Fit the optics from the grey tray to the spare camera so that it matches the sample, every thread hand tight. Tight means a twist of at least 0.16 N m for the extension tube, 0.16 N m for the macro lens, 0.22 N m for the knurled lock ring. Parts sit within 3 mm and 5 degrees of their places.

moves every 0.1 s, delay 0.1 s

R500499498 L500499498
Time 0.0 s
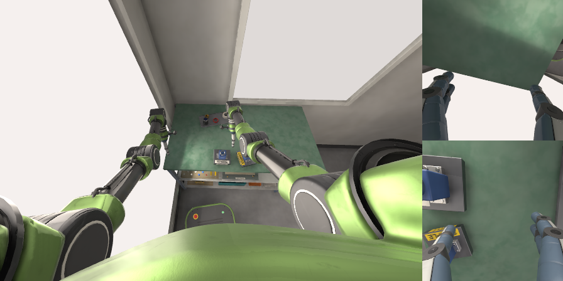C561 R538717378500600500486500599126t500425646i512574647m488574647e547630315 L429717363500600500514500401126t500575645i512426647m488426647e438631299

R499493506502500500500
R497483520506500501500
R496471535510500501500
R494462545513500502500
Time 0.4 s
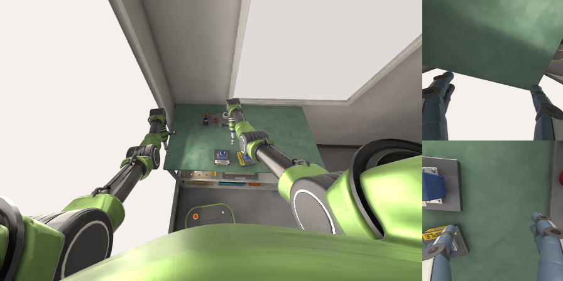C561 R537713384499600505486495599126t500425646i512574647m488574647e547629317 L429717363500600500514500401126t500575645i512426647m488426647e438631299

R493455551515500502500
R492450554516500502500
R492447554516500502500
R492446551515500502500
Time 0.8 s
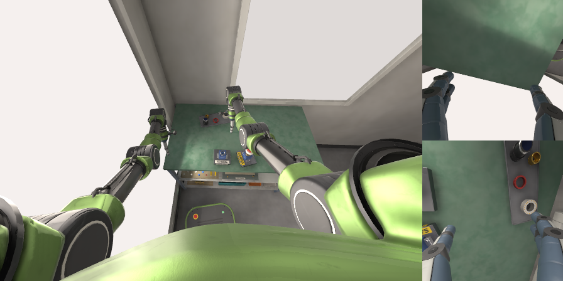C561 R535696404497597523486477596126t500425646i512574647m488574647e546621323 L429717362500600500514500401126t500575645i512426647m488426647e438631299

R493450544514500502500
R495456536512500502500
R497469524509500501500
R499482512
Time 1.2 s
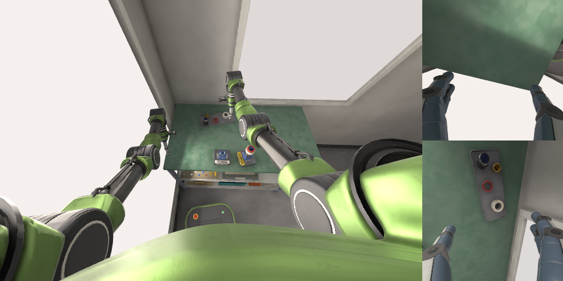C561 R532681418495593537487463592126t500425646i512574647m488574647e545615328 L429717362500600500514500401126t500575645i512426647m488426647e438631299

hold
hold
R500499498
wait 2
B500500497
B501499488
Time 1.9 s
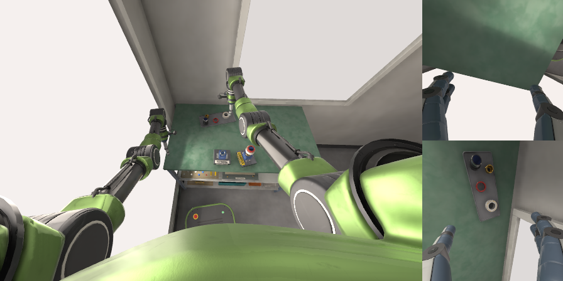C561 R532679420495592539487461591126t500425646i512574647m488574647e545614328 L429717362500600500514500401126t500575645i512426647m488426647e438631299

B503498475
B504498462
B505497451
B505496442
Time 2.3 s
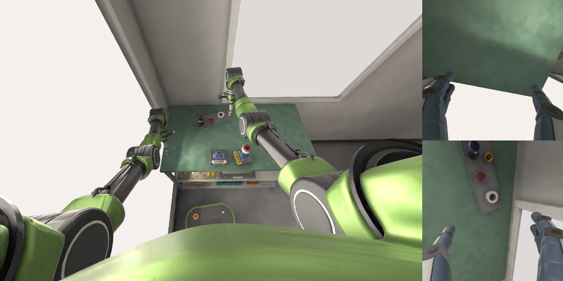C561 R532679420495592539487461591126t500425646i512574647m488574647e548614328 L429717363500600500514500401126t500575645i512426647m488426647e440631301

B506495434
B507495427
B508495422
L501498498 B508495420
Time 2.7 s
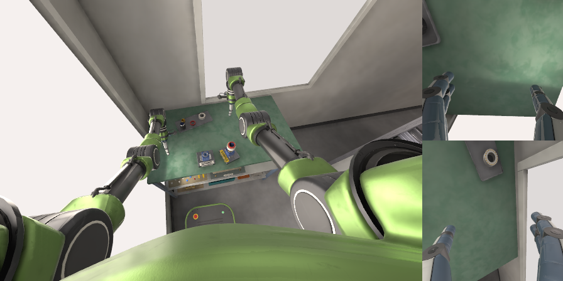C561 R532679420495592539487461591126t500425646i512574647m488574647e549614327 L429717362500600500514500401126t500575645i512426647m488426647e440631301

B507495421
B507495423
B507495427
B506495433
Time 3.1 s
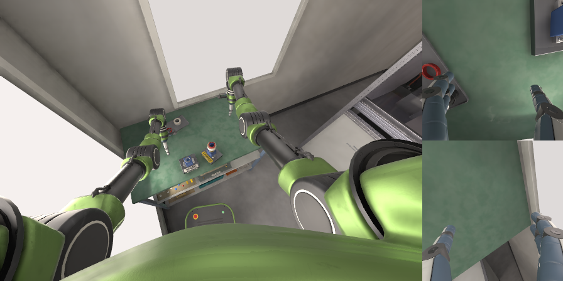C561 R532680419495592538487461591126t500425646i512574647m488574647e548614327 L429717362500600500514500401126t500575645i512426647m488426647e440631301

B505496442
B505497452
B504498464
B502499476
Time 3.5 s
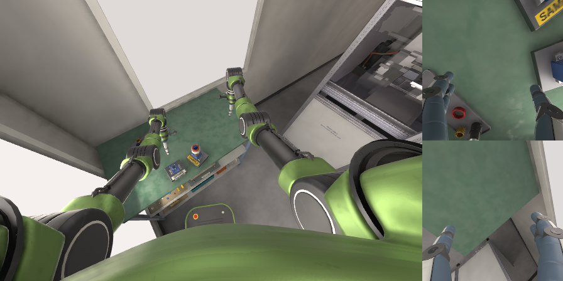C561 R532680419495592538487461591126t500425646i512574647m488574647e546614327 L428717362500600500514500401126t500575645i512426647m488426647e438631300

B501499488
hold
hold
hold
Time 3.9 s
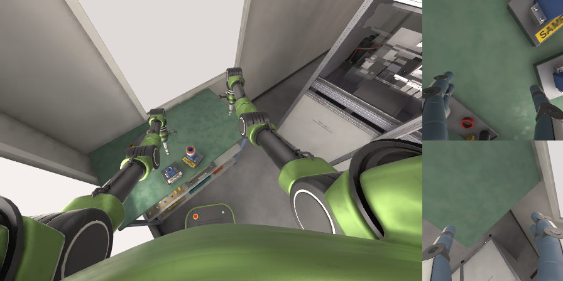C561 R532679419495592538487461591126t500425646i512574647m488574647e545614328 L429717362500600500514500401126t500575645i512426647m488426647e438631299

hold
hold
L490497504503492502500t500493500i500507500m500507500
L478494510506484504500t500488500i500512500m500512500
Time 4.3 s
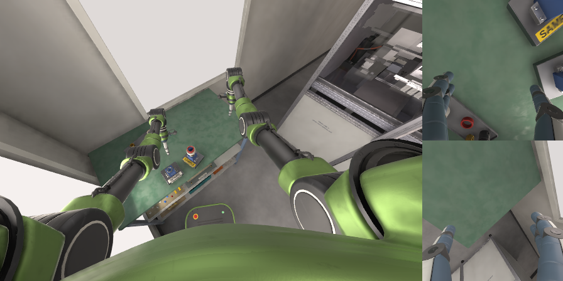C561 R532680420495592538487461591126t500425646i512574647m488574647e545614328 L428717363499600501516501401126t500573646i512428647m488428647e437631299

L465492514508475507500t500489500i500511500m500511500
L458491515509470508500t500489500i500511500m500511500
L452489514510464508500t500489500i500511500m500511500
L448488513511460507500t500489500i500511500m500511500
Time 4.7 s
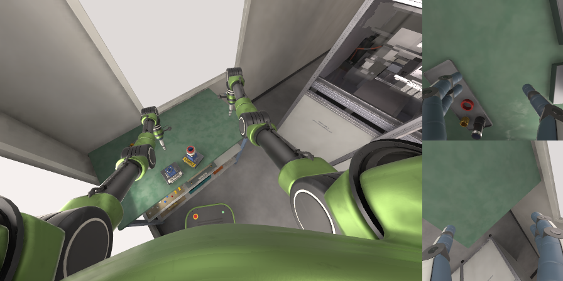C561 R532679420495592538487461591126t500425646i512574647m488574647e545614328 L414714369489599509548513413097t500558646i512444647m488444647e432630298

L444486510510456506500t500489500i500511500m500511500
L441484507509453505500t500489500i500511500m500511500
L440481502508451504500t500489500i500511500m500511500
L440481498508449502500t500489500i500511500m500511500
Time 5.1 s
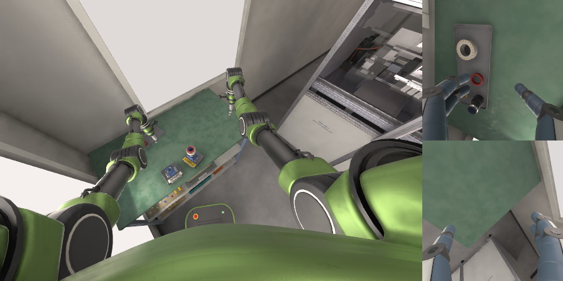C561 R532679420495592538487461591126t500425646i512574647m488574647e545614328 L394709372477597510585525453070t500544646i512457647m488457647e423629296

L443481494507449500500t500489500i500512500m500512500
L445480491507448498500t500496500i500503500m500503500
L449479489506449495500t500493498i500506499m500506499
L453479487506450493500t500496500i500504500m500504500
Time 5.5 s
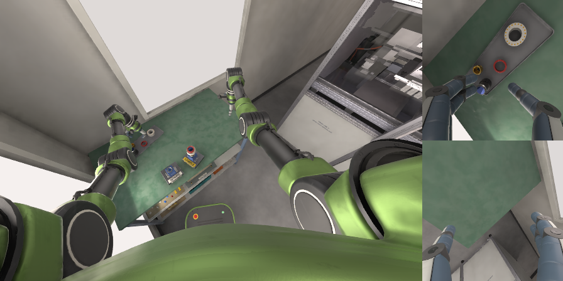C561 R532679420495592538487461591126t500425646i512574647m488574647e545614328 L374703370475597502596525514052t500535646i512466647m488466647e414629292

L458479487506453491500t500495500i500505500m500505500
L463480487505456490500t500492499i500506499m500506499
L468480489505460489500t500499500i500502500m500502500
L472481490505464489500t500501500
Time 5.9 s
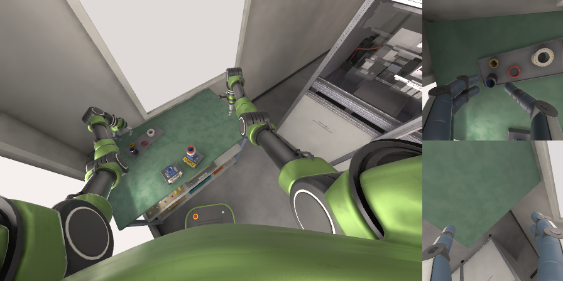C561 R532679420495592538487461591126t500425646i512574647m488574647e546614328 L360696366487599497576512564038t500528645i512472646m488472646e406629288

L477482491505469490500
L482484492504475491500
L489489495503484494500
hold
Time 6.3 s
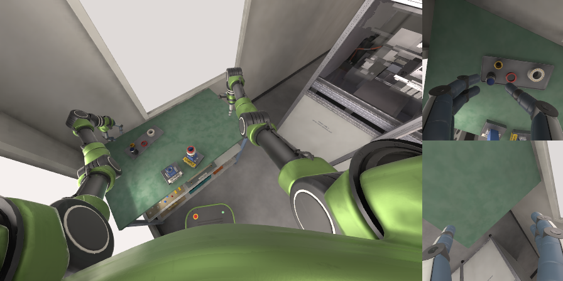C561 R532679420495592539487461591126t500425646i512574647m488574647e546614328 L353691364499600499553501585042t500530645i512471647m488471647e402629284

hold
hold
hold
hold
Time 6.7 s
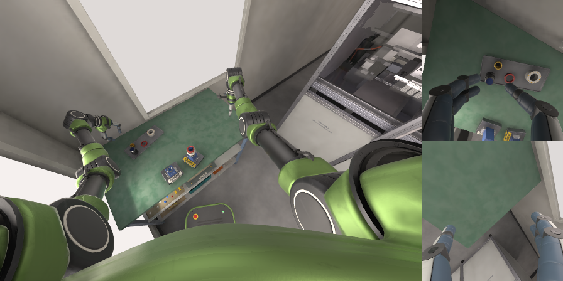C561 R532679420495592539487461591126t500425646i512574647m488574647e545614328 L353691364500600500551500586042t500530645i512471647m488471647e402629284

hold
L502498498
L503498497
hold
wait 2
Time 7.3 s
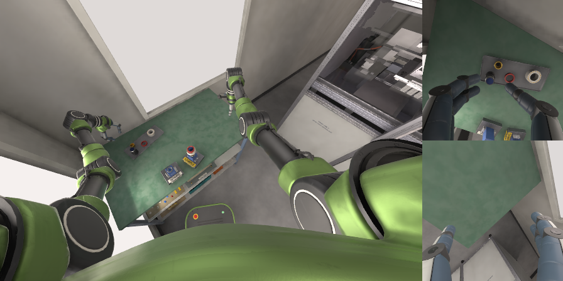C561 R532679420495592538487461591126t500425646i512574647m488574647e545614328 L353690363500600500551500586042t500530645i512471647m488471647e403630283

L505499504500499500500
L509499509500498500500
L512500513
L512500513
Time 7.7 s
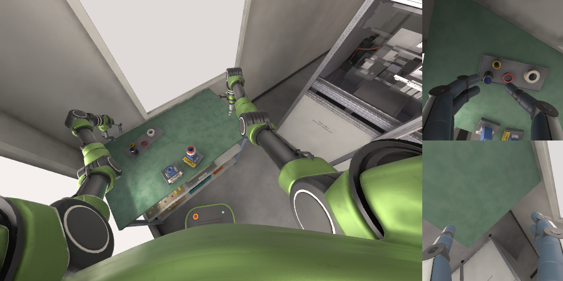C561 R532679420495592539487461591126t500425646i512574647m488574647e546614328 L355691366500600500550500587042t500530645i512471647m488471647e403629285

L509499509
hold
hold
hold
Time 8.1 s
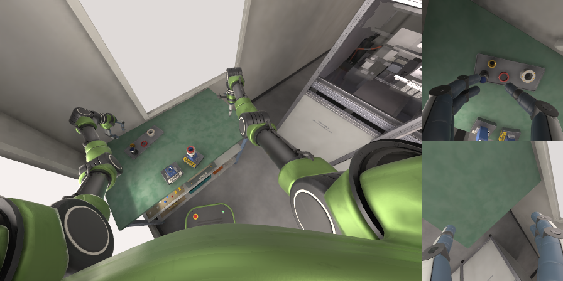C561 R532679420495592538487461591126t500425646i512574647m488574647e545614328 L357691368500600500550500587042t500530645i512471647m488471647e404628286

L501499498
R501503498e500499503 L501503499e498500503
R501509498e500505503 L502509499e498506503
R501517498e500513503 L502516499e498514503
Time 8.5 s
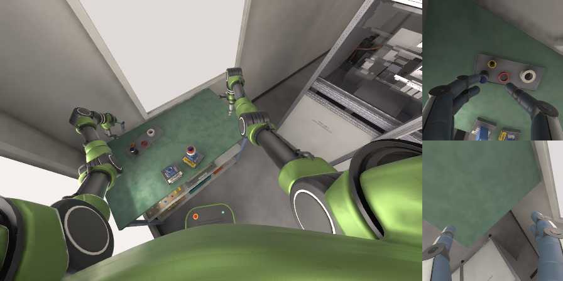C561 R532680420495592539487461591126t500425646i512574647m488574647e545614328 L357691369500600500550500587042t500530645i512471647m488471647e404628287

R501524498e500517503 L502523499e498519503
R501529498e500519504 L501528499e498521503
R501529499e500519504 L501529499e498521503
R501526499e500520504 L501526499e498522503
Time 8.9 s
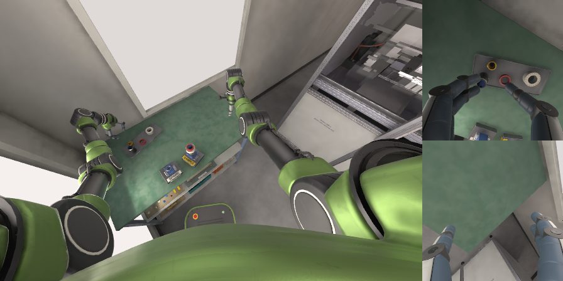C561 R532681420495592538487461591126t500425646i512574647m488574647e545614328 L357693369500600500550500587042t500530645i512471647m488471647e404628286

R501524498e500521503 L501525498e498523503
R502524497e500521503 L501524498e498523502
R502524497e500521503 L501524498e498522503
R502524498e500520503 L502523499e498522503
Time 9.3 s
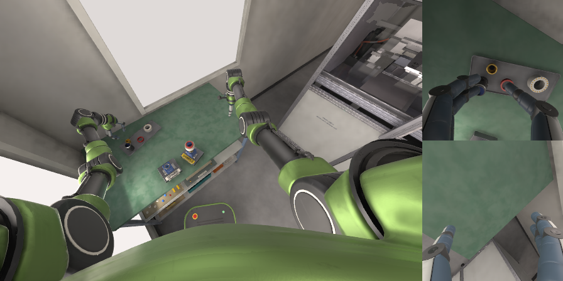C561 R532681420495592538487461591126t500425646i512574647m488574647e545614328 L357693368500600500550500587042t500530645i512471647m488471647e404628286

R501523498e500520503 L502522499e499522503
R501523498e499520503 L502522499e499521503
R501522498e499519503 L501522499e498521503
R501522498e499520503 L501522499e498521503
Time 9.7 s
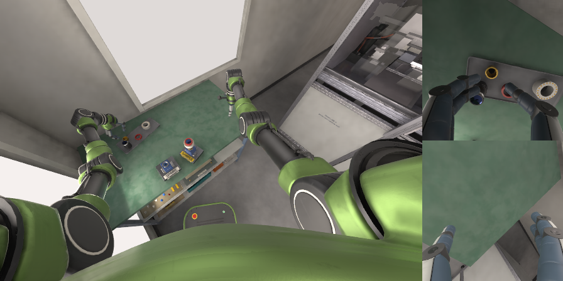C561 R532681420495592538487461591126t500425646i512574647m488574647e545614328 L357693368500600500550500587042t500530645i512471647m488471647e404628286

R501521498e500521503 L501520499e498522503
R501516498e500521502 L501516499e499522502
R501510498e500513502 L501509499e499514502
hold
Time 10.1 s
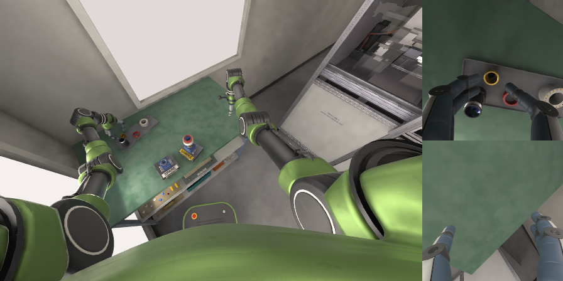C561 R532680419495592538487461591126t500425646i512574647m488574647e545614328 L357691369500600500550500587042t500530645i512471647m488471647e404628286

hold
R501499498
hold
hold
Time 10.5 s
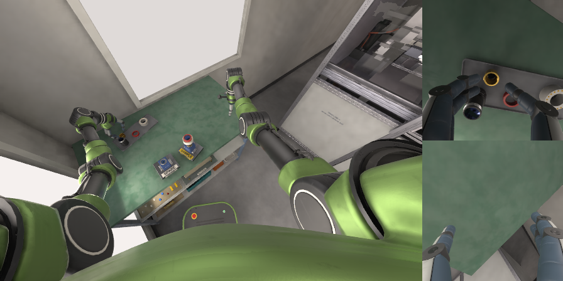C561 R532679420495592539487461591126t500425646i512574647m488574647e545614328 L357691369500600500550500587042t500530645i512471647m488471647e404628287

L501507499500499500500
L500515498500498500500
L500521498500497500500
L500520499t500496500i500504500m500504500
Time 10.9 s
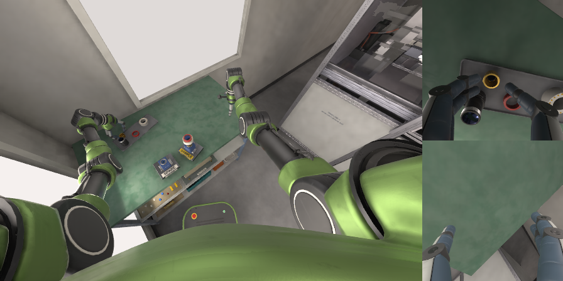C561 R532679420495592539487461591126t500425646i512574647m488574647e545614328 L357695369500600500548500588042t500530645i512471647m488471647e403628287

L501513499i500505500m500505500
L501506499t500496500i500505500m500505500
Lt500496500i500505500m500505500
Lt500496500i500505500m500505500
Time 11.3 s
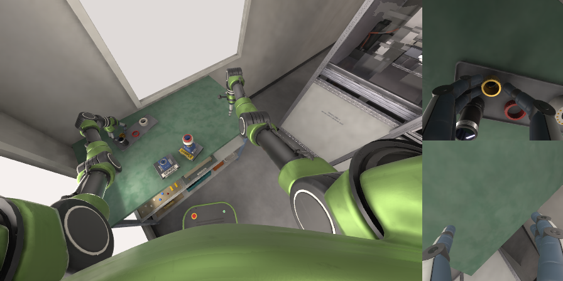C561 R532679420495592539487461591126t500425646i512574647m488574647e545614328 L357699369500600500547500588031t500525645i512477647m488477647e403627287

Lt500496500i500505500m500505500
Lt500496500i500505500m500505500
Lt500501500i500505500m500501500
Lt500497499i500503499m500503499
Lt500492498i500505498m500506498
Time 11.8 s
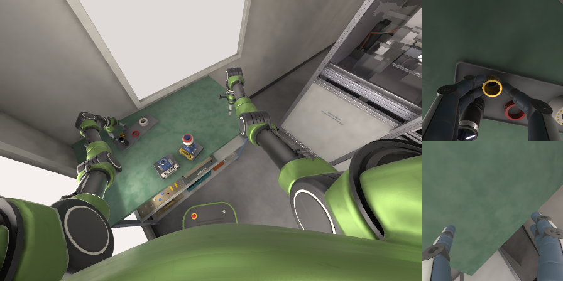C561 R532679420495592538487461591126t500425646i512574647m488574647e545614328 L357699369500600500547500588025t500523645i512481647m488480647e403627287

Lt500490497i500505498m500506498
R501495498e500492503 L502494499i500506498m500506498e499494502
R501487498e500485503 L502487498t500491497i500507498m500508498e499486502
R501478498e500476503 L501477498t500491497e499478502
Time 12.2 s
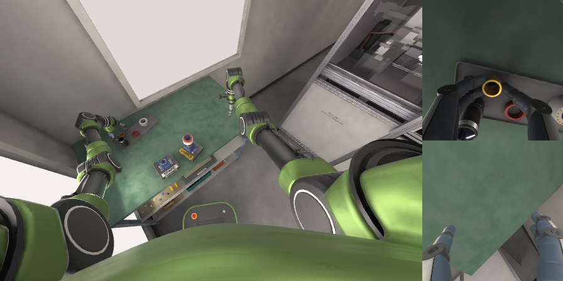C561 R532679420495592538487461591126t500425646i512574647m488574647e545614328 L357699369500600500547500588023t500521645i512481647m488481647e403627287

R502470498e500471503 L501470498i500508497e499473502
R502468498e500470503 L501467498t500490497e499472502
R502469498e500470503 L502468499m500509497e499472502
R501473498e500470503 L502471499e499471503
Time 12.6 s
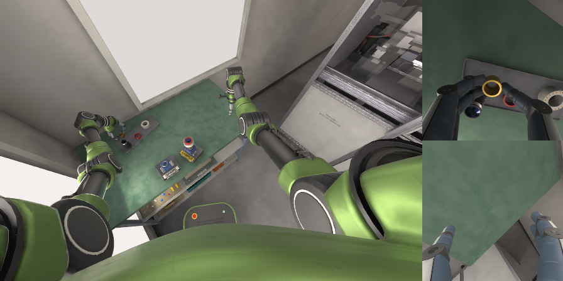C561 R532678420495592538487461591126t500425646i512574647m488574647e545614328 L357697369500600500547500588023t500521645i512481646m488481647e403627287

R501474498e499469503 L502473499e498470503
R501473498e499469503 L501472499e498470503
R501473498e499469503 L501473499e498470503
R501476498e499469503 L501475499e498470503
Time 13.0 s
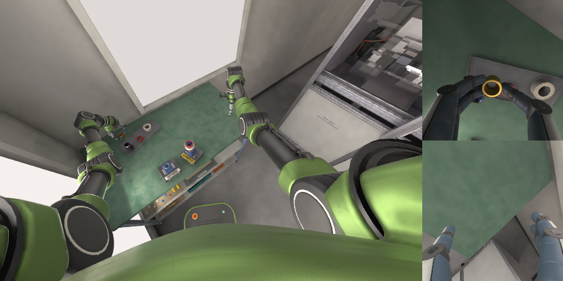C561 R532678419495592538487461591126t500425646i512574647m488574647e546614328 L357697368500600500547500588023t500521645i512481646m488481647e403627287

R501483498e499471504 L501482498e498472504
hold
hold
L502499499
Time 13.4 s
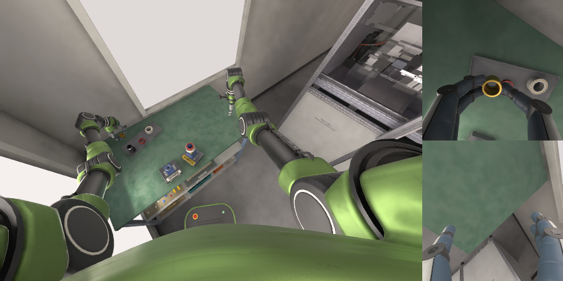C561 R532680420495592538487461591126t500425646i512574647m488574647e545614328 L357699369500600500547500588023t500521645i512481646m488481647e403627287

hold
hold
hold
L508497494
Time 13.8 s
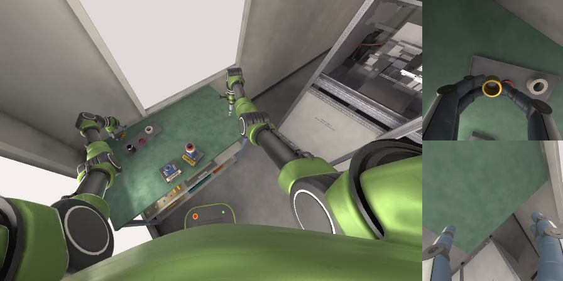C561 R532680419495592539487461591126t500425646i512574647m488574647e545614328 L357699368500600500547500588023t500521645i512481646m488481647e403627287

L517498489500499500500
L531498481500496500500
L542498474500492500500
L555498466500489500500
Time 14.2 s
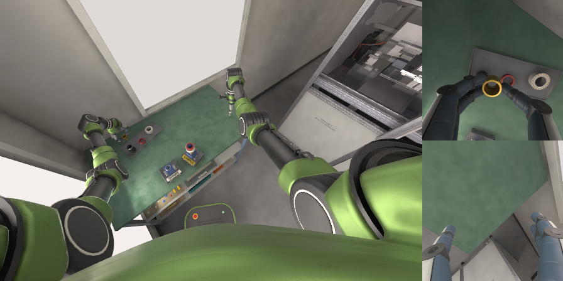C561 R532680419495592538487461591126t500425646i512574647m488574647e546614328 L365699363500600500543500590023t500521645i512481646m488481647e412637279

R502498498 L563498460500488500500
L568498457500487500500
L570498457500485500500
L570498457500485499500
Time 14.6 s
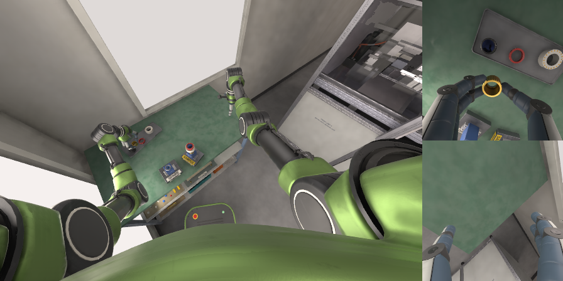C561 R532679420495592538487461591126t500425646i512574647m488574647e545614328 L387698350499600500529500596023t500521645i512481646m488481647e430652261

L570498457500485499500
L569498457500487499500
L569499457499488500500
L568499457499491500500
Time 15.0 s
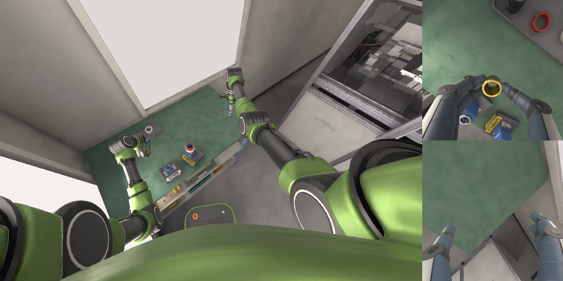C561 R532680420495592538487461591126t500425646i512574647m488574647e545614329 L411698335500600500512500599023t500521645i512481646m488481647e445657240

L566499459500494500500
L558498463500496499500
L549499468500497499500
L538499476500499499500
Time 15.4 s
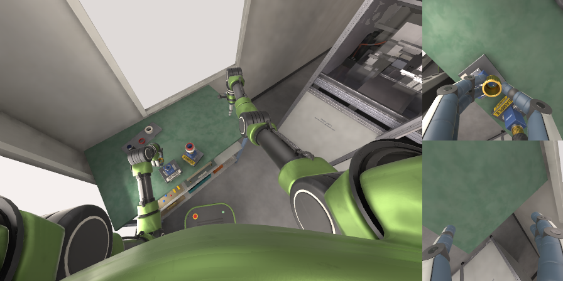C561 R532679420495592538487461591126t500425646i512574647m488574647e545614329 L432698323500600500506500600023t500521645i512481646m488481647e450657221

L528500482500501499500
L516499490500502499500
hold
hold
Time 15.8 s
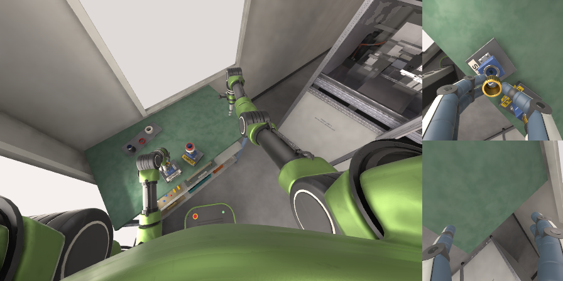C561 R532679420495592538487461591126t500425646i512574647m488574647e545613329 L440698318500600500507500600023t500521645i512481646m488481647e450656216

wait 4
L499500499
hold
hold
hold
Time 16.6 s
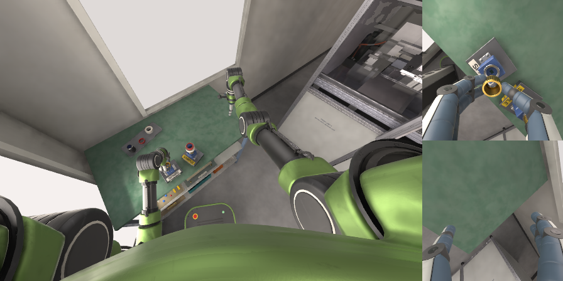C561 R532680420495592538487461591126t500425646i512574647m488574647e545614329 L439698318500600500507500600023t500521645i512481646m488481647e450656216

L496504499500499500500
L493509498500497500500
L492512498
L495512498
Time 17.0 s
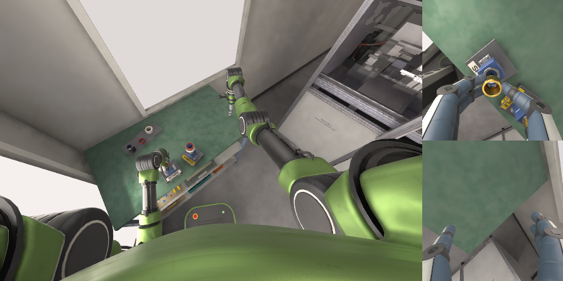C561 R532679420495592538487461591126t500425646i512574647m488574647e545614329 L438700318501600500505500600023t500521645i512481646m488481647e450656215

L497509498
L499507498
L500505499
L500504499
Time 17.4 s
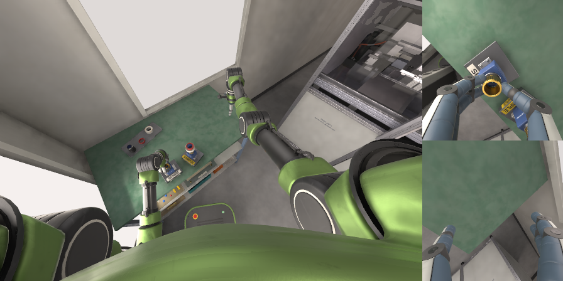C561 R532679420495592538487461591126t500425646i512574647m488574647e545614329 L437704318501600500504500600023t500521645i512481646m488481647e451655215

hold
L500500499
hold
hold
L500499499500521501500t500489496i500509497m500511496
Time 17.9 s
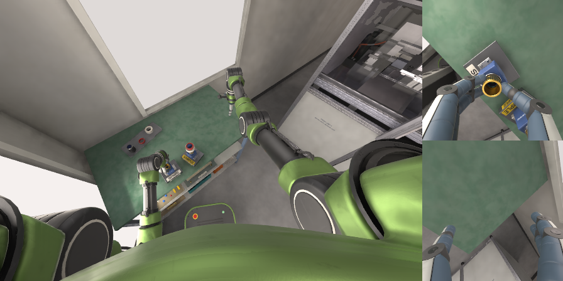C561 R532680420495592538487461591126t500425646i512574647m488574647e545613329 L437704318501600500504500600023t500521645i512481646m488481647e450655215

L500500499500543501500t500488496
L500500499500561500500
L500499499500569499500
L500498499501573499500
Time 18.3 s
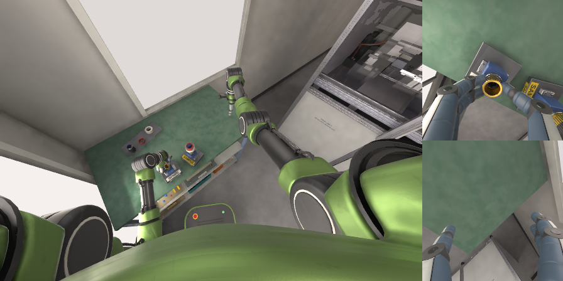C561 R532680420495592539487461591126t500425646i512574647m488574647e545613329 L437704317499600499560501580022t500521645i512482646m488482646e451657221

L501499499501574499500t500489497i500508498m500509497
L501499499500565499500t500495499i500504499m500504499
L501499499500549499500t500501500i500499500m500499500
L501499499499514499500t500502500i500498500m500498500
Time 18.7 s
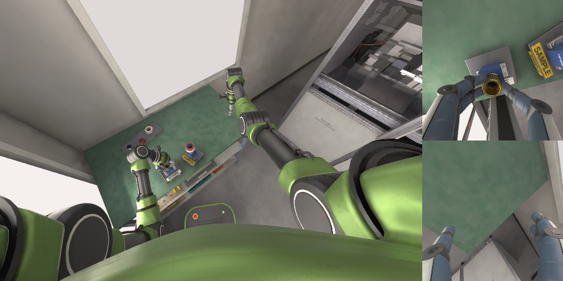C561 R532679420495592539487461591126t500425646i512574647m488574647e545614329 L437704317500600501599500514024t500522645i512481647m488481646e448658233

L501499499499474500500t500503500i500497500m500497500
L500499499499443500500
L500499499500430500500t500502500
L500499499501427500500t500500499i500498500m500498500
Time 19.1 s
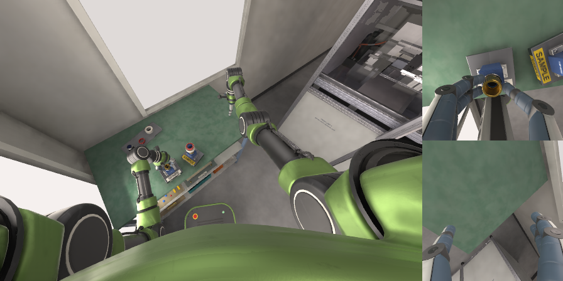C561 R532680420495592538487461591126t500425646i512574647m488574647e545614329 L437704317500600499582501558030t500525645i512478647m488478647e450657226

L500499499501428500500t500499500i500501500m500501500
L500499500502437500500t500496500i500505500m500505500
L500499501502451500500t500497501m500505500
L500499501502482501500t500501500i500505500m500505500
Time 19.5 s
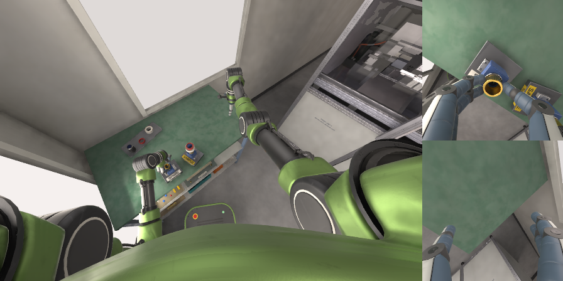C561 R532679420495592538487461591126t500425646i512574647m488574647e545613329 L437704318501600499518501598026t500524645i512480647m488480647e451656216

L501500500501518501500t500498499i500502499m500503499
L501500499500547500500t500493498i500506498m500506498
L501500499500564500500t500488496i500509496m500509496
L501499500501571499500t500487496i500510497m500509497
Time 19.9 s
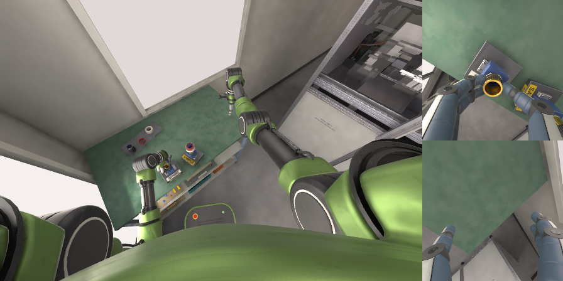C561 R532679420495592539487461591126t500425646i512574647m488574647e545613329 L437704318499600499553501585023t500522645i512482646m488482646e451656220

L501499500501574499500
L501498499501570499500t500493498i500506498m500505498
L501498499500557499500t500499500i500501500m500501500
L501498499500530499500t500502500i500499500m500499500
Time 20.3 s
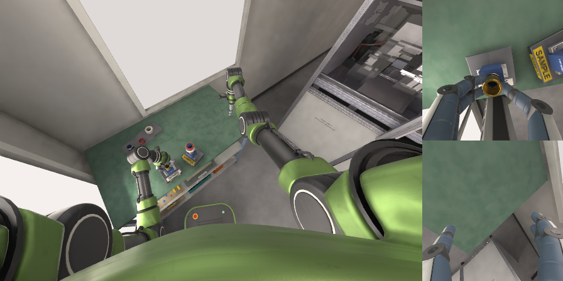C561 R532679420495592539487461591126t500425646i512574647m488574647e545614329 L437704317499600501598501519023t500522645i512481647m488481646e448658232

L500499500499489499500t500503500i500498500m500498500
L500499500500454500500t500503500m500498500
L500499499500434500500
L500499499500428500500i500499500
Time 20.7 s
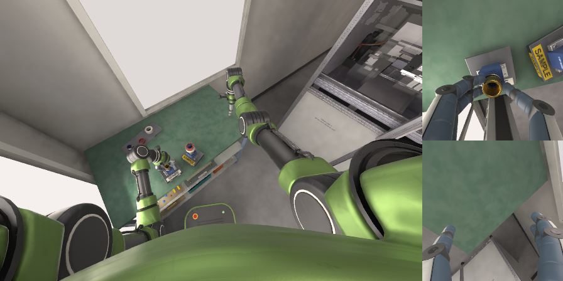C561 R532680420495592538487461591126t500425646i512574647m488574647e545614328 L437704317499600499586501550029t500525645i512479647m488478647e450657227

L500499499501428500500t500499500i500497500m500498500
L500499500501433500500t500496501i500505500m500505500
L500499501502445500500i500505500m500505500
L500499501502467500500t500501500i500505500m500505500
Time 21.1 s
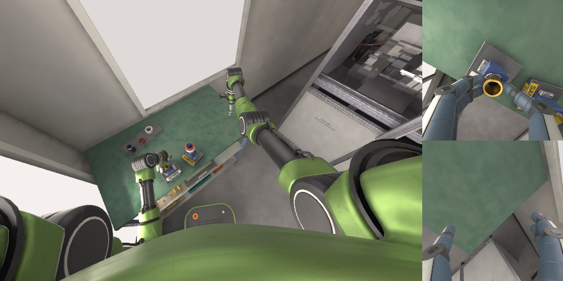C561 R532679420495592538487461591126t500425646i512574647m488574647e545613329 L437704318501600499523501597026t500523646i512480647m488480647e451656217

L500499500501504501500t500498499i500501499m500502499
L501500499501536501500t500493498i500505498m500506498
L501500499501559501500t500488496i500509497m500509497
L501500499501569500500t500487496i500510497m500510497
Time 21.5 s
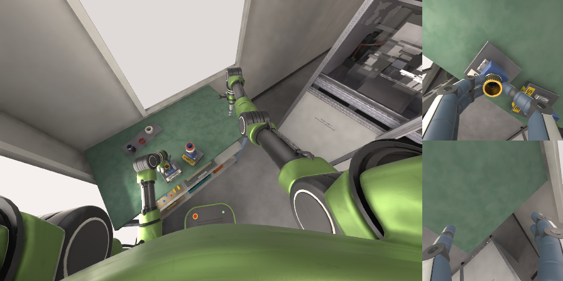C561 R532679420495592539487461591126t500425646i512574647m488574647e545613329 L437704318499600499546501589023t500522645i512482646m488481646e451656219

L501499499500573499500t500489496i500508497m500508497
L501499499500573499500t500491497i500507498m500507498
L501499499500561499500t500497499i500503499m500503499
L501499498500544499500t500501500i500499500m500499500
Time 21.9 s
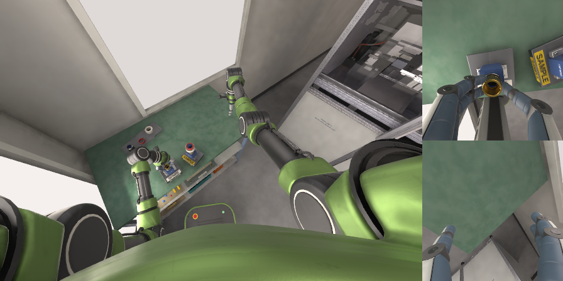C561 R532680420495592538487461591126t500425646i512574647m488574647e545614329 L437704317499600500597500524023t500522645i512481646m488481646e448657231

L500499499500505499500t500502500i500498500m500498500
L500499499499466500500t500503500i500497500m500497500
L500499500499439500500t500503500
L500499499500429500500
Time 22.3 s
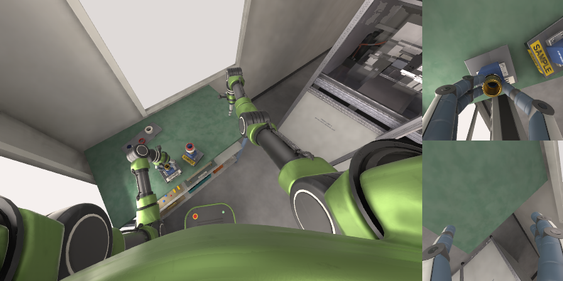C561 R532680420495592538487461591126t500425646i512574647m488574647e545614329 L437704317500600499591501542029t500525645i512478646m488478647e449657229

L500499499501427500500i500498500m500497500
L500499500501428500500t500499501i500502500m500502500
L500499501502439500500t500496501i500505500m500505500
L500499501502453501500m500505500
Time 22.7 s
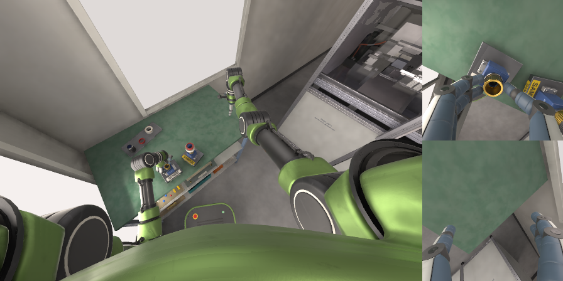C561 R532679420495592539487461591126t500425646i512574647m488574647e545613329 L437704318501600498529501596028t500525646i512479646m488479647e451656218

L500499501502472501500t500495500i500505500m500505500
Lt500496498i500502499m500503499
Lt500492497i500506498m500507498
L500499500501499500500t500488495i500510496m500511495
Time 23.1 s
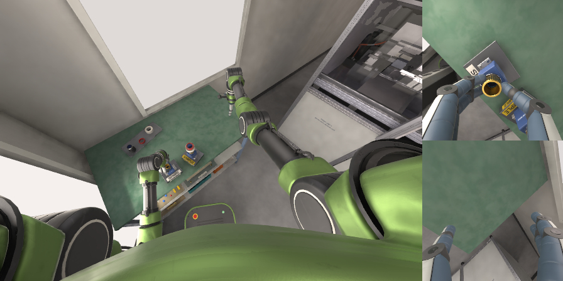C561 R532679420495592539487461591126t500425646i512574647m488574647e545613329 L437704318500600500505500600024t500521645i512480647m488479647e451656215

Lm500512496
L501499499500501500500i500511496m500512496
L501499499500517501500
L501499499500538501500
L501499499500557500500i500510497
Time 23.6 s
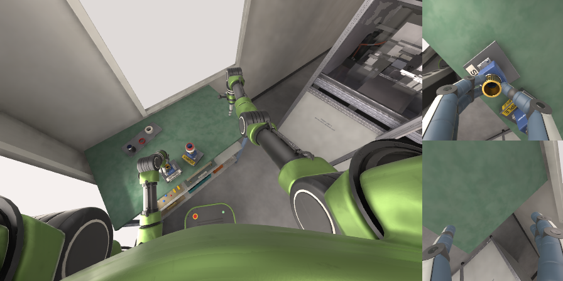C561 R532679420495592539487461591126t500425646i512574647m488574647e545613329 L437705318500600500514500599023t500521645i512481646m488481646e451656216

L501499499500567499500t500492498i500507498m500508498
L501499499500572499500
L501499498501574499500t500491498
L501499498501566499500t500495499i500504499m500504499
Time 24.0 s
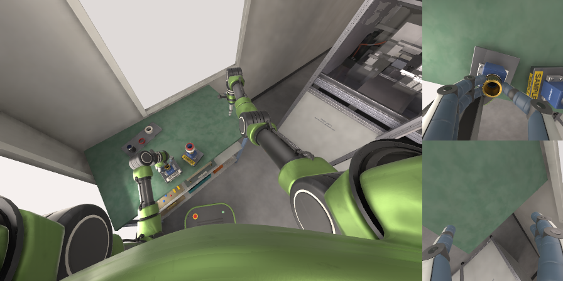C561 R532680420495592538487461591126t500425646i512574647m488574647e545614329 L437705318499600499581501559023t500522645i512482646m488481647e450657227

L501499498500553499500t500500499i500501500m500501500
L501499498499521500500t500501500i500499500m500499500
L501499499499481500500t500502500i500497500m500497500
L500499499500448500500t500502500
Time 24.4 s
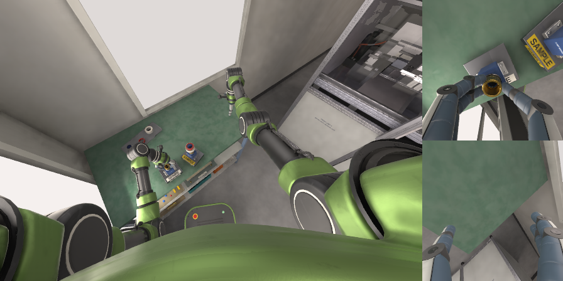C561 R532680420495592538487461591126t500425646i512574647m488574647e545614328 L437704317500600500599500511026t500523645i512480647m488479647e448658232

L500499499500431500500t500502500
L500499499501427500500t500501500i500497500m500498500
L500499500501427500500m500498500
L499499501502435500500t500496501i500505500m500506500
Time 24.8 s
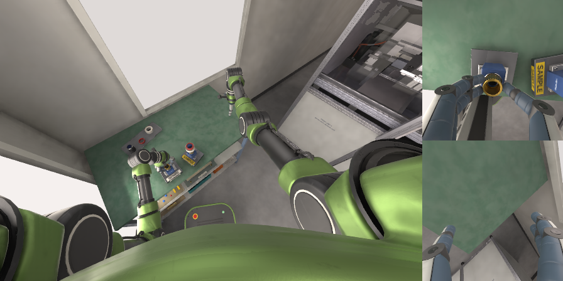C561 R532679420495592539487461591126t500425646i512574647m488574647e545614329 L437705317500600498562501578031t500525645i512477647m488477647e451656221

L499498502502447500500t500501501i500505500m500506500
L500498501502474501500t500501500i500505500m500506500
L500499500501511501500i500505500m500501500
L501500499501542501500t500494498i500503499m500505498
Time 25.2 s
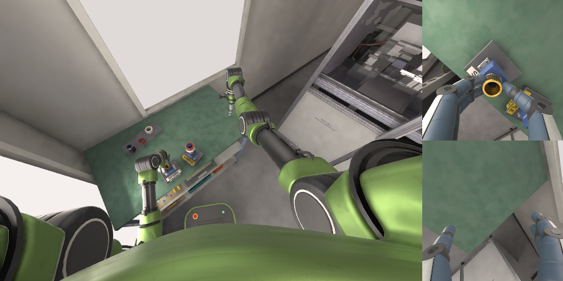C561 R532679420495592538487461591126t500425646i512574647m488574647e545613329 L437704318500600499514501599028t500525646i512480647m488480648e451656216

L501500499501562500500t500488497i500506498m500508497
L501499500501570499500t500485495i500509496m500511496
L501499500500573499500i500510496
L501498499500571499500t500491498i500507498m500507498
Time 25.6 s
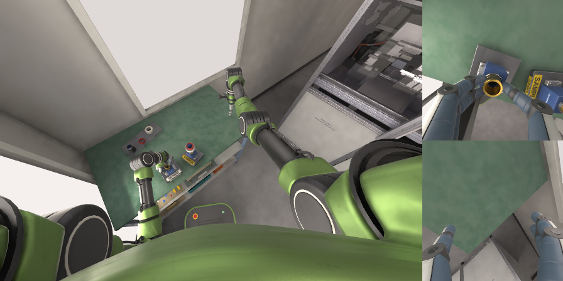C561 R532680420495592538487461591126t500425646i512574647m488574647e545613329 L437705317499600500575501566022t500522645i512482646m488482646e450657226

L501498499500559499500t500498500i500502500m500502500
L501498499500537499500t500502500i500499500m500499500
L500499499500497499500t500503500i500498500m500498500
L500499500500460500500t500504500i500497500m500497500
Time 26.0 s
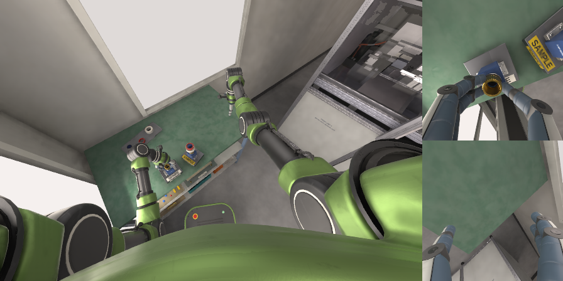C561 R532680420495592538487461591126t500425646i512574647m488574647e545614329 L438704317500600500600500509026t500523645i512480647m488480647e448658233

L500499500500436500500
L500499499500428500500t500501500
L500499499500427500500t500499500i500497500m500497500
L500499500501430500500t500497501i500505500m500505500
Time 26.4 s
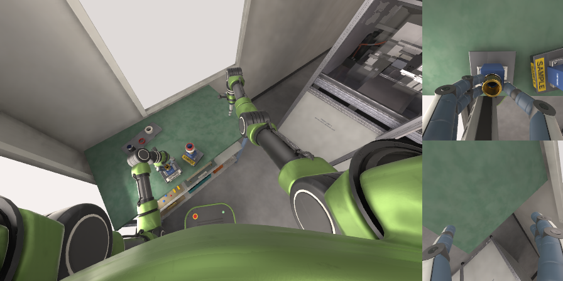C561 R532679420495592538487461591126t500425646i512574647m488574647e545614329 L437704318500600499569501572031t500526645i512477647m488478647e451657222

L500499501502442500500t500496501
L500499501502460501500t500495500i500506499m500506499
L500499500502496501500t500494499i500501499m500502499
L501499499501530501500t500496499i500504499m500505499
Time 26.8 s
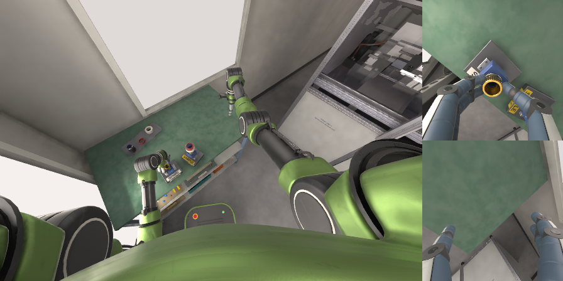C561 R532679420495592538487461591126t500425646i512574647m488574647e545613329 L437704318501600499513501599025t500523646i512481647m488480647e451656216

L501500499500556500500t500492497i500508498m500509497
L501499499500568500500t500487495i500512496m500512496
L501499499501572499500
L501499499501573499500t500488496i500509497m500510497
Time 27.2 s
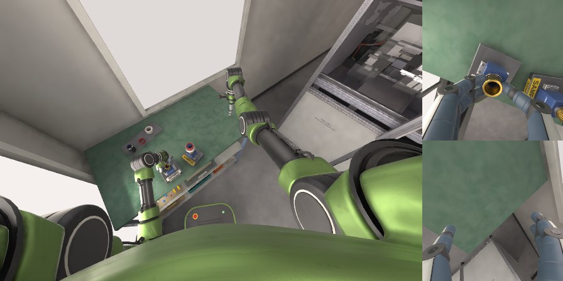C561 R532680420495592538487461591126t500425646i512574647m488574647e545613329 L437705317499600499569501572022t500522645i512482647m488482647e450657224

L501499499501564499500t500495499i500504499m500504499
L501498499500549499500t500501500i500499500m500499500
L501499499499513499500t500502500i500498500m500498500
L500499499499473500500t500503500i500497500m500497500
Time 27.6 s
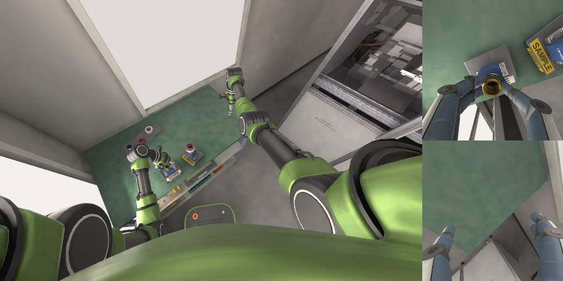C561 R532680420495592539487461591126t500425646i512574647m488574647e545614329 L438704317500600501600500510025t500523646i512480647m488480647e448658234

L500499500499443500500t500504500i500497500m500497500
L500499499500430500500
L500499499501427500500t500501500i500497500m500497500
L499500499501428501500t500499500i500501500m500501500
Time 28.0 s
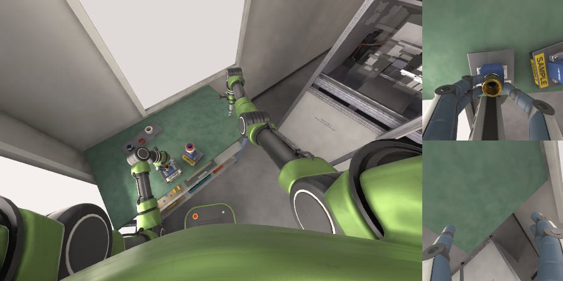C561 R532679420495592538487461591126t500425646i512574647m488574647e545614329 L437704317500600499575501566032t500526646i512477647m488477647e451657223

L500499500502437501500t500495500i500506500m500506500
L500499501502451501500t500495500
L500498501502468500500t500495500i500506500m500506500
Lt500499499i500502499m500502499
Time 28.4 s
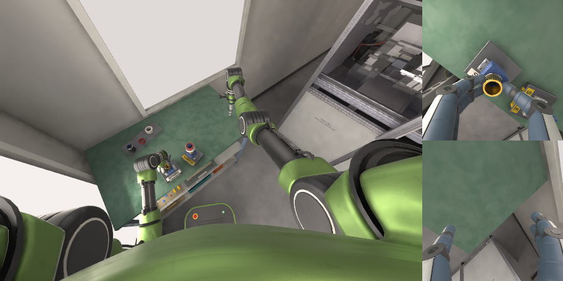C561 R532679420495592538487461591126t500425646i512574647m488574647e545613329 L437704318500600499514501599026t500523646i512480647m488480648e451656216

L500499500501494500500t500494498i500506498m500507497
Lt500490496i500510496m500511496
Lt500487496i500511496m500513496
Li500511496m500513496
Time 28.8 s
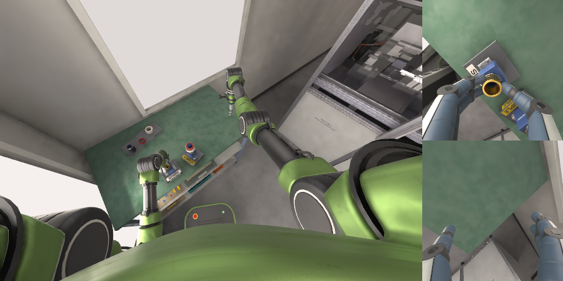C561 R532679420495592539487461591126t500425646i512574647m488574647e545613329 L437704318501600500504500600024t500522645i512481647m488480647e451656215

L500499499500514501500
L501499499500534501500t500489496
L501499499500554500500
L501499499500565500500
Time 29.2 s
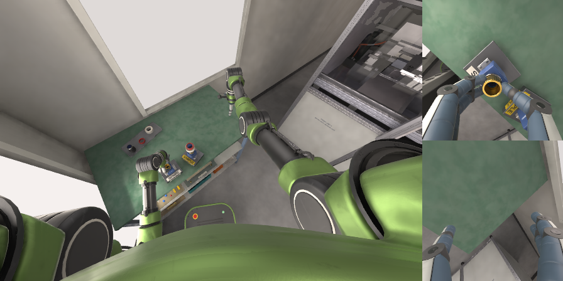C561 R532679420495592538487461591126t500425646i512574647m488574647e545613329 L437704318499600499527501596023t500522645i512481647m488481647e451656218

L501499499500571499500
L501499499501573499500
L501499499500569499500t500493498i500506498m500507498
L501499498500556499500t500499500i500501500m500501500
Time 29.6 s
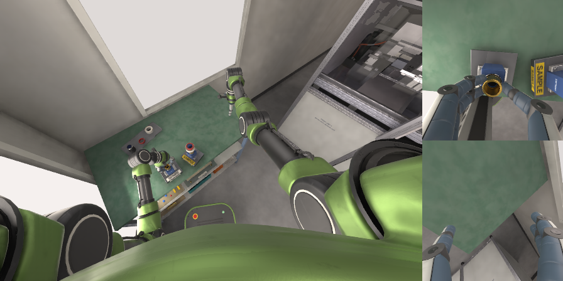C561 R532680420495592538487461591126t500425646i512574647m488574647e545614329 L437705317499600500590500544023t500522645i512481647m488481647e449657229

L501499498500529499500t500501500i500499500m500499500
L501499499500488500500t500503500i500498500m500498500
L500499499499454500500t500504500i500497500m500497500
L500499499499434500500t500503500
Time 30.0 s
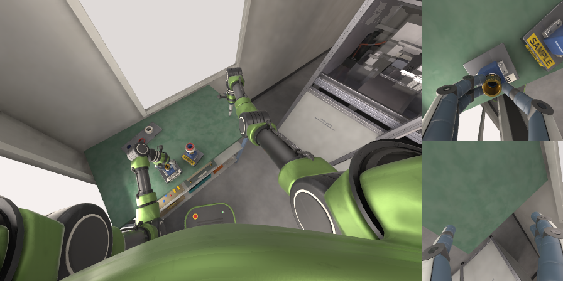C561 R532680420495592538487461591126t500425646i512574647m488574647e545614328 L437704317500600500598500522028t500524645i512479647m488478647e449657230

L500499499500428500500t500499500i500497500m500496500
L500499500501427500500t500499500m500497499
L499499501502432501500t500496500i500506499m500507499
L499499501502444501500t500496500i500506499m500506499
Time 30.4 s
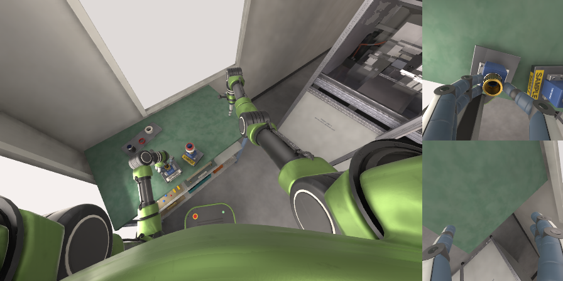C561 R532679420495592539487461591126t500425646i512574647m488574647e545613329 L437705318500600498548502587032t500525645i512476647m488475647e451656219

L500499501502466501500t500501501i500506500m500506500
L500499500502503500500t500502500i500500501m500505500
L501499499501536500500t500496499i500502499m500503499
L501500499501559500500t500490497i500506497m500506497
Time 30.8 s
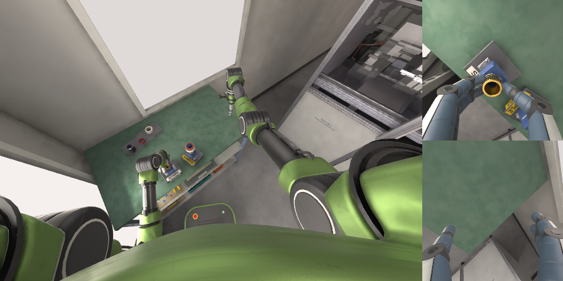C561 R532679420495592539487461591126t500425646i512574647m488574647e545613329 L437704318500600499521501598026t500525646i512480647m488481647e451656217

L501500500501569500500t500486495i500510496m500509496
L501499500501573500500t500487496
L500498499501572499500t500490497i500508498m500507498
L501498499500561499500t500497499i500503499m500503499
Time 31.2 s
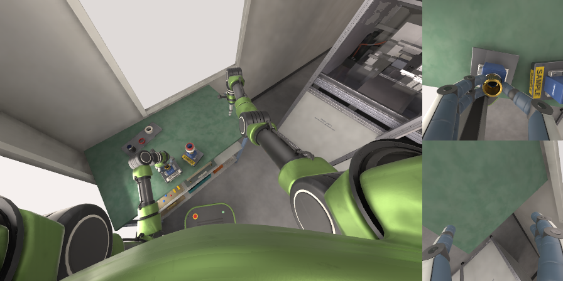C561 R532680420495592538487461591126t500425646i512574647m488574647e545613329 L437705317499600500585501552022t500522645i512481646m488482646e449657228

L500498499500544499500t500502500i500499500m500499500
L501499500499505500500t500503500i500498500m500498500
L500499500499467500500t500503500i500498500m500498500
L500499500499439500500
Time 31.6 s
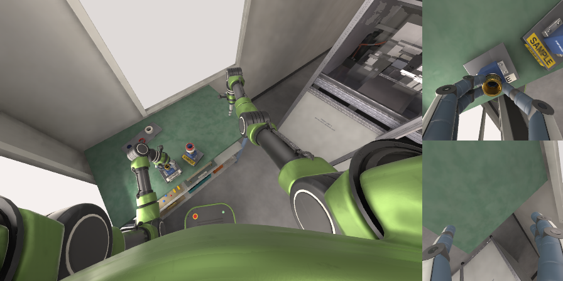C561 R532680420495592538487461591126t500425646i512574647m488574647e545614329 L437705317500600500599500516027t500524645i512479646m488480646e448657231

L500499499500429500500t500500501
L500499499501427500500t500499500
L500499499501429500500t500499500i500502500m500502500
L500499500502440500500t500496500i500505500m500504500
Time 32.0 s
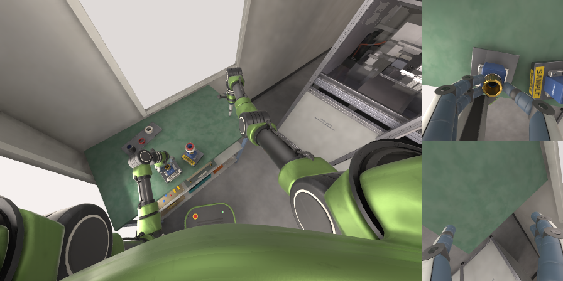C561 R532679420495592539487461591126t500425646i512574647m488574647e545614329 L437705318500600498555501583029t500525645i512478647m488479646e451656220

L500499501502455501500m500504500
L500499500502489501500t500496500i500505500m500504500
L500500500501524501500i500502499m500503499
L501500499500552500500t500493497i500507497m500507497
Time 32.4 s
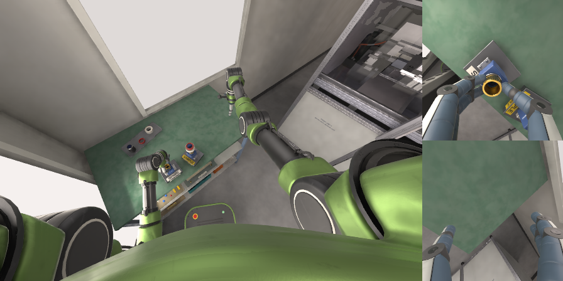C561 R532679420495592539487461591126t500425646i512574647m488574647e545613329 L437704318500600500517500599024t500523646i512481647m488481647e451656216

L501500499500566500500t500488495i500510496m500510496
L501499499501572499500m500509497
L501499499501573499500t500488496m500509497
L501499499501566499500t500494499i500505499m500505499
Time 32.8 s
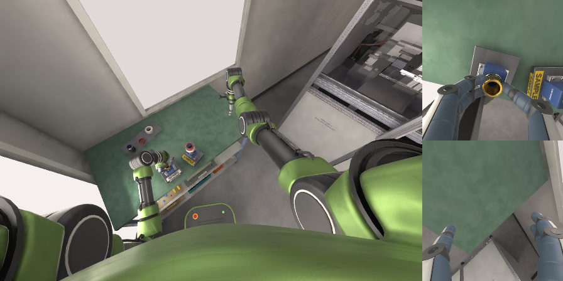C561 R532680420495592538487461591126t500425646i512574647m488574647e545613329 L437705317499600500581501559022t500522644i512482646m488482646e450657227

L501498499500553499500t500501500i500501500m500501500
L501499499499522499500t500502500i500499500m500499500
L501499499499481500500t500503500i500498500m500497500
L500499500499448500500i500498500
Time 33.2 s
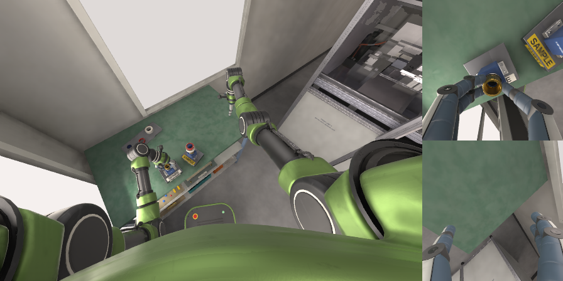C561 R532680420495592538487461591126t500425646i512574647m488574647e545614329 L438705317500600500599500511026t500523645i512480647m488480646e448658233

L500499499500431500500
L500499499501427500500t500499500i500499499
L500499500501427501500t500499500i500497500m500498500
L499499501501434500500t500496501i500505500m500505500
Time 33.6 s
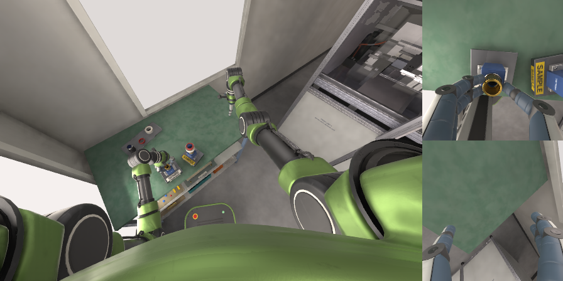C561 R532679420495592538487461591126t500425646i512574647m488574647e545614329 L437705317500600498563501578029t500525645i512478646m488478646e451656221

L499499501502448500500t500501500i500504500m500505500
L499499501502465501500t500502500i500505500
L500499500502481501500t500497499i500501499m500501499
Lt500491498i500505498m500505498
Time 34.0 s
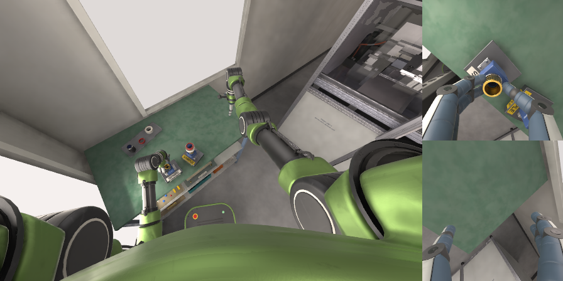C561 R532679420495592538487461591126t500425646i512574647m488574647e545613329 L437705318501600499509501600027t500525645i512481647m488480647e451656216

Lt500487496i500508497m500510497
L501499500t500488496i500510497m500511496
hold
L501499499500510500500
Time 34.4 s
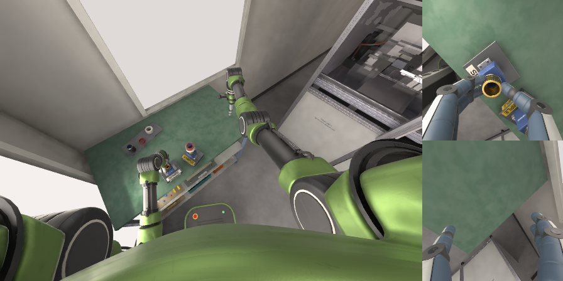C561 R532679420495592538487461591126t500425646i512574647m488574647e545613329 L437705318500600500505500600023t500521644i512481646m488480646e451656215

L501499499500530500500m500511497
L501499499500550500500
L502499499500564500500
L502499499500570500500
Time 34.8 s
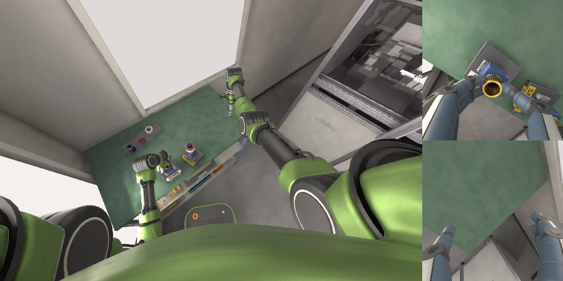C561 R532680420495592538487461591126t500425646i512574647m488574647e545613329 L437705318500600499551501586023t500521644i512482646m488481646e451656220

L502499498501573499500
L501499498501571499500t500492498i500506498m500507498
L501499498500558499500t500498499i500502499m500502499
L501499498499536499500t500501500i500499500m500499500
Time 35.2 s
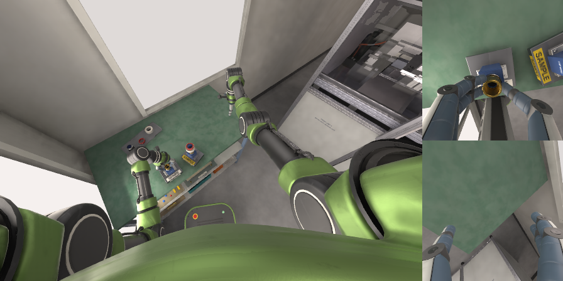C561 R532680420495592538487461591126t500425646i512574647m488574647e545614328 L437705317500600501598500521024t500522645i512481646m488480647e448657231

L501499498499496500500t500502500i500498500m500498500
L500499499499460500500t500503500i500498500m500498500
L500499499500436500500t500502500
L500499499500428500500t500501500
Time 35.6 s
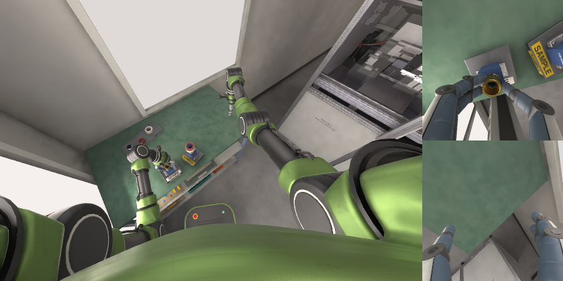C561 R532679420495592538487461591126t500425646i512574647m488574647e545614328 L437705317500600499589501546029t500525645i512479646m488478647e449657228

L500499499501427500500t500499500i500497500m500498500
L499499501501429500500t500498501i500504500m500504500
L499499502502441501500t500497501m500505500
L499498502503460501500t500502500m500505500
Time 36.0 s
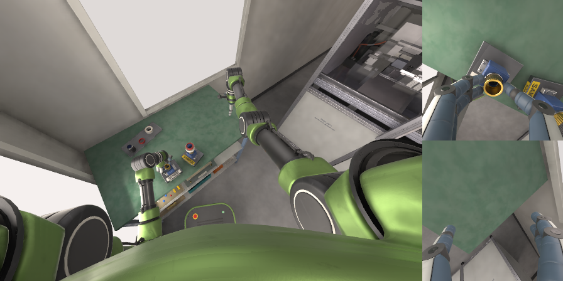C561 R532679420495592538487461591126t500425646i512574647m488574647e545613329 L437705318501600498526502596027t500524646i512480647m488480647e451656218

L500499500502496501500i500500501m500505500
L501499499501530500500t500496499i500502499m500503499
L501499499500555500500t500490498i500506498m500506498
L501499500501568500500t500485496i500510496m500509496
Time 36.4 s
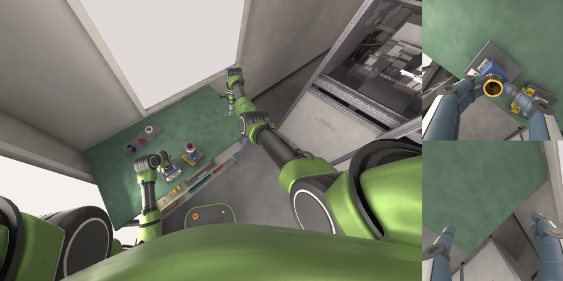C561 R532679420495592539487461591126t500425646i512574647m488574647e545613329 L437705318500600499542501591024t500523645i512481646m488482647e451656219

L501499500501573499500t500488496i500509497m500508497
L501499499501574499500
L501498499500564499500t500496499i500504499m500504499
L501498499500549499500t500501500i500499500m500500501
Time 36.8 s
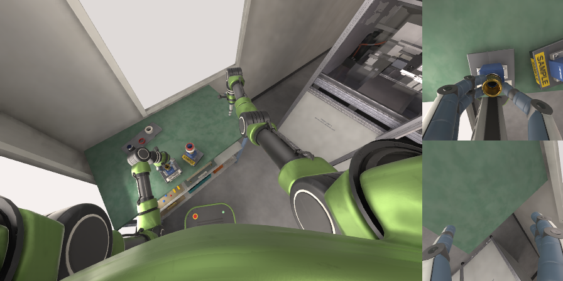C561 R532679420495592539487461591126t500425646i512574647m488574647e545614329 L437705317499600500596501527023t500522645i512481646m488482646e449657230

L500498499500513499500t500503500i500498500m500499500
L500499500500473500500t500504500i500498500m500498500
L500499500499443500500i500498499m500498499
L500500499499430500500t500501500
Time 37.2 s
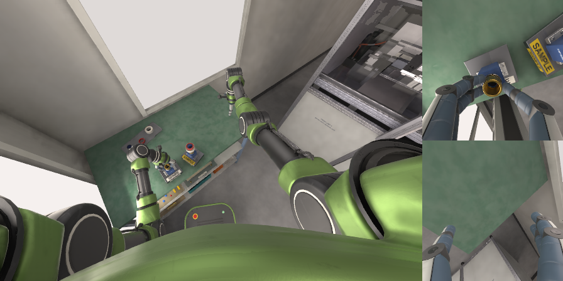C561 R532680420495592538487461591126t500425646i512574647m488574647e545614328 L437705317499600500592501538030t500526645i512479646m488479647e449657229

L500499499500427500500t500499500i500499500
L500499499501428500500t500500501
L500499500502437500500t500496501i500504501m500504501
L500499501502450500500m500504500
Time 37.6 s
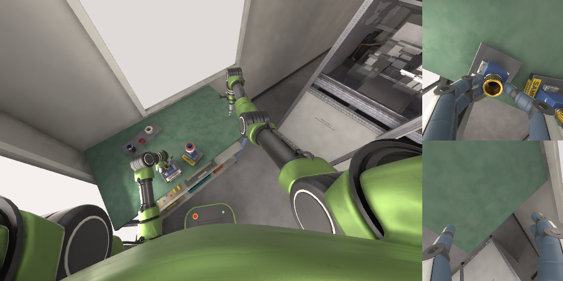C561 R532679420495592539487461591126t500425646i512574647m488574647e545613329 L437705318501600498532501595029t500525646i512478647m488479646e451656218

L500499501502481501500t500495500i500505500m500505500
L501499500501518501500t500499500i500506500m500501500
L501500499501548501500t500495498i500504498m500505498
L501500499501564500500t500490496i500507497m500508497
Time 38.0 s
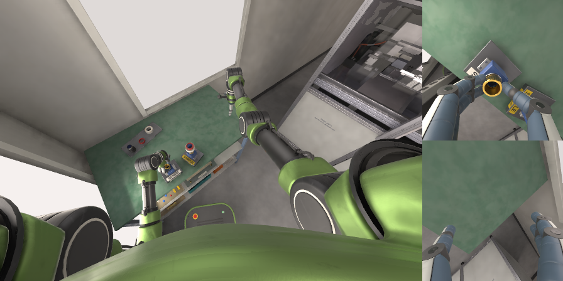C561 R532679420495592539487461591126t500425646i512574647m488574647e545613329 L437705318500600499536501593024t500523646i512481647m488481647e451656218

L501499499501571499500t500486495i500510496m500511497
L501499499500573499500m500510497
L501498499500569499500t500492498i500506498m500506498
L501498499500556499500t500499500i500501500m500501500
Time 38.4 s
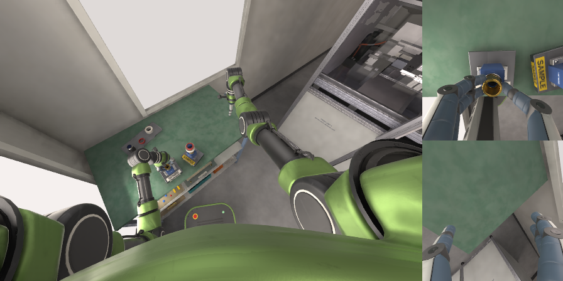C561 R532680420495592538487461591126t500425646i512574647m488574647e545614329 L437705317499600500594501535022t500521645i512481647m488482647e449657229

L500498499500529499500t500502500i500499500m500499500
L500499499500489500500t500503500i500498500m500498500
L500499500500454500500t500504500i500497500m500497500
L500500499500434500500
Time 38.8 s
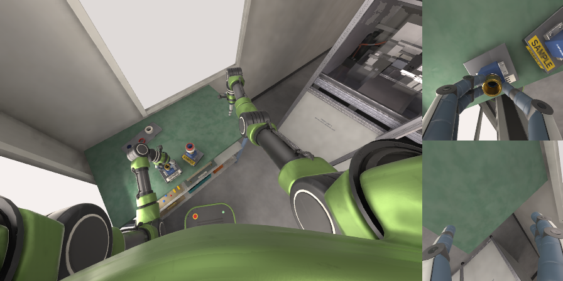C561 R532680420495592538487461591126t500425646i512574647m488574647e545614328 L437705317500600500595500531028t500525645i512479647m488479647e449657230

L500499499500427500500t500501500
L500499500500427500500i500498500m500498500
L500499501501432500500t500495500i500506500m500506500
L499499501502445501500
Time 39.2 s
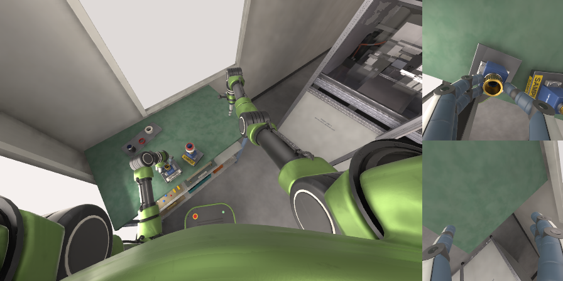C561 R532679420495592539487461591126t500425646i512574647m488574647e545614329 L437705318501600498539502592030t500525645i512478647m488478647e451656219

L499499501502461501500t500495500
L500499500502479501500t500499499i500502499m500502499
L500499500t500494498i500505498m500506498
Lt500489496i500509496m500511496
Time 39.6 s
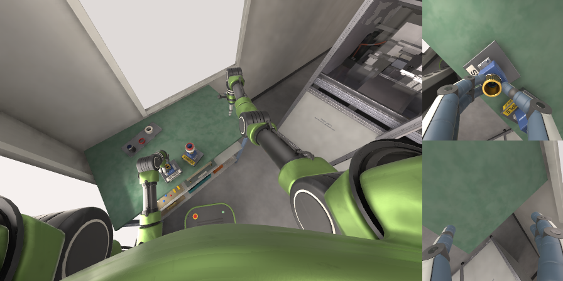C561 R532679420495592539487461591126t500425646i512574647m488574647e545613329 L437705318500600500506500600025t500522645i512480647m488480647e450656215

Lt500487495i500511496m500513495
Lt500488496
L500499499500506500500
L500499499500525500500
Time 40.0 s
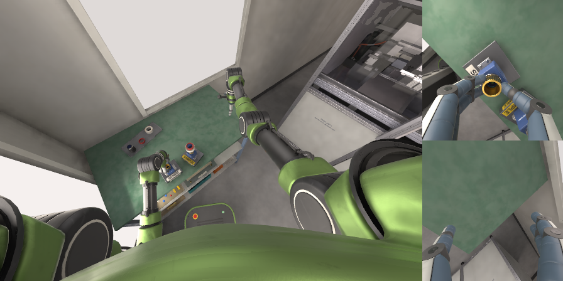C561 R532679420495592539487461591126t500425646i512574647m488574647e545613329 L437705318500600500507500600023t500521645i512481647m488481647e451656215

L500499499500546500500
L501499499500562500500
L501499499500570500500
L501499499501573499500
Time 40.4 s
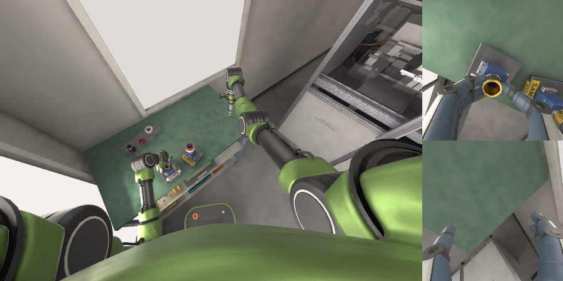C561 R532680420495592538487461591126t500425646i512574647m488574647e545614329 L437705318499600499565501576022t500521645i512482646m488481646e451657222

L501499498500572499500t500491497i500508497m500509497
L501498498500561499500t500496499i500503499m500504499
L501498498500543499500t500501500i500499500m500499500
L500499499500504499500t500502500i500498500m500498500
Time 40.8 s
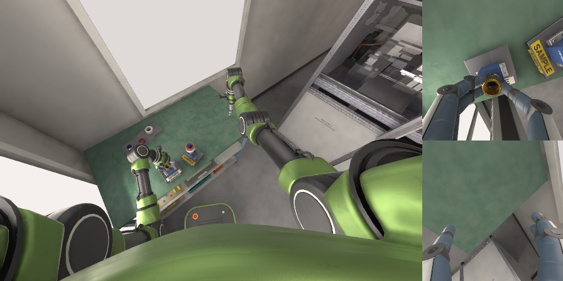C561 R532680420495592538487461591126t500425646i512574647m488574647e545614329 L438705317500600501599500511024t500522645i512480647m488480647e448658233

L500499499499465500500t500503500i500497500m500497500
L500499500499438500500t500503500
L500499499500429500500m500498500
L500499500501427500500i500497500m500497500
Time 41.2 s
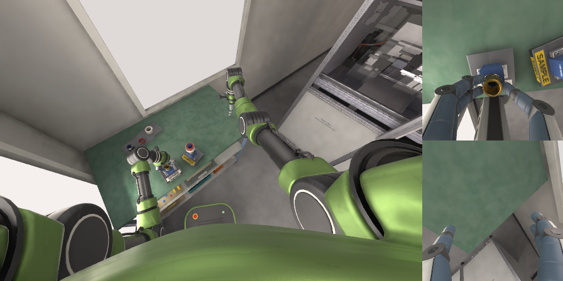C561 R532679420495592539487461591126t500425646i512574647m488574647e545614329 L437705318500600499579501561031t500525645i512478647m488477647e450657225

L500499500501429500500t500498501i500503500m500503500
L500499501502439500500t500496501i500505500m500506500
L500499501502455500500t500495500
L500499500502489501500t500499500i500505500m500506500
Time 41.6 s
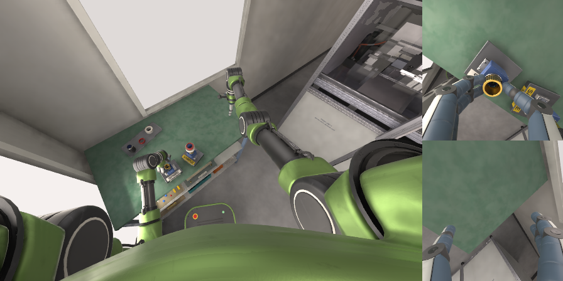C561 R532679420495592538487461591126t500425646i512574647m488574647e545613329 L437705318501600499516501599026t500523646i512480647m488480647e451656216

L501500499501524501500t500495498i500503499m500504498
L501500499500552501500t500491497i500507498m500508497
L501500500500566500500t500486495i500510496m500510496
L501499499501572499500
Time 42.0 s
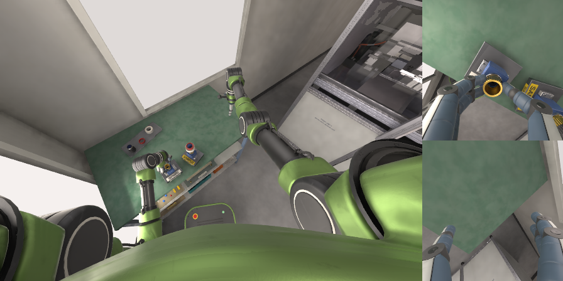C561 R532679420495592539487461591126t500425646i512574647m488574647e545613329 L437705318499600499557501582023t500522645i512481647m488482647e451656221

L501499499501574499500t500486496
L501499499501567499500t500493498i500505498m500505498
L501498499500553499500t500501500i500500501m500501500
L500499499499521499500t500502500i500499500m500499500
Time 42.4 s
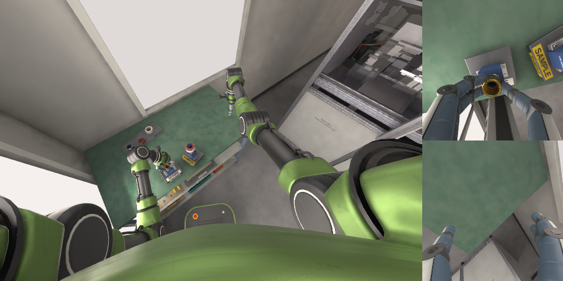C561 R532680420495592539487461591126t500425646i512574647m488574647e545614329 L437705317500600501599500516024t500522645i512480647m488480647e448658232

L500499499499481500500t500503500i500498500m500498500
L500499500499448500500t500504500i500497500m500497500
L500499499500431500500t500503500
L500499499501427500500t500501500i500497500m500497500
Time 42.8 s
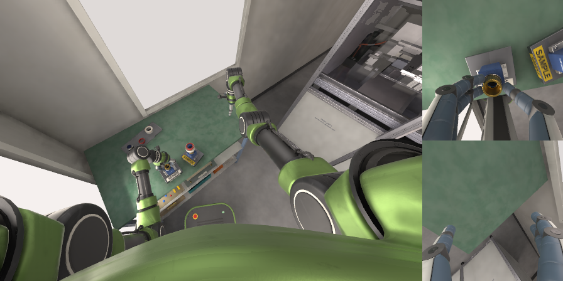C561 R532680420495592538487461591126t500425646i512574647m488574647e545614329 L437705317500600499584501554031t500526645i512477647m488478647e450657227

L500499499501427500500t500499500
L500499500502435500500t500495500i500506499m500506499
L500499501502447501500m500506499
L500499501502474501500t500495500m500505500
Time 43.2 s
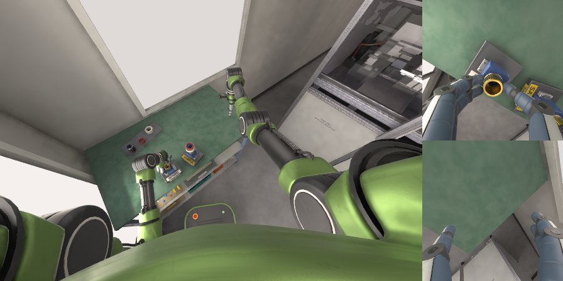C561 R532679420495592538487461591126t500425646i512574647m488574647e545613329 L437705318501600499521501598026t500524645i512480647m488480646e451656217

L500499500501511501500t500501500i500501500m500504500
L500499499500542500500t500497499i500503499m500503499
L500500499500561500500t500491497i500507498m500506498
L501499500501570500500t500486495i500510497m500508497
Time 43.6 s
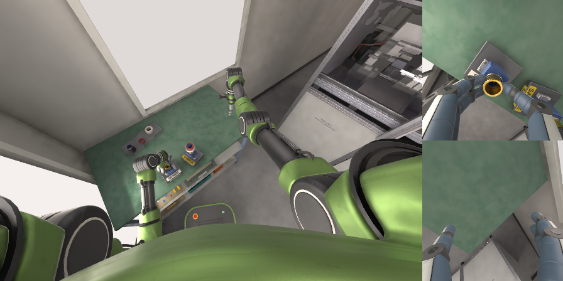C561 R532679420495592539487461591126t500425646i512574647m488574647e545613329 L437705318500600499550501587024t500523645i512481646m488482646e451656220

L501499500501574499500
L501499499501571499500t500491497i500506498m500506498
L500498499500559499500t500498500i500502500m500502500
L500498499500537499500t500502501i500499500m500499500
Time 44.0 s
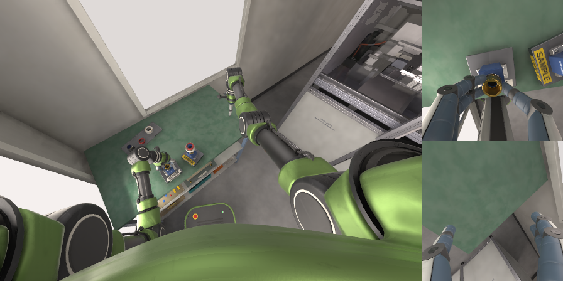C561 R532679420495592539487461591126t500425646i512574647m488574647e545614329 L437705317499600501598501522023t500522645i512481646m488481646e448658231

L500499499499498499500t500503500i500498500m500498500
L500499500499461499500t500504500i500497500m500497500
L500499499500436500500
L500499499500428500500t500501500
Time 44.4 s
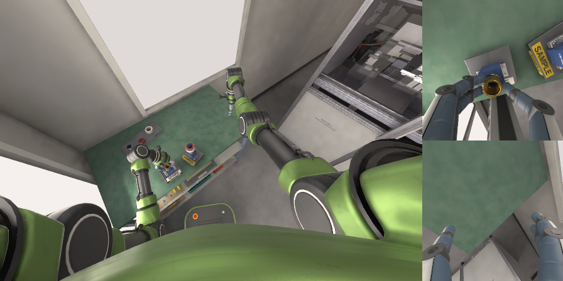C561 R532680420495592538487461591126t500425646i512574647m488574647e545614328 L437705317500600499589501546030t500526645i512478647m488478647e449657228

L501499499501427500500t500499500i500498500m500497500
L500499500501431500500t500496500i500505500m500504500
L500499501502443500500t500495500m500505500
L500499501502458501500t500495500i500505500
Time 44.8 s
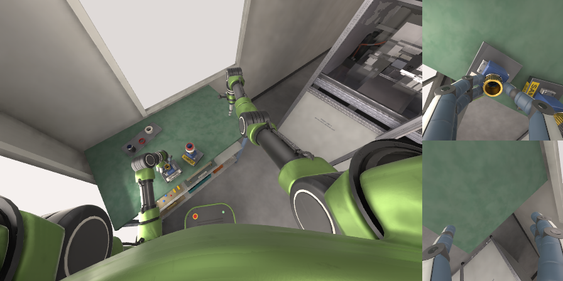C561 R532679420495592539487461591126t500425646i512574647m488574647e545613329 L437705318501600499526501596026t500523645i512480647m488480647e451656217

L500499500502476501500t500499500i500501500m500501500
Lt500496498i500504498m500505498
Lt500491497i500509497m500510497
Lt500488496i500511496m500512496
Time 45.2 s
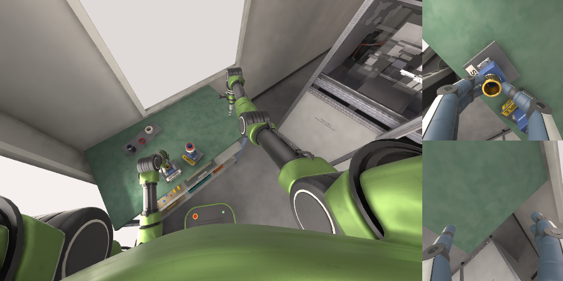C561 R532679420495592539487461591126t500425646i512574647m488574647e545613329 L437705318500600500506500600024t500522645i512481647m488480647e451655215

L500499500500500500500m500512496
hold
hold
L501499499500521500500t500487495i500512496m500514495
L501500499500543500500t500485494i500514495m500515494
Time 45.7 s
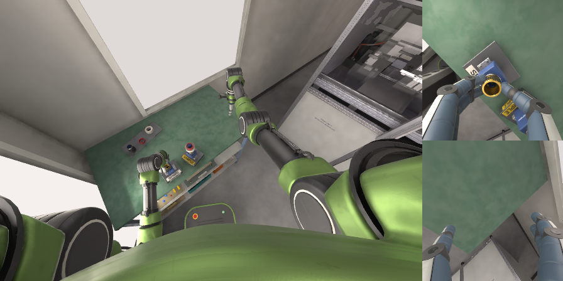C561 R532679420495592539487461591126t500425646i512574647m488574647e545613329 L437705318500600500511500599022t500521645i512482646m488481647e451656216

L501499499500552500500m500515495
L501499499501546500500m500514495
L501499499501538500500
L501499499500534500500
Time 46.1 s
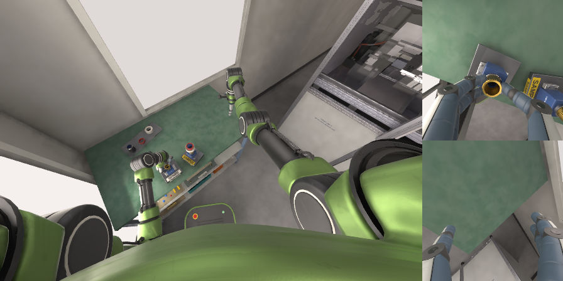C561 R532680420495592538487461591126t500425646i512574647m488574647e545614329 L437705318500600500563500578022t500521645i512482646m488481646e451657221

L501499499500533500500
L501499499500533499500
L501499499500533499500
L501499498500533500500
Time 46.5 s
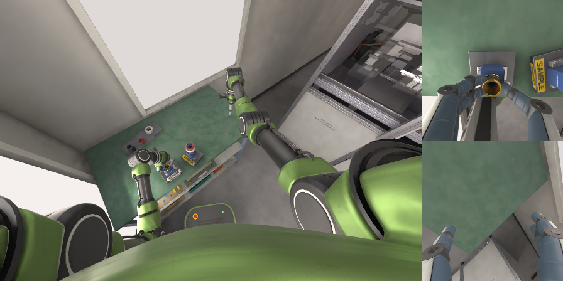C561 R532680420495592538487461591126t500425646i512574647m488574647e545614329 L437705318500600500588500548022t500521644i512482646m488481646e450657227

L501499498500533500500
L501499498500533500500t500486495i500512496m500512496
L501499499499526500500t500494498i500506498m500505498
L500499499499517500500t500501500i500501500m500499500
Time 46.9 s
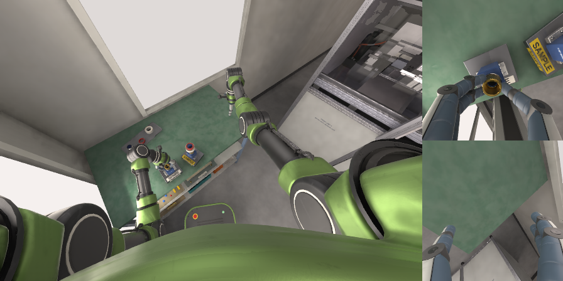C561 R532679420495592539487461591126t500425646i512574647m488574647e545614329 L437705317500600500599500512022t500521645i512480647m488482646e448658233

L500499499500495500500t500502500i500499500m500498500
Lt500503500i500499500m500497500
Lt500502500i500498499m500497500
hold
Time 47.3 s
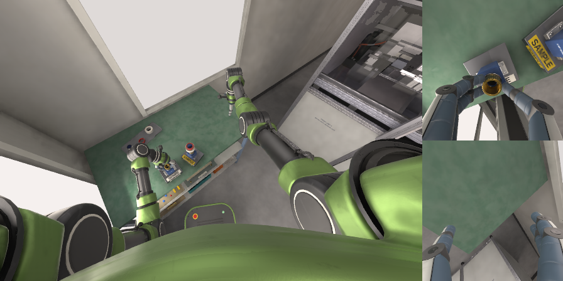C561 R532679420495592538487461591126t500425646i512574647m488574647e545614329 L437705317500600500599500516028t500524645i512478647m488479646e448658233

Lt500499500
Lt500505500i500493500m500493500
Lt500506500i500493500m500492500
L500497499
L500490499500499500500t500507500i500493500m500493500
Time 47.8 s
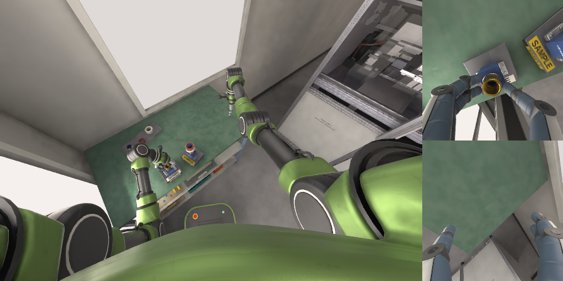C561 R532679420495592538487461591126t500425646i512574647m488574647e545614329 L437705317500600500599500516040t500529645i512472646m488472646e448658232

L498480500500497500500
L492467503500490500500
L481461509500482500500
L463467519500474500500
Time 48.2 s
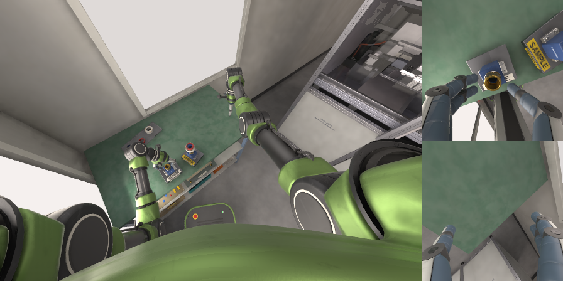C561 R532679420495592539487461591126t500425646i512574647m488574647e545614329 L436697318500600500597500523050t500535645i512467646m488467646e447658234

L446481528500468500500
L436498533500463500500
L432510535500462500500
L432518535500462500500
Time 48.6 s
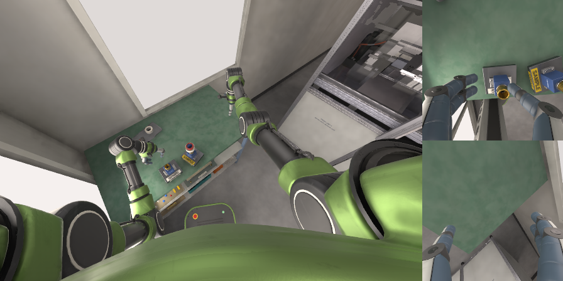C561 R532680420495592538487461591126t500425646i512574647m488574647e545614329 L418691328501600500581500558051t500535645i512466646m488466646e441657245

L432520535500463501500
L432521534501464501500
L433520534501466501500
L434520534501469501500
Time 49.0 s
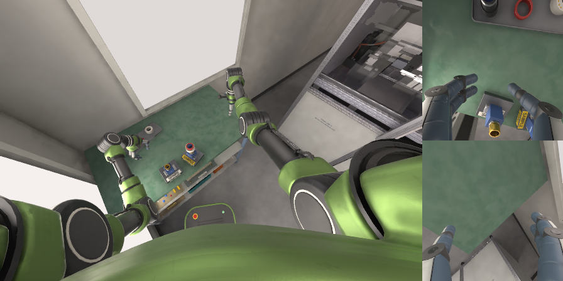C561 R532679420495592539487461591126t500425646i512574647m488574647e545614329 L394699340501600500548500587051t500535645i512466646m488466646e432654255

L437519533501472502500
L444517529501475502500
L454514523501479502500
L466510517500485501500
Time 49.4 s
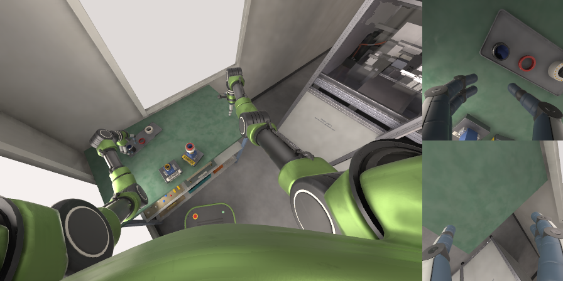C561 R532679420495592539487461591126t500425646i512574647m488574647e545614328 L373705351501600500517500599051t500535645i512466646m488466646e422648266

L477507512500492501500
L488504506
hold
L500500499501500501500
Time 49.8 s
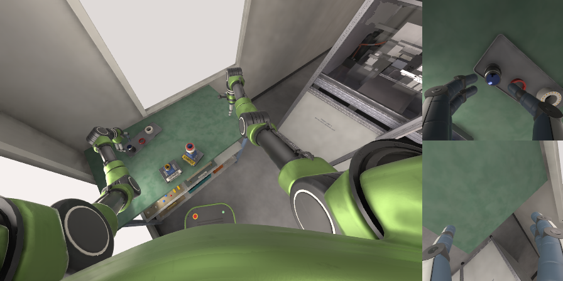C561 R532679420495592539487461591126t500425646i512574647m488574647e545614328 L364708355501600500507500600051t500535645i512466646m488466646e418645270

hold
hold
L501507500
L501516500
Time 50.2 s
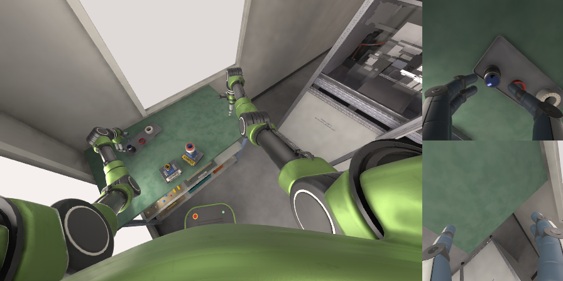C561 R532679420495592539487461591126t500425646i512574647m488574647e545614328 L364708355500600501507499600051t500535645i512466646m488466646e418645270

L502528500
L502534500
L502533499
L501526499t500497500i500504500m500504500
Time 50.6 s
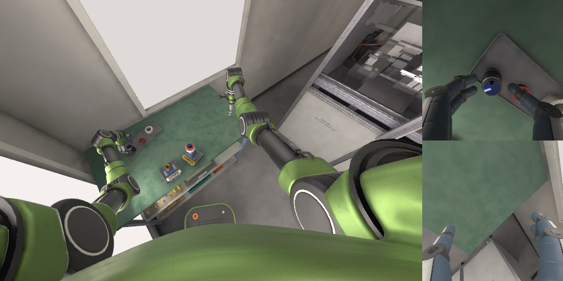C561 R532679420495592539487461591126t500425646i512574647m488574647e545614328 L364718356500600500507500600051t500535645i512466646m488466646e416644272

L501515499t500496500m500505500
Li500504500
L501500499t500496500i500504500m500505500
Lt500496500i500504500m500505500
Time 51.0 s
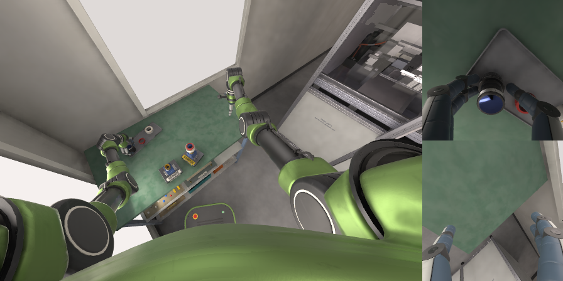C561 R532679420495592539487461591126t500425646i512574647m488574647e545614328 L364724356500600500507500600043t500531645i512470646m488471646e416643273

Li500504500m500505500
Lt500496500i500504500m500501500
Lt500496501i500504501m500499500
Lt500501500i500499500m500501500
Lt500498499i500502499m500505499
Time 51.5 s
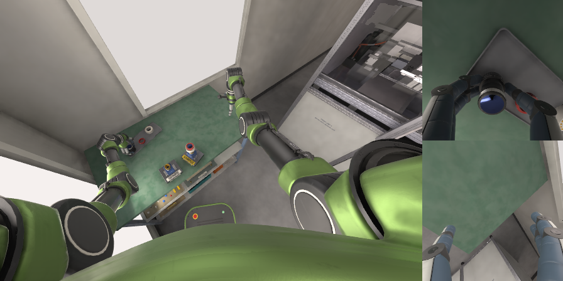C561 R532679420495592538487461591126t500425646i512574647m488574647e545614328 L365724356500600501507499600036t500528645i512474647m488474647e416643273

Lt500494498i500506498m500507499
hold
Lt500493499
L501498499i500506499
Lm500506499
Lt500493498
Lt500492498
hold
Li500507498m500507498
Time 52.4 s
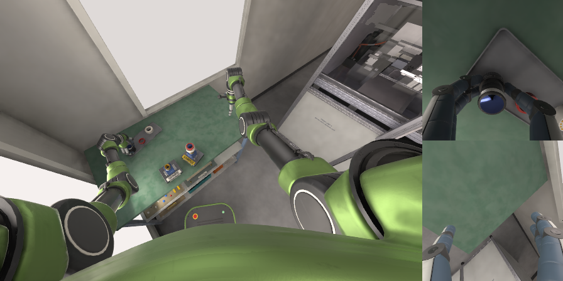C561 R532679420495592539487461591126t500425646i512574647m488574647e545614328 L365723356500600501507499600034t500526645i512475646m488475647e416643273

L502494498t500492498
L504487498
L511478494500498500500
L522471488500497500500t500491497
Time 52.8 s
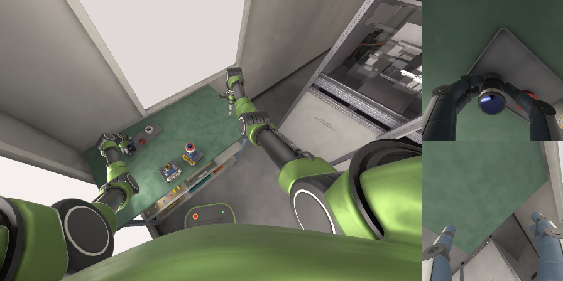C561 R532679420495592538487461591126t500425646i512574647m488574647e546614328 L366720355500600501506499600033t500526645i512475646m488476647e418645271

L538467480500496500500t500490497i500508498m500508498
L552467473500497500500
L562469468500497500500
L567473466499497500500
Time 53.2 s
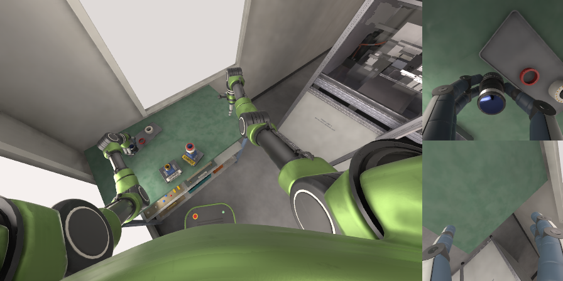C561 R532679420495592538487461591126t500425646i512574647m488574647e545614328 L381709347500600501502499600033t500526645i512475646m488475647e431653258

L568475465499497500500
L569477465499497499500
L569477465500498499500
L569477465
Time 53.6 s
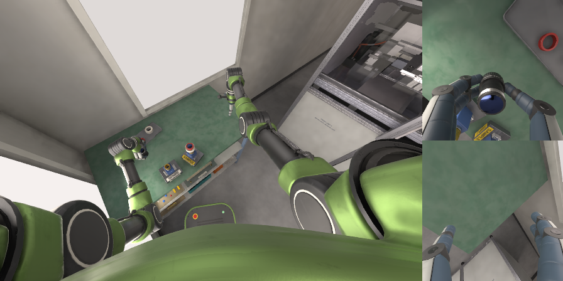C561 R532679420495592538487461591126t500425646i512574647m488574647e545614329 L405701336500600501499499600033t500526645i512475646m488475647e444657241

L568477465500501499500
L567478465500504499500
L562482468499505499500
L554486472499505499500
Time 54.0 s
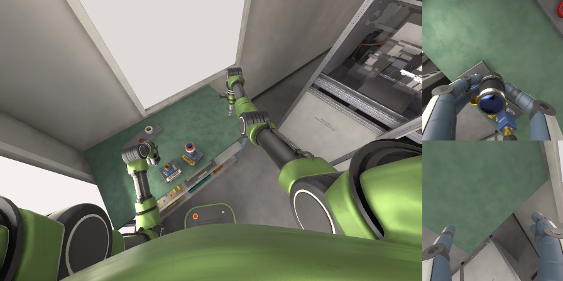C561 R532679420495592538487461591126t500425646i512574647m488574647e545614329 L428693324500600501502499600033t500526645i512475646m488475647e450657224

L543492478499505499500
L531499484500505499500
L519504490
L509504494500502500500
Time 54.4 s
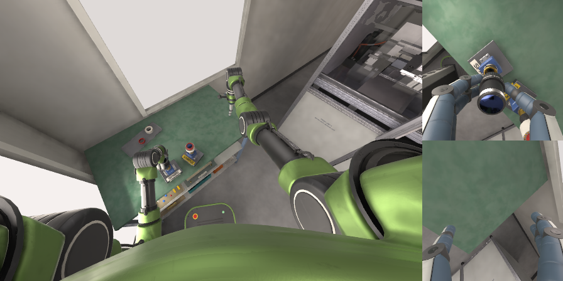C561 R532679420495592538487461591126t500425646i512574647m488574647e545613329 L440692318500600500507500600033t500526645i512475646m488475647e449656216

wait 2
L501499499
hold
L498501500500498499500
L492505500500495500500
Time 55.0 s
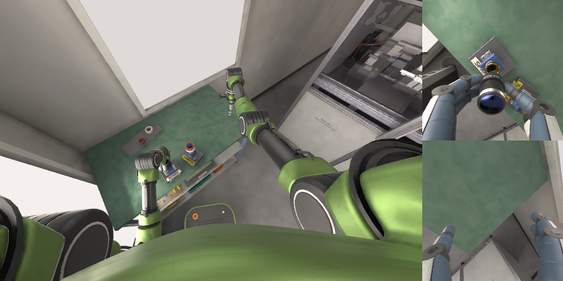C561 R532679420495592538487461591126t500425646i512574647m488574647e545614329 L441693318500600500507500600033t500526645i512475646m488475647e449656216

L489509500500494500500
L490512499
L494511499
L497508499
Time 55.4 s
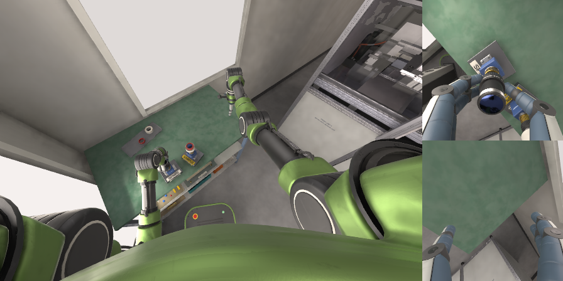C561 R532680420495592538487461591126t500425646i512574647m488574647e545614329 L437697318500600500502500600033t500526645i512475646m488475647e450656216

L499505499
L500504499
hold
hold
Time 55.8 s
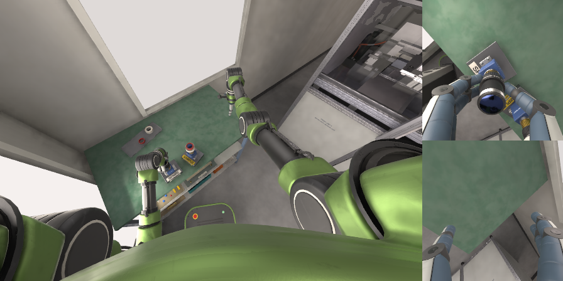C561 R532679420495592538487461591126t500425646i512574647m488574647e545614329 L437699318500600500502500600033t500526645i512475646m488475647e450656215

hold
hold
hold
L500500499
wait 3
L500499499500522500500t500490497i500509497m500509497
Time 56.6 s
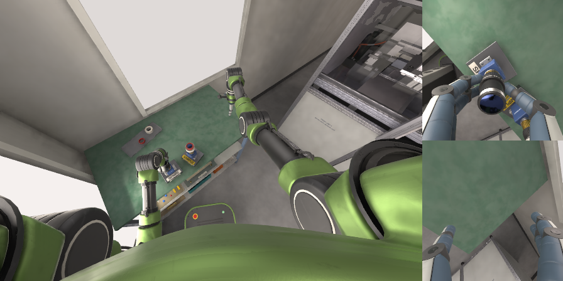C561 R532679420495592538487461591126t500425646i512574647m488574647e545613329 L437699318500600500502500600033t500526645i512475646m488475647e450656215

L500499499500544500500t500489497i500510497m500510497
L500499499500563500500
L501499500501570500500t500488497i500509498
L501498500501574500500
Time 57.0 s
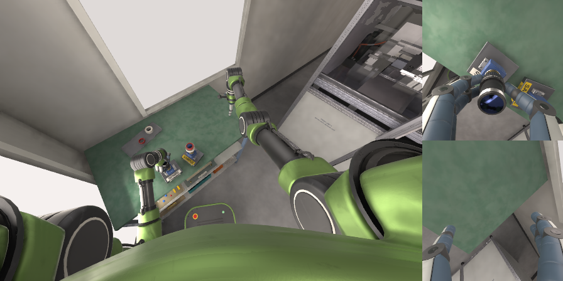C561 R532679420495592539487461591126t500425646i512574647m488574647e545613329 L437699318499600499551501586033t500526645i512476646m488476646e451657221

L501499499500574499500t500490497i500508498m500508498
L501499499500562499500t500496499i500504499m500504499
L500499499500544499500t500501500i500500499m500500499
L500499499500507499500t500502500i500499500m500499500
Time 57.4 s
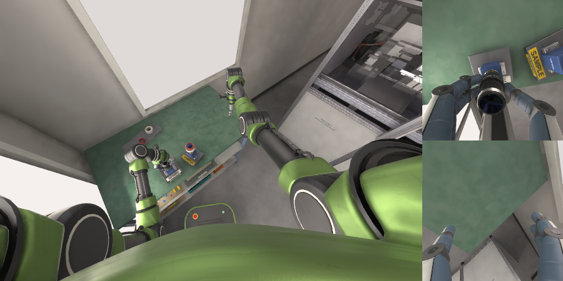C561 R532679420495592539487461591126t500425646i512574647m488574647e545614329 L438699317500600501598500522034t500526645i512475646m488475647e448658233

L500499500499469500500t500503500i500498500m500498500
L500499499499441500500t500503500i500497500m500498500
L501499499499430500500m500498500
L500499498500427500500t500501500
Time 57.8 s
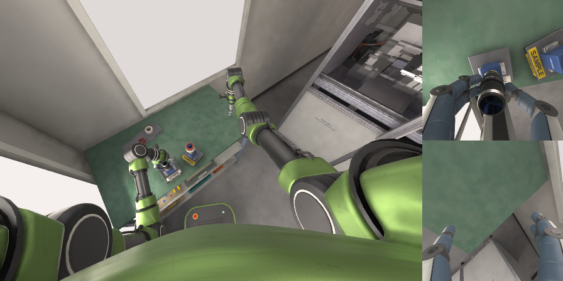C561 R532680420495592538487461591126t500425646i512574647m488574647e545614329 L437699318500600499584501554040t500530645i512472646m488472647e450657225

L500499499501428500500i500501500m500502500
L500499500502439500500t500496500i500504500m500505500
L500499501502455500500
L500499500502488501500i500504500m500505500
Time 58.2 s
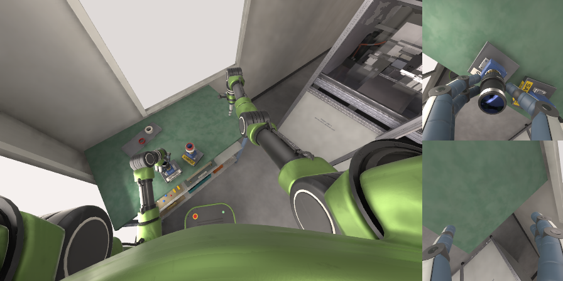C561 R532679420495592539487461591126t500425646i512574647m488574647e545613329 L437699318501600499519501598037t500528645i512473646m488474647e451656217

L501500499501524501500t500500501i500501500m500501499
L501500499500553501500t500495499i500504499m500505498
L501500499500567500500t500490497i500508498m500508498
L500499500501573499500t500487496i500509498m500509498
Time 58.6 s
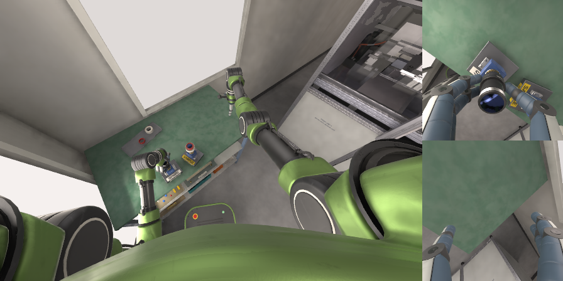C561 R532679420495592539487461591126t500425646i512574647m488574647e545613329 L437699318499600499546501589035t500527645i512474646m488476646e451657221

L500499499501574499500i500510498m500510498
L500499499501566499500t500494499i500505499m500505499
L500499500500551499500t500501500i500499500m500500499
L500499500500520499500t500502500i500498500m500498500
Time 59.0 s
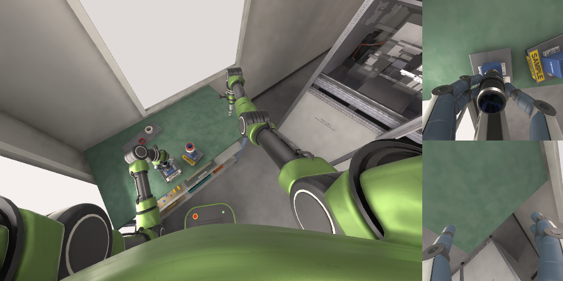C561 R532679420495592539487461591126t500425646i512574647m488574647e545614329 L437699317499600501596500526034t500526645i512475646m488476646e448658232

L501499500499480499500t500503500i500497500m500497500
L500499500499448500500t500503500i500497500m500498500
L500499499499432500500
L500499499500428500500t500501500m500499500
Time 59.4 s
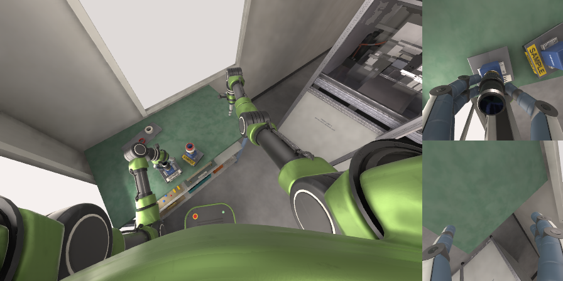C561 R532680420495592538487461591126t500425646i512574647m488574647e545614328 L437699318500600499587501549040t500530645i512471646m488472646e450657226

L500499499501428500500
L500499499502435500500t500496500i500505500m500504500
L500499500502449500500
L501499500502477501500
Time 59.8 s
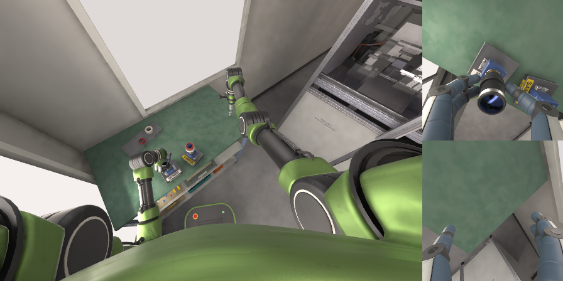C561 R532679420495592539487461591126t500425646i512574647m488574647e545613329 L437699318501600499523501597038t500528645i512473646m488474646e451656217

L501500500501514501500t500501500i500499500m500499500
L501500499500545501500t500496499i500504499m500503499
L501500499500564500500t500491498i500508498m500507499
L501499499501571500500t500487497i500510498m500509498
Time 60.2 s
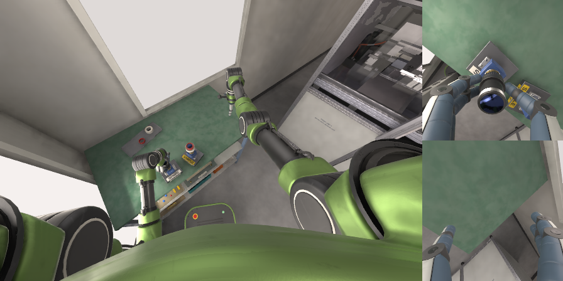C561 R532679420495592539487461591126t500425646i512574647m488574647e545613329 L437699318499600499540501592035t500527645i512474646m488475646e451656220

L500499499501574499500i500509498
L500498499501570499500t500492498i500506499m500506499
L500498499500556499500t500499500i500502500m500501500
Lt500502500i500499500m500499500
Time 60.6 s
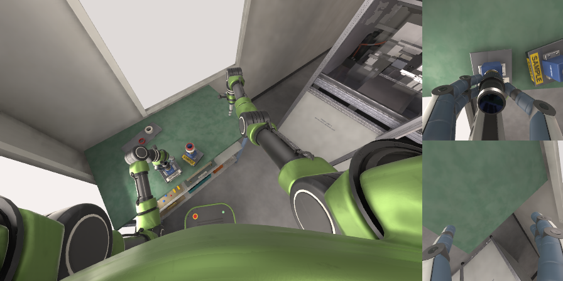C561 R532680420495592539487461591126t500425646i512574647m488574647e545614329 L437699317500600501595500530034t500526645i512475646m488475646e448658232

L500499500499491500500t500503500i500498500m500498500
L500499500499456500500t500503500i500497500m500497500
L500500500500434500500
L500499499500427500500m500498500
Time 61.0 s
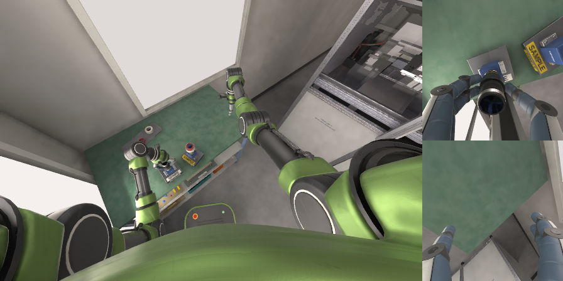C561 R532680420495592538487461591126t500425646i512574647m488574647e545614328 L437699317500600500591500542040t500529645i512472647m488472647e450657227

L500499499501427500500t500501500i500498500m500498500
L500499500501431500500t500496500i500505500m500505500
L500499500502445500500m500505500
L500499501502461501500i500505500m500505500
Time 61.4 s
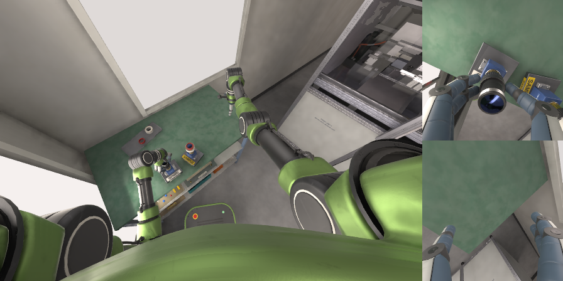C561 R532679420495592539487461591126t500425646i512574647m488574647e545613329 L437699318501600498528501596038t500528645i512473647m488473647e451656218

L500499500502479501500t500502500i500501500m500501500
Lt500496499i500504499m500504499
L500499499501497500500t500491498i500508498m500508498
Lt500487496i500511497m500511497
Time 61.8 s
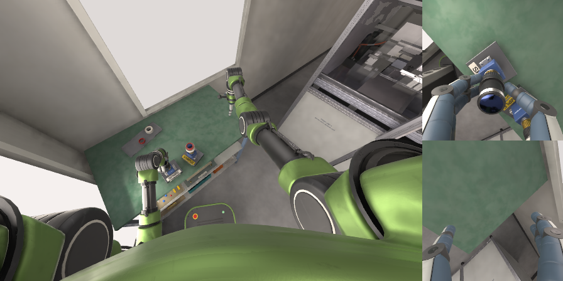C561 R532679420495592539487461591126t500425646i512574647m488574647e545613329 L437699318500600500502500600035t500527645i512474647m488474647e450656216

Li500511497
L501499499500505500500t500492498i500508498m500508498
L501499499500525500500
L501500499500546500500
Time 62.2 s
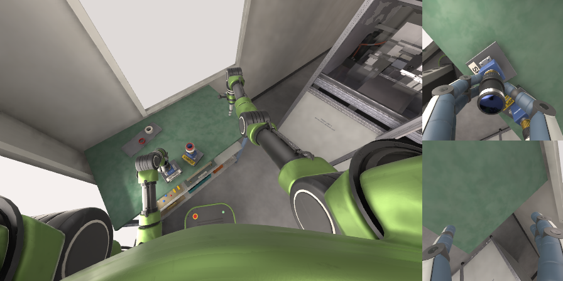C561 R532679420495592538487461591126t500425646i512574647m488574647e545613329 L437699318500600500505500600033t500526645i512475647m488475647e451656216

L501500499500563500500
L501499499500570500500m500507498
L501499499501573500500t500491498i500508498
L501499499501572500500t500492498i500507498
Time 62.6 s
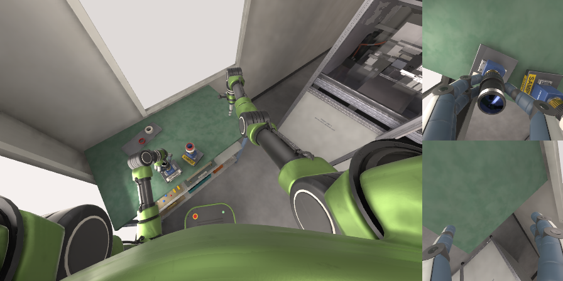C561 R532680420495592539487461591126t500425646i512574647m488574647e545614329 L437699318499600500571501571033t500526645i512475647m488475646e450657225

L501499499501560499500t500497499i500503499m500503499
L501499499500541499500t500501500i500499500m500499500
L500499499499503500500t500502500i500498500m500498500
L500500499499465500500t500503500i500497500m500497500
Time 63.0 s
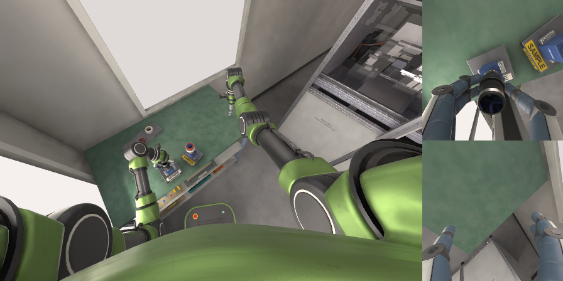C561 R532680420495592538487461591126t500425646i512574647m488574647e545614329 L438699317501600501599499513036t500527645i512473647m488474647e448658233

L500500499499438500500t500504500i500497500
L500499499500428500500i500498500m500498500
L500499499501427500500t500501500i500498500m500498500
L500499500501429500500t500498501i500503500m500503500
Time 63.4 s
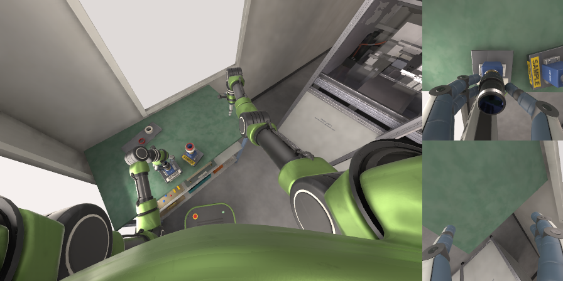C561 R532679420495592539487461591126t500425646i512574647m488574647e545614329 L437699317500600499569501573042t500531645i512471647m488471647e451657222

L500499501502441500500t500496501i500505500m500505500
L500498501502457501500i500505500
L500499500502492501500t500495500i500505500m500505500
L500499499501527501500t500497499i500502499m500502499
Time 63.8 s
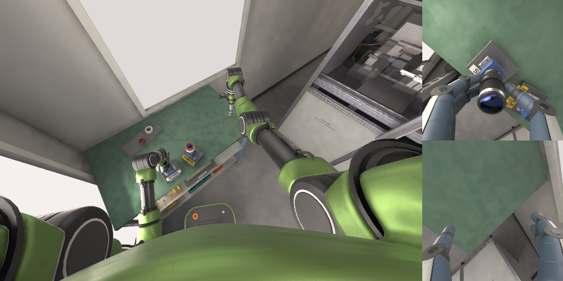C561 R532679420495592538487461591126t500425646i512574647m488574647e545613329 L437699318501600500510500600037t500528646i512474647m488474647e450656216

L500500499500555500500t500493497i500506498m500506498
L500500499500568500500t500488496i500509497m500509497
L501499500501573500500t500486496i500510498m500509498
L501499499501574499500t500488497i500509498
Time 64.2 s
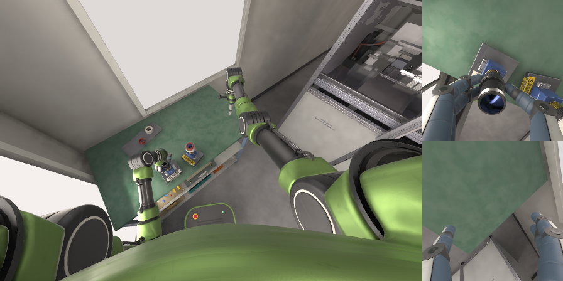C561 R532679420495592539487461591126t500425646i512574647m488574647e545613329 L437699318499600499565501576034t500527645i512475646m488476646e450657224

L501498499501565499500t500495499i500504499m500504499
L500498499500549499500t500501500i500501500m500501500
L500499500500515499500t500503500i500499500m500499500
L500499500499476500500t500503500i500498500m500498500
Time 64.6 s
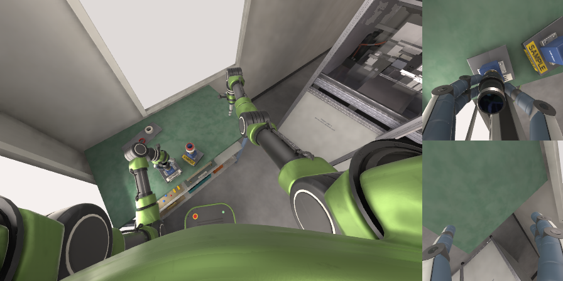C561 R532679420495592539487461591126t500425646i512574647m488574647e545614329 L438699317500600501599500514036t500527645i512474647m488474647e448658233

L500499500499445500500t500503500i500497500m500498500
L501499499499431500500t500502500
L500499498501427500500i500498500m500498500
L500499499501428500500i500498500
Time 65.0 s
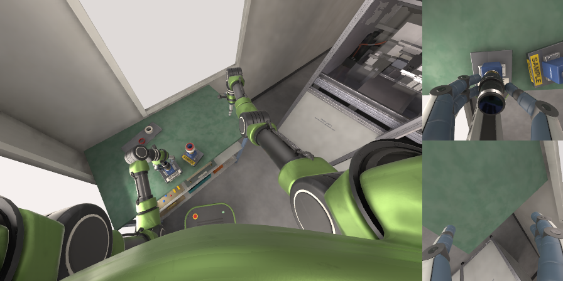C561 R532679420495592538487461591126t500425646i512574647m488574647e545614329 L437699318500600499573501568041t500530645i512471647m488472647e451657223

L500499500502436500500t500496501i500505500m500505500
L500499501502451500500m500505500
L500499500502480500500t500495500i500505500m500505500
L500500499501517500500i500500499m500501500
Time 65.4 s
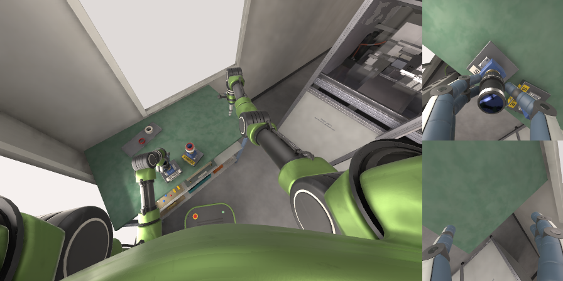C561 R532679420495592538487461591126t500425646i512574647m488574647e545613329 L437699318500600500511500599036t500528646i512474647m488474647e451656216

L501500499500548501500t500495499i500505499m500504499
L501500499500565501500t500490497i500508498m500507498
L501499499501572500500i500508498m500508498
L501499499501574499500t500489497i500509498m500508498
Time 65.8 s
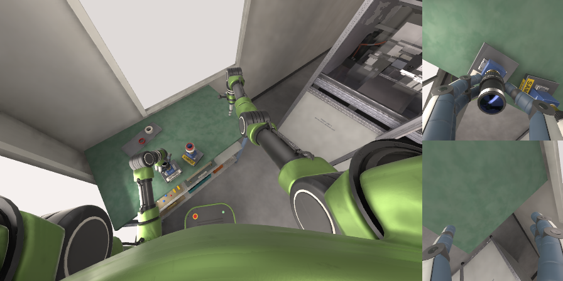C561 R532679420495592539487461591126t500425646i512574647m488574647e545613329 L437699318499600499560501580033t500526645i512475646m488475646e451657223

L501499499501568499500t500494498i500505499m500505499
L500499499500554499500t500499500i500501500m500501500
L500499499500527499500t500502500i500499500m500499500
L500499500499487500500t500503500i500498500m500497500
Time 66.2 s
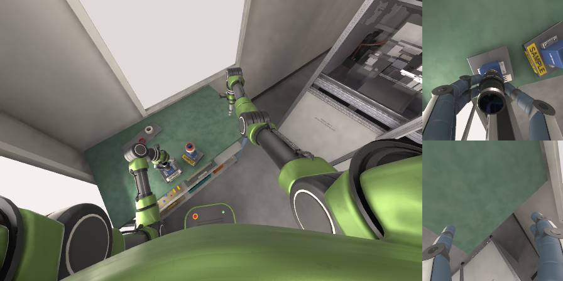C561 R532679420495592539487461591126t500425646i512574647m488574647e545614329 L438699317500600501599500516035t500527645i512474647m488475647e448658233

L500499500499453500500t500504500i500496500m500496500
L500499499500433500500
L500499499501427500500
L500499499501427500500m500498500
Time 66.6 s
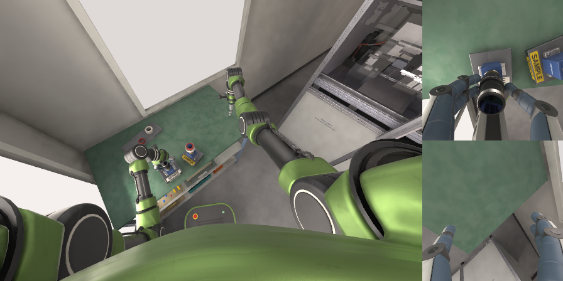C561 R532680420495592538487461591126t500425646i512574647m488574647e545614329 L437699317500600499578501563042t500530645i512471647m488471647e451657224

L500499500501433500500t500495500i500505500m500505500
L500499501502447500500
L500499502502463501500t500495500i500505500m500505500
L500499500502480501500t500501500i500501500m500505500
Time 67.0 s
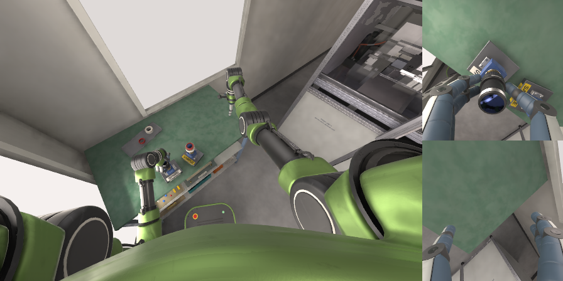C561 R532679420495592538487461591126t500425646i512574647m488574647e545613329 L437699318501600499514500599036t500528646i512473647m488474647e450656216

Lt500497499i500503499m500503499
Lt500492498i500507498m500507498
Lt500487496i500511497m500510497
Lt500486496m500511497
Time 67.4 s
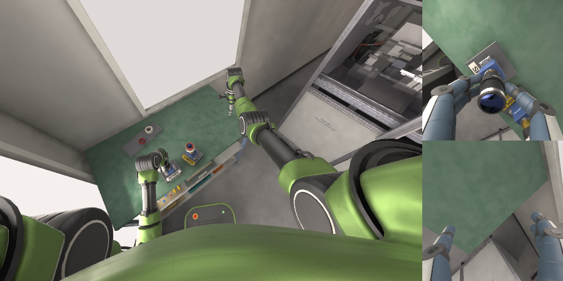C561 R532679420495592539487461591126t500425646i512574647m488574647e545613329 L437699318500600501502499600035t500527645i512474647m488475647e450656215

L500499499500507500500i500511497
L500499499499527500500
L500499499499548500500
L500499499500564500500
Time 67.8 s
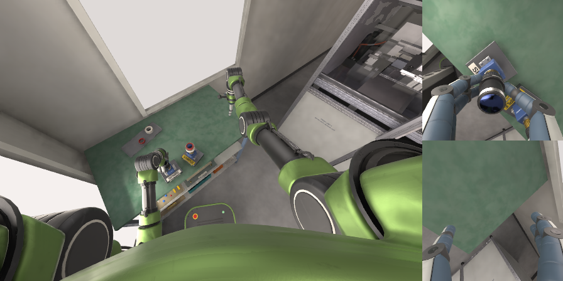C561 R532679420495592538487461591126t500425646i512574647m488574647e545613329 L437699318500600500519500598033t500526645i512474646m488475647e451656217

L500499499501571500500
L500499499501574500500
L500499499501572499500t500491498i500508498m500508498
L500499499500559499500t500497499i500503499m500503499
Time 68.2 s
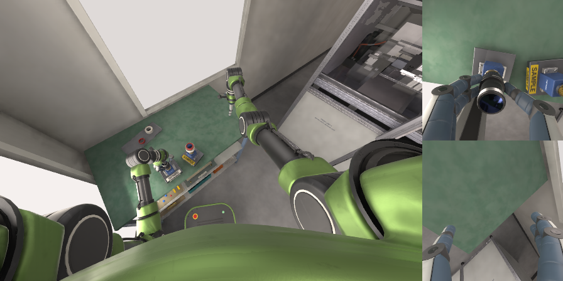C561 R532679420495592539487461591126t500425646i512574647m488574647e545614329 L437699318499600500586501552033t500526645i512474646m488475647e449657229

L500499499500538499500t500501500i500499500m500499500
L500499500499499500500t500502500i500498500m500498500
L500499500499462500500t500503500i500497500m500497500
L500499499499437500500t500503500i500497500m500497500
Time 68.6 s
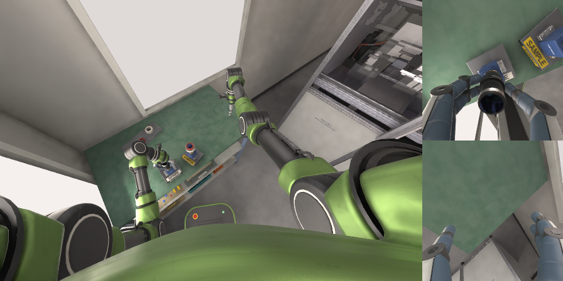C561 R532680420495592538487461591126t500425646i512574647m488574647e545614329 L437699317500600500598500522038t500528645i512473647m488473647e448657231

L501499498500429499500t500502500
L501499498501428500500m500498500
L500499499502430500500t500497500i500503500m500504500
L500499501502442500500t500496500i500505500m500505500
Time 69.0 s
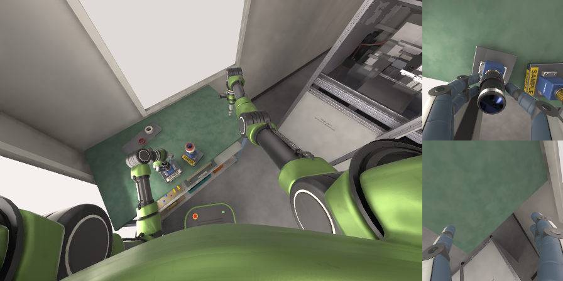C561 R532679420495592539487461591126t500425646i512574647m488574647e545614329 L437699318500600499550501587043t500530645i512470647m488471647e451656219

L500499501502460500500t500496500i500505500m500505500
L500500500501496501500t500501500i500505500m500505500
L500500499500531501500t500499500i500502500m500502500
L500500499500557501500t500493498i500505498m500505498
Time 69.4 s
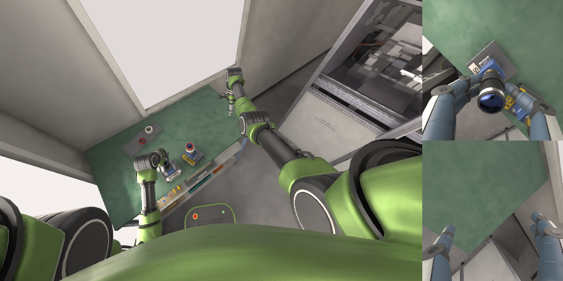C561 R532679420495592538487461591126t500425646i512574647m488574647e545613329 L437699318500600500516500599036t500528645i512474647m488475647e451656217

L500499500501569500500t500487497i500508498m500507498
L501499500501573499500t500486496i500509497m500509497
L501499499501574499500t500489497i500508498m500508498
L500499499501564499500t500496499i500504499m500504499
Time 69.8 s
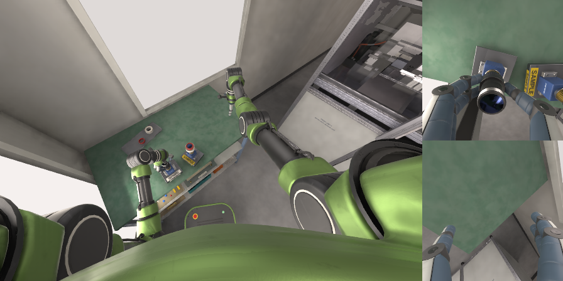C561 R532680420495592539487461591126t500425646i512574647m488574647e545613329 L437699317499600500581501558033t500526645i512475646m488476646e449657228

L500498499500548499500t500501500i500501500m500501500
L500499500500512499500t500503500i500498500m500498500
L501499500500473499500t500503500i500497500m500497500
L501499500500444499500t500503500i500497500m500497500
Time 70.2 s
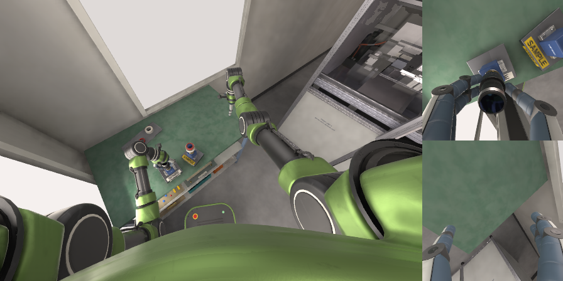C561 R532680420495592538487461591126t500425646i512574647m488574647e545614329 L437699317500600501598500518037t500528645i512474646m488474647e448658232

L501499499500431500500t500501500
L500499499500428500500t500501500i500498500m500497500
L500499499501428500500i500501500m500501500
L500499500502438500500t500496501i500505500m500505500
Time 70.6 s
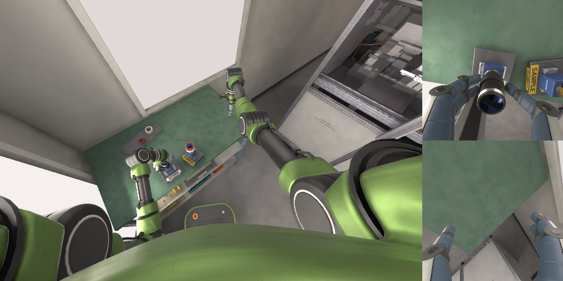C561 R532679420495592539487461591126t500425646i512574647m488574647e545614329 L437699318500600499555501584042t500530645i512471646m488471647e451656220

L500499501502453500500
L500499500501485500500t500496500i500505500m500505500
L500500499501521500500i500499500m500501500
L501500499500551501500t500495499i500504499m500505499
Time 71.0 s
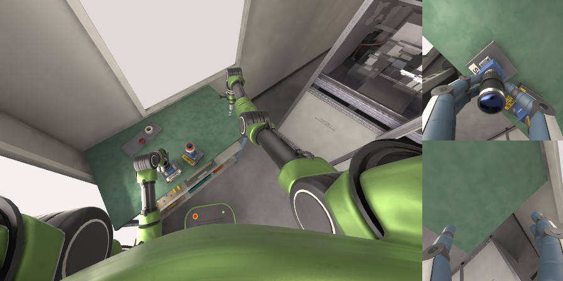C561 R532679420495592539487461591126t500425646i512574647m488574647e545613329 L437699318501600500513500599036t500527646i512474647m488475647e451656217

L501500499501566501500t500490497i500508498m500507498
L501499499501572500500t500489497m500508498
L501499499501574499500t500489497i500508498m500509498
L500499499500567499500t500494499i500505499m500505499
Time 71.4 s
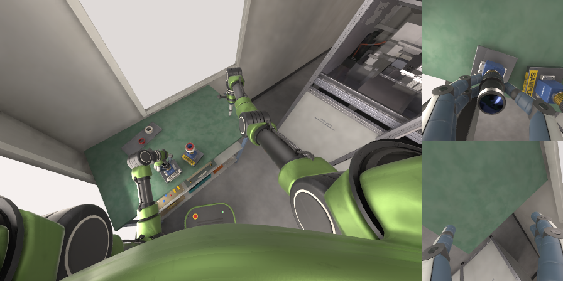C561 R532680420495592538487461591126t500425646i512574647m488574647e545614329 L437699317499600500578500563033t500526645i512475646m488475647e450657227

L500499499500552499500t500500501i500501500m500501500
L500499499500523500500t500502500i500499500m500499500
L501499500500483500500t500503500i500497500m500497500
L500499500499450500500t500504500i500496500m500496500
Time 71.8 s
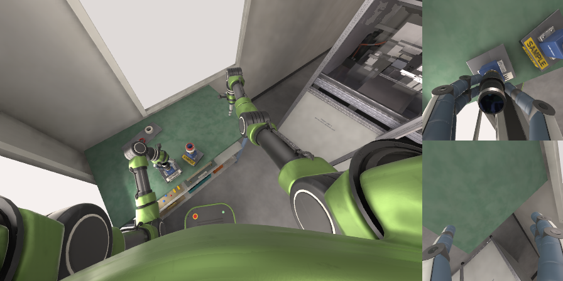C561 R532680420495592538487461591126t500425646i512574647m488574647e545614329 L438699317500600501599500515036t500528646i512474647m488474647e448658232

L500500499499432500500
L500499499500427500500t500502500m500497500
L500499499501427500500
L500499500502434500500t500494500i500505500m500506500
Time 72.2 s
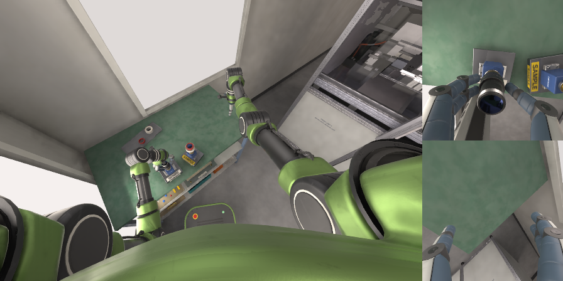C561 R532679420495592538487461591126t500425646i512574647m488574647e545614329 L437699318500600498560501580043t500531646i512470647m488470647e451656221

L500499501502449500500t500494500m500506500
L500499501502466501500t500494500i500505500m500506500
L500499500502482501500t500500499i500501500m500506500
Lt500496499i500504499m500504499
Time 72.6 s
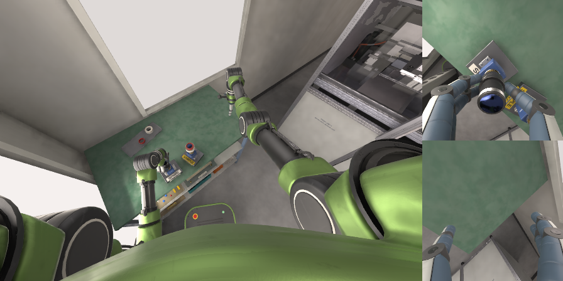C561 R532679420495592538487461591126t500425646i512574647m488574647e545613329 L437699318500600500506500600036t500527646i512473647m488474647e450656216

Lt500491497i500508498m500508497
Lt500485496i500511497m500511496
L500499500500500500500i500511497
hold
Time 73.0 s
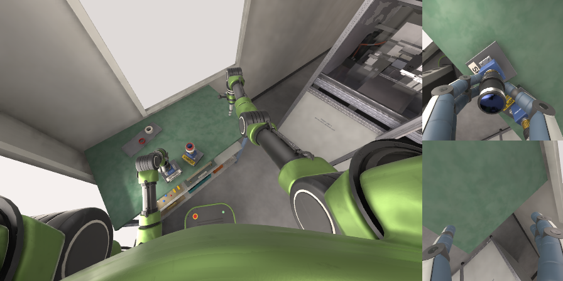C561 R532679420495592539487461591126t500425646i512574647m488574647e545613329 L437699318500600501503499600033t500526645i512474647m488475647e450656215

Lm500511497
L500499499500508500500
L500499499500529500500
L500499498500550500500
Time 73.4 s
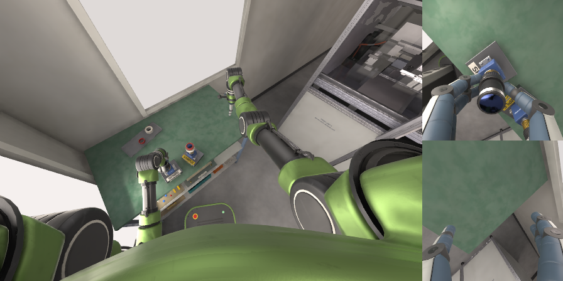C561 R532679420495592539487461591126t500425646i512574647m488574647e545613329 L437699318500600500508500600033t500525645i512474647m488475647e451656216

L500499499500565500500
L500499499500571500500
L500499499500574500500
L500499499501571499500t500491498i500508498m500508498
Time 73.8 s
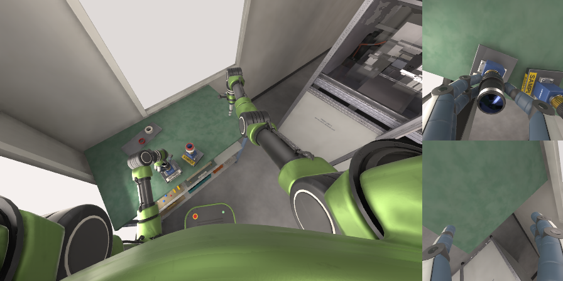C561 R532680420495592539487461591126t500425646i512574647m488574647e545614329 L437699318499600500574501568033t500525645i512474647m488476647e450657226

L500499499500557499500t500497499i500502499m500502499
L500499499500534499500t500501500i500499500m500499500
L500499500499495500500t500502500i500498500m500498500
L500499500499459500500t500503500i500497500m500497500
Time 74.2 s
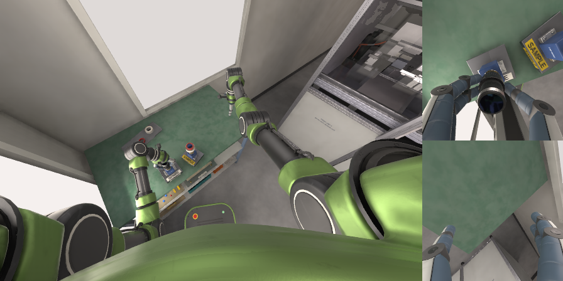C561 R532680420495592538487461591126t500425646i512574647m488574647e545614329 L438699317500600501599500514036t500527645i512473647m488474647e448658233

L500499499500436500500t500504500i500496500m500496500
L500499498500428499500i500497500
L500499498501428500500i500499500m500498500
L500499500501431500500t500496500i500505500m500505500
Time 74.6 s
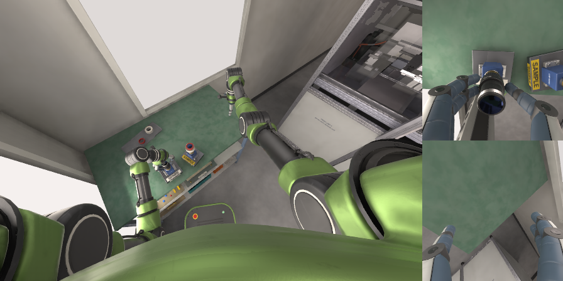C561 R532679420495592539487461591126t500425646i512574647m488574647e545614329 L437699318500600499565501576044t500531645i512469647m488470647e451657222

L500499501502444500500t500495500
L500499501502463500500t500495500i500505500m500506500
L501500499501499501500t500501500i500505500m500502500
L501500498500533501500t500498499i500502499m500503499
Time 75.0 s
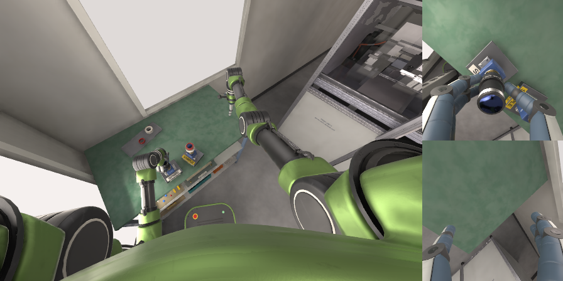C561 R532679420495592538487461591126t500425646i512574647m488574647e545613329 L437699318501600500510500600036t500527646i512474647m488473647e451656216

L501500499500559501500t500493498i500505498m500507498
L500499500501570500500t500486496i500508497m500510497
L501499500501573499500t500486496i500510498
L501499499501573499500t500489497i500508498m500507498
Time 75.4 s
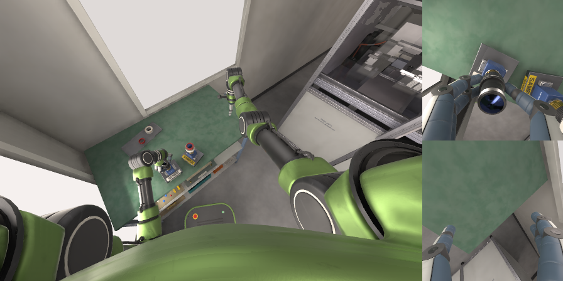C561 R532679420495592539487461591126t500425646i512574647m488574647e545613329 L437699318499600500569501572033t500526645i512474646m488476646e450657225

L500498499500562499500t500496499i500504499m500503499
L500498499500545499500t500502500i500499500m500500501
L500498500499507499500t500503500i500498500m500499500
L501499500499468499500t500504500i500497500m500497500
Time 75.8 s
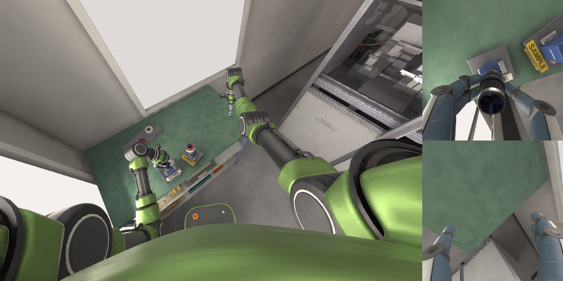C561 R532680420495592538487461591126t500425646i512574647m488574647e545614329 L438699317500600501599500513036t500527645i512473646m488474647e448658233

L500499499499440500500i500497500
L500500498500429500500
L500499498501427500500i500499500
L500499499501429500500t500499501i500501500m500502500
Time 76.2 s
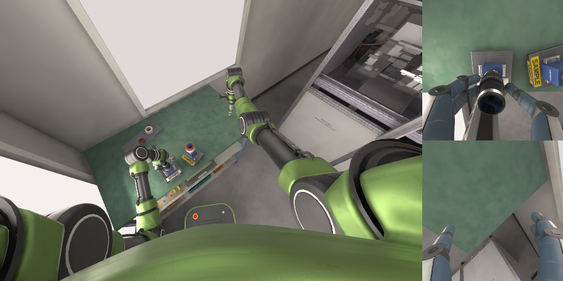C561 R532679420495592539487461591126t500425646i512574647m488574647e545614329 L437699318500600499570501571042t500530645i512470646m488472647e451657222

L500499500502439500500t500496501i500505500m500505500
L500499501502455500500
L500499500502488500500t500495500i500505500m500505500
L501500499501524501500t500499499i500500501m500501499
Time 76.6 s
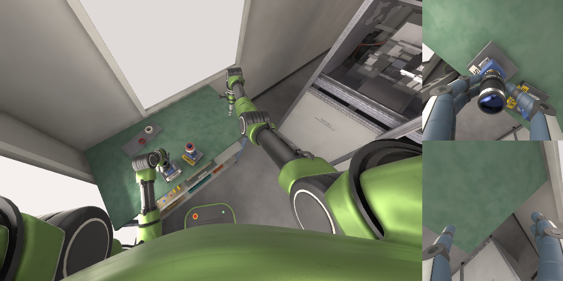C561 R532679420495592538487461591126t500425646i512574647m488574647e545613329 L437699318501600500510500599037t500528646i512474647m488474647e451656216

L501500499500553501500t500494498i500504499m500506498
L501500499500567501500t500489497i500508498m500509498
L500499500500572500500t500486496i500511497m500510498
L500499500501574499500
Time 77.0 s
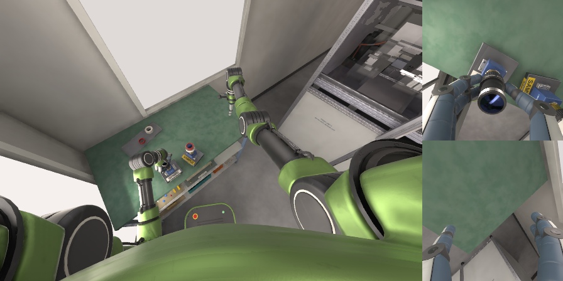C561 R532679420495592539487461591126t500425646i512574647m488574647e545613329 L437699318499600500564501577034t500526645i512474647m488476646e450657224

L500499500500566499500t500494499i500505499m500505499
L500498499500552499500t500501500i500500501m500500499
L500498500500520499500t500502500i500499500m500499500
L500499500500480499500t500503500i500497500m500497500
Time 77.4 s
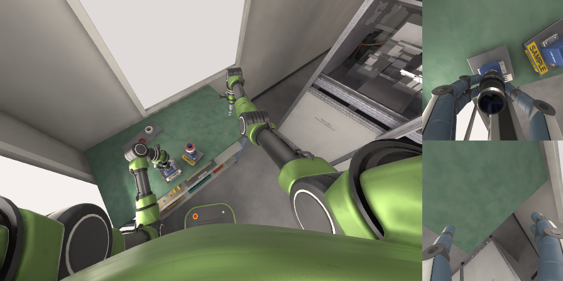C561 R532679420495592539487461591126t500425646i512574647m488574647e545614329 L438699317499600501599500515036t500527645i512473647m488475646e448658234

L500499500499447499500t500504500i500496499m500497500
L501500498499431500500
L501499498500427500500
L500499499501428500500m500498500
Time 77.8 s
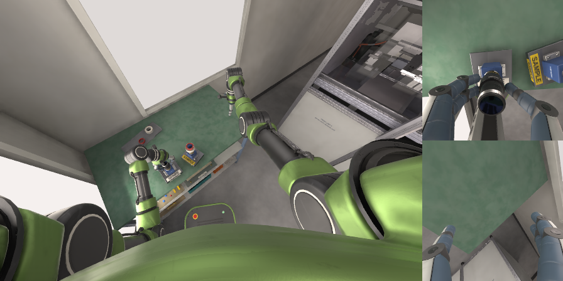C561 R532679420495592538487461591126t500425646i512574647m488574647e545614329 L437699318500600499575501566043t500531645i512470647m488472646e451657223

L500499500502436500500t500495500i500505500m500505500
L500499501502451500500i500505500m500505500
L500499501502468501500i500505500
L500499500501483501500t500501500i500505500m500500501
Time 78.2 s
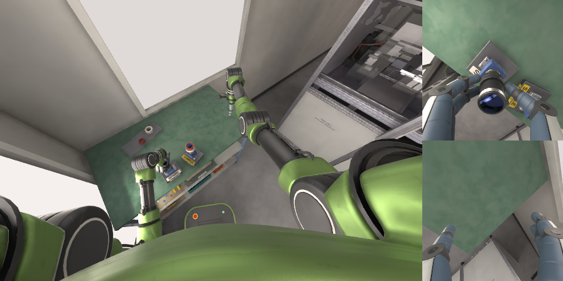C561 R532679420495592538487461591126t500425646i512574647m488574647e545613329 L437699318501600500513500599037t500528645i512473647m488474647e450656216

Lt500498500i500501500m500503500
Lt500493498i500505498m500507498
Lt500488497i500508498m500510497
Lt500492498i500506499m500508498
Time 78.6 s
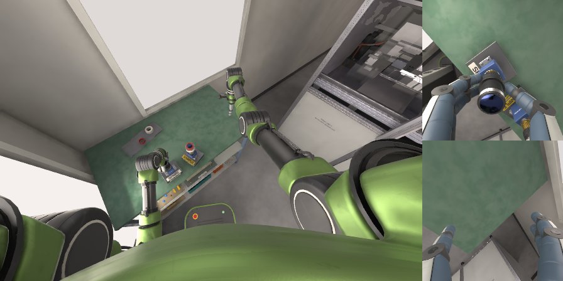C561 R532679420495592539487461591126t500425646i512574647m488574647e545613329 L437699318500600500503500600034t500526645i512475646m488474647e450656215

L501499499500511500500i500506499
L501500498500532500500
L501500498500552500500
L501500499500565500500t500492498i500506498
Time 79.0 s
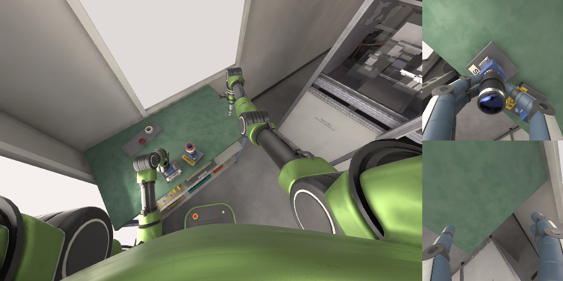C561 R532679420495592538487461591126t500425646i512574647m488574647e545613329 L437699318500600500532500595033t500526645i512475647m488475647e451656218

L501499499500571500500t500490497i500507498m500508498
L501499499500574500500t500489497i500508498m500509498
L501499499500569499500t500493498i500505498m500506498
L500499499500555499500t500499500i500501500m500501500
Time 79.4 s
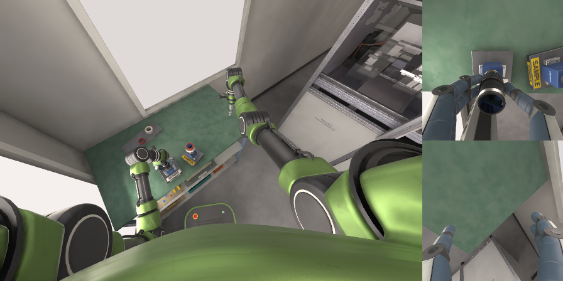C561 R532680420495592539487461591126t500425646i512574647m488574647e545614329 L438699317499600500593501538033t500525645i512475646m488475647e449657229

L500499499500530499500t500502500i500499500m500499500
L500499499500490500500t500503500i500498500m500498500
L500499500500455500500t500504500i500497500m500497500
L500500499500434500500i500497500m500497500
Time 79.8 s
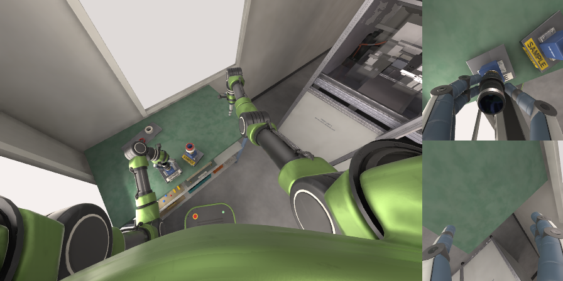C561 R532680420495592538487461591126t500425646i512574647m488574647e545614328 L437699317500600500594500533039t500529645i512472646m488472647e449657230

L500499499500427500500m500497500
L500499499501427500500
L500499500501431500500t500496501i500505500m500506500
L500499501502445500500i500505500m500506500
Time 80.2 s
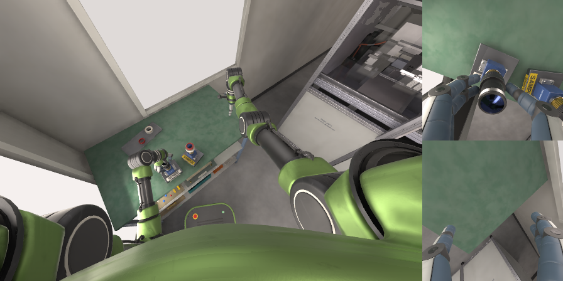C561 R532679420495592539487461591126t500425646i512574647m488574647e545614329 L437699317500600498537501593041t500530645i512471647m488471647e451656219

L500499502502466500500t500496500i500505500m500506499
L500499500502503501500t500501500i500501500m500506500
L500499499501536501500t500497499i500502499m500503499
L500499499501560501500t500491497i500507498m500506498
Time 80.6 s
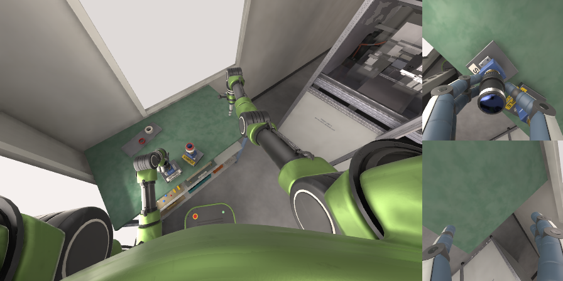C561 R532679420495592539487461591126t500425646i512574647m488574647e545613329 L437699318500600499526500597036t500528646i512474647m488476647e451656217

L500499500501570500500t500486496i500510498m500508498
L501499500501574500500t500485496i500509498m500509498
L500498500500573499500t500489497i500507498m500507498
L500498499500561499500t500497499i500503499m500503499
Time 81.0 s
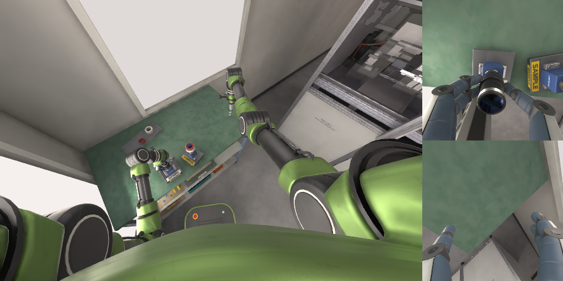C561 R532680420495592539487461591126t500425646i512574647m488574647e545613329 L437700317499600500589501545033t500525645i512475646m488476647e449657228

L500498500500542499500t500502500i500500499m500500499
L500498500500503499500t500503500i500498500m500499500
L500499500500466499500t500504500i500497500m500497500
L500499500500439500500i500497500
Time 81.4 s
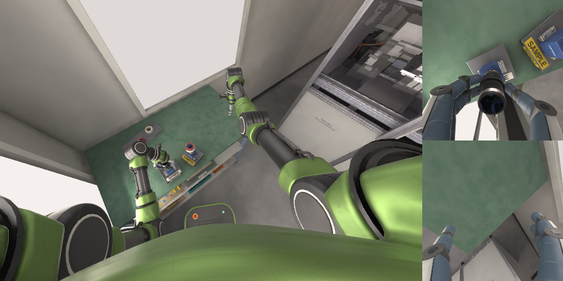C561 R532680420495592538487461591126t500425646i512574647m488574647e545614328 L437699317500600500596500529038t500529645i512473646m488474647e448657231

L501500499500430500500m500498500
L501499499501428500500m500499500
L500499499501429500500t500498501i500502501m500503500
L500499500502441500500t500496501i500504501m500505500
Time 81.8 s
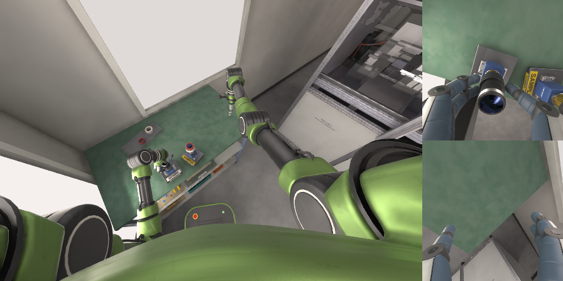C561 R532679420495592539487461591126t500425646i512574647m488574647e545614329 L437699318500600499542501591041t500530645i512471646m488473647e451656219

L500499501502457500500t500496500i500504500m500505500
L500499500502476500500t500494500i500506500m500505500
Lt500498499i500502499m500502499
Lt500494498i500506498m500507498
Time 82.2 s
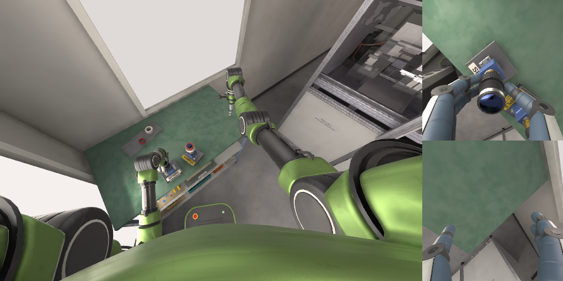C561 R532679420495592538487461591126t500425646i512574647m488574647e545613329 L437699318501600500504499600036t500527646i512474647m488474647e450656215

Lt500489496i500509497m500511496
Lt500487496i500511497m500512496
L500499499500501501500t500486496i500511497m500513496
L500499499500518501500t500484495i500513497m500514496
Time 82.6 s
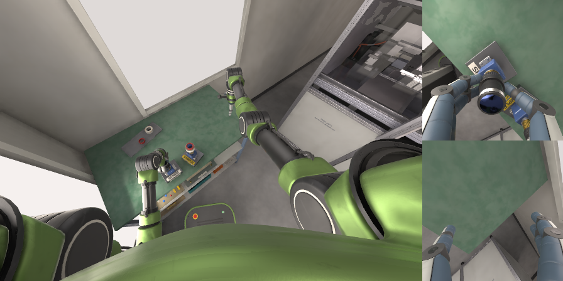C561 R532679420495592538487461591126t500425646i512574647m488574647e545613329 L437699318500600501504499600034t500526645i512474646m488475646e450656215

L500499499500540501500m500515496
L500499499500559500500i500513496
L500499499500568500500m500514496
L501499499500564499500
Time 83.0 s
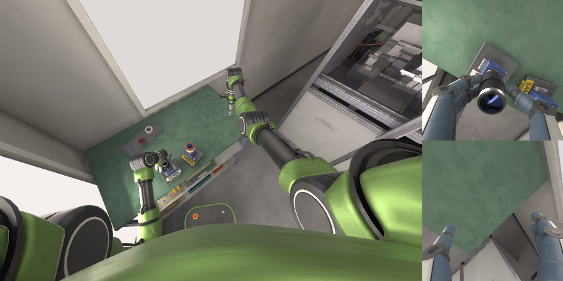C561 R532679420495592539487461591126t500425646i512574647m488574647e545613329 L437699318499600500558501582033t500526645i512475646m488476646e451657221

L501499499500553499500
L501499500500542499500
L500499499500536499500m500513496
L500499499500534500500t500493498i500506499m500507499
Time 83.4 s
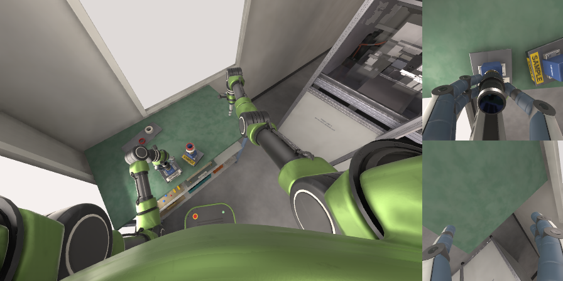C561 R532679420495592539487461591126t500425646i512574647m488574647e545614329 L438699318500600500593500538033t500526645i512475646m488476646e449657230

L500499499500533500500t500501500i500499500m500500501
L501499500500526500500t500501500i500498500m500498500
Lt500502500i500497500m500497500
L500499500500491500500t500503500i500497500m500497499
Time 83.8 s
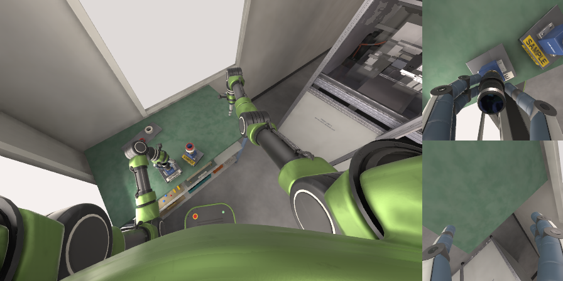C561 R532680420495592538487461591126t500425646i512574647m488574647e545614329 L437699318500600501600500507038t500528645i512472647m488473647e447658235

L500499499499462500500
L500499498499440500500
L500499498500429499500m500498500
L500499499501427500500t500501500
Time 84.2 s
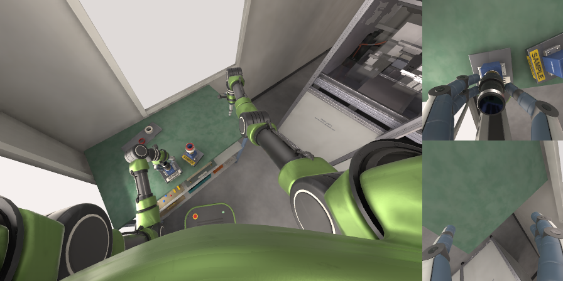C561 R532679420495592538487461591126t500425646i512574647m488574647e545614329 L437699317500600499580501560042t500530645i512470647m488471646e450657226

L500499499501428500500
L500499500502437500500t500496500i500505500m500505500
L500499501502451500500m500505500
L500499501502475501500i500505500
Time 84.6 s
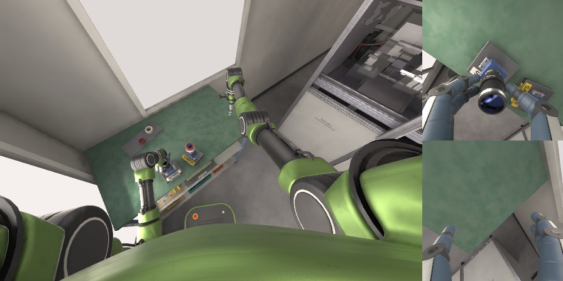C561 R532679420495592538487461591126t500425646i512574647m488574647e545613329 L437699318501600499515500599037t500528645i512473647m488473646e451656217

L501499500501501501500t500501500i500505500m500505500
L501500499501521501500t500498499i500503499m500503499
L501500499501530500500t500491498i500508498m500507498
L500500500501533500500t500484495i500512496m500511496
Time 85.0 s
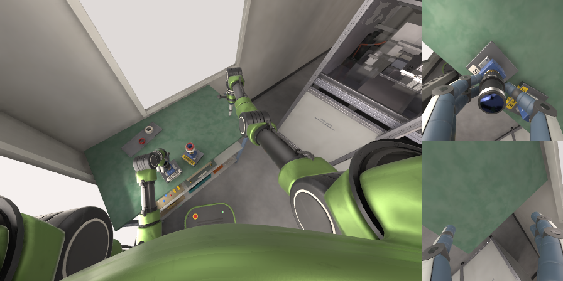C561 R532679420495592539487461591126t500425646i512574647m488574647e545613329 L437699318500600500527500596034t500527645i512475647m488475646e451656217

L500499500500534500500t500484495i500513496m500512497
L500499500500534500500t500484495i500514496m500513497
L500499499500533500500
L500499499500533500500
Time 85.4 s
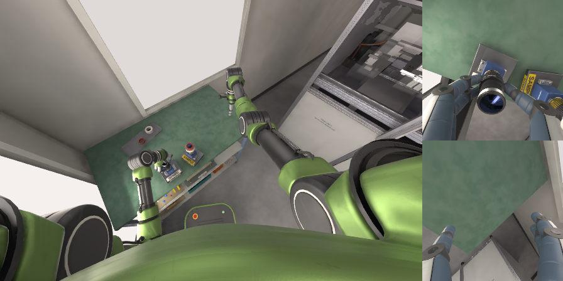C561 R532679420495592539487461591126t500425646i512574647m488574647e545613329 L437699318500600500562500578032t500525644i512475646m488476646e451657222

L500499499500533500500
L500499499500534500500
L500499499500534500500
L500499499500530500500
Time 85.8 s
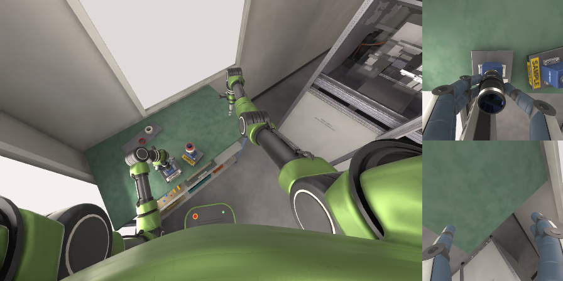C561 R532679420495592539487461591126t500425646i512574647m488574647e545614329 L437699318500600500588500548032t500525644i512475646m488476646e449657228

L500499500500523499500
L500499499500499500500
hold
hold
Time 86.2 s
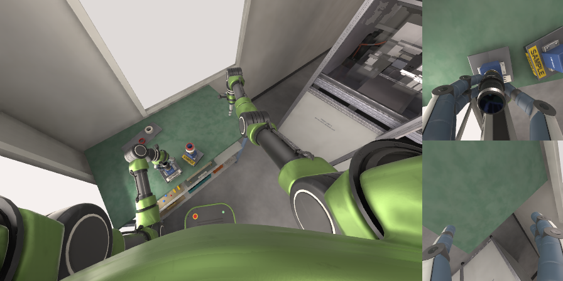C561 R532680420495592538487461591126t500425646i512574647m488574647e545614329 L437699317500600500592500540032t500525644i512475646m488476646e449657229

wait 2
Lt500486496i500513497m500512497
L500498499500500499500t500494499i500506499m500505499
L500491499t500501500i500499500m500499500
L499482500500499499500t500502500i500498500m500498500
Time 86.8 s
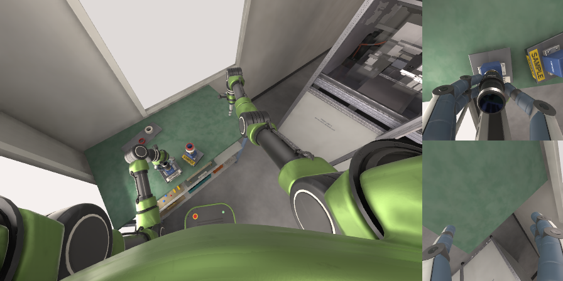C561 R532679420495592538487461591126t500425646i512574647m488574647e545614329 L437699317500600500591500541034t500527645i512475647m488475647e449657229

L495468504500492500500t500502500i500497500m500497500
L488459511500485500500t500503500i500496500m500497500
L474462525500477500500t500509500i500490500m500490500
L460471539500471500500t500514501i500486500m500486500
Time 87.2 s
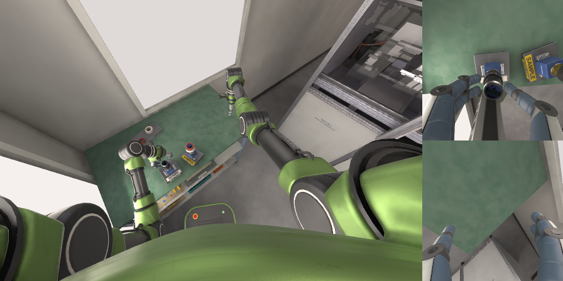C561 R532679420495592539487461591126t500425646i512574647m488574647e545614329 L433687321500600500584500554044t500531645i512469647m488470647e447658234

L450487549500467500500
L447500554500464500500
L448509557500464500500t500503500
L451512560500465501500
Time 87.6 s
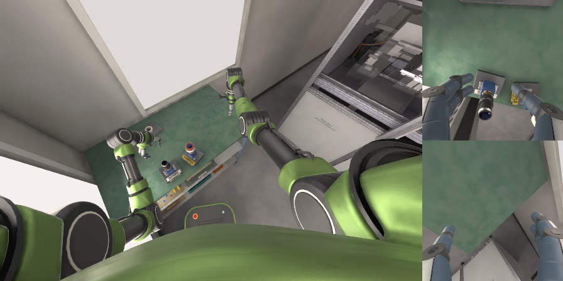C561 R532680420495592538487461591126t500425646i512574647m488574647e545614329 L416685339501600499555500584066t500542646i512459647m488459647e440656250

L455512562501467501500
L458513565501468501500
L461513567501469501500
L464513568501471502500
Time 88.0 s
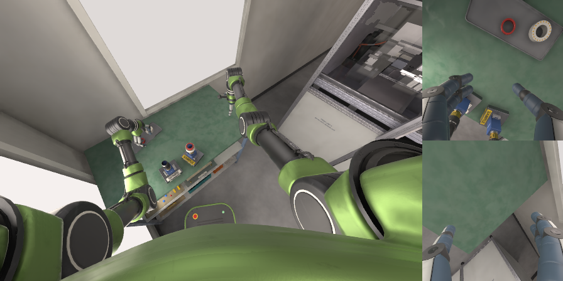C561 R532679420495592539487461591126t500425646i512574647m488574647e545614329 L400690362502600499518501598067t500543646i512458647m488459647e432650268

L467513568501475502500
L470512566501478502500
L474511560501480501500
L479509551501482501500
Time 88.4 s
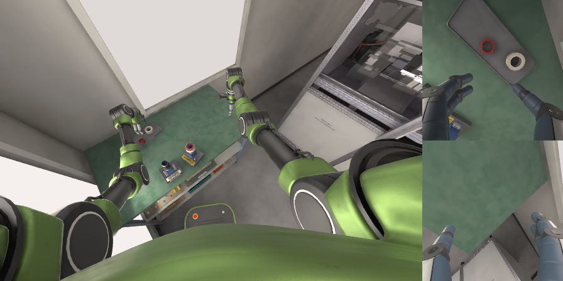C561 R532680420495592539487461591126t500425646i512574647m488574647e545614328 L389694385501600499490501599067t500543646i512458647m488459647e424637288

L485507539501488501500
L491504527
L496502514
L499501505
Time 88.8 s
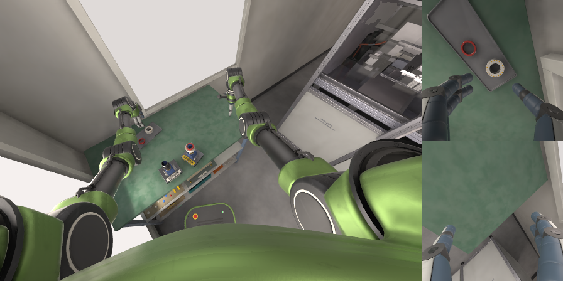C561 R532680419495592539487461591126t500425646i512574647m488574647e545614328 L384696397501600499479501598067t500543646i512458647m488459647e420624300

hold
hold
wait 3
L502498498
hold
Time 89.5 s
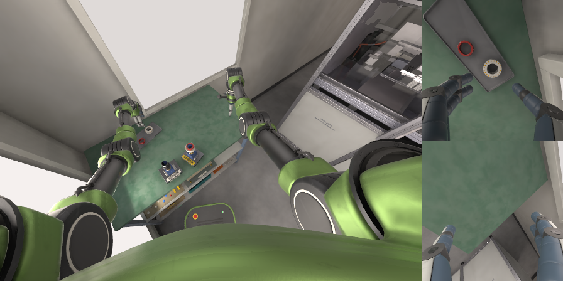C561 R532679419495592538487461591126t500425646i512574647m488574647e545614328 L384697397500600500479500598067t500543646i512458647m488459647e420623301

hold
L501498497
hold
hold
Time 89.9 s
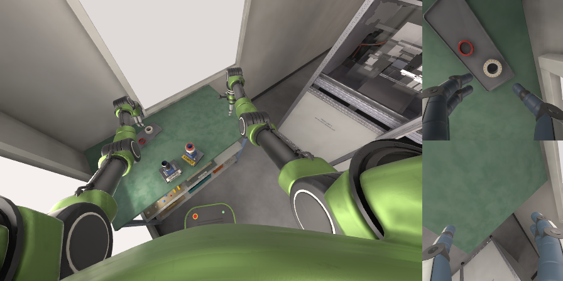C561 R532679419495592539487461591126t500425646i512574647m488574647e545614328 L384697397500600500479500598067t500543646i512458647m488459647e420624301

hold
R501501498 L501500499
R501507498e500503503 L501506499e499504503
R501516498e500512503 L501515498e499514503
R501525498e499520503 L501525498e499521503
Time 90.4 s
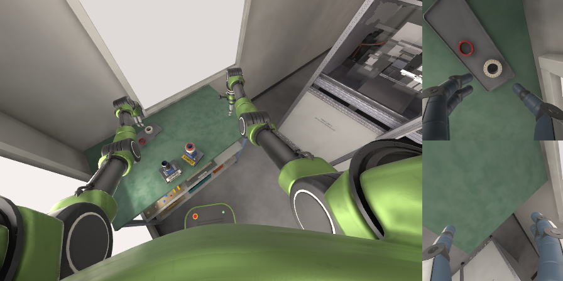C561 R532680420495592538487461591126t500425646i512574647m488574647e545615328 L384697397500600500479500598067t500543646i512458647m488459647e420625301

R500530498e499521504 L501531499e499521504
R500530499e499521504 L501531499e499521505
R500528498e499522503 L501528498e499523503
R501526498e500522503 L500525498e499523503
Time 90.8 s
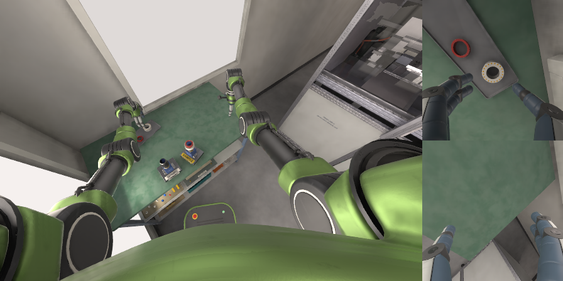C561 R532681420495592538487461591126t500425646i512574647m488574647e545615328 L384698397500600500479500598067t500543646i512458647m488459647e420624301

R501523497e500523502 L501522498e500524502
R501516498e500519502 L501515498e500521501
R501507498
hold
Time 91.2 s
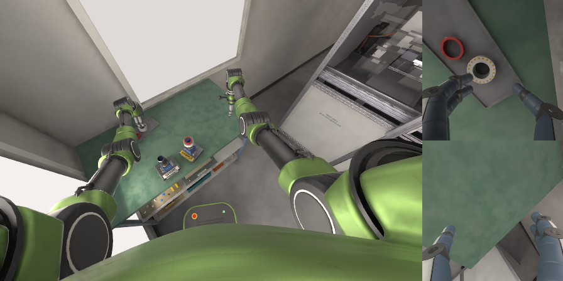C561 R532680420495592538487461591126t500425646i512574647m488574647e545614328 L384697397500600500479500598067t500543646i512458647m488459647e420624300

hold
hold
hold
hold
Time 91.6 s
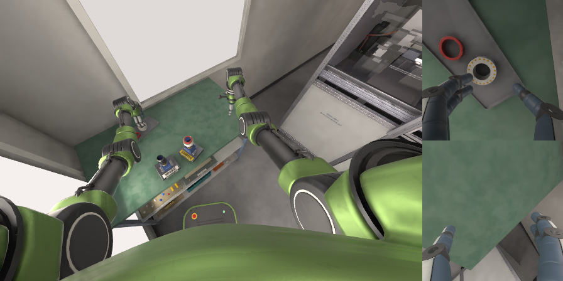C561 R532679420495592539487461591126t500425646i512574647m488574647e545614328 L384696397500600500479500598067t500543646i512458647m488459647e420624301

L498496493
L496495487500502500500
L494505483
L495517483500503500500
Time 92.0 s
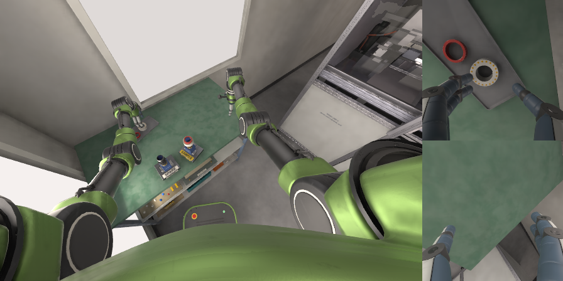C561 R532679420495592538487461591126t500425646i512574647m488574647e545614328 L383696394500600500481500598067t500543646i512458647m488459647e420627297

L497523488
L499520493t500496500i500504500m500504500
L500512498t500495500i500505500m500505500
Lt500495500i500505500m500505500
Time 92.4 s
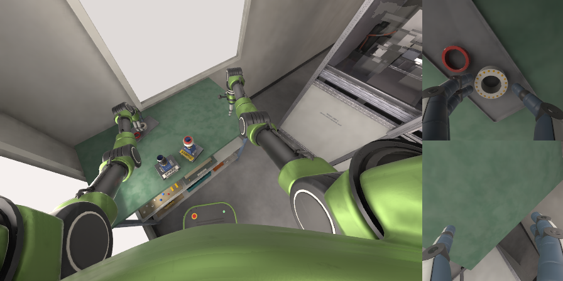C561 R532679420495592538487461591126t500425646i512574647m488574647e545614328 L382703391500600500482500598062t500540646i512461647m488461647e419628297

Lt500495500i500505500m500505500
Lt500495500i500505500m500505500
Lt500495500i500505500m500505500
Lt500499500i500505500m500505500
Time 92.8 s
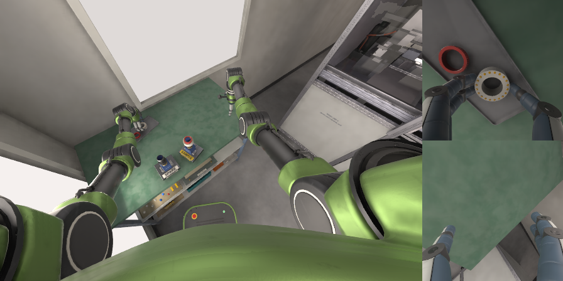C561 R532679420495592539487461591126t500425646i512574647m488574647e545614328 L382704392500600500482500598052t500536646i512466647m488466647e419628297

Lt500497499i500502499m500502499
Lt500492498i500505499m500505499
Lt500487497i500507498m500507498
L501497498i500508499m500508499
L501490497i500509498m500509498
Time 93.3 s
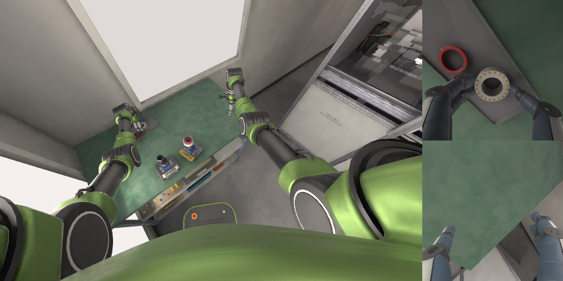C561 R532679420495592538487461591126t500425646i512574647m488574647e545614328 L382704392500600500482500598050t500534645i512466647m488466646e419628297

L503481496
L508469489501501500500
L516460479500503500500
L527457464500504500500
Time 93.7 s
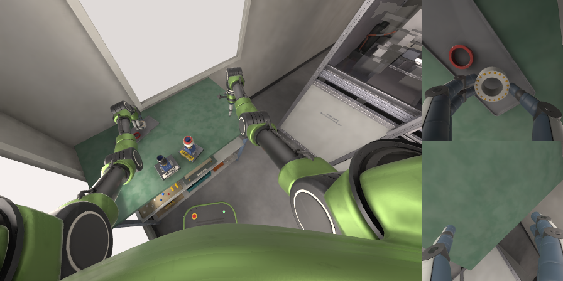C561 R532679419495592538487461591126t500425646i512574647m488574647e545614328 L384695389500600501483499599050t500534645i512466646m488467646e422634291

L537458453500505500500
L544463444500505500500
L547467440499506500500
L548470439499507500500
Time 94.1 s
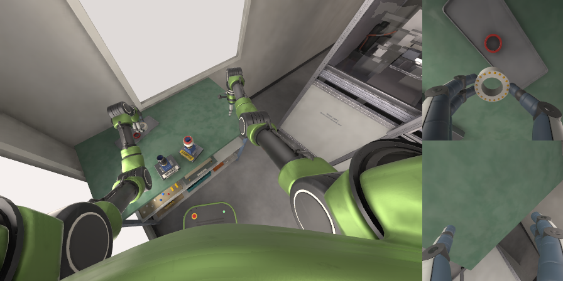C561 R532679420495592538487461591126t500425646i512574647m488574647e545614328 L398682372500600502489498599050t500534645i512466646m488467646e431647275

L548472439499508499500
L548472439499509499500
L548472439498509499500
L548471439498510500500
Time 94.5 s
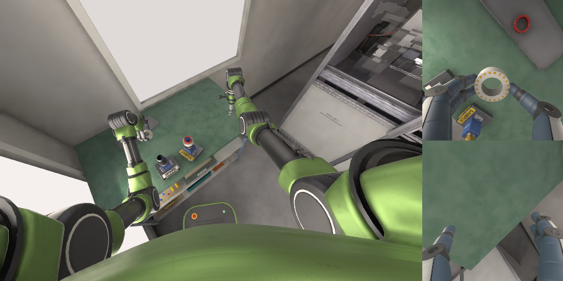C561 R532679420495592538487461591126t500425646i512574647m488574647e545614329 L414672351500600502499498600050t500534645i512466646m488467646e439654258

L548472439499510500500
L548473439499511499500
L546475441499511499500
L541478447499512499500
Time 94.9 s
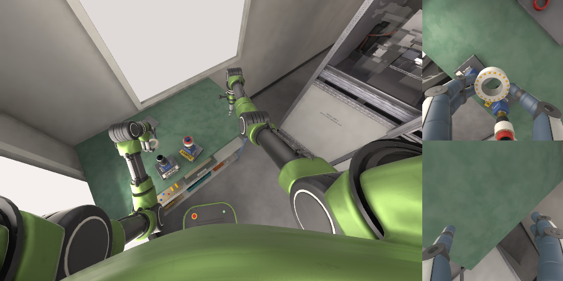C561 R532679420495592538487461591126t500425646i512574647m488574647e545614329 L431662330500600501512499599050t500534645i512466646m488467646e445657244

L535484455499511499500
L527493466499509499500
L518500476498506500500
L510502487
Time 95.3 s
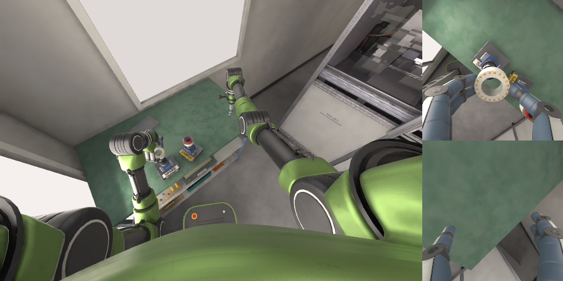C561 R532679420495592538487461591126t500425646i512574647m488574647e545613329 L441659317500600501523499597050t500534645i512466646m488467646e447658234

hold
hold
L501500499500500499500
hold
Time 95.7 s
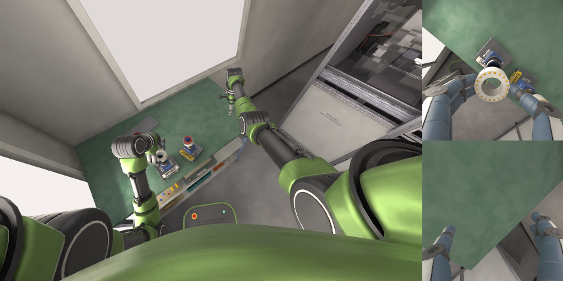C561 R532679420495592538487461591126t500425646i512574647m488574647e545613329 L442659316500600500524500597050t500534645i512466646m488467646e447658232

hold
L494504501
L488508503
L486512503
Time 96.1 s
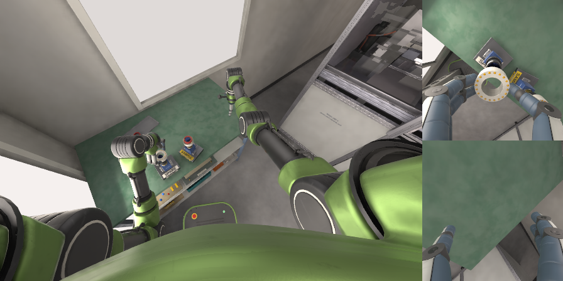C561 R532679420495592539487461591126t500425646i512574647m488574647e545613329 L440660317501600500524500597050t500534645i512466646m488467646e447658232

L489513502
L494511501
L498508500
L500505499
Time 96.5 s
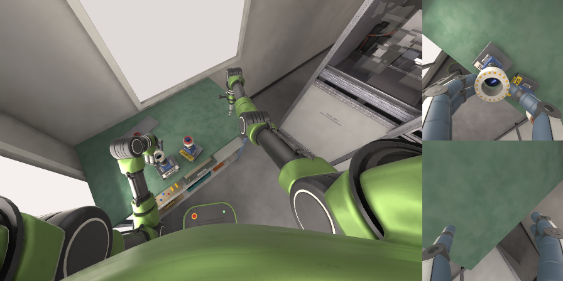C561 R532679420495592539487461591126t500425646i512574647m488574647e545613329 L437664318501600500524500597050t500534645i512466646m488467646e448657231

L500504499
hold
L500501499
hold
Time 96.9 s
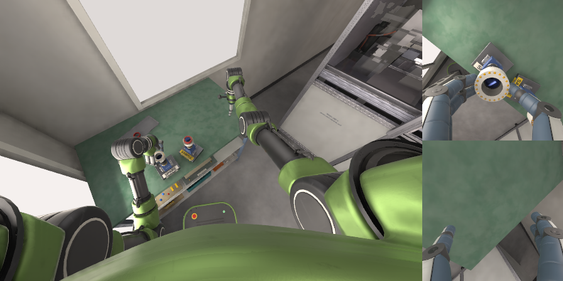C561 R532679420495592538487461591126t500425646i512574647m488574647e545613329 L437666318501600500524500597050t500534645i512466646m488467646e448657230

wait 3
L500500499
hold
hold
L500505499
L500511499
L500515499
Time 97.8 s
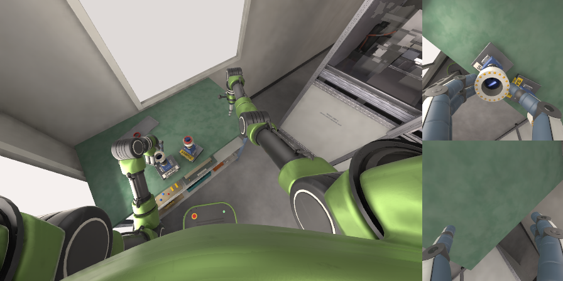C561 R532679420495592538487461591126t500425646i512574647m488574647e545613329 L437667318501600500524500597050t500534645i512466646m488467646e448657229

L500515499
L500512499
L500509499
hold
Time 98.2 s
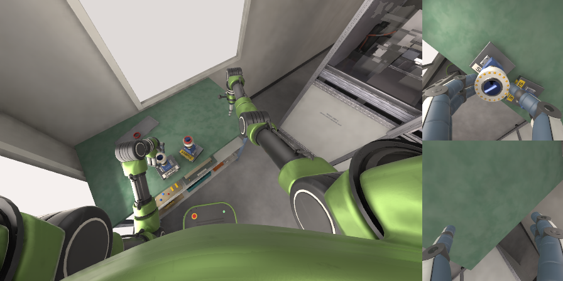C561 R532679420495592538487461591126t500425646i512574647m488574647e545613329 L437672318501600500524500597050t500534645i512466646m488467646e449657226

hold
hold
L500500499t500492499i500507499m500507499
Lt500497500i500502500m500502500
Lt500501500i500499500m500499500
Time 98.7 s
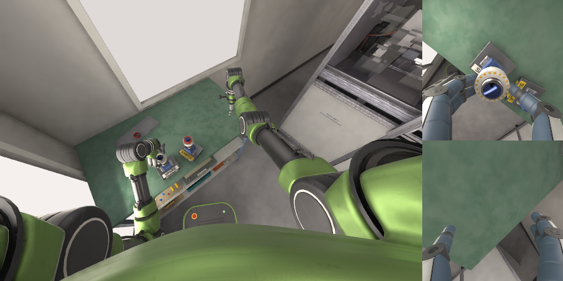C561 R532679420495592538487461591126t500425646i512574647m488574647e545613329 L437673318501600500524500597050t500534645i512466646m488467646e449657226

L500498499t500502500i500498500m500498500
L500492499t500503500i500497500m500497500
L499483500t500504500i500496500m500496500
L495471504500501500500t500507500i500493500m500493500
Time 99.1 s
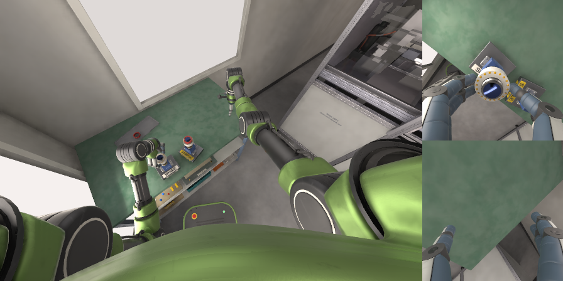C561 R532679420495592538487461591126t500425646i512574647m488574647e545613329 L437671318500600500524500597056t500537645i512464646m488464646e449657227

L489465510500502500500t500497500i500503500m500503500
L475474523500500500500i500504500m500504500
L461490536500497500500t500497500i500503500m500503500
L452511543t500498500i500502500m500502500
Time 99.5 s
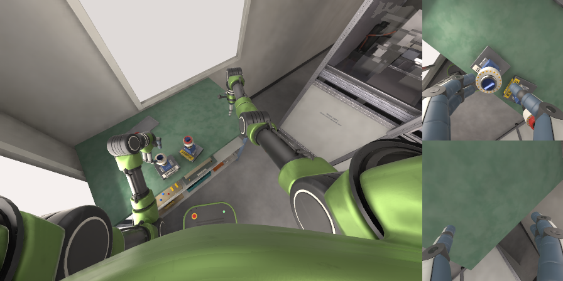C561 R532679420495592539487461591126t500425646i512574647m488574647e545613329 L432662323501600500524500597055t500536645i512464647m488464646e445657241

L450524545t500494499i500505499m500505499
L451533544t500498500i500502500m500501500
L451535544501501501500t500494500i500505500m500505500
L451536544501502501500t500502501i500500501m500499501
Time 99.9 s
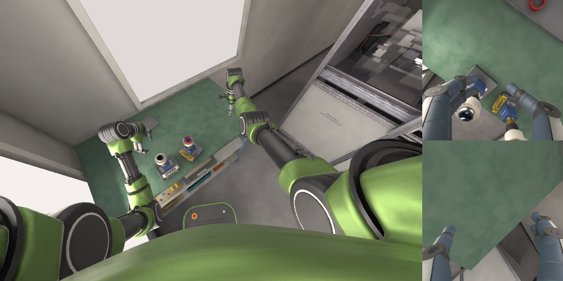C561 R532679420495592539487461591126t500425646i512574647m488574647e545614329 L415670339501600499522500597049t500533645i512467646m488467646e439655253

L452536544501503501500
L452537545501504501500i500498500
L452537545501504501500
L453536543501504501500
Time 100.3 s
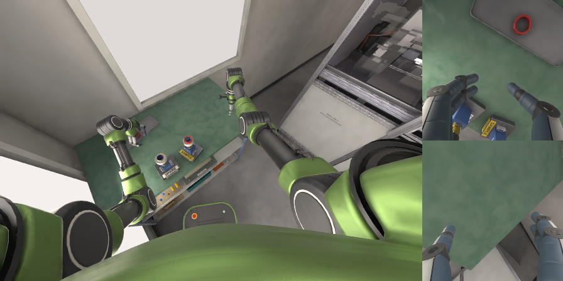C561 R532679420495592539487461591126t500425646i512574647m488574647e545614329 L398683354501600499526501597050t500534646i512467647m488467647e430650266

L456534541
L461530536502503501500
L467525530502503501500
L475519523
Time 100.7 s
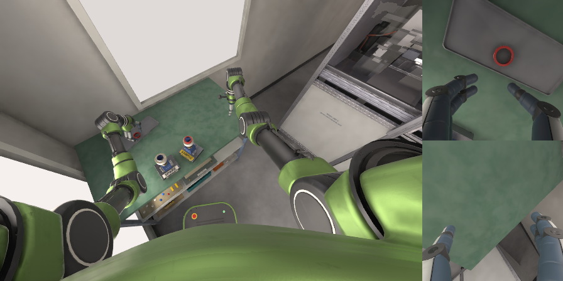C561 R532679420495592539487461591126t500425646i512574647m488574647e545614328 L382695368501600499530501595051t500534646i512467647m488466647e420642279

L482513516
L491507509
L497503503
hold
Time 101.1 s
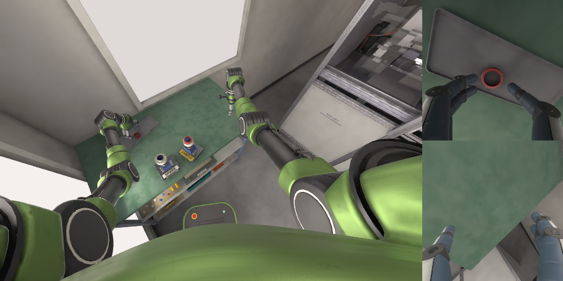C561 R532679420495592539487461591126t500425646i512574647m488574647e545614328 L376699374500600500531500595051t500534646i512466647m488466647e416637284

hold
hold
hold
hold
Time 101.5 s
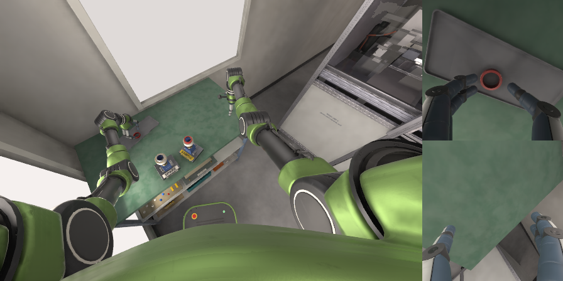C561 R532679420495592539487461591126t500425646i512574647m488574647e545614328 L376699374500600500531500595051t500534646i512466647m488466647e416637284

hold
L501498500
hold
hold
L501499499
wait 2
L501504497
L501509496
L501514497
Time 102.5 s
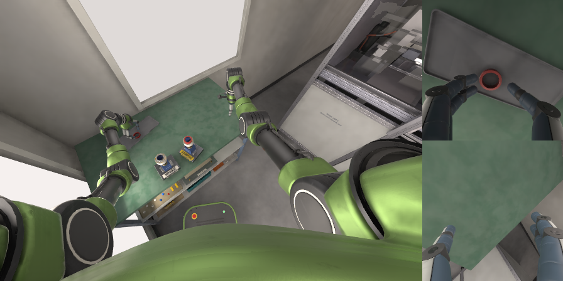C561 R532679420495592538487461591126t500425646i512574647m488574647e545614328 L376701374500600500531500595051t500534646i512466647m488466647e416637284

L501515498t500495500i500504500m500505500
L501510499i500505500
L501505499t500495500i500505500m500506500
Lt500494500i500505500m500506500
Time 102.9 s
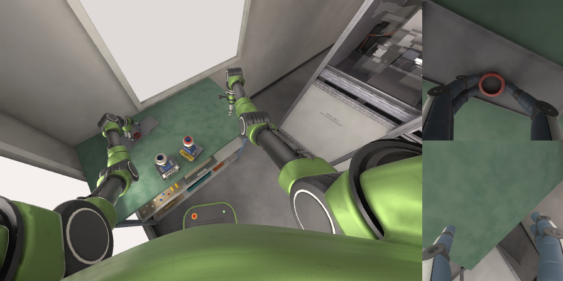C561 R532679420495592538487461591126t500425646i512574647m488574647e545614328 L376705374500600500531500595042t500530646i512470647m488471647e416637284

Lt500494500i500505500m500506500
Lt500499500i500501500m500506500
Lt500496498i500503499m500503499
Lt500491497i500506498m500506498
Lt500487496i500509498m500508497
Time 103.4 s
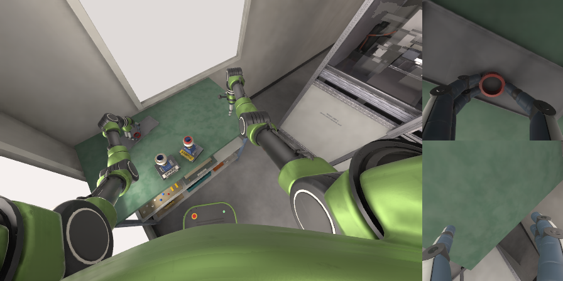C561 R532679420495592539487461591126t500425646i512574647m488574647e545614328 L376705374500600500531500595038t500528646i512472647m488473647e416637284

Lm500509498
R501498498 Lt500489497m500509498
R501495498e500492502 L501495499e499494503
R501489498e500486503 L501489499e499487503
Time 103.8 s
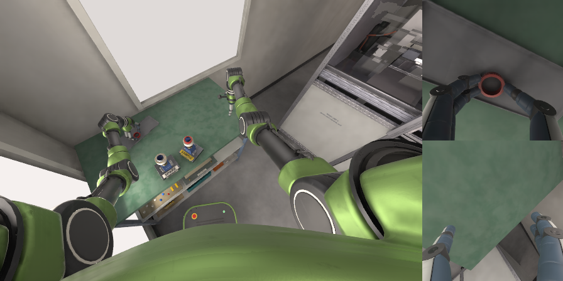C561 R532679420495592539487461591126t500425646i512574647m488574647e545614328 L376705374500600500531500595036t500527645i512472646m488473647e416637284

R501481498e500477503 L501481499e499479503
R501474498e500472503 L501474498e499474503
R501468498e500470502 L501467498e499472502
R501467498e499470502 L501466498e499472502
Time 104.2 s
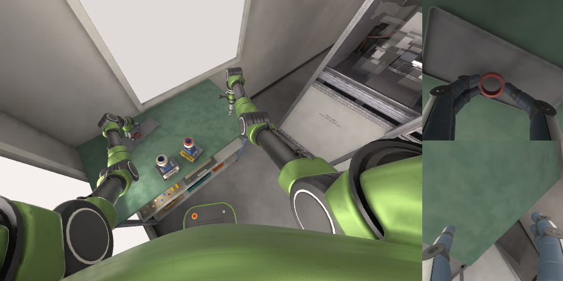C561 R532679420495592539487461591126t500425646i512574647m488574647e545613328 L376705374500600500531500595036t500527645i512472646m488473647e416636283

R501470498e499470503 L501469499e499471503
R501473498e499469503 L501473499e498471504
R500473498e499469503 L501473499e498471504
R500472498e499469503 L501472499e498471503
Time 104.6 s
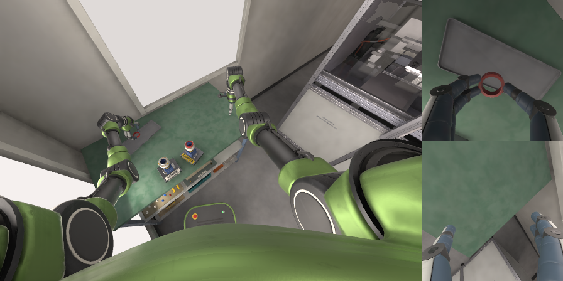C561 R532678420495592538487461591126t500425646i512574647m488574647e545613328 L376704374500600500531500595036t500527645i512472646m488473647e416636284

R501472498e499469503 L501472499e498471503
R501472498e500469503 L501472499e498471503
R501474498e500469503 L501474499e498471504
R501474498e500469503 L501474499e498471504
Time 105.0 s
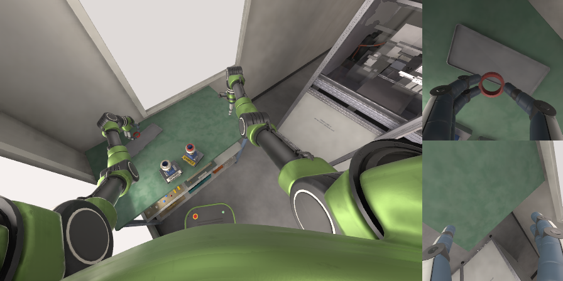C561 R532678420495592538487461591126t500425646i512574647m488574647e545613328 L376704374500600500531500595036t500527645i512472646m488473647e416636284

R501476498e500468503 L501475499e498471504
R501479498e500468504 L501479499e498470504
R501486498e500476504 L501486498e498478504
Re500486504 L501493498e498488504
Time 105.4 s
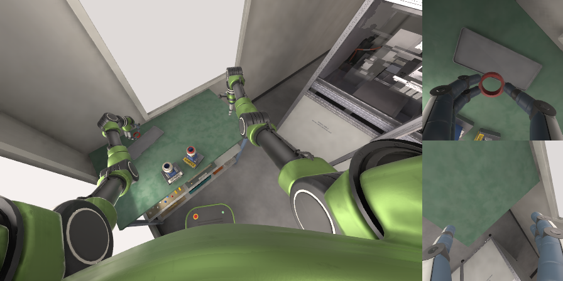C561 R532679420495592539487461591126t500425646i512574647m488574647e545613328 L376705374500600500531500595036t500527645i512472646m488473647e416636284

R501498498
hold
hold
hold
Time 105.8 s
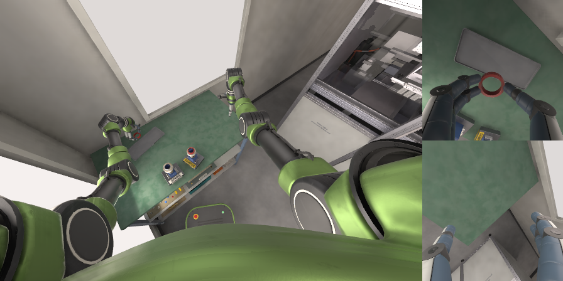C561 R532680420495592538487461591126t500425646i512574647m488574647e545614328 L376706374500600500531500595036t500527645i512472646m488473647e416637284

hold
L507497493
L515496486500499500500
L528495475500496500500
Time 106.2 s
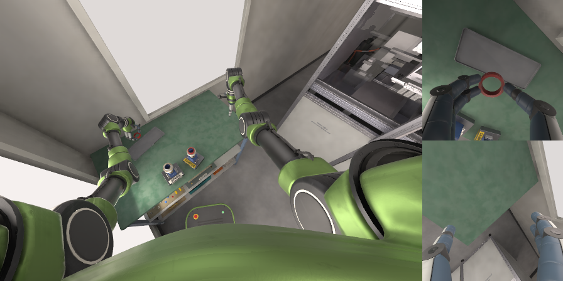C561 R532680420495592538487461591126t500425646i512574647m488574647e545614328 L378705372500600500531500595036t500527645i512472646m488473647e418639281

L538493466500494500500
L550492456500492500500
L557490449500491500500
L562490445500490500500
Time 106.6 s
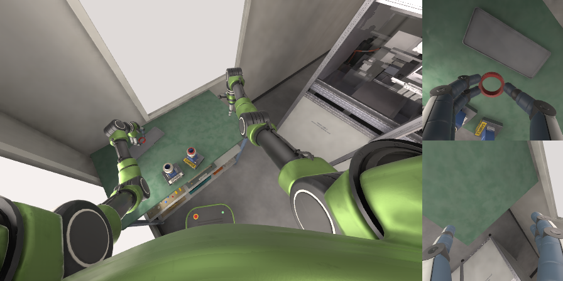C561 R532680420495592538487461591126t500425646i512574647m488574647e545614328 L393703359500600501523499597036t500527645i512472646m488473647e431651265

L563490444499490499500
L563490444499491499500
L562491444499492499500
L561491445500494500500
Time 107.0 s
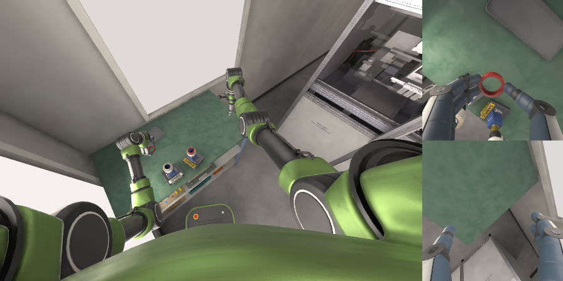C561 R532680420495592538487461591126t500425646i512574647m488574647e545614329 L415699340500600501512499599036t500527645i512472646m488473647e444657242

L559491446500495500500
L554491452t500490498i500509498
L546493458499498499500
L535495468499500499500
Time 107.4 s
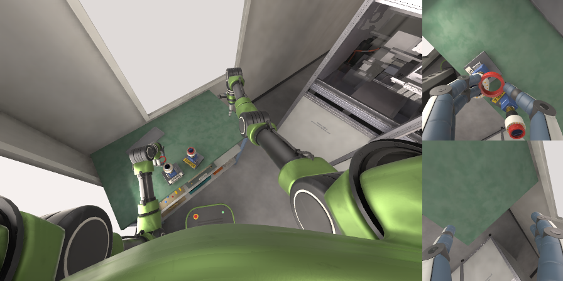C561 R532680420495592538487461591126t500425646i512574647m488574647e545614329 L434697323499600501507499600036t500527645i512472646m488474647e450657222

L525496477499501499500
L514497487500502499500
hold
hold
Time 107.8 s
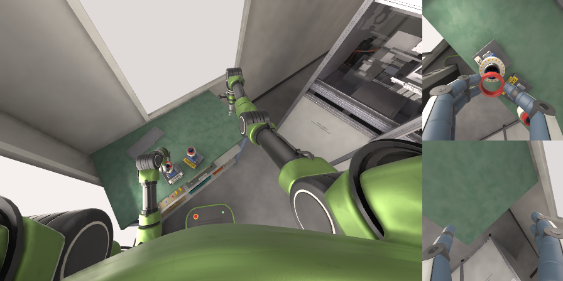C561 R532680420495592538487461591126t500425646i512574647m488574647e545613329 L441696318500600501508499600036t500527645i512472646m488474647e450656215

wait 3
L500500498
hold
hold
L495504500500497500500
L491509500500495500500
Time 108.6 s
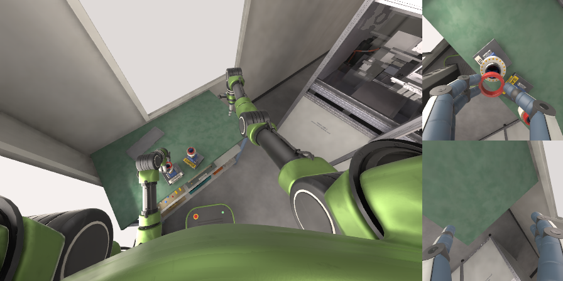C561 R532680420495592538487461591126t500425646i512574647m488574647e545613329 L441696317500600500509500600036t500527645i512472646m488474647e450655215

L489512500500495500500
L491513500
L495510499
L498507499
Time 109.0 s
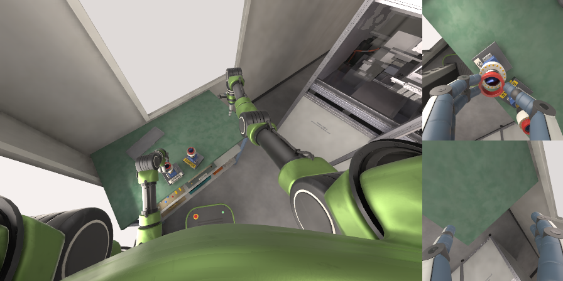C561 R532680420495592538487461591126t500425646i512574647m488574647e545613329 L437700318501600500504500600036t500527645i512472646m488474647e450656215

L500505499
L501504499
hold
L500501499
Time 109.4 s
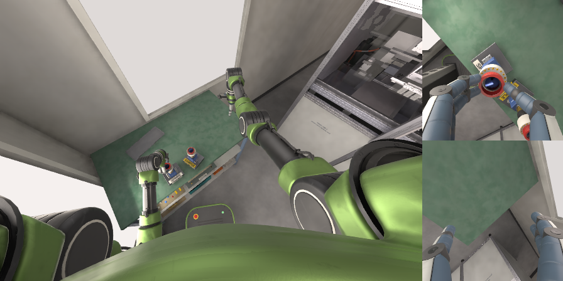C561 R532680420495592539487461591126t500425646i512574647m488574647e545613329 L437702318500600500504500600036t500527645i512472646m488474647e450655215

hold
hold
hold
L500500499t500489497i500511497m500511497
L500501499t500488497
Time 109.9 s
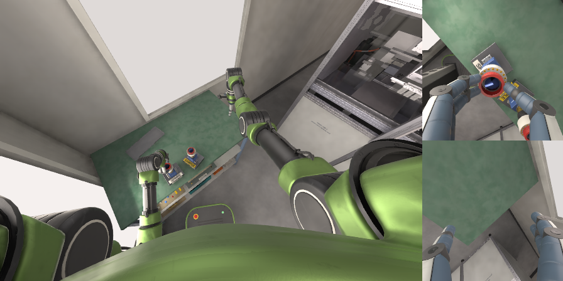C561 R532680420495592538487461591126t500425646i512574647m488574647e545613329 L437702318500600500504500600036t500527645i512473646m488474647e450655215

L500502499
L500502499
hold
L500500499500504500500
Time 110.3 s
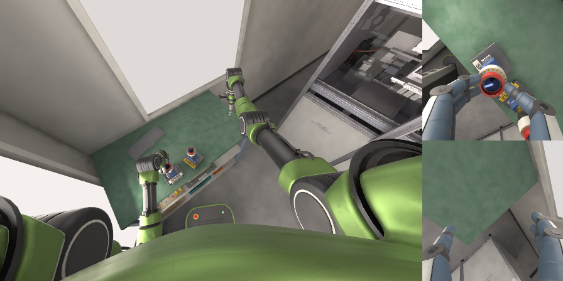C561 R532680420495592538487461591126t500425646i512574647m488574647e545613329 L437703318500600500504500600036t500527645i512473646m488474646e450655215

L500499498500521500500
L501499498500542500500
L501499499500559500500
L501499499500569500500
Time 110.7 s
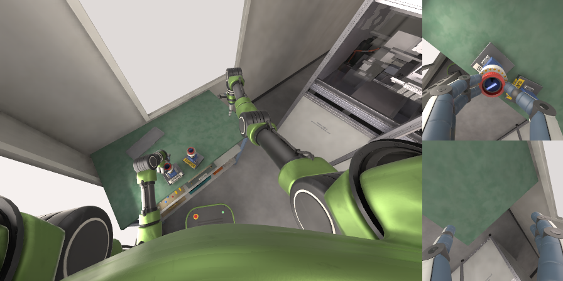C561 R532680420495592538487461591126t500425646i512574647m488574647e545614329 L437703317500600499542501591036t500527645i512474646m488475646e451656218

L501499499501573500500
L501499499501574499500t500488497i500508498m500509498
L501498499500564499500t500495499i500504499m500504499
L501498499500549499500t500501500i500499500m500499500
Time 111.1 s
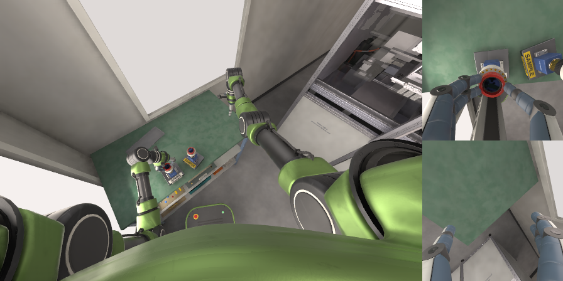C561 R532680420495592539487461591126t500425646i512574647m488574647e545614329 L438703317500600501596500528036t500527645i512473646m488474647e449657230

L501499499500513500500t500502500i500499500m500499500
L500499499500473500500t500503500i500498500m500498500
L500499499499443500500t500504500i500497500m500497500
L500499498499430500500
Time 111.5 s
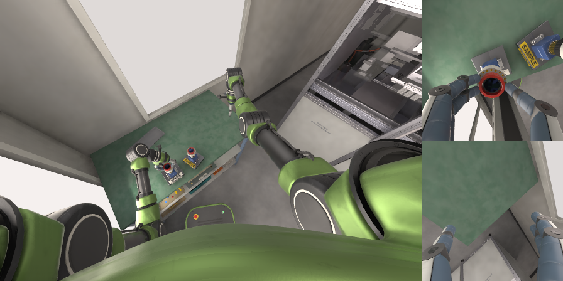C561 R532680420495592538487461591126t500425646i512574647m488574647e545614328 L437703317500600500592500539043t500531646i512470646m488471647e449657229

L500499499500427500500i500499500m500498500
L500499500501427500500t500499500m500501500
L500499501502437500500t500495500i500504500m500505500
L500499501503450500500
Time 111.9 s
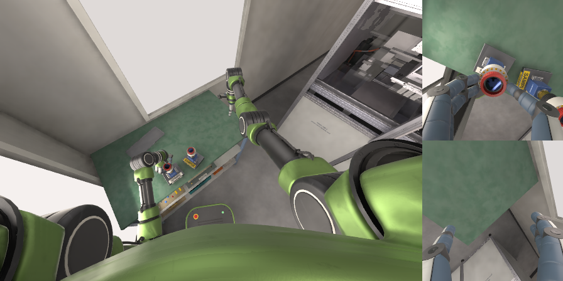C561 R532680420495592539487461591126t500425646i512574647m488574647e545613329 L437703318501600498532501595043t500531646i512470646m488471647e451656218

L500499500502481501500t500499500i500504500m500505500
L501499499501518501500t500501500i500504500m500501500
L501499498500548501500t500498499i500501500m500502499
L500499499501564500500t500491498i500503499m500505498
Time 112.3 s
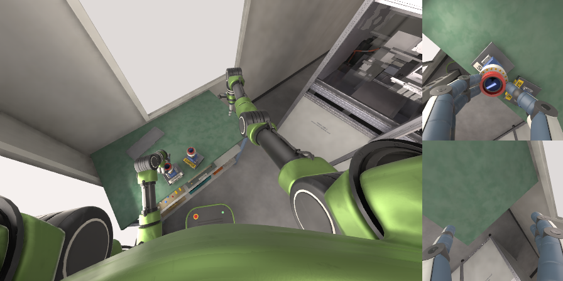C561 R532680420495592539487461591126t500425646i512574647m488574647e545613329 L437703317500600499535501594040t500531646i512473646m488474647e451656217

L500499500501571499500t500486497i500507499m500508498
L500499500501573499500t500486496i500509498m500509498
L500499500500569499500t500492498i500505499m500505499
L500499499500556499500t500501500i500501500m500501500
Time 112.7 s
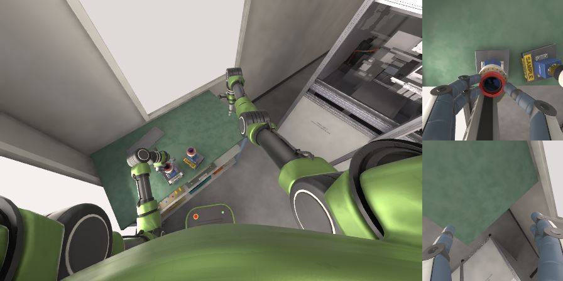C561 R532680420495592538487461591126t500425646i512574647m488574647e545613329 L437703317499600501594500535036t500527645i512473646m488475646e449657229

L500499500500530499500t500503500i500499500m500499500
L500499500500489499500t500504500i500498500m500498500
L501499500499454500500t500504500i500497500m500497500
L501499499499433500500t500502500
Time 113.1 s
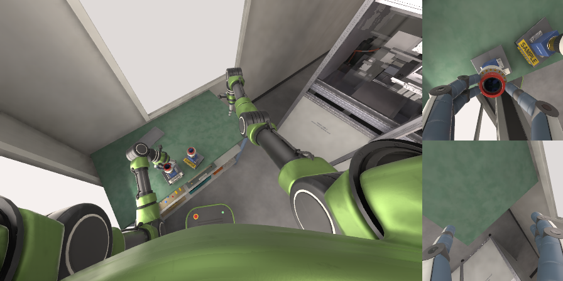C561 R532680420495592538487461591126t500425646i512574647m488574647e545614328 L437703317500600500595500531043t500531645i512471647m488472646e449657230

L501499498500428500500
L500499498501427500500
L500499499501432500500t500496500i500505500m500504500
L500499501502445500500
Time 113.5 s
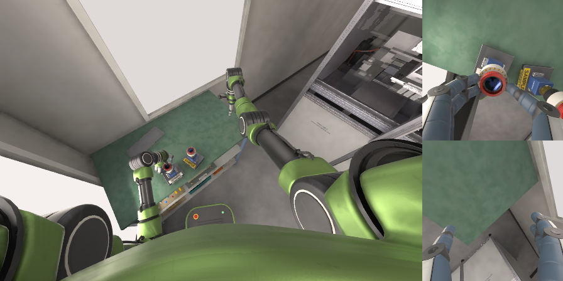C561 R532680420495592539487461591126t500425646i512574647m488574647e545614329 L437703317500600499539501592043t500531645i512470647m488472646e451656218

L500499501502460500500t500496500i500505500m500504500
L500499501502478501500t500501500i500501500m500504500
Lt500498499i500503499m500503499
Lt500492498i500507498m500506498
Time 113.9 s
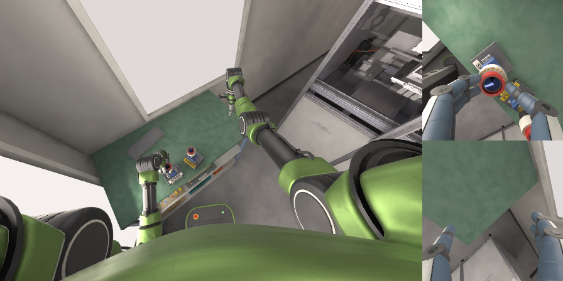C561 R532680420495592539487461591126t500425646i512574647m488574647e545613329 L437703318500600500504500600040t500530645i512472647m488473647e450655215

Lt500487497i500511497m500510497
L500499499500500500500m500511497
L500499499500506500500i500511497
L500500498499525500500
L500500498499546500500
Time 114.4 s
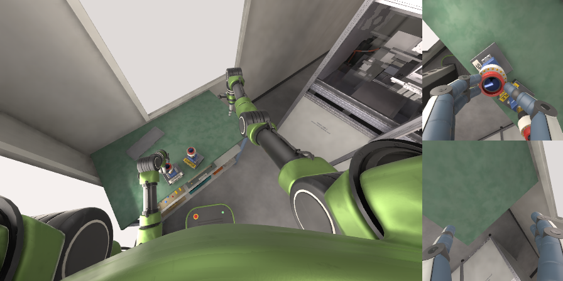C561 R532680420495592538487461591126t500425646i512574647m488574647e545613329 L437703318500600500508500600037t500528645i512473646m488474646e451656215

L500500498500562500500
L501499499501570500500
L501499499501573499500
L501499499500573499500t500491498i500508498m500508498
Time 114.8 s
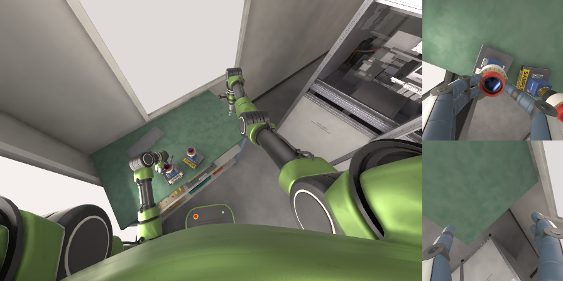C561 R532680420495592539487461591126t500425646i512574647m488574647e545614329 L437703317499600500572500570036t500528645i512474646m488475646e450657224

L501499499500562499500t500497499i500503499m500503499
L501499499499544499500t500501500i500499500m500499500
L501499499499505500500t500502500i500498500m500498500
L500499500499467500500t500503500i500498500m500498500
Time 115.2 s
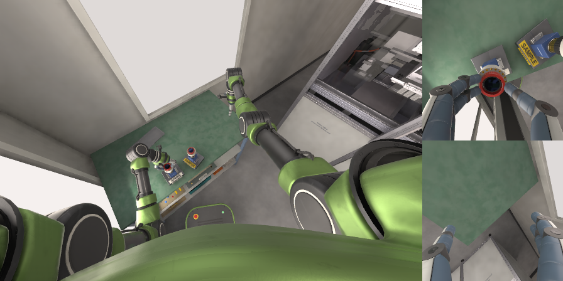C561 R532680420495592538487461591126t500425646i512574647m488574647e545614329 L438703317500600501600500510039t500529645i512472646m488473646e448658233

L500500499499439500500
L500500498500429500500t500501500i500499500
L501499498501427500500i500498500m500498500
L500499499501429500500t500499501i500502500m500502500
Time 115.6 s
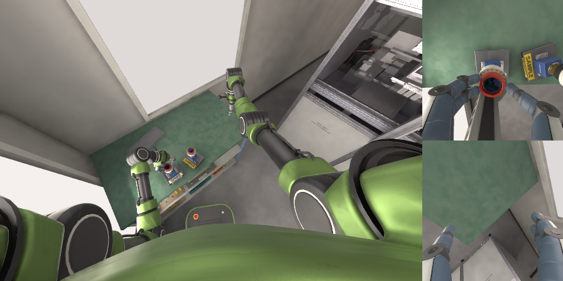C561 R532680420495592538487461591126t500425646i512574647m488574647e545614329 L437703317500600499572501570043t500531645i512470646m488471646e451657222

L500499501502439500500t500496501i500505500m500504500
L500499501502455500500t500499500
L500499500501489501500t500501500i500505500m500504500
L501499499501524501500t500498500i500501500m500501500
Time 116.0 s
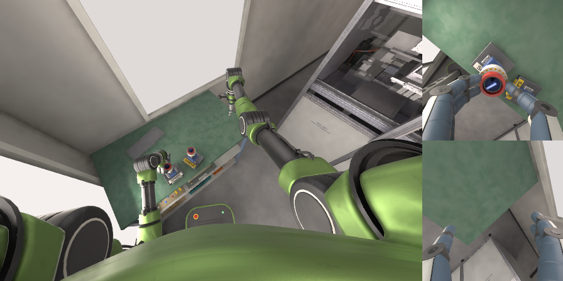C561 R532680420495592538487461591126t500425646i512574647m488574647e545613329 L437703318501600500512500599039t500530645i512473647m488473646e451656215

L501499499500552500500t500493499i500504499m500504499
L501499499501566500500t500487497i500508498m500507498
L500499500501572500500t500486496i500510497m500509497
L500499499501574499500
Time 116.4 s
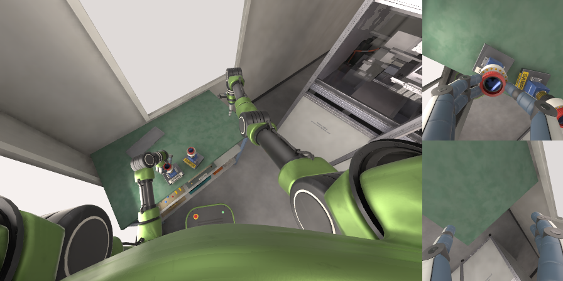C561 R532680420495592539487461591126t500425646i512574647m488574647e545613329 L437703317499600500565501576037t500528645i512474647m488474646e451657223

L500499499500567499500t500494499i500505499m500504499
L501498499500553499500t500501500i500500501m500500501
L501498500500521499500t500502500i500499500m500499500
L501499500499481500500t500503500i500498500m500498500
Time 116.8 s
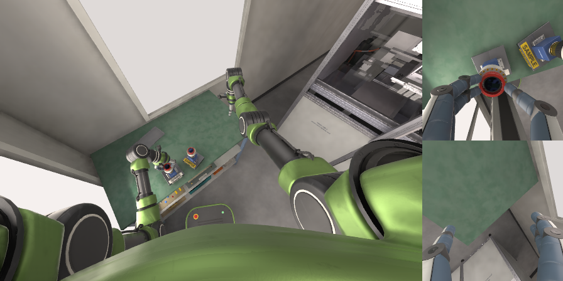C561 R532680420495592538487461591126t500425646i512574647m488574647e545614329 L438703317500600501599500511039t500529645i512472647m488473647e448658233

L500500500499448500500t500504500i500497499m500497499
L500500499499432500500t500502500m500498500
L500499498500427500500
L500499499501427500500m500498500
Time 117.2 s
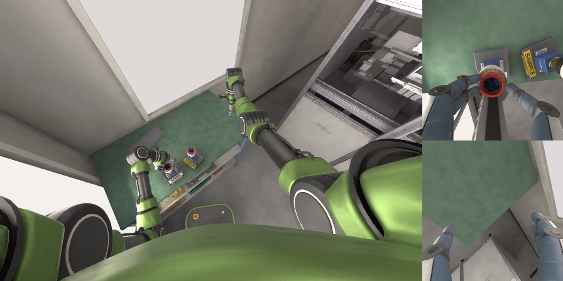C561 R532680420495592538487461591126t500425646i512574647m488574647e545614329 L437703317500600499578501563045t500532645i512470646m488470646e451657223

L500499500502434500500t500496500i500504500m500504500
L500499501502447501500
L500499500502474501500t500496500i500504500
L500499500501511501500t500501500i500504500m500504500
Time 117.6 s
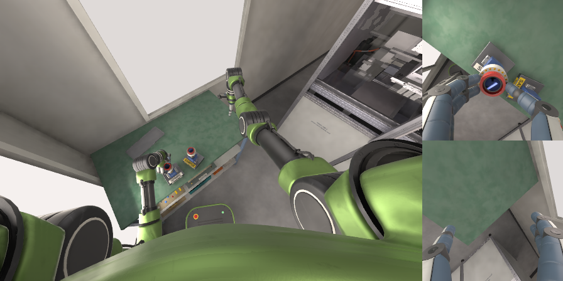C561 R532680420495592539487461591126t500425646i512574647m488574647e545613329 L437703318501600499515501599040t500530645i512472646m488473646e451656216

L500500499501542500500t500501500i500500501m500499500
L500500499501562500500t500495499i500503499m500503499
L501499499501570500500t500488497i500507498m500506498
L501499499501573500500t500485496i500510497m500509498
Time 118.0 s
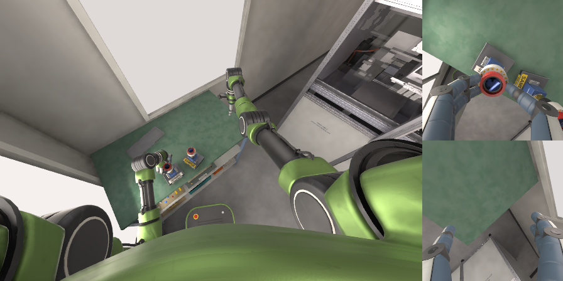C561 R532680420495592539487461591126t500425646i512574647m488574647e545613329 L437703317500600500558501581038t500529645i512473647m488474646e451657222

L500498499500571499500t500491498i500506499m500506499
L500498499500559499500t500499500i500502500m500501500
L500498500500538499500t500503500i500499500m500499500
L500499500500497499500t500504500i500498500m500498500
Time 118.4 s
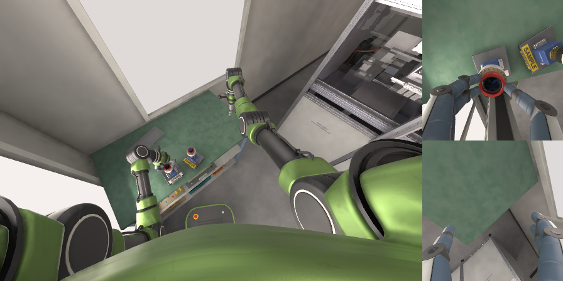C561 R532680420495592538487461591126t500425646i512574647m488574647e545614329 L438703317500600501599500516038t500529645i512472647m488474646e448658233

L501499500499460500500t500504500i500498500m500497500
L501499499499436500500
L501499498500429500500t500501500m500499500
L500499498501428500500i500498500m500499500
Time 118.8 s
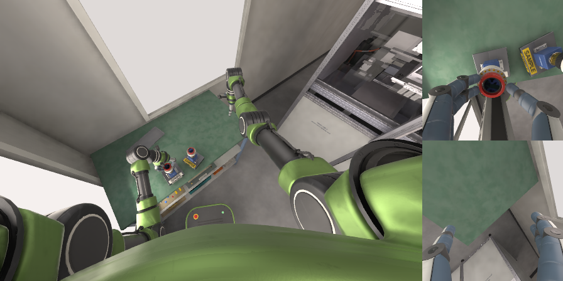C561 R532680420495592538487461591126t500425646i512574647m488574647e545614329 L437703317500600499583501556045t500533645i512470647m488471646e450657224

L500499499501430500500t500497501i500505500m500504501
L500499500502442500500t500496501
L500499501502457500500t500496500i500505500m500505500
L500499501502475500500t500501500i500502500m500506500
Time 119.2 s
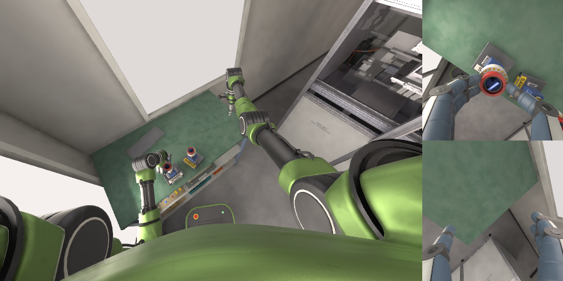C561 R532680420495592539487461591126t500425646i512574647m488574647e545613329 L437703318500600499519501598040t500530646i512473647m488473647e451656216

L500499500t500497499i500502499m500503499
Lt500492498i500506498m500507498
Lt500487497i500510498m500510497
Lt500487496i500511497m500512496
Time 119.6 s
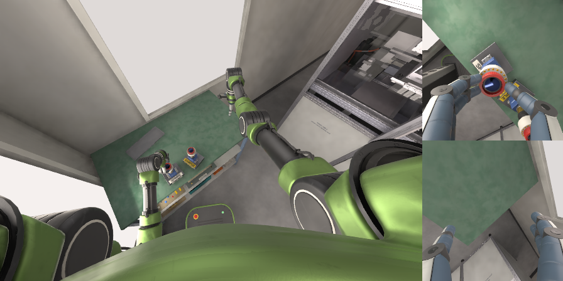C561 R532680420495592539487461591126t500425646i512574647m488574647e545613329 L437703318501600501504499600036t500528645i512474647m488474647e451655215

L501499499500504500500t500492498i500508498m500509498
L501500499499522500500t500492498
L501500498499542501500t500490497i500510497m500510497
L501500499500559501500
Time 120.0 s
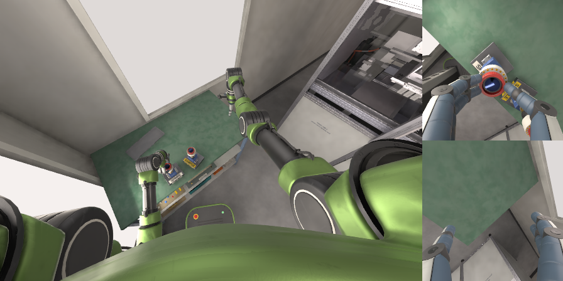C561 R532680420495592539487461591126t500425646i512574647m488574647e545613329 L437703318500600499525501597036t500528645i512474646m488475647e451656217

L501499499501568500500t500492498i500507498m500508498
L501499499500572499500t500491498
L501499499500574499500
L501499499500564499500t500496499i500504499m500504499
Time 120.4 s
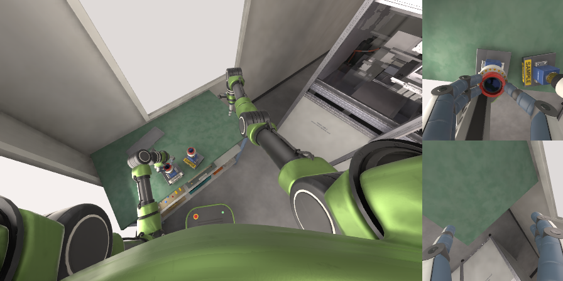C561 R532680420495592539487461591126t500425646i512574647m488574647e545614329 L437703317499600500589501546036t500528645i512474646m488474647e450657227

L501499499500549499500t500501500i500501500m500500499
L501499499500512500500t500502500i500499500m500499500
L501499499500473500500t500503500i500497500m500498500
L500499499499443500500t500503500m500498500
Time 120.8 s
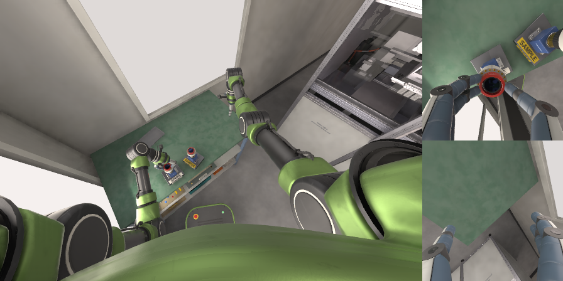C561 R532680420495592538487461591126t500425646i512574647m488574647e545614328 L438703317500600500598500521041t500530645i512472647m488472647e448658231

L500499498499430500500t500501500
L500499499500427500500
L500499499501427500500t500501501i500501500m500501500
L500499501502436500500t500496501i500505500m500505500
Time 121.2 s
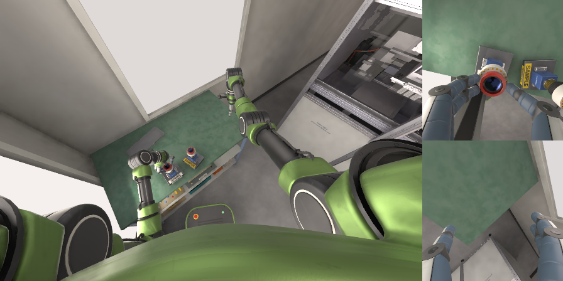C561 R532680420495592539487461591126t500425646i512574647m488574647e545614329 L437703317500600498550501587043t500532645i512471646m488471647e451656220

L500499501502450501500
L500499501502481501500t500495500i500505500m500505500
L500499500501518501500t500499500i500501500m500501500
L500500499501548500500t500495499i500505499m500504499
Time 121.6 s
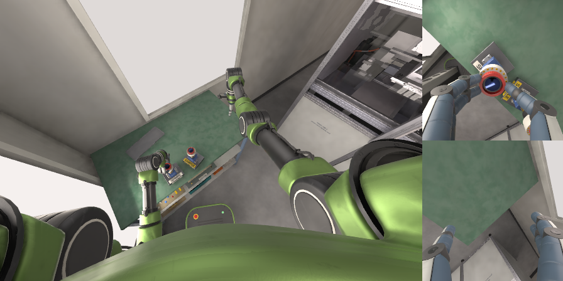C561 R532680420495592539487461591126t500425646i512574647m488574647e545613329 L437703318500600499519501598038t500529646i512473647m488474647e451656216

L500500499501564500500t500489497i500509498m500508498
L500499500501571500500t500486496i500511497m500510497
L500499500501574500500
L500499500501569499500t500492498i500507498m500506498
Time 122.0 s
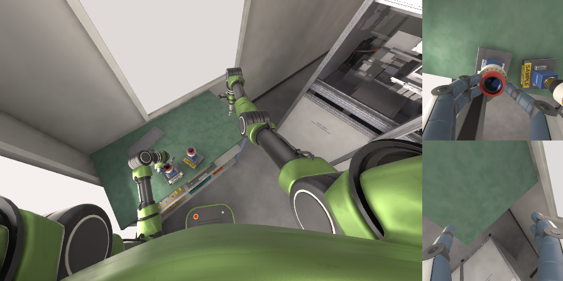C561 R532680420495592539487461591126t500425646i512574647m488574647e545613329 L437703317499600500584501554036t500528645i512473647m488475646e450657226

L501498500500556499500t500499500i500501500m500501500
L501498500500530499500t500502500i500499500m500499500
L501499500499489499500t500503500i500498500m500498500
L500499500499454499500t500504500i500497500m500497500
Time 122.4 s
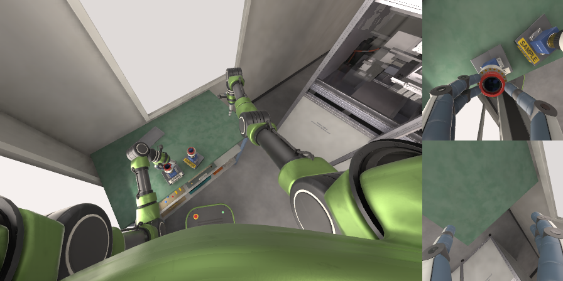C561 R532680420495592538487461591126t500425646i512574647m488574647e545614329 L438703317500600501599500515041t500530645i512471647m488473647e448658233

L500500499499434500500t500504500
L500499498500428500500t500502500
L501499498501428500500m500498500
L500499499501432500500t500495500i500506500m500505500
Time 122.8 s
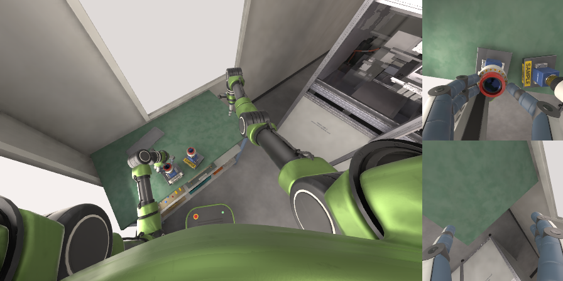C561 R532680420495592538487461591126t500425646i512574647m488574647e545614329 L437703317500600499557501582046t500533645i512469647m488470647e451657221

L500499500502445500500
L500499501502466501500t500495500i500506500
L500499500501504501500t500501500i500502500m500501500
L501500499500536501500t500496499i500504499m500504499
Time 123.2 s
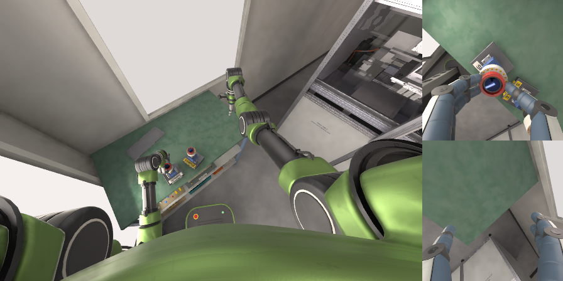C561 R532680420495592538487461591126t500425646i512574647m488574647e545613329 L437703318500600500515500599039t500530646i512473647m488473647e451656216

L501500499500559500500t500491498i500508498m500508498
L501499500501569500500t500486496i500511497m500511497
L501499499501573499500
L501499499501573499500t500489498i500509498m500509498
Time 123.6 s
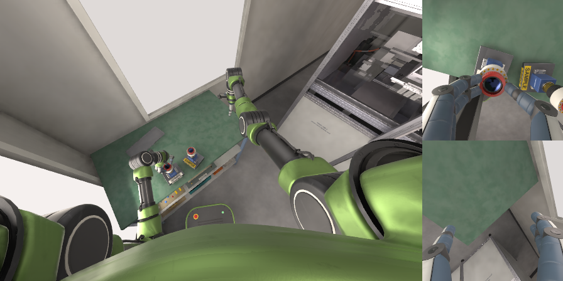C561 R532680420495592539487461591126t500425646i512574647m488574647e545613329 L437703317499600500579501561036t500528645i512474647m488475647e450657225

L501499499500561499500t500497499i500504499m500503499
L501499499500544499500t500501500i500499500m500499500
L501499500500505499500t500503500i500498500m500498500
L500499500499467500500t500504500i500497500m500497500
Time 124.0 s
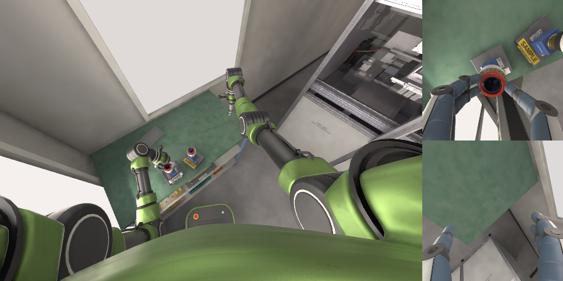C561 R532680420495592538487461591126t500425646i512574647m488574647e545614329 L438703317500600501599500511040t500530645i512472647m488472647e448658233

L500499499499439500500t500504500
L500499498500429500500t500501500i500498500
L500499498501427500500i500497500m500498500
L500499499501428500500t500498501i500503500m500503500
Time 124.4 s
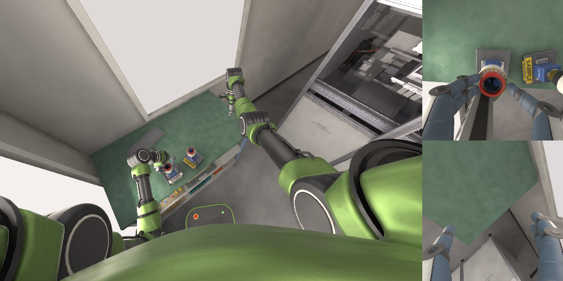C561 R532680420495592538487461591126t500425646i512574647m488574647e545614329 L437703317500600499564501577045t500532645i512470647m488470647e451657222

L500499501502440500500t500496501i500506500m500505500
L500499502502454500500t500500501m500505500
L500499501502472501500t500501500i500506500m500505500
Lt500498499i500502499m500501499
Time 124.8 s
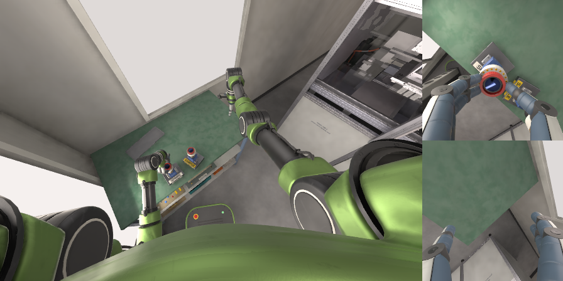C561 R532680420495592538487461591126t500425646i512574647m488574647e545613329 L437703318501600500508500600041t500531646i512473647m488474647e451656215

Lt500492498i500506498m500505498
Lt500487497i500509497m500509498
L501499499500500500500t500486496i500512496m500512497
L501499499500501500500t500489497i500511497m500511497
L501499499500517500500t500488497i500512497m500512497
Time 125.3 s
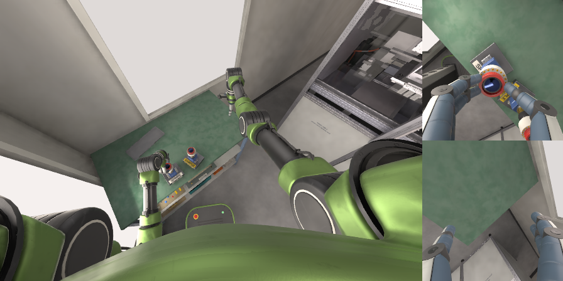C561 R532680420495592538487461591126t500425646i512574647m488574647e545613329 L437703318500600500505500600037t500528645i512474647m488474647e451655215

L501499498500538500500
L501499499500557500500t500490498i500510498m500509498
L501499499500567500500t500492498i500509498m500507498
L501499499500572500500t500490498m500507498
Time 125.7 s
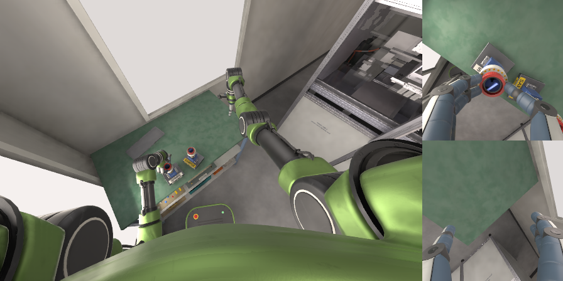C561 R532680420495592538487461591126t500425646i512574647m488574647e545613329 L437703317500600500548500587037t500528645i512474647m488475646e451656220

L501499499500574500500t500489497i500510497m500509498
L501499499500566499500t500495499i500505499m500504499
L501499499500552499500t500501500i500501500m500501500
L501499499500520499500t500502500i500499500m500499500
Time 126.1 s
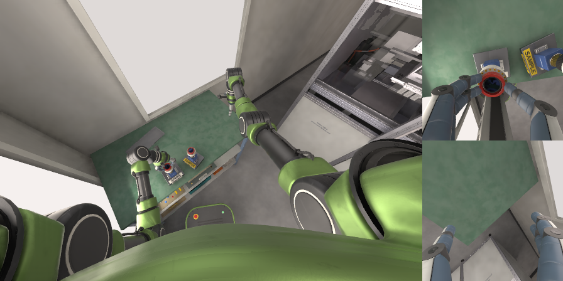C561 R532680420495592538487461591126t500425646i512574647m488574647e545614329 L438703317500600500597500523038t500528645i512473647m488474647e448658232

L501499499500480500500t500503500i500498500m500498500
L500500499499448500500t500504500i500497500m500497500
L500500499499431500500t500502500
L500499499500427500500
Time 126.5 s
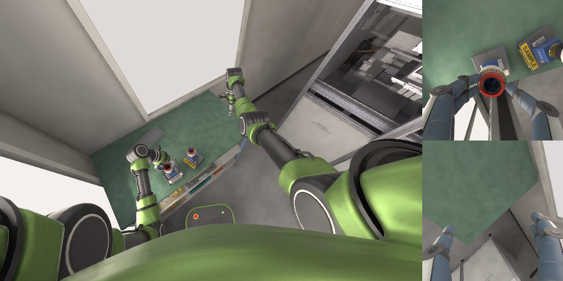C561 R532680420495592538487461591126t500425646i512574647m488574647e545614328 L437703317500600499590500544044t500532645i512470647m488471647e450657226

L500499499501427500500i500498499m500498499
L500499500502434500500t500496501i500506500m500505500
L500499501502447501500t500496500m500505500
L500499501502473501500t500499500i500505500
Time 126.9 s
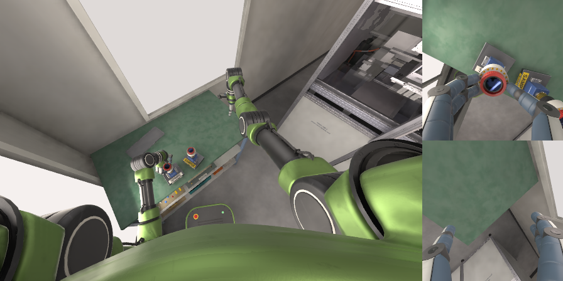C561 R532680420495592539487461591126t500425646i512574647m488574647e545613329 L437704317501600499527501596042t500531646i512472647m488472647e451656216

L500499500501511501500t500501500m500505500
L500499499501542500500t500498500i500503499m500501500
L500499499501562500500t500493499i500506499m500504499
L500499500501570500500t500487497i500510498m500507498
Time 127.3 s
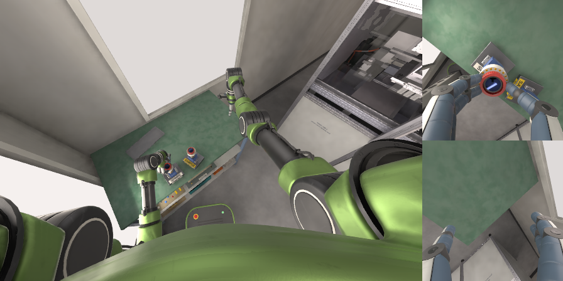C561 R532680420495592539487461591126t500425646i512574647m488574647e545613329 L437704317500600499540501592039t500531646i512474647m488475647e451656219

L500499500501574500500t500486496i500512497m500509497
L501499500501571499500t500491498i500508498m500506499
L501499500500559499500t500498500i500502500m500502500
L501498500500538499500t500502500i500499500m500499500
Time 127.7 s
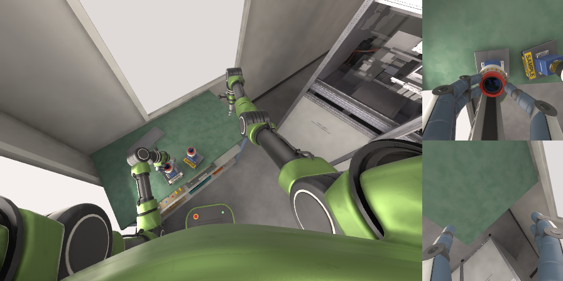C561 R532680420495592539487461591126t500425646i512574647m488574647e545614329 L437704317499600500595501530037t500528645i512474647m488475647e448658231

L501499500500498499500t500504500i500498500m500498500
L501499500500461499500t500505500i500497500m500497500
L500499499499436500500m500497500
L500499498500428500500t500501500
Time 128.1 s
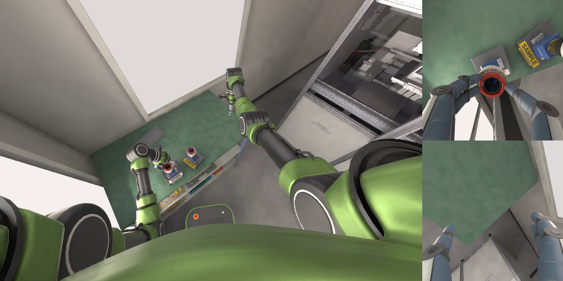C561 R532680420495592538487461591126t500425646i512574647m488574647e545614328 L438704317500600500593500537044t500533645i512471647m488471647e450657227

L500499499500427500500i500497499m500497499
L500499499501431500500t500496500i500506499m500505500
L500499501502443500500t500495500
L500499501502461501500t500495500i500505500m500505500
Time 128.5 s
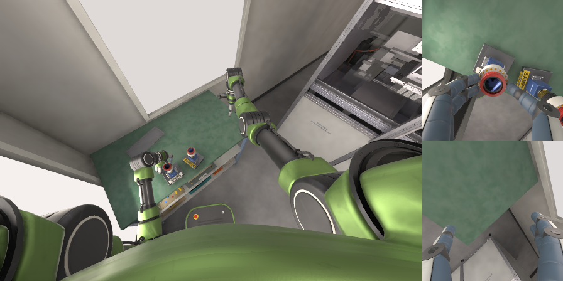C561 R532680420495592539487461591126t500425646i512574647m488574647e545613329 L437703317501600498533501594042t500532645i512472647m488472647e451656217

L500500500502496501500t500498500i500499500m500505500
L501500499501530501500t500498499i500502499m500503499
L501500499500556500500t500493498i500507498m500506498
L501499499500568500500t500489497i500511498m500508498
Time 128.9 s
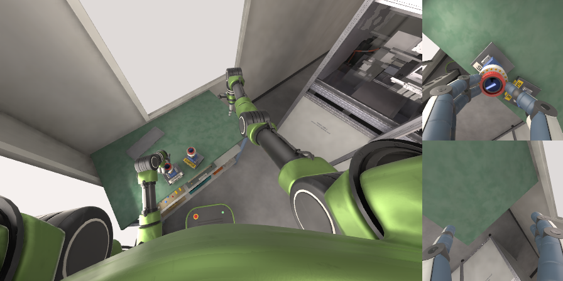C561 R532680420495592539487461591126t500425646i512574647m488574647e545613329 L437704317500600499533501594038t500530645i512473646m488475647e451656218

L500499500501572499500i500509498
L500499500501573499500
L501498499500564499500t500496499i500504499m500503499
L501498499500549499500t500501500i500499500m500499500
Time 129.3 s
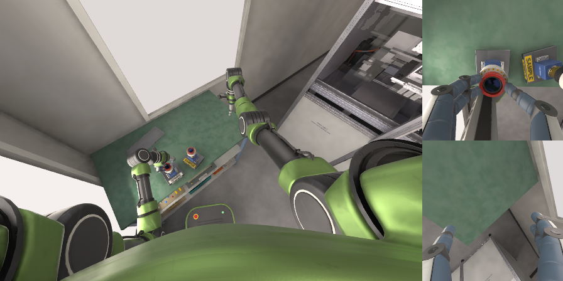C561 R532680420495592539487461591126t500425646i512574647m488574647e545614329 L437704317499600500593500537036t500528645i512474646m488475647e449657230

L501499500500514499500t500502500i500498500m500498500
L501499500499474500500t500504500i500498500m500498500
L500499499499443500500i500498500m500498500
L501499498499430500500t500501500
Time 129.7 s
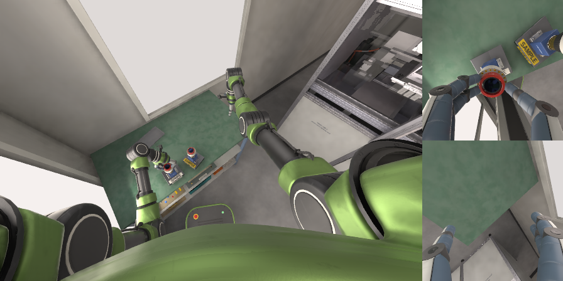C561 R532680420495592538487461591126t500425646i512574647m488574647e545614328 L438704317500600500596500529042t500531645i512471647m488472647e449657229

L500499498501427500500
L500499499501428500500t500500501i500501500m500501500
L500499500502437500500t500496501i500505500m500505500
L500499501502451500500
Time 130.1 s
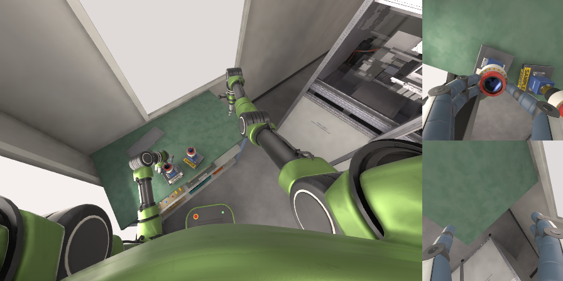C561 R532680420495592539487461591126t500425646i512574647m488574647e545614329 L437704317500600498541501591043t500532645i512471647m488472647e451656218

L500500501502469500500t500495500i500505500m500505500
L500499500501485501500t500498500i500501500m500501500
Lt500494498i500505498m500506498
Lt500489496i500509497m500510497
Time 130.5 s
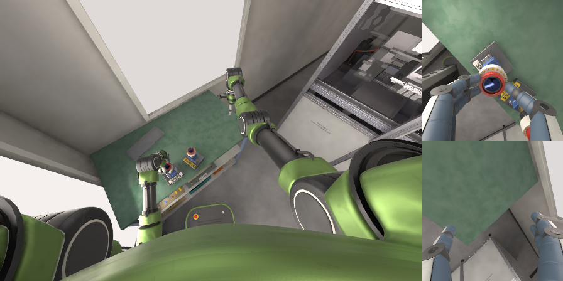C561 R532680420495592539487461591126t500425646i512574647m488574647e545613329 L437703318500600500506500600039t500529646i512472647m488474647e450656215

Lt500487496i500511497m500512497
hold
L500499499500514500500
L500499499498535500500
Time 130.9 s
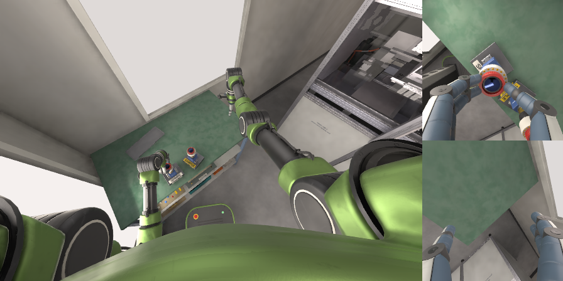C561 R532680420495592538487461591126t500425646i512574647m488574647e545613329 L437704318500600500509500600036t500528645i512473646m488475647e450656215

L500499499498555501500
L500499499499567501500
L500499499500572500500
L500499499500574499500
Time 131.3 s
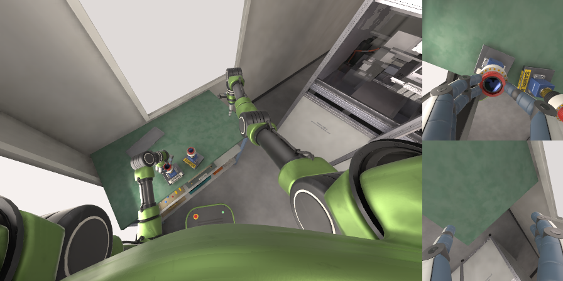C561 R532680420495592538487461591126t500425646i512574647m488574647e545613329 L437704317498600498572503569036t500528645i512474646m488475647e450657223

L500499499500568499500t500493499i500506499m500506499
L501499499500554499500t500499500i500501500m500501500
L501499500500525499500t500502500i500499500m500499500
L501499500499485499500t500503500i500498500m500498500
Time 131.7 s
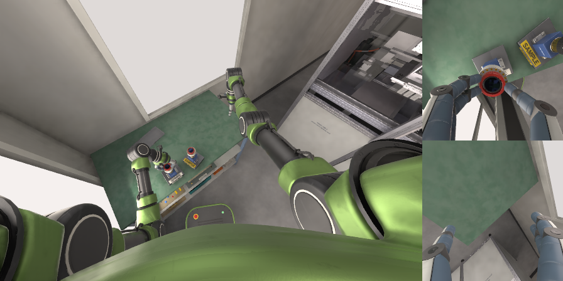C561 R532680420495592538487461591126t500425646i512574647m488574647e545614329 L438704317498600501599502510039t500529645i512472647m488473647e448658233

L500500500499451500500t500504500i500497500m500497500
L500500499499433500500
L501499498500428500500t500501500
L501499498501428500500m500497500
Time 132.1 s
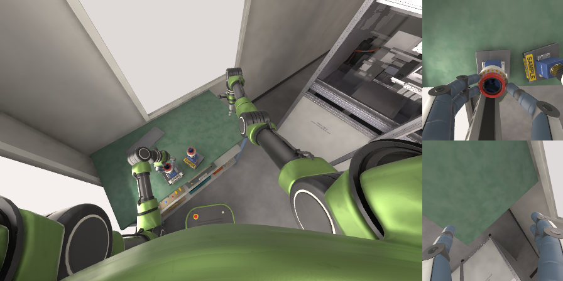C561 R532680420495592538487461591126t500425646i512574647m488574647e545614329 L437704317498600497572503569045t500532645i512469647m488471647e450657224

L500499499501433500500t500495500i500505500m500506499
L500499500502446500500
L500499501502470500500t500501500i500505500
L500500499501508501500t500502500i500505500m500501500
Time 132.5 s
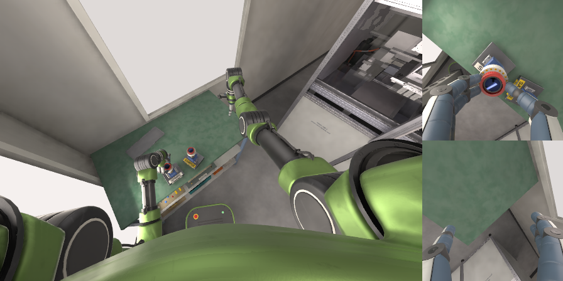C561 R532680420495592538487461591126t500425646i512574647m488574647e545613329 L437704318500600498513502599039t500530645i512473647m488474647e450656217

L501500499500541501500t500496499i500503499m500503499
L501500499500563500500t500489498i500506498m500507498
L501499500501571500500t500485496i500509497m500510497
L500499500501574499500i500511497
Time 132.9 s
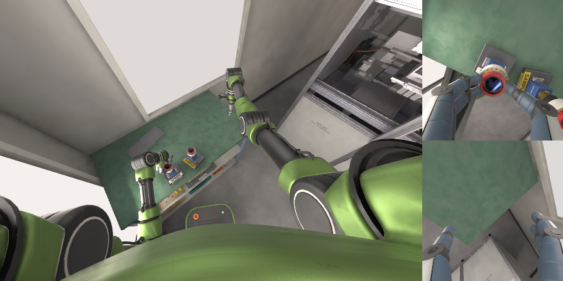C561 R532680420495592539487461591126t500425646i512574647m488574647e545613329 L437704317498600498566503575037t500529645i512474646m488475646e451657223

L501499500501572499500t500491498i500508498m500506499
L501498500500559499500t500498500i500502500m500502500
L501498500500538499500t500502500i500499500m500499500
L501499500500497499500t500503500i500498500m500498500
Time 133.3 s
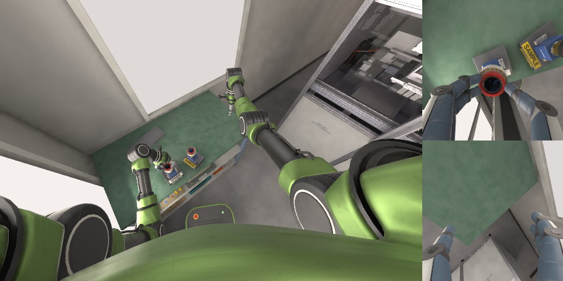C561 R532680420495592539487461591126t500425646i512574647m488574647e545614329 L438704317498600500599502512039t500529645i512472647m488474647e448658233

L501499500500461499500t500504500i500497500m500497500
L501499499499436499500
L500499498500429500500t500501500
L500499498500428500500i500498500m500498500
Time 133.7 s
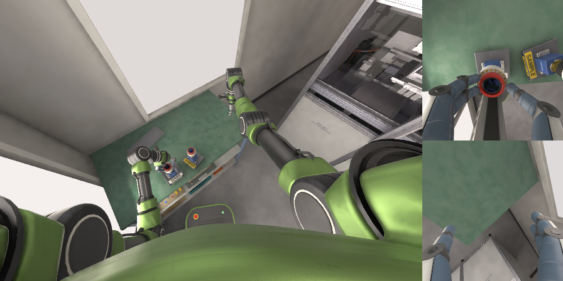C561 R532680420495592538487461591126t500425646i512574647m488574647e545614329 L437704317498600498576503565045t500533645i512470647m488471647e450657225

L500499499501431500500t500496501i500505500m500504500
L500499501502442500500m500505500
L500499501502460500500t500495500i500505500
L500500500501497501500t500501500i500502500m500501500
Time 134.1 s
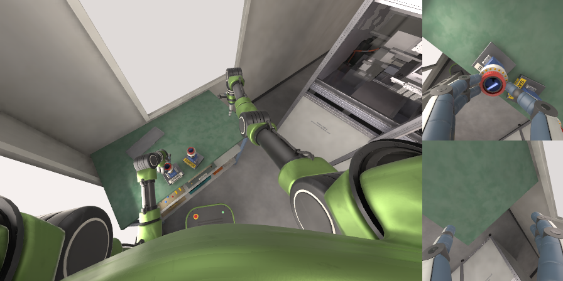C561 R532680420495592539487461591126t500425646i512574647m488574647e545613329 L437704318500600498515502599039t500530646i512473647m488473647e450656217

L500500499500532501500t500495499i500504499m500504499
L501500499500558501500t500490497i500508498m500508498
L501499499501569500500t500486496i500511497m500510497
L501499499501574499500
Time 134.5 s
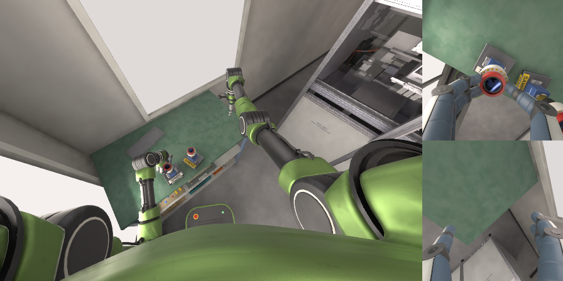C561 R532680420495592539487461591126t500425646i512574647m488574647e545613329 L437704317498600498561503579037t500528645i512474647m488475646e451657222

L500499499501574499500t500489497i500509498m500509498
L501499499500563499500t500496499i500504499m500504499
L501498499500547499500t500501500i500499500m500499500
L501499500499509499500t500502500i500498500m500498500
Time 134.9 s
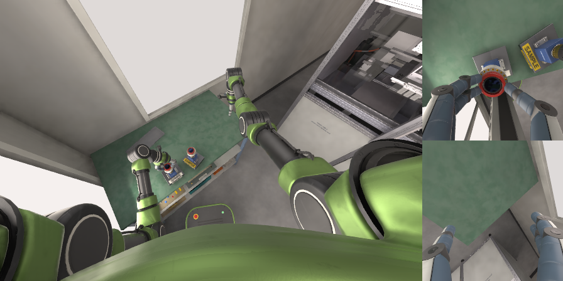C561 R532680420495592539487461591126t500425646i512574647m488574647e545614329 L438704317497600501599502513038t500529645i512473647m488474646e448658232

L501499500499470499500t500503500i500497500m500497500
L500499500499441500500t500503500i500497500m500497500
L500499498500429500500t500502500
L500499498501427500500i500498500m500498500
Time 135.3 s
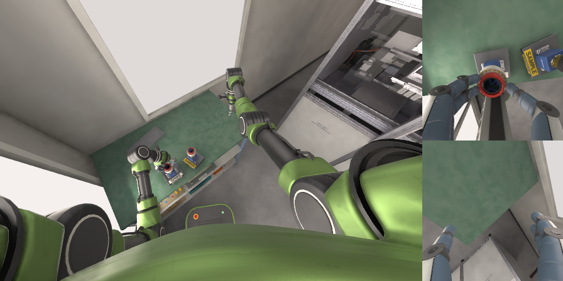C561 R532680420495592538487461591126t500425646i512574647m488574647e545614329 L437704317498600498580503559045t500532645i512470647m488470647e450657226

L500499499501428500500t500499500i500502500m500502500
L500499500502439500500t500496500i500505500m500505500
L500499501502453500500
L500499501502471500500t500496500i500505500m500505500
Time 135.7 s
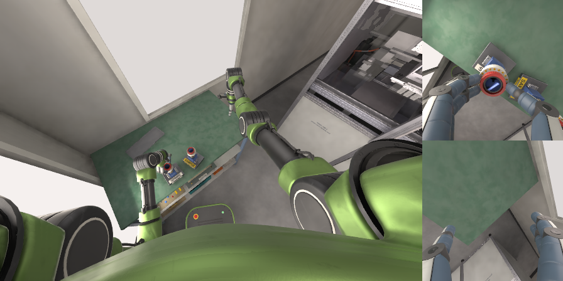C561 R532680420495592539487461591126t500425646i512574647m488574647e545613329 L437704318500600498518502598039t500530645i512472647m488473647e451656217

Lt500501500i500501500m500505500
Lt500497499i500504499m500503499
L500499499500499501500t500492498i500508498m500506498
Lt500487497i500511497m500510497
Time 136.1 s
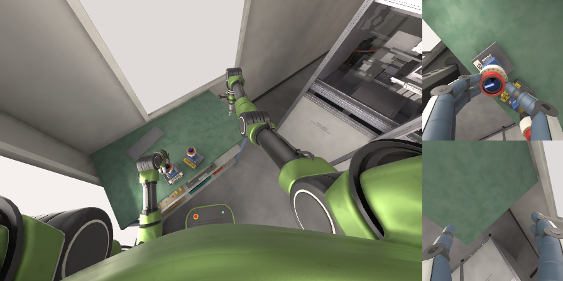C561 R532680420495592539487461591126t500425646i512574647m488574647e545613329 L437704318500600498505502600038t500529645i512473647m488474647e450656216

Li500511497
L500499499500501500500t500487497i500512497m500511497
L500499499500516500500t500484495i500515496m500514496
L500500498500538500500
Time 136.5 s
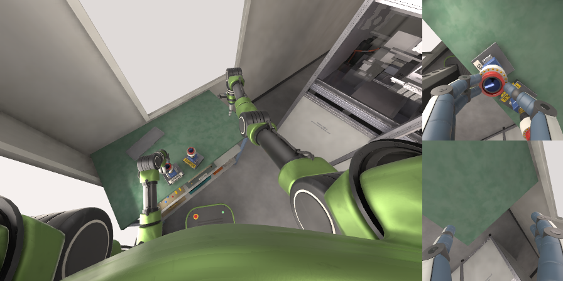C561 R532680420495592538487461591126t500425646i512574647m488574647e545613329 L437704318500600498510502600036t500528645i512474647m488475646e450656216

L501500498500557500500
L501499499500568500500
L501499499500572500500
L500499499500574499500
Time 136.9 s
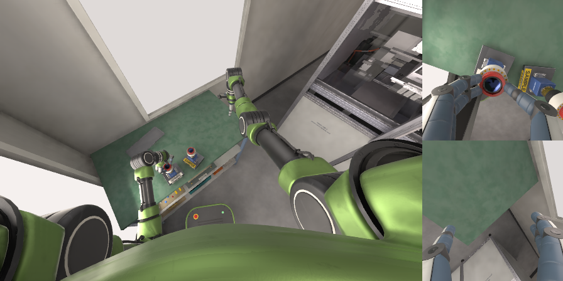C561 R532680420495592539487461591126t500425646i512574647m488574647e545613329 L437704317498600498574503567036t500527645i512474647m488475646e450657224

L501499499500566499500t500492498i500508498m500507498
L501499499500552499500t500501500i500501500m500501500
L501499499500520499500t500502500i500499500m500499500
L501499499500480499500t500503500i500498500m500498500
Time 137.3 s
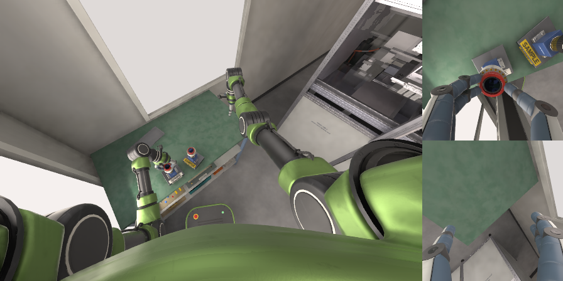C561 R532680420495592538487461591126t500425646i512574647m488574647e545614329 L438704317498600500600502509039t500529645i512472647m488473647e448658233

L500500500499447500500t500503500i500497500m500497500
L500500499499431500500
L500499499500427500500t500499500
L500499499501427500500t500500501i500498500m500498500
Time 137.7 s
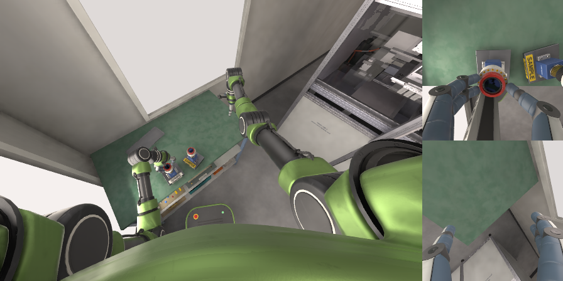C561 R532680420495592538487461591126t500425646i512574647m488574647e545614329 L437704317499600497570503571044t500532645i512470647m488471647e450657224

L500499500502434500500t500496501i500506500m500505500
L500499501502447500500
L500499501502474501500t500501500
L500500499501512501500t500499500i500501500m500501500
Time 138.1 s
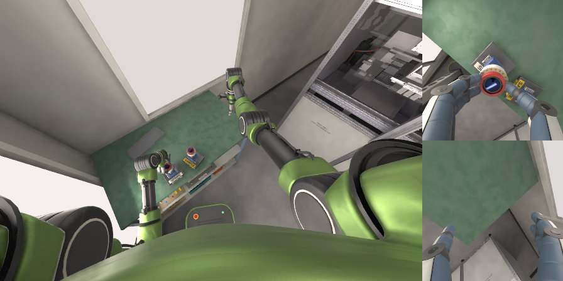C561 R532680420495592538487461591126t500425646i512574647m488574647e545613329 L437704318501600498513502599039t500530646i512473647m488473647e450656217

L501499499501541501500t500493498i500505498m500505498
L501499500501548500500t500485496i500511497m500510497
L501499500501542500500t500481494i500514496m500514496
L501498500500536500500i500514496
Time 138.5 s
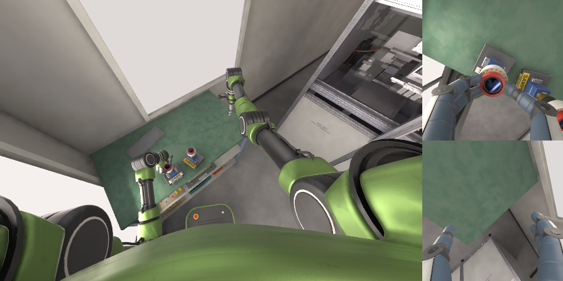C561 R532680420495592538487461591126t500425646i512574647m488574647e545613329 L437704317499600498557502582036t500528645i512474647m488474646e451656221

L501498499500534500500i500515496
L500498499500533499500
L500498499500533499500m500514496
L501498499500533500500
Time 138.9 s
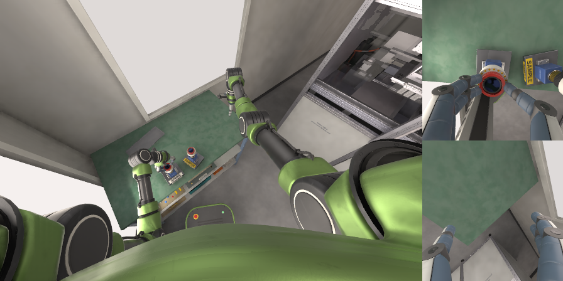C561 R532680420495592539487461591126t500425646i512574647m488574647e545614329 L438704317498600499584502553036t500528645i512474647m488474646e450657226

L501498499500533500500
L501498499500533500500
L501498499500531499500t500489498i500510498m500509498
L501498499500525500500t500497500i500502500m500502500
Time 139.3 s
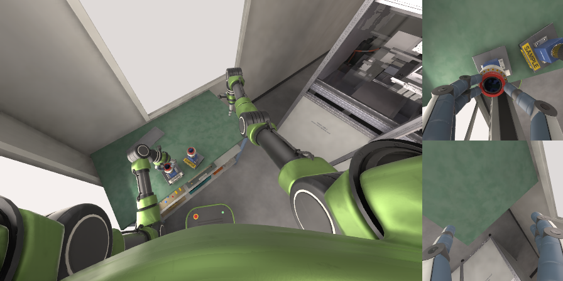C561 R532680420495592539487461591126t500425646i512574647m488574647e545614329 L438704317498600500599502517036t500528645i512474647m488474646e448658232

L501498499500517500500t500501500i500499500m500499500
L501499499500510500500t500502500i500498500m500498500
L500499499500497500500t500503499i500497499m500497499
L500500499499472500500
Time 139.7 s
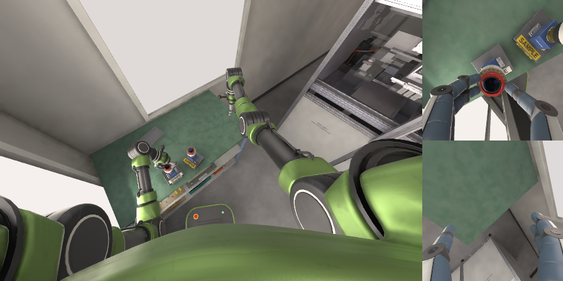C561 R532680420495592538487461591126t500425646i512574647m488574647e545614329 L438703317498600501600502503042t500530645i512471647m488471647e447658234

L500500499499447500500t500501500
L500500499500432500500i500498500m500498500
L500499499501428500500t500501500
L500499499501428500500t500501500
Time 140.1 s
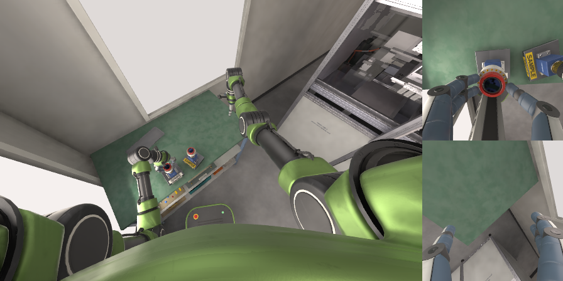C561 R532680420495592538487461591126t500425646i512574647m488574647e545614329 L437704317498600497575503567045t500532645i512469647m488469646e450657224

L500499500501432500500t500496501i500505500m500504501
L500499501502445500500t500496501
L500499501502460501500t500501500i500505500m500504500
L500499500502478501500t500502500i500505500m500505500
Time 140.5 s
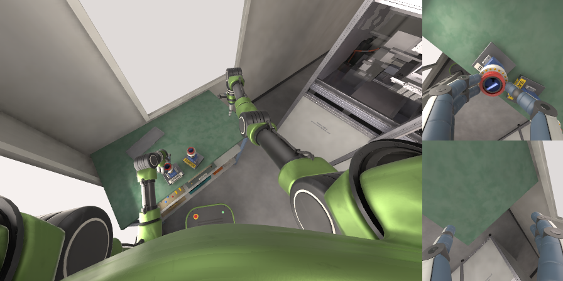C561 R532680420495592538487461591126t500425646i512574647m488574647e545613329 L437704318500600498514502599040t500530646i512472647m488472647e450656217

Li500500499m500505500
Lt500499500i500501500m500501500
L501499499500500500500t500491498i500506498m500506498
Lt500485496i500512498m500511497
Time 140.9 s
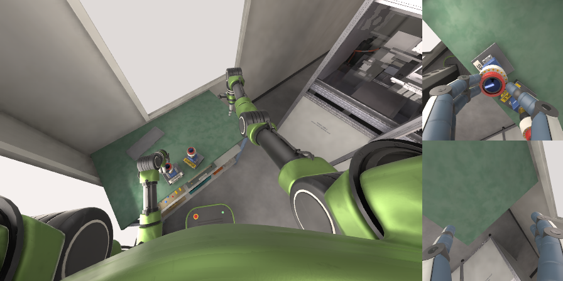C561 R532680420495592539487461591126t500425646i512574647m488574647e545613329 L437703318500600498506501600039t500530645i512473647m488474647e450656216

Lt500483495i500514496m500513496
L500499499500503500500m500513496
L500499499500512500500t500484495i500515496m500514496
L501499499500522500500
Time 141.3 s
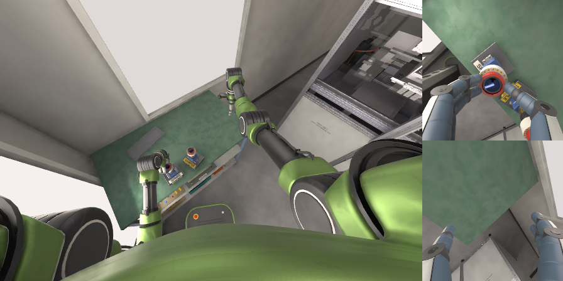C561 R532680420495592538487461591126t500425646i512574647m488574647e545613329 L437704318500600498510502599036t500528645i512474646m488475646e450656216

L501499499500530500500
L501499499500533500500
L500499499501534500500
L500499499501532500500
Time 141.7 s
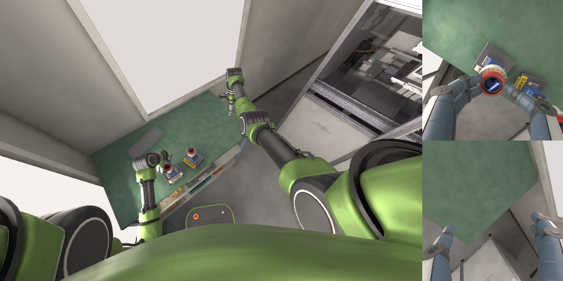C561 R532680420495592538487461591126t500425646i512574647m488574647e545613329 L437704318499600498545502589035t500527644i512474646m488476646e451656219

L500499499500526500500
L500499500500519500500
L500500499500497500500
hold
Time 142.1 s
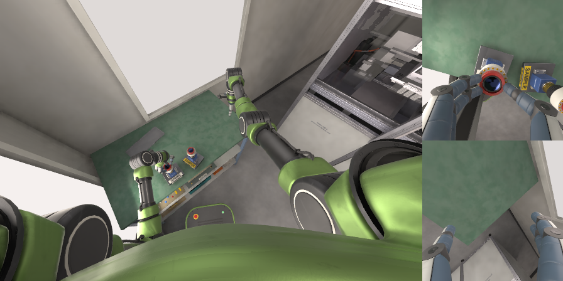C561 R532680420495592539487461591126t500425646i512574647m488574647e545613329 L437704318499600499563501578035t500527644i512473647m488476646e451657222

hold
hold
hold
L500499499500507500500t500484496i500517495m500513496
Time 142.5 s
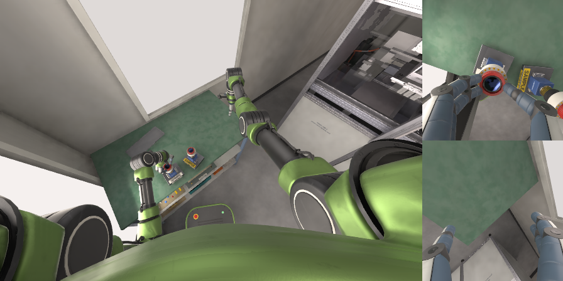C561 R532680420495592539487461591126t500425646i512574647m488574647e545613329 L438704317499600499557501582035t500527644i512473647m488476646e451656221

L500499499499514500500i500518495m500514496
L500499499499519500500t500483495
L500499499499521500500
L500499500500521500500
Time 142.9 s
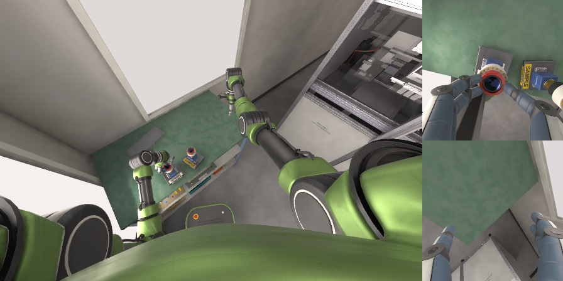C561 R532680420495592539487461591126t500425646i512574647m488574647e545613329 L438703317499600499571502570035t500527644i512473647m488476646e450657223

L500500500500521500500
L500500500500515501500
hold
Li500520494m500512496
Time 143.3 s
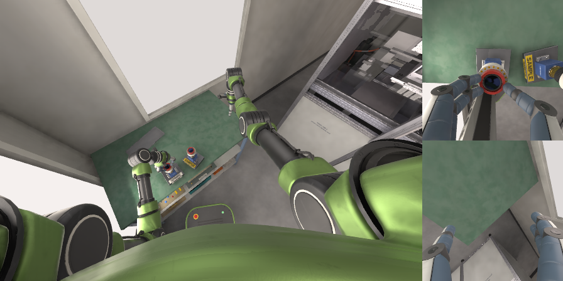C561 R532679420495592539487461591126t500425646i512574647m488574647e545613330 L438703317498600499582502556034t500526644i512473647m488478646e450657226

L498500502500502500500
hold
hold
L500500499500500500500
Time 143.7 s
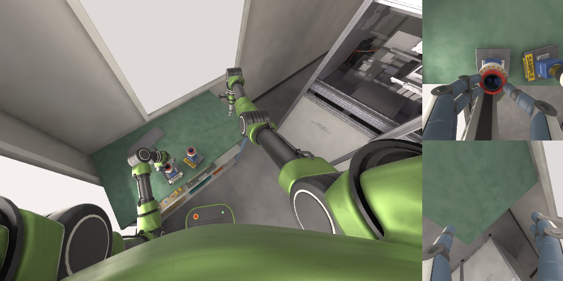C561 R532680420495592539487461591126t500425646i512574647m488574647e545613330 L438703317499600499583502556033t500526644i512473647m488478646e450657226

hold
hold
hold
L500500499500500500500
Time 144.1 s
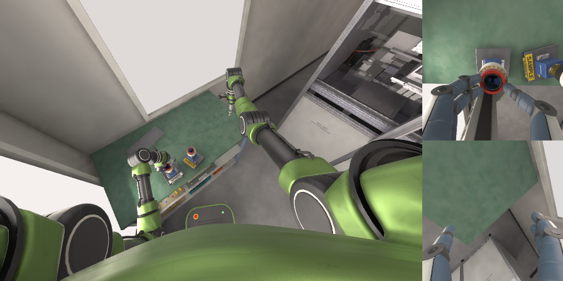C561 R532680420495592539487461591126t500425646i512574647m488574647e545613329 L438703317499600499583501556033t500526644i512473647m488478646e450657226

hold
hold
hold
L500500499500500500500
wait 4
L499500501501501500500t500491498i500512497m500506498
L498499502501502500500t500499500i500501500m500501500
L498493503501503500500t500501500i500499500m500499500
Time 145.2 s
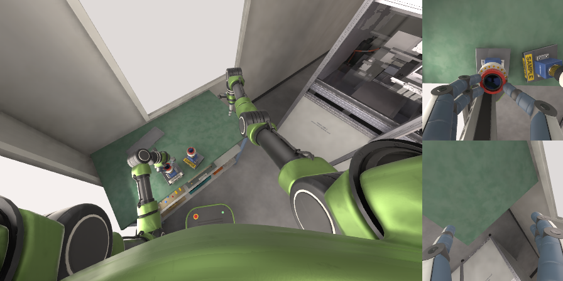C561 R532680420495592539487461591126t500425646i512574647m488574647e545613329 L438703317500600499582501557034t500527644i512473647m488478646e450657225

L496486505t500502500i500498500m500497500
L490477511t500503500i500497500m500497500
L483472517t500507500i500493500m500490500
L475469524t500506501i500495500
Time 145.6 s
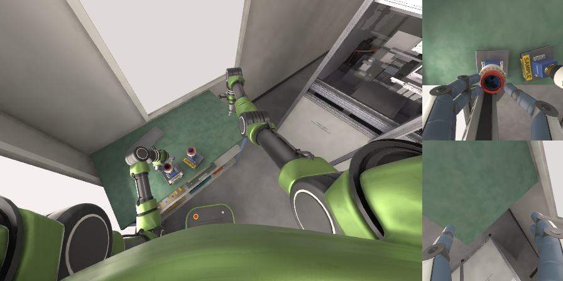C561 R532680420495592538487461591126t500425646i512574647m488574647e545613329 L436698319500600500584500555040t500530644i512470647m488474646e449657230

L469470529500499500500m500493500
L468474530
L471478528t500501500
L478483522m500499500
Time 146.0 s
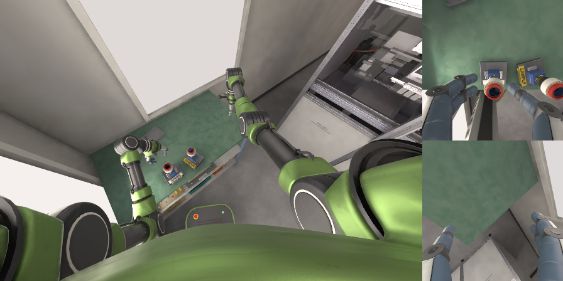C561 R532680420495592539487461591126t500425646i512574647m488574647e545614329 L426689329500600500583500555051t500535645i512466647m488466647e443657244

L484488516
L491493508
hold
hold
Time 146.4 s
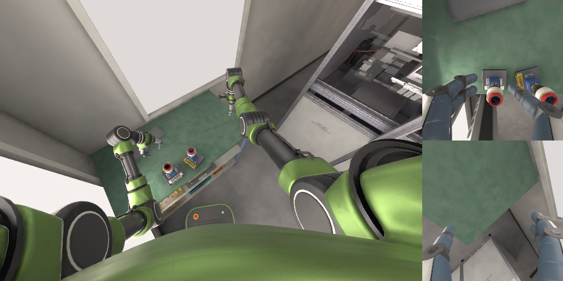C561 R532680420495592538487461591126t500425646i512574647m488574647e545614328 L420685335500600500583500555052t500535645i512466647m488466646e440656250

L500499499
hold
hold
hold
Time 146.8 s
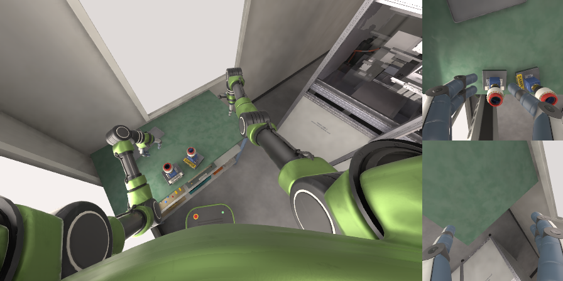C561 R532680420495592539487461591126t500425646i512574647m488574647e545614329 L420685335500600500583500555052t500535645i512466647m488466646e440656250

hold
hold
hold
hold
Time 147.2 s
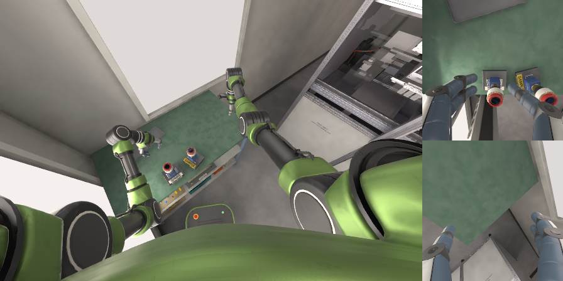C561 R532680420495592538487461591126t500425646i512574647m488574647e545614328 L420685335500600500583500555052t500535645i512466647m488466646e440656250

hold
hold
hold
hold
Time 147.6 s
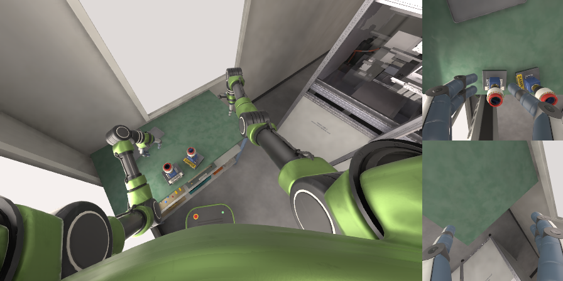C561 R532680420495592539487461591126t500425646i512574647m488574647e545614329 L420685335500600500583500555052t500535645i512466647m488466646e440656250

done
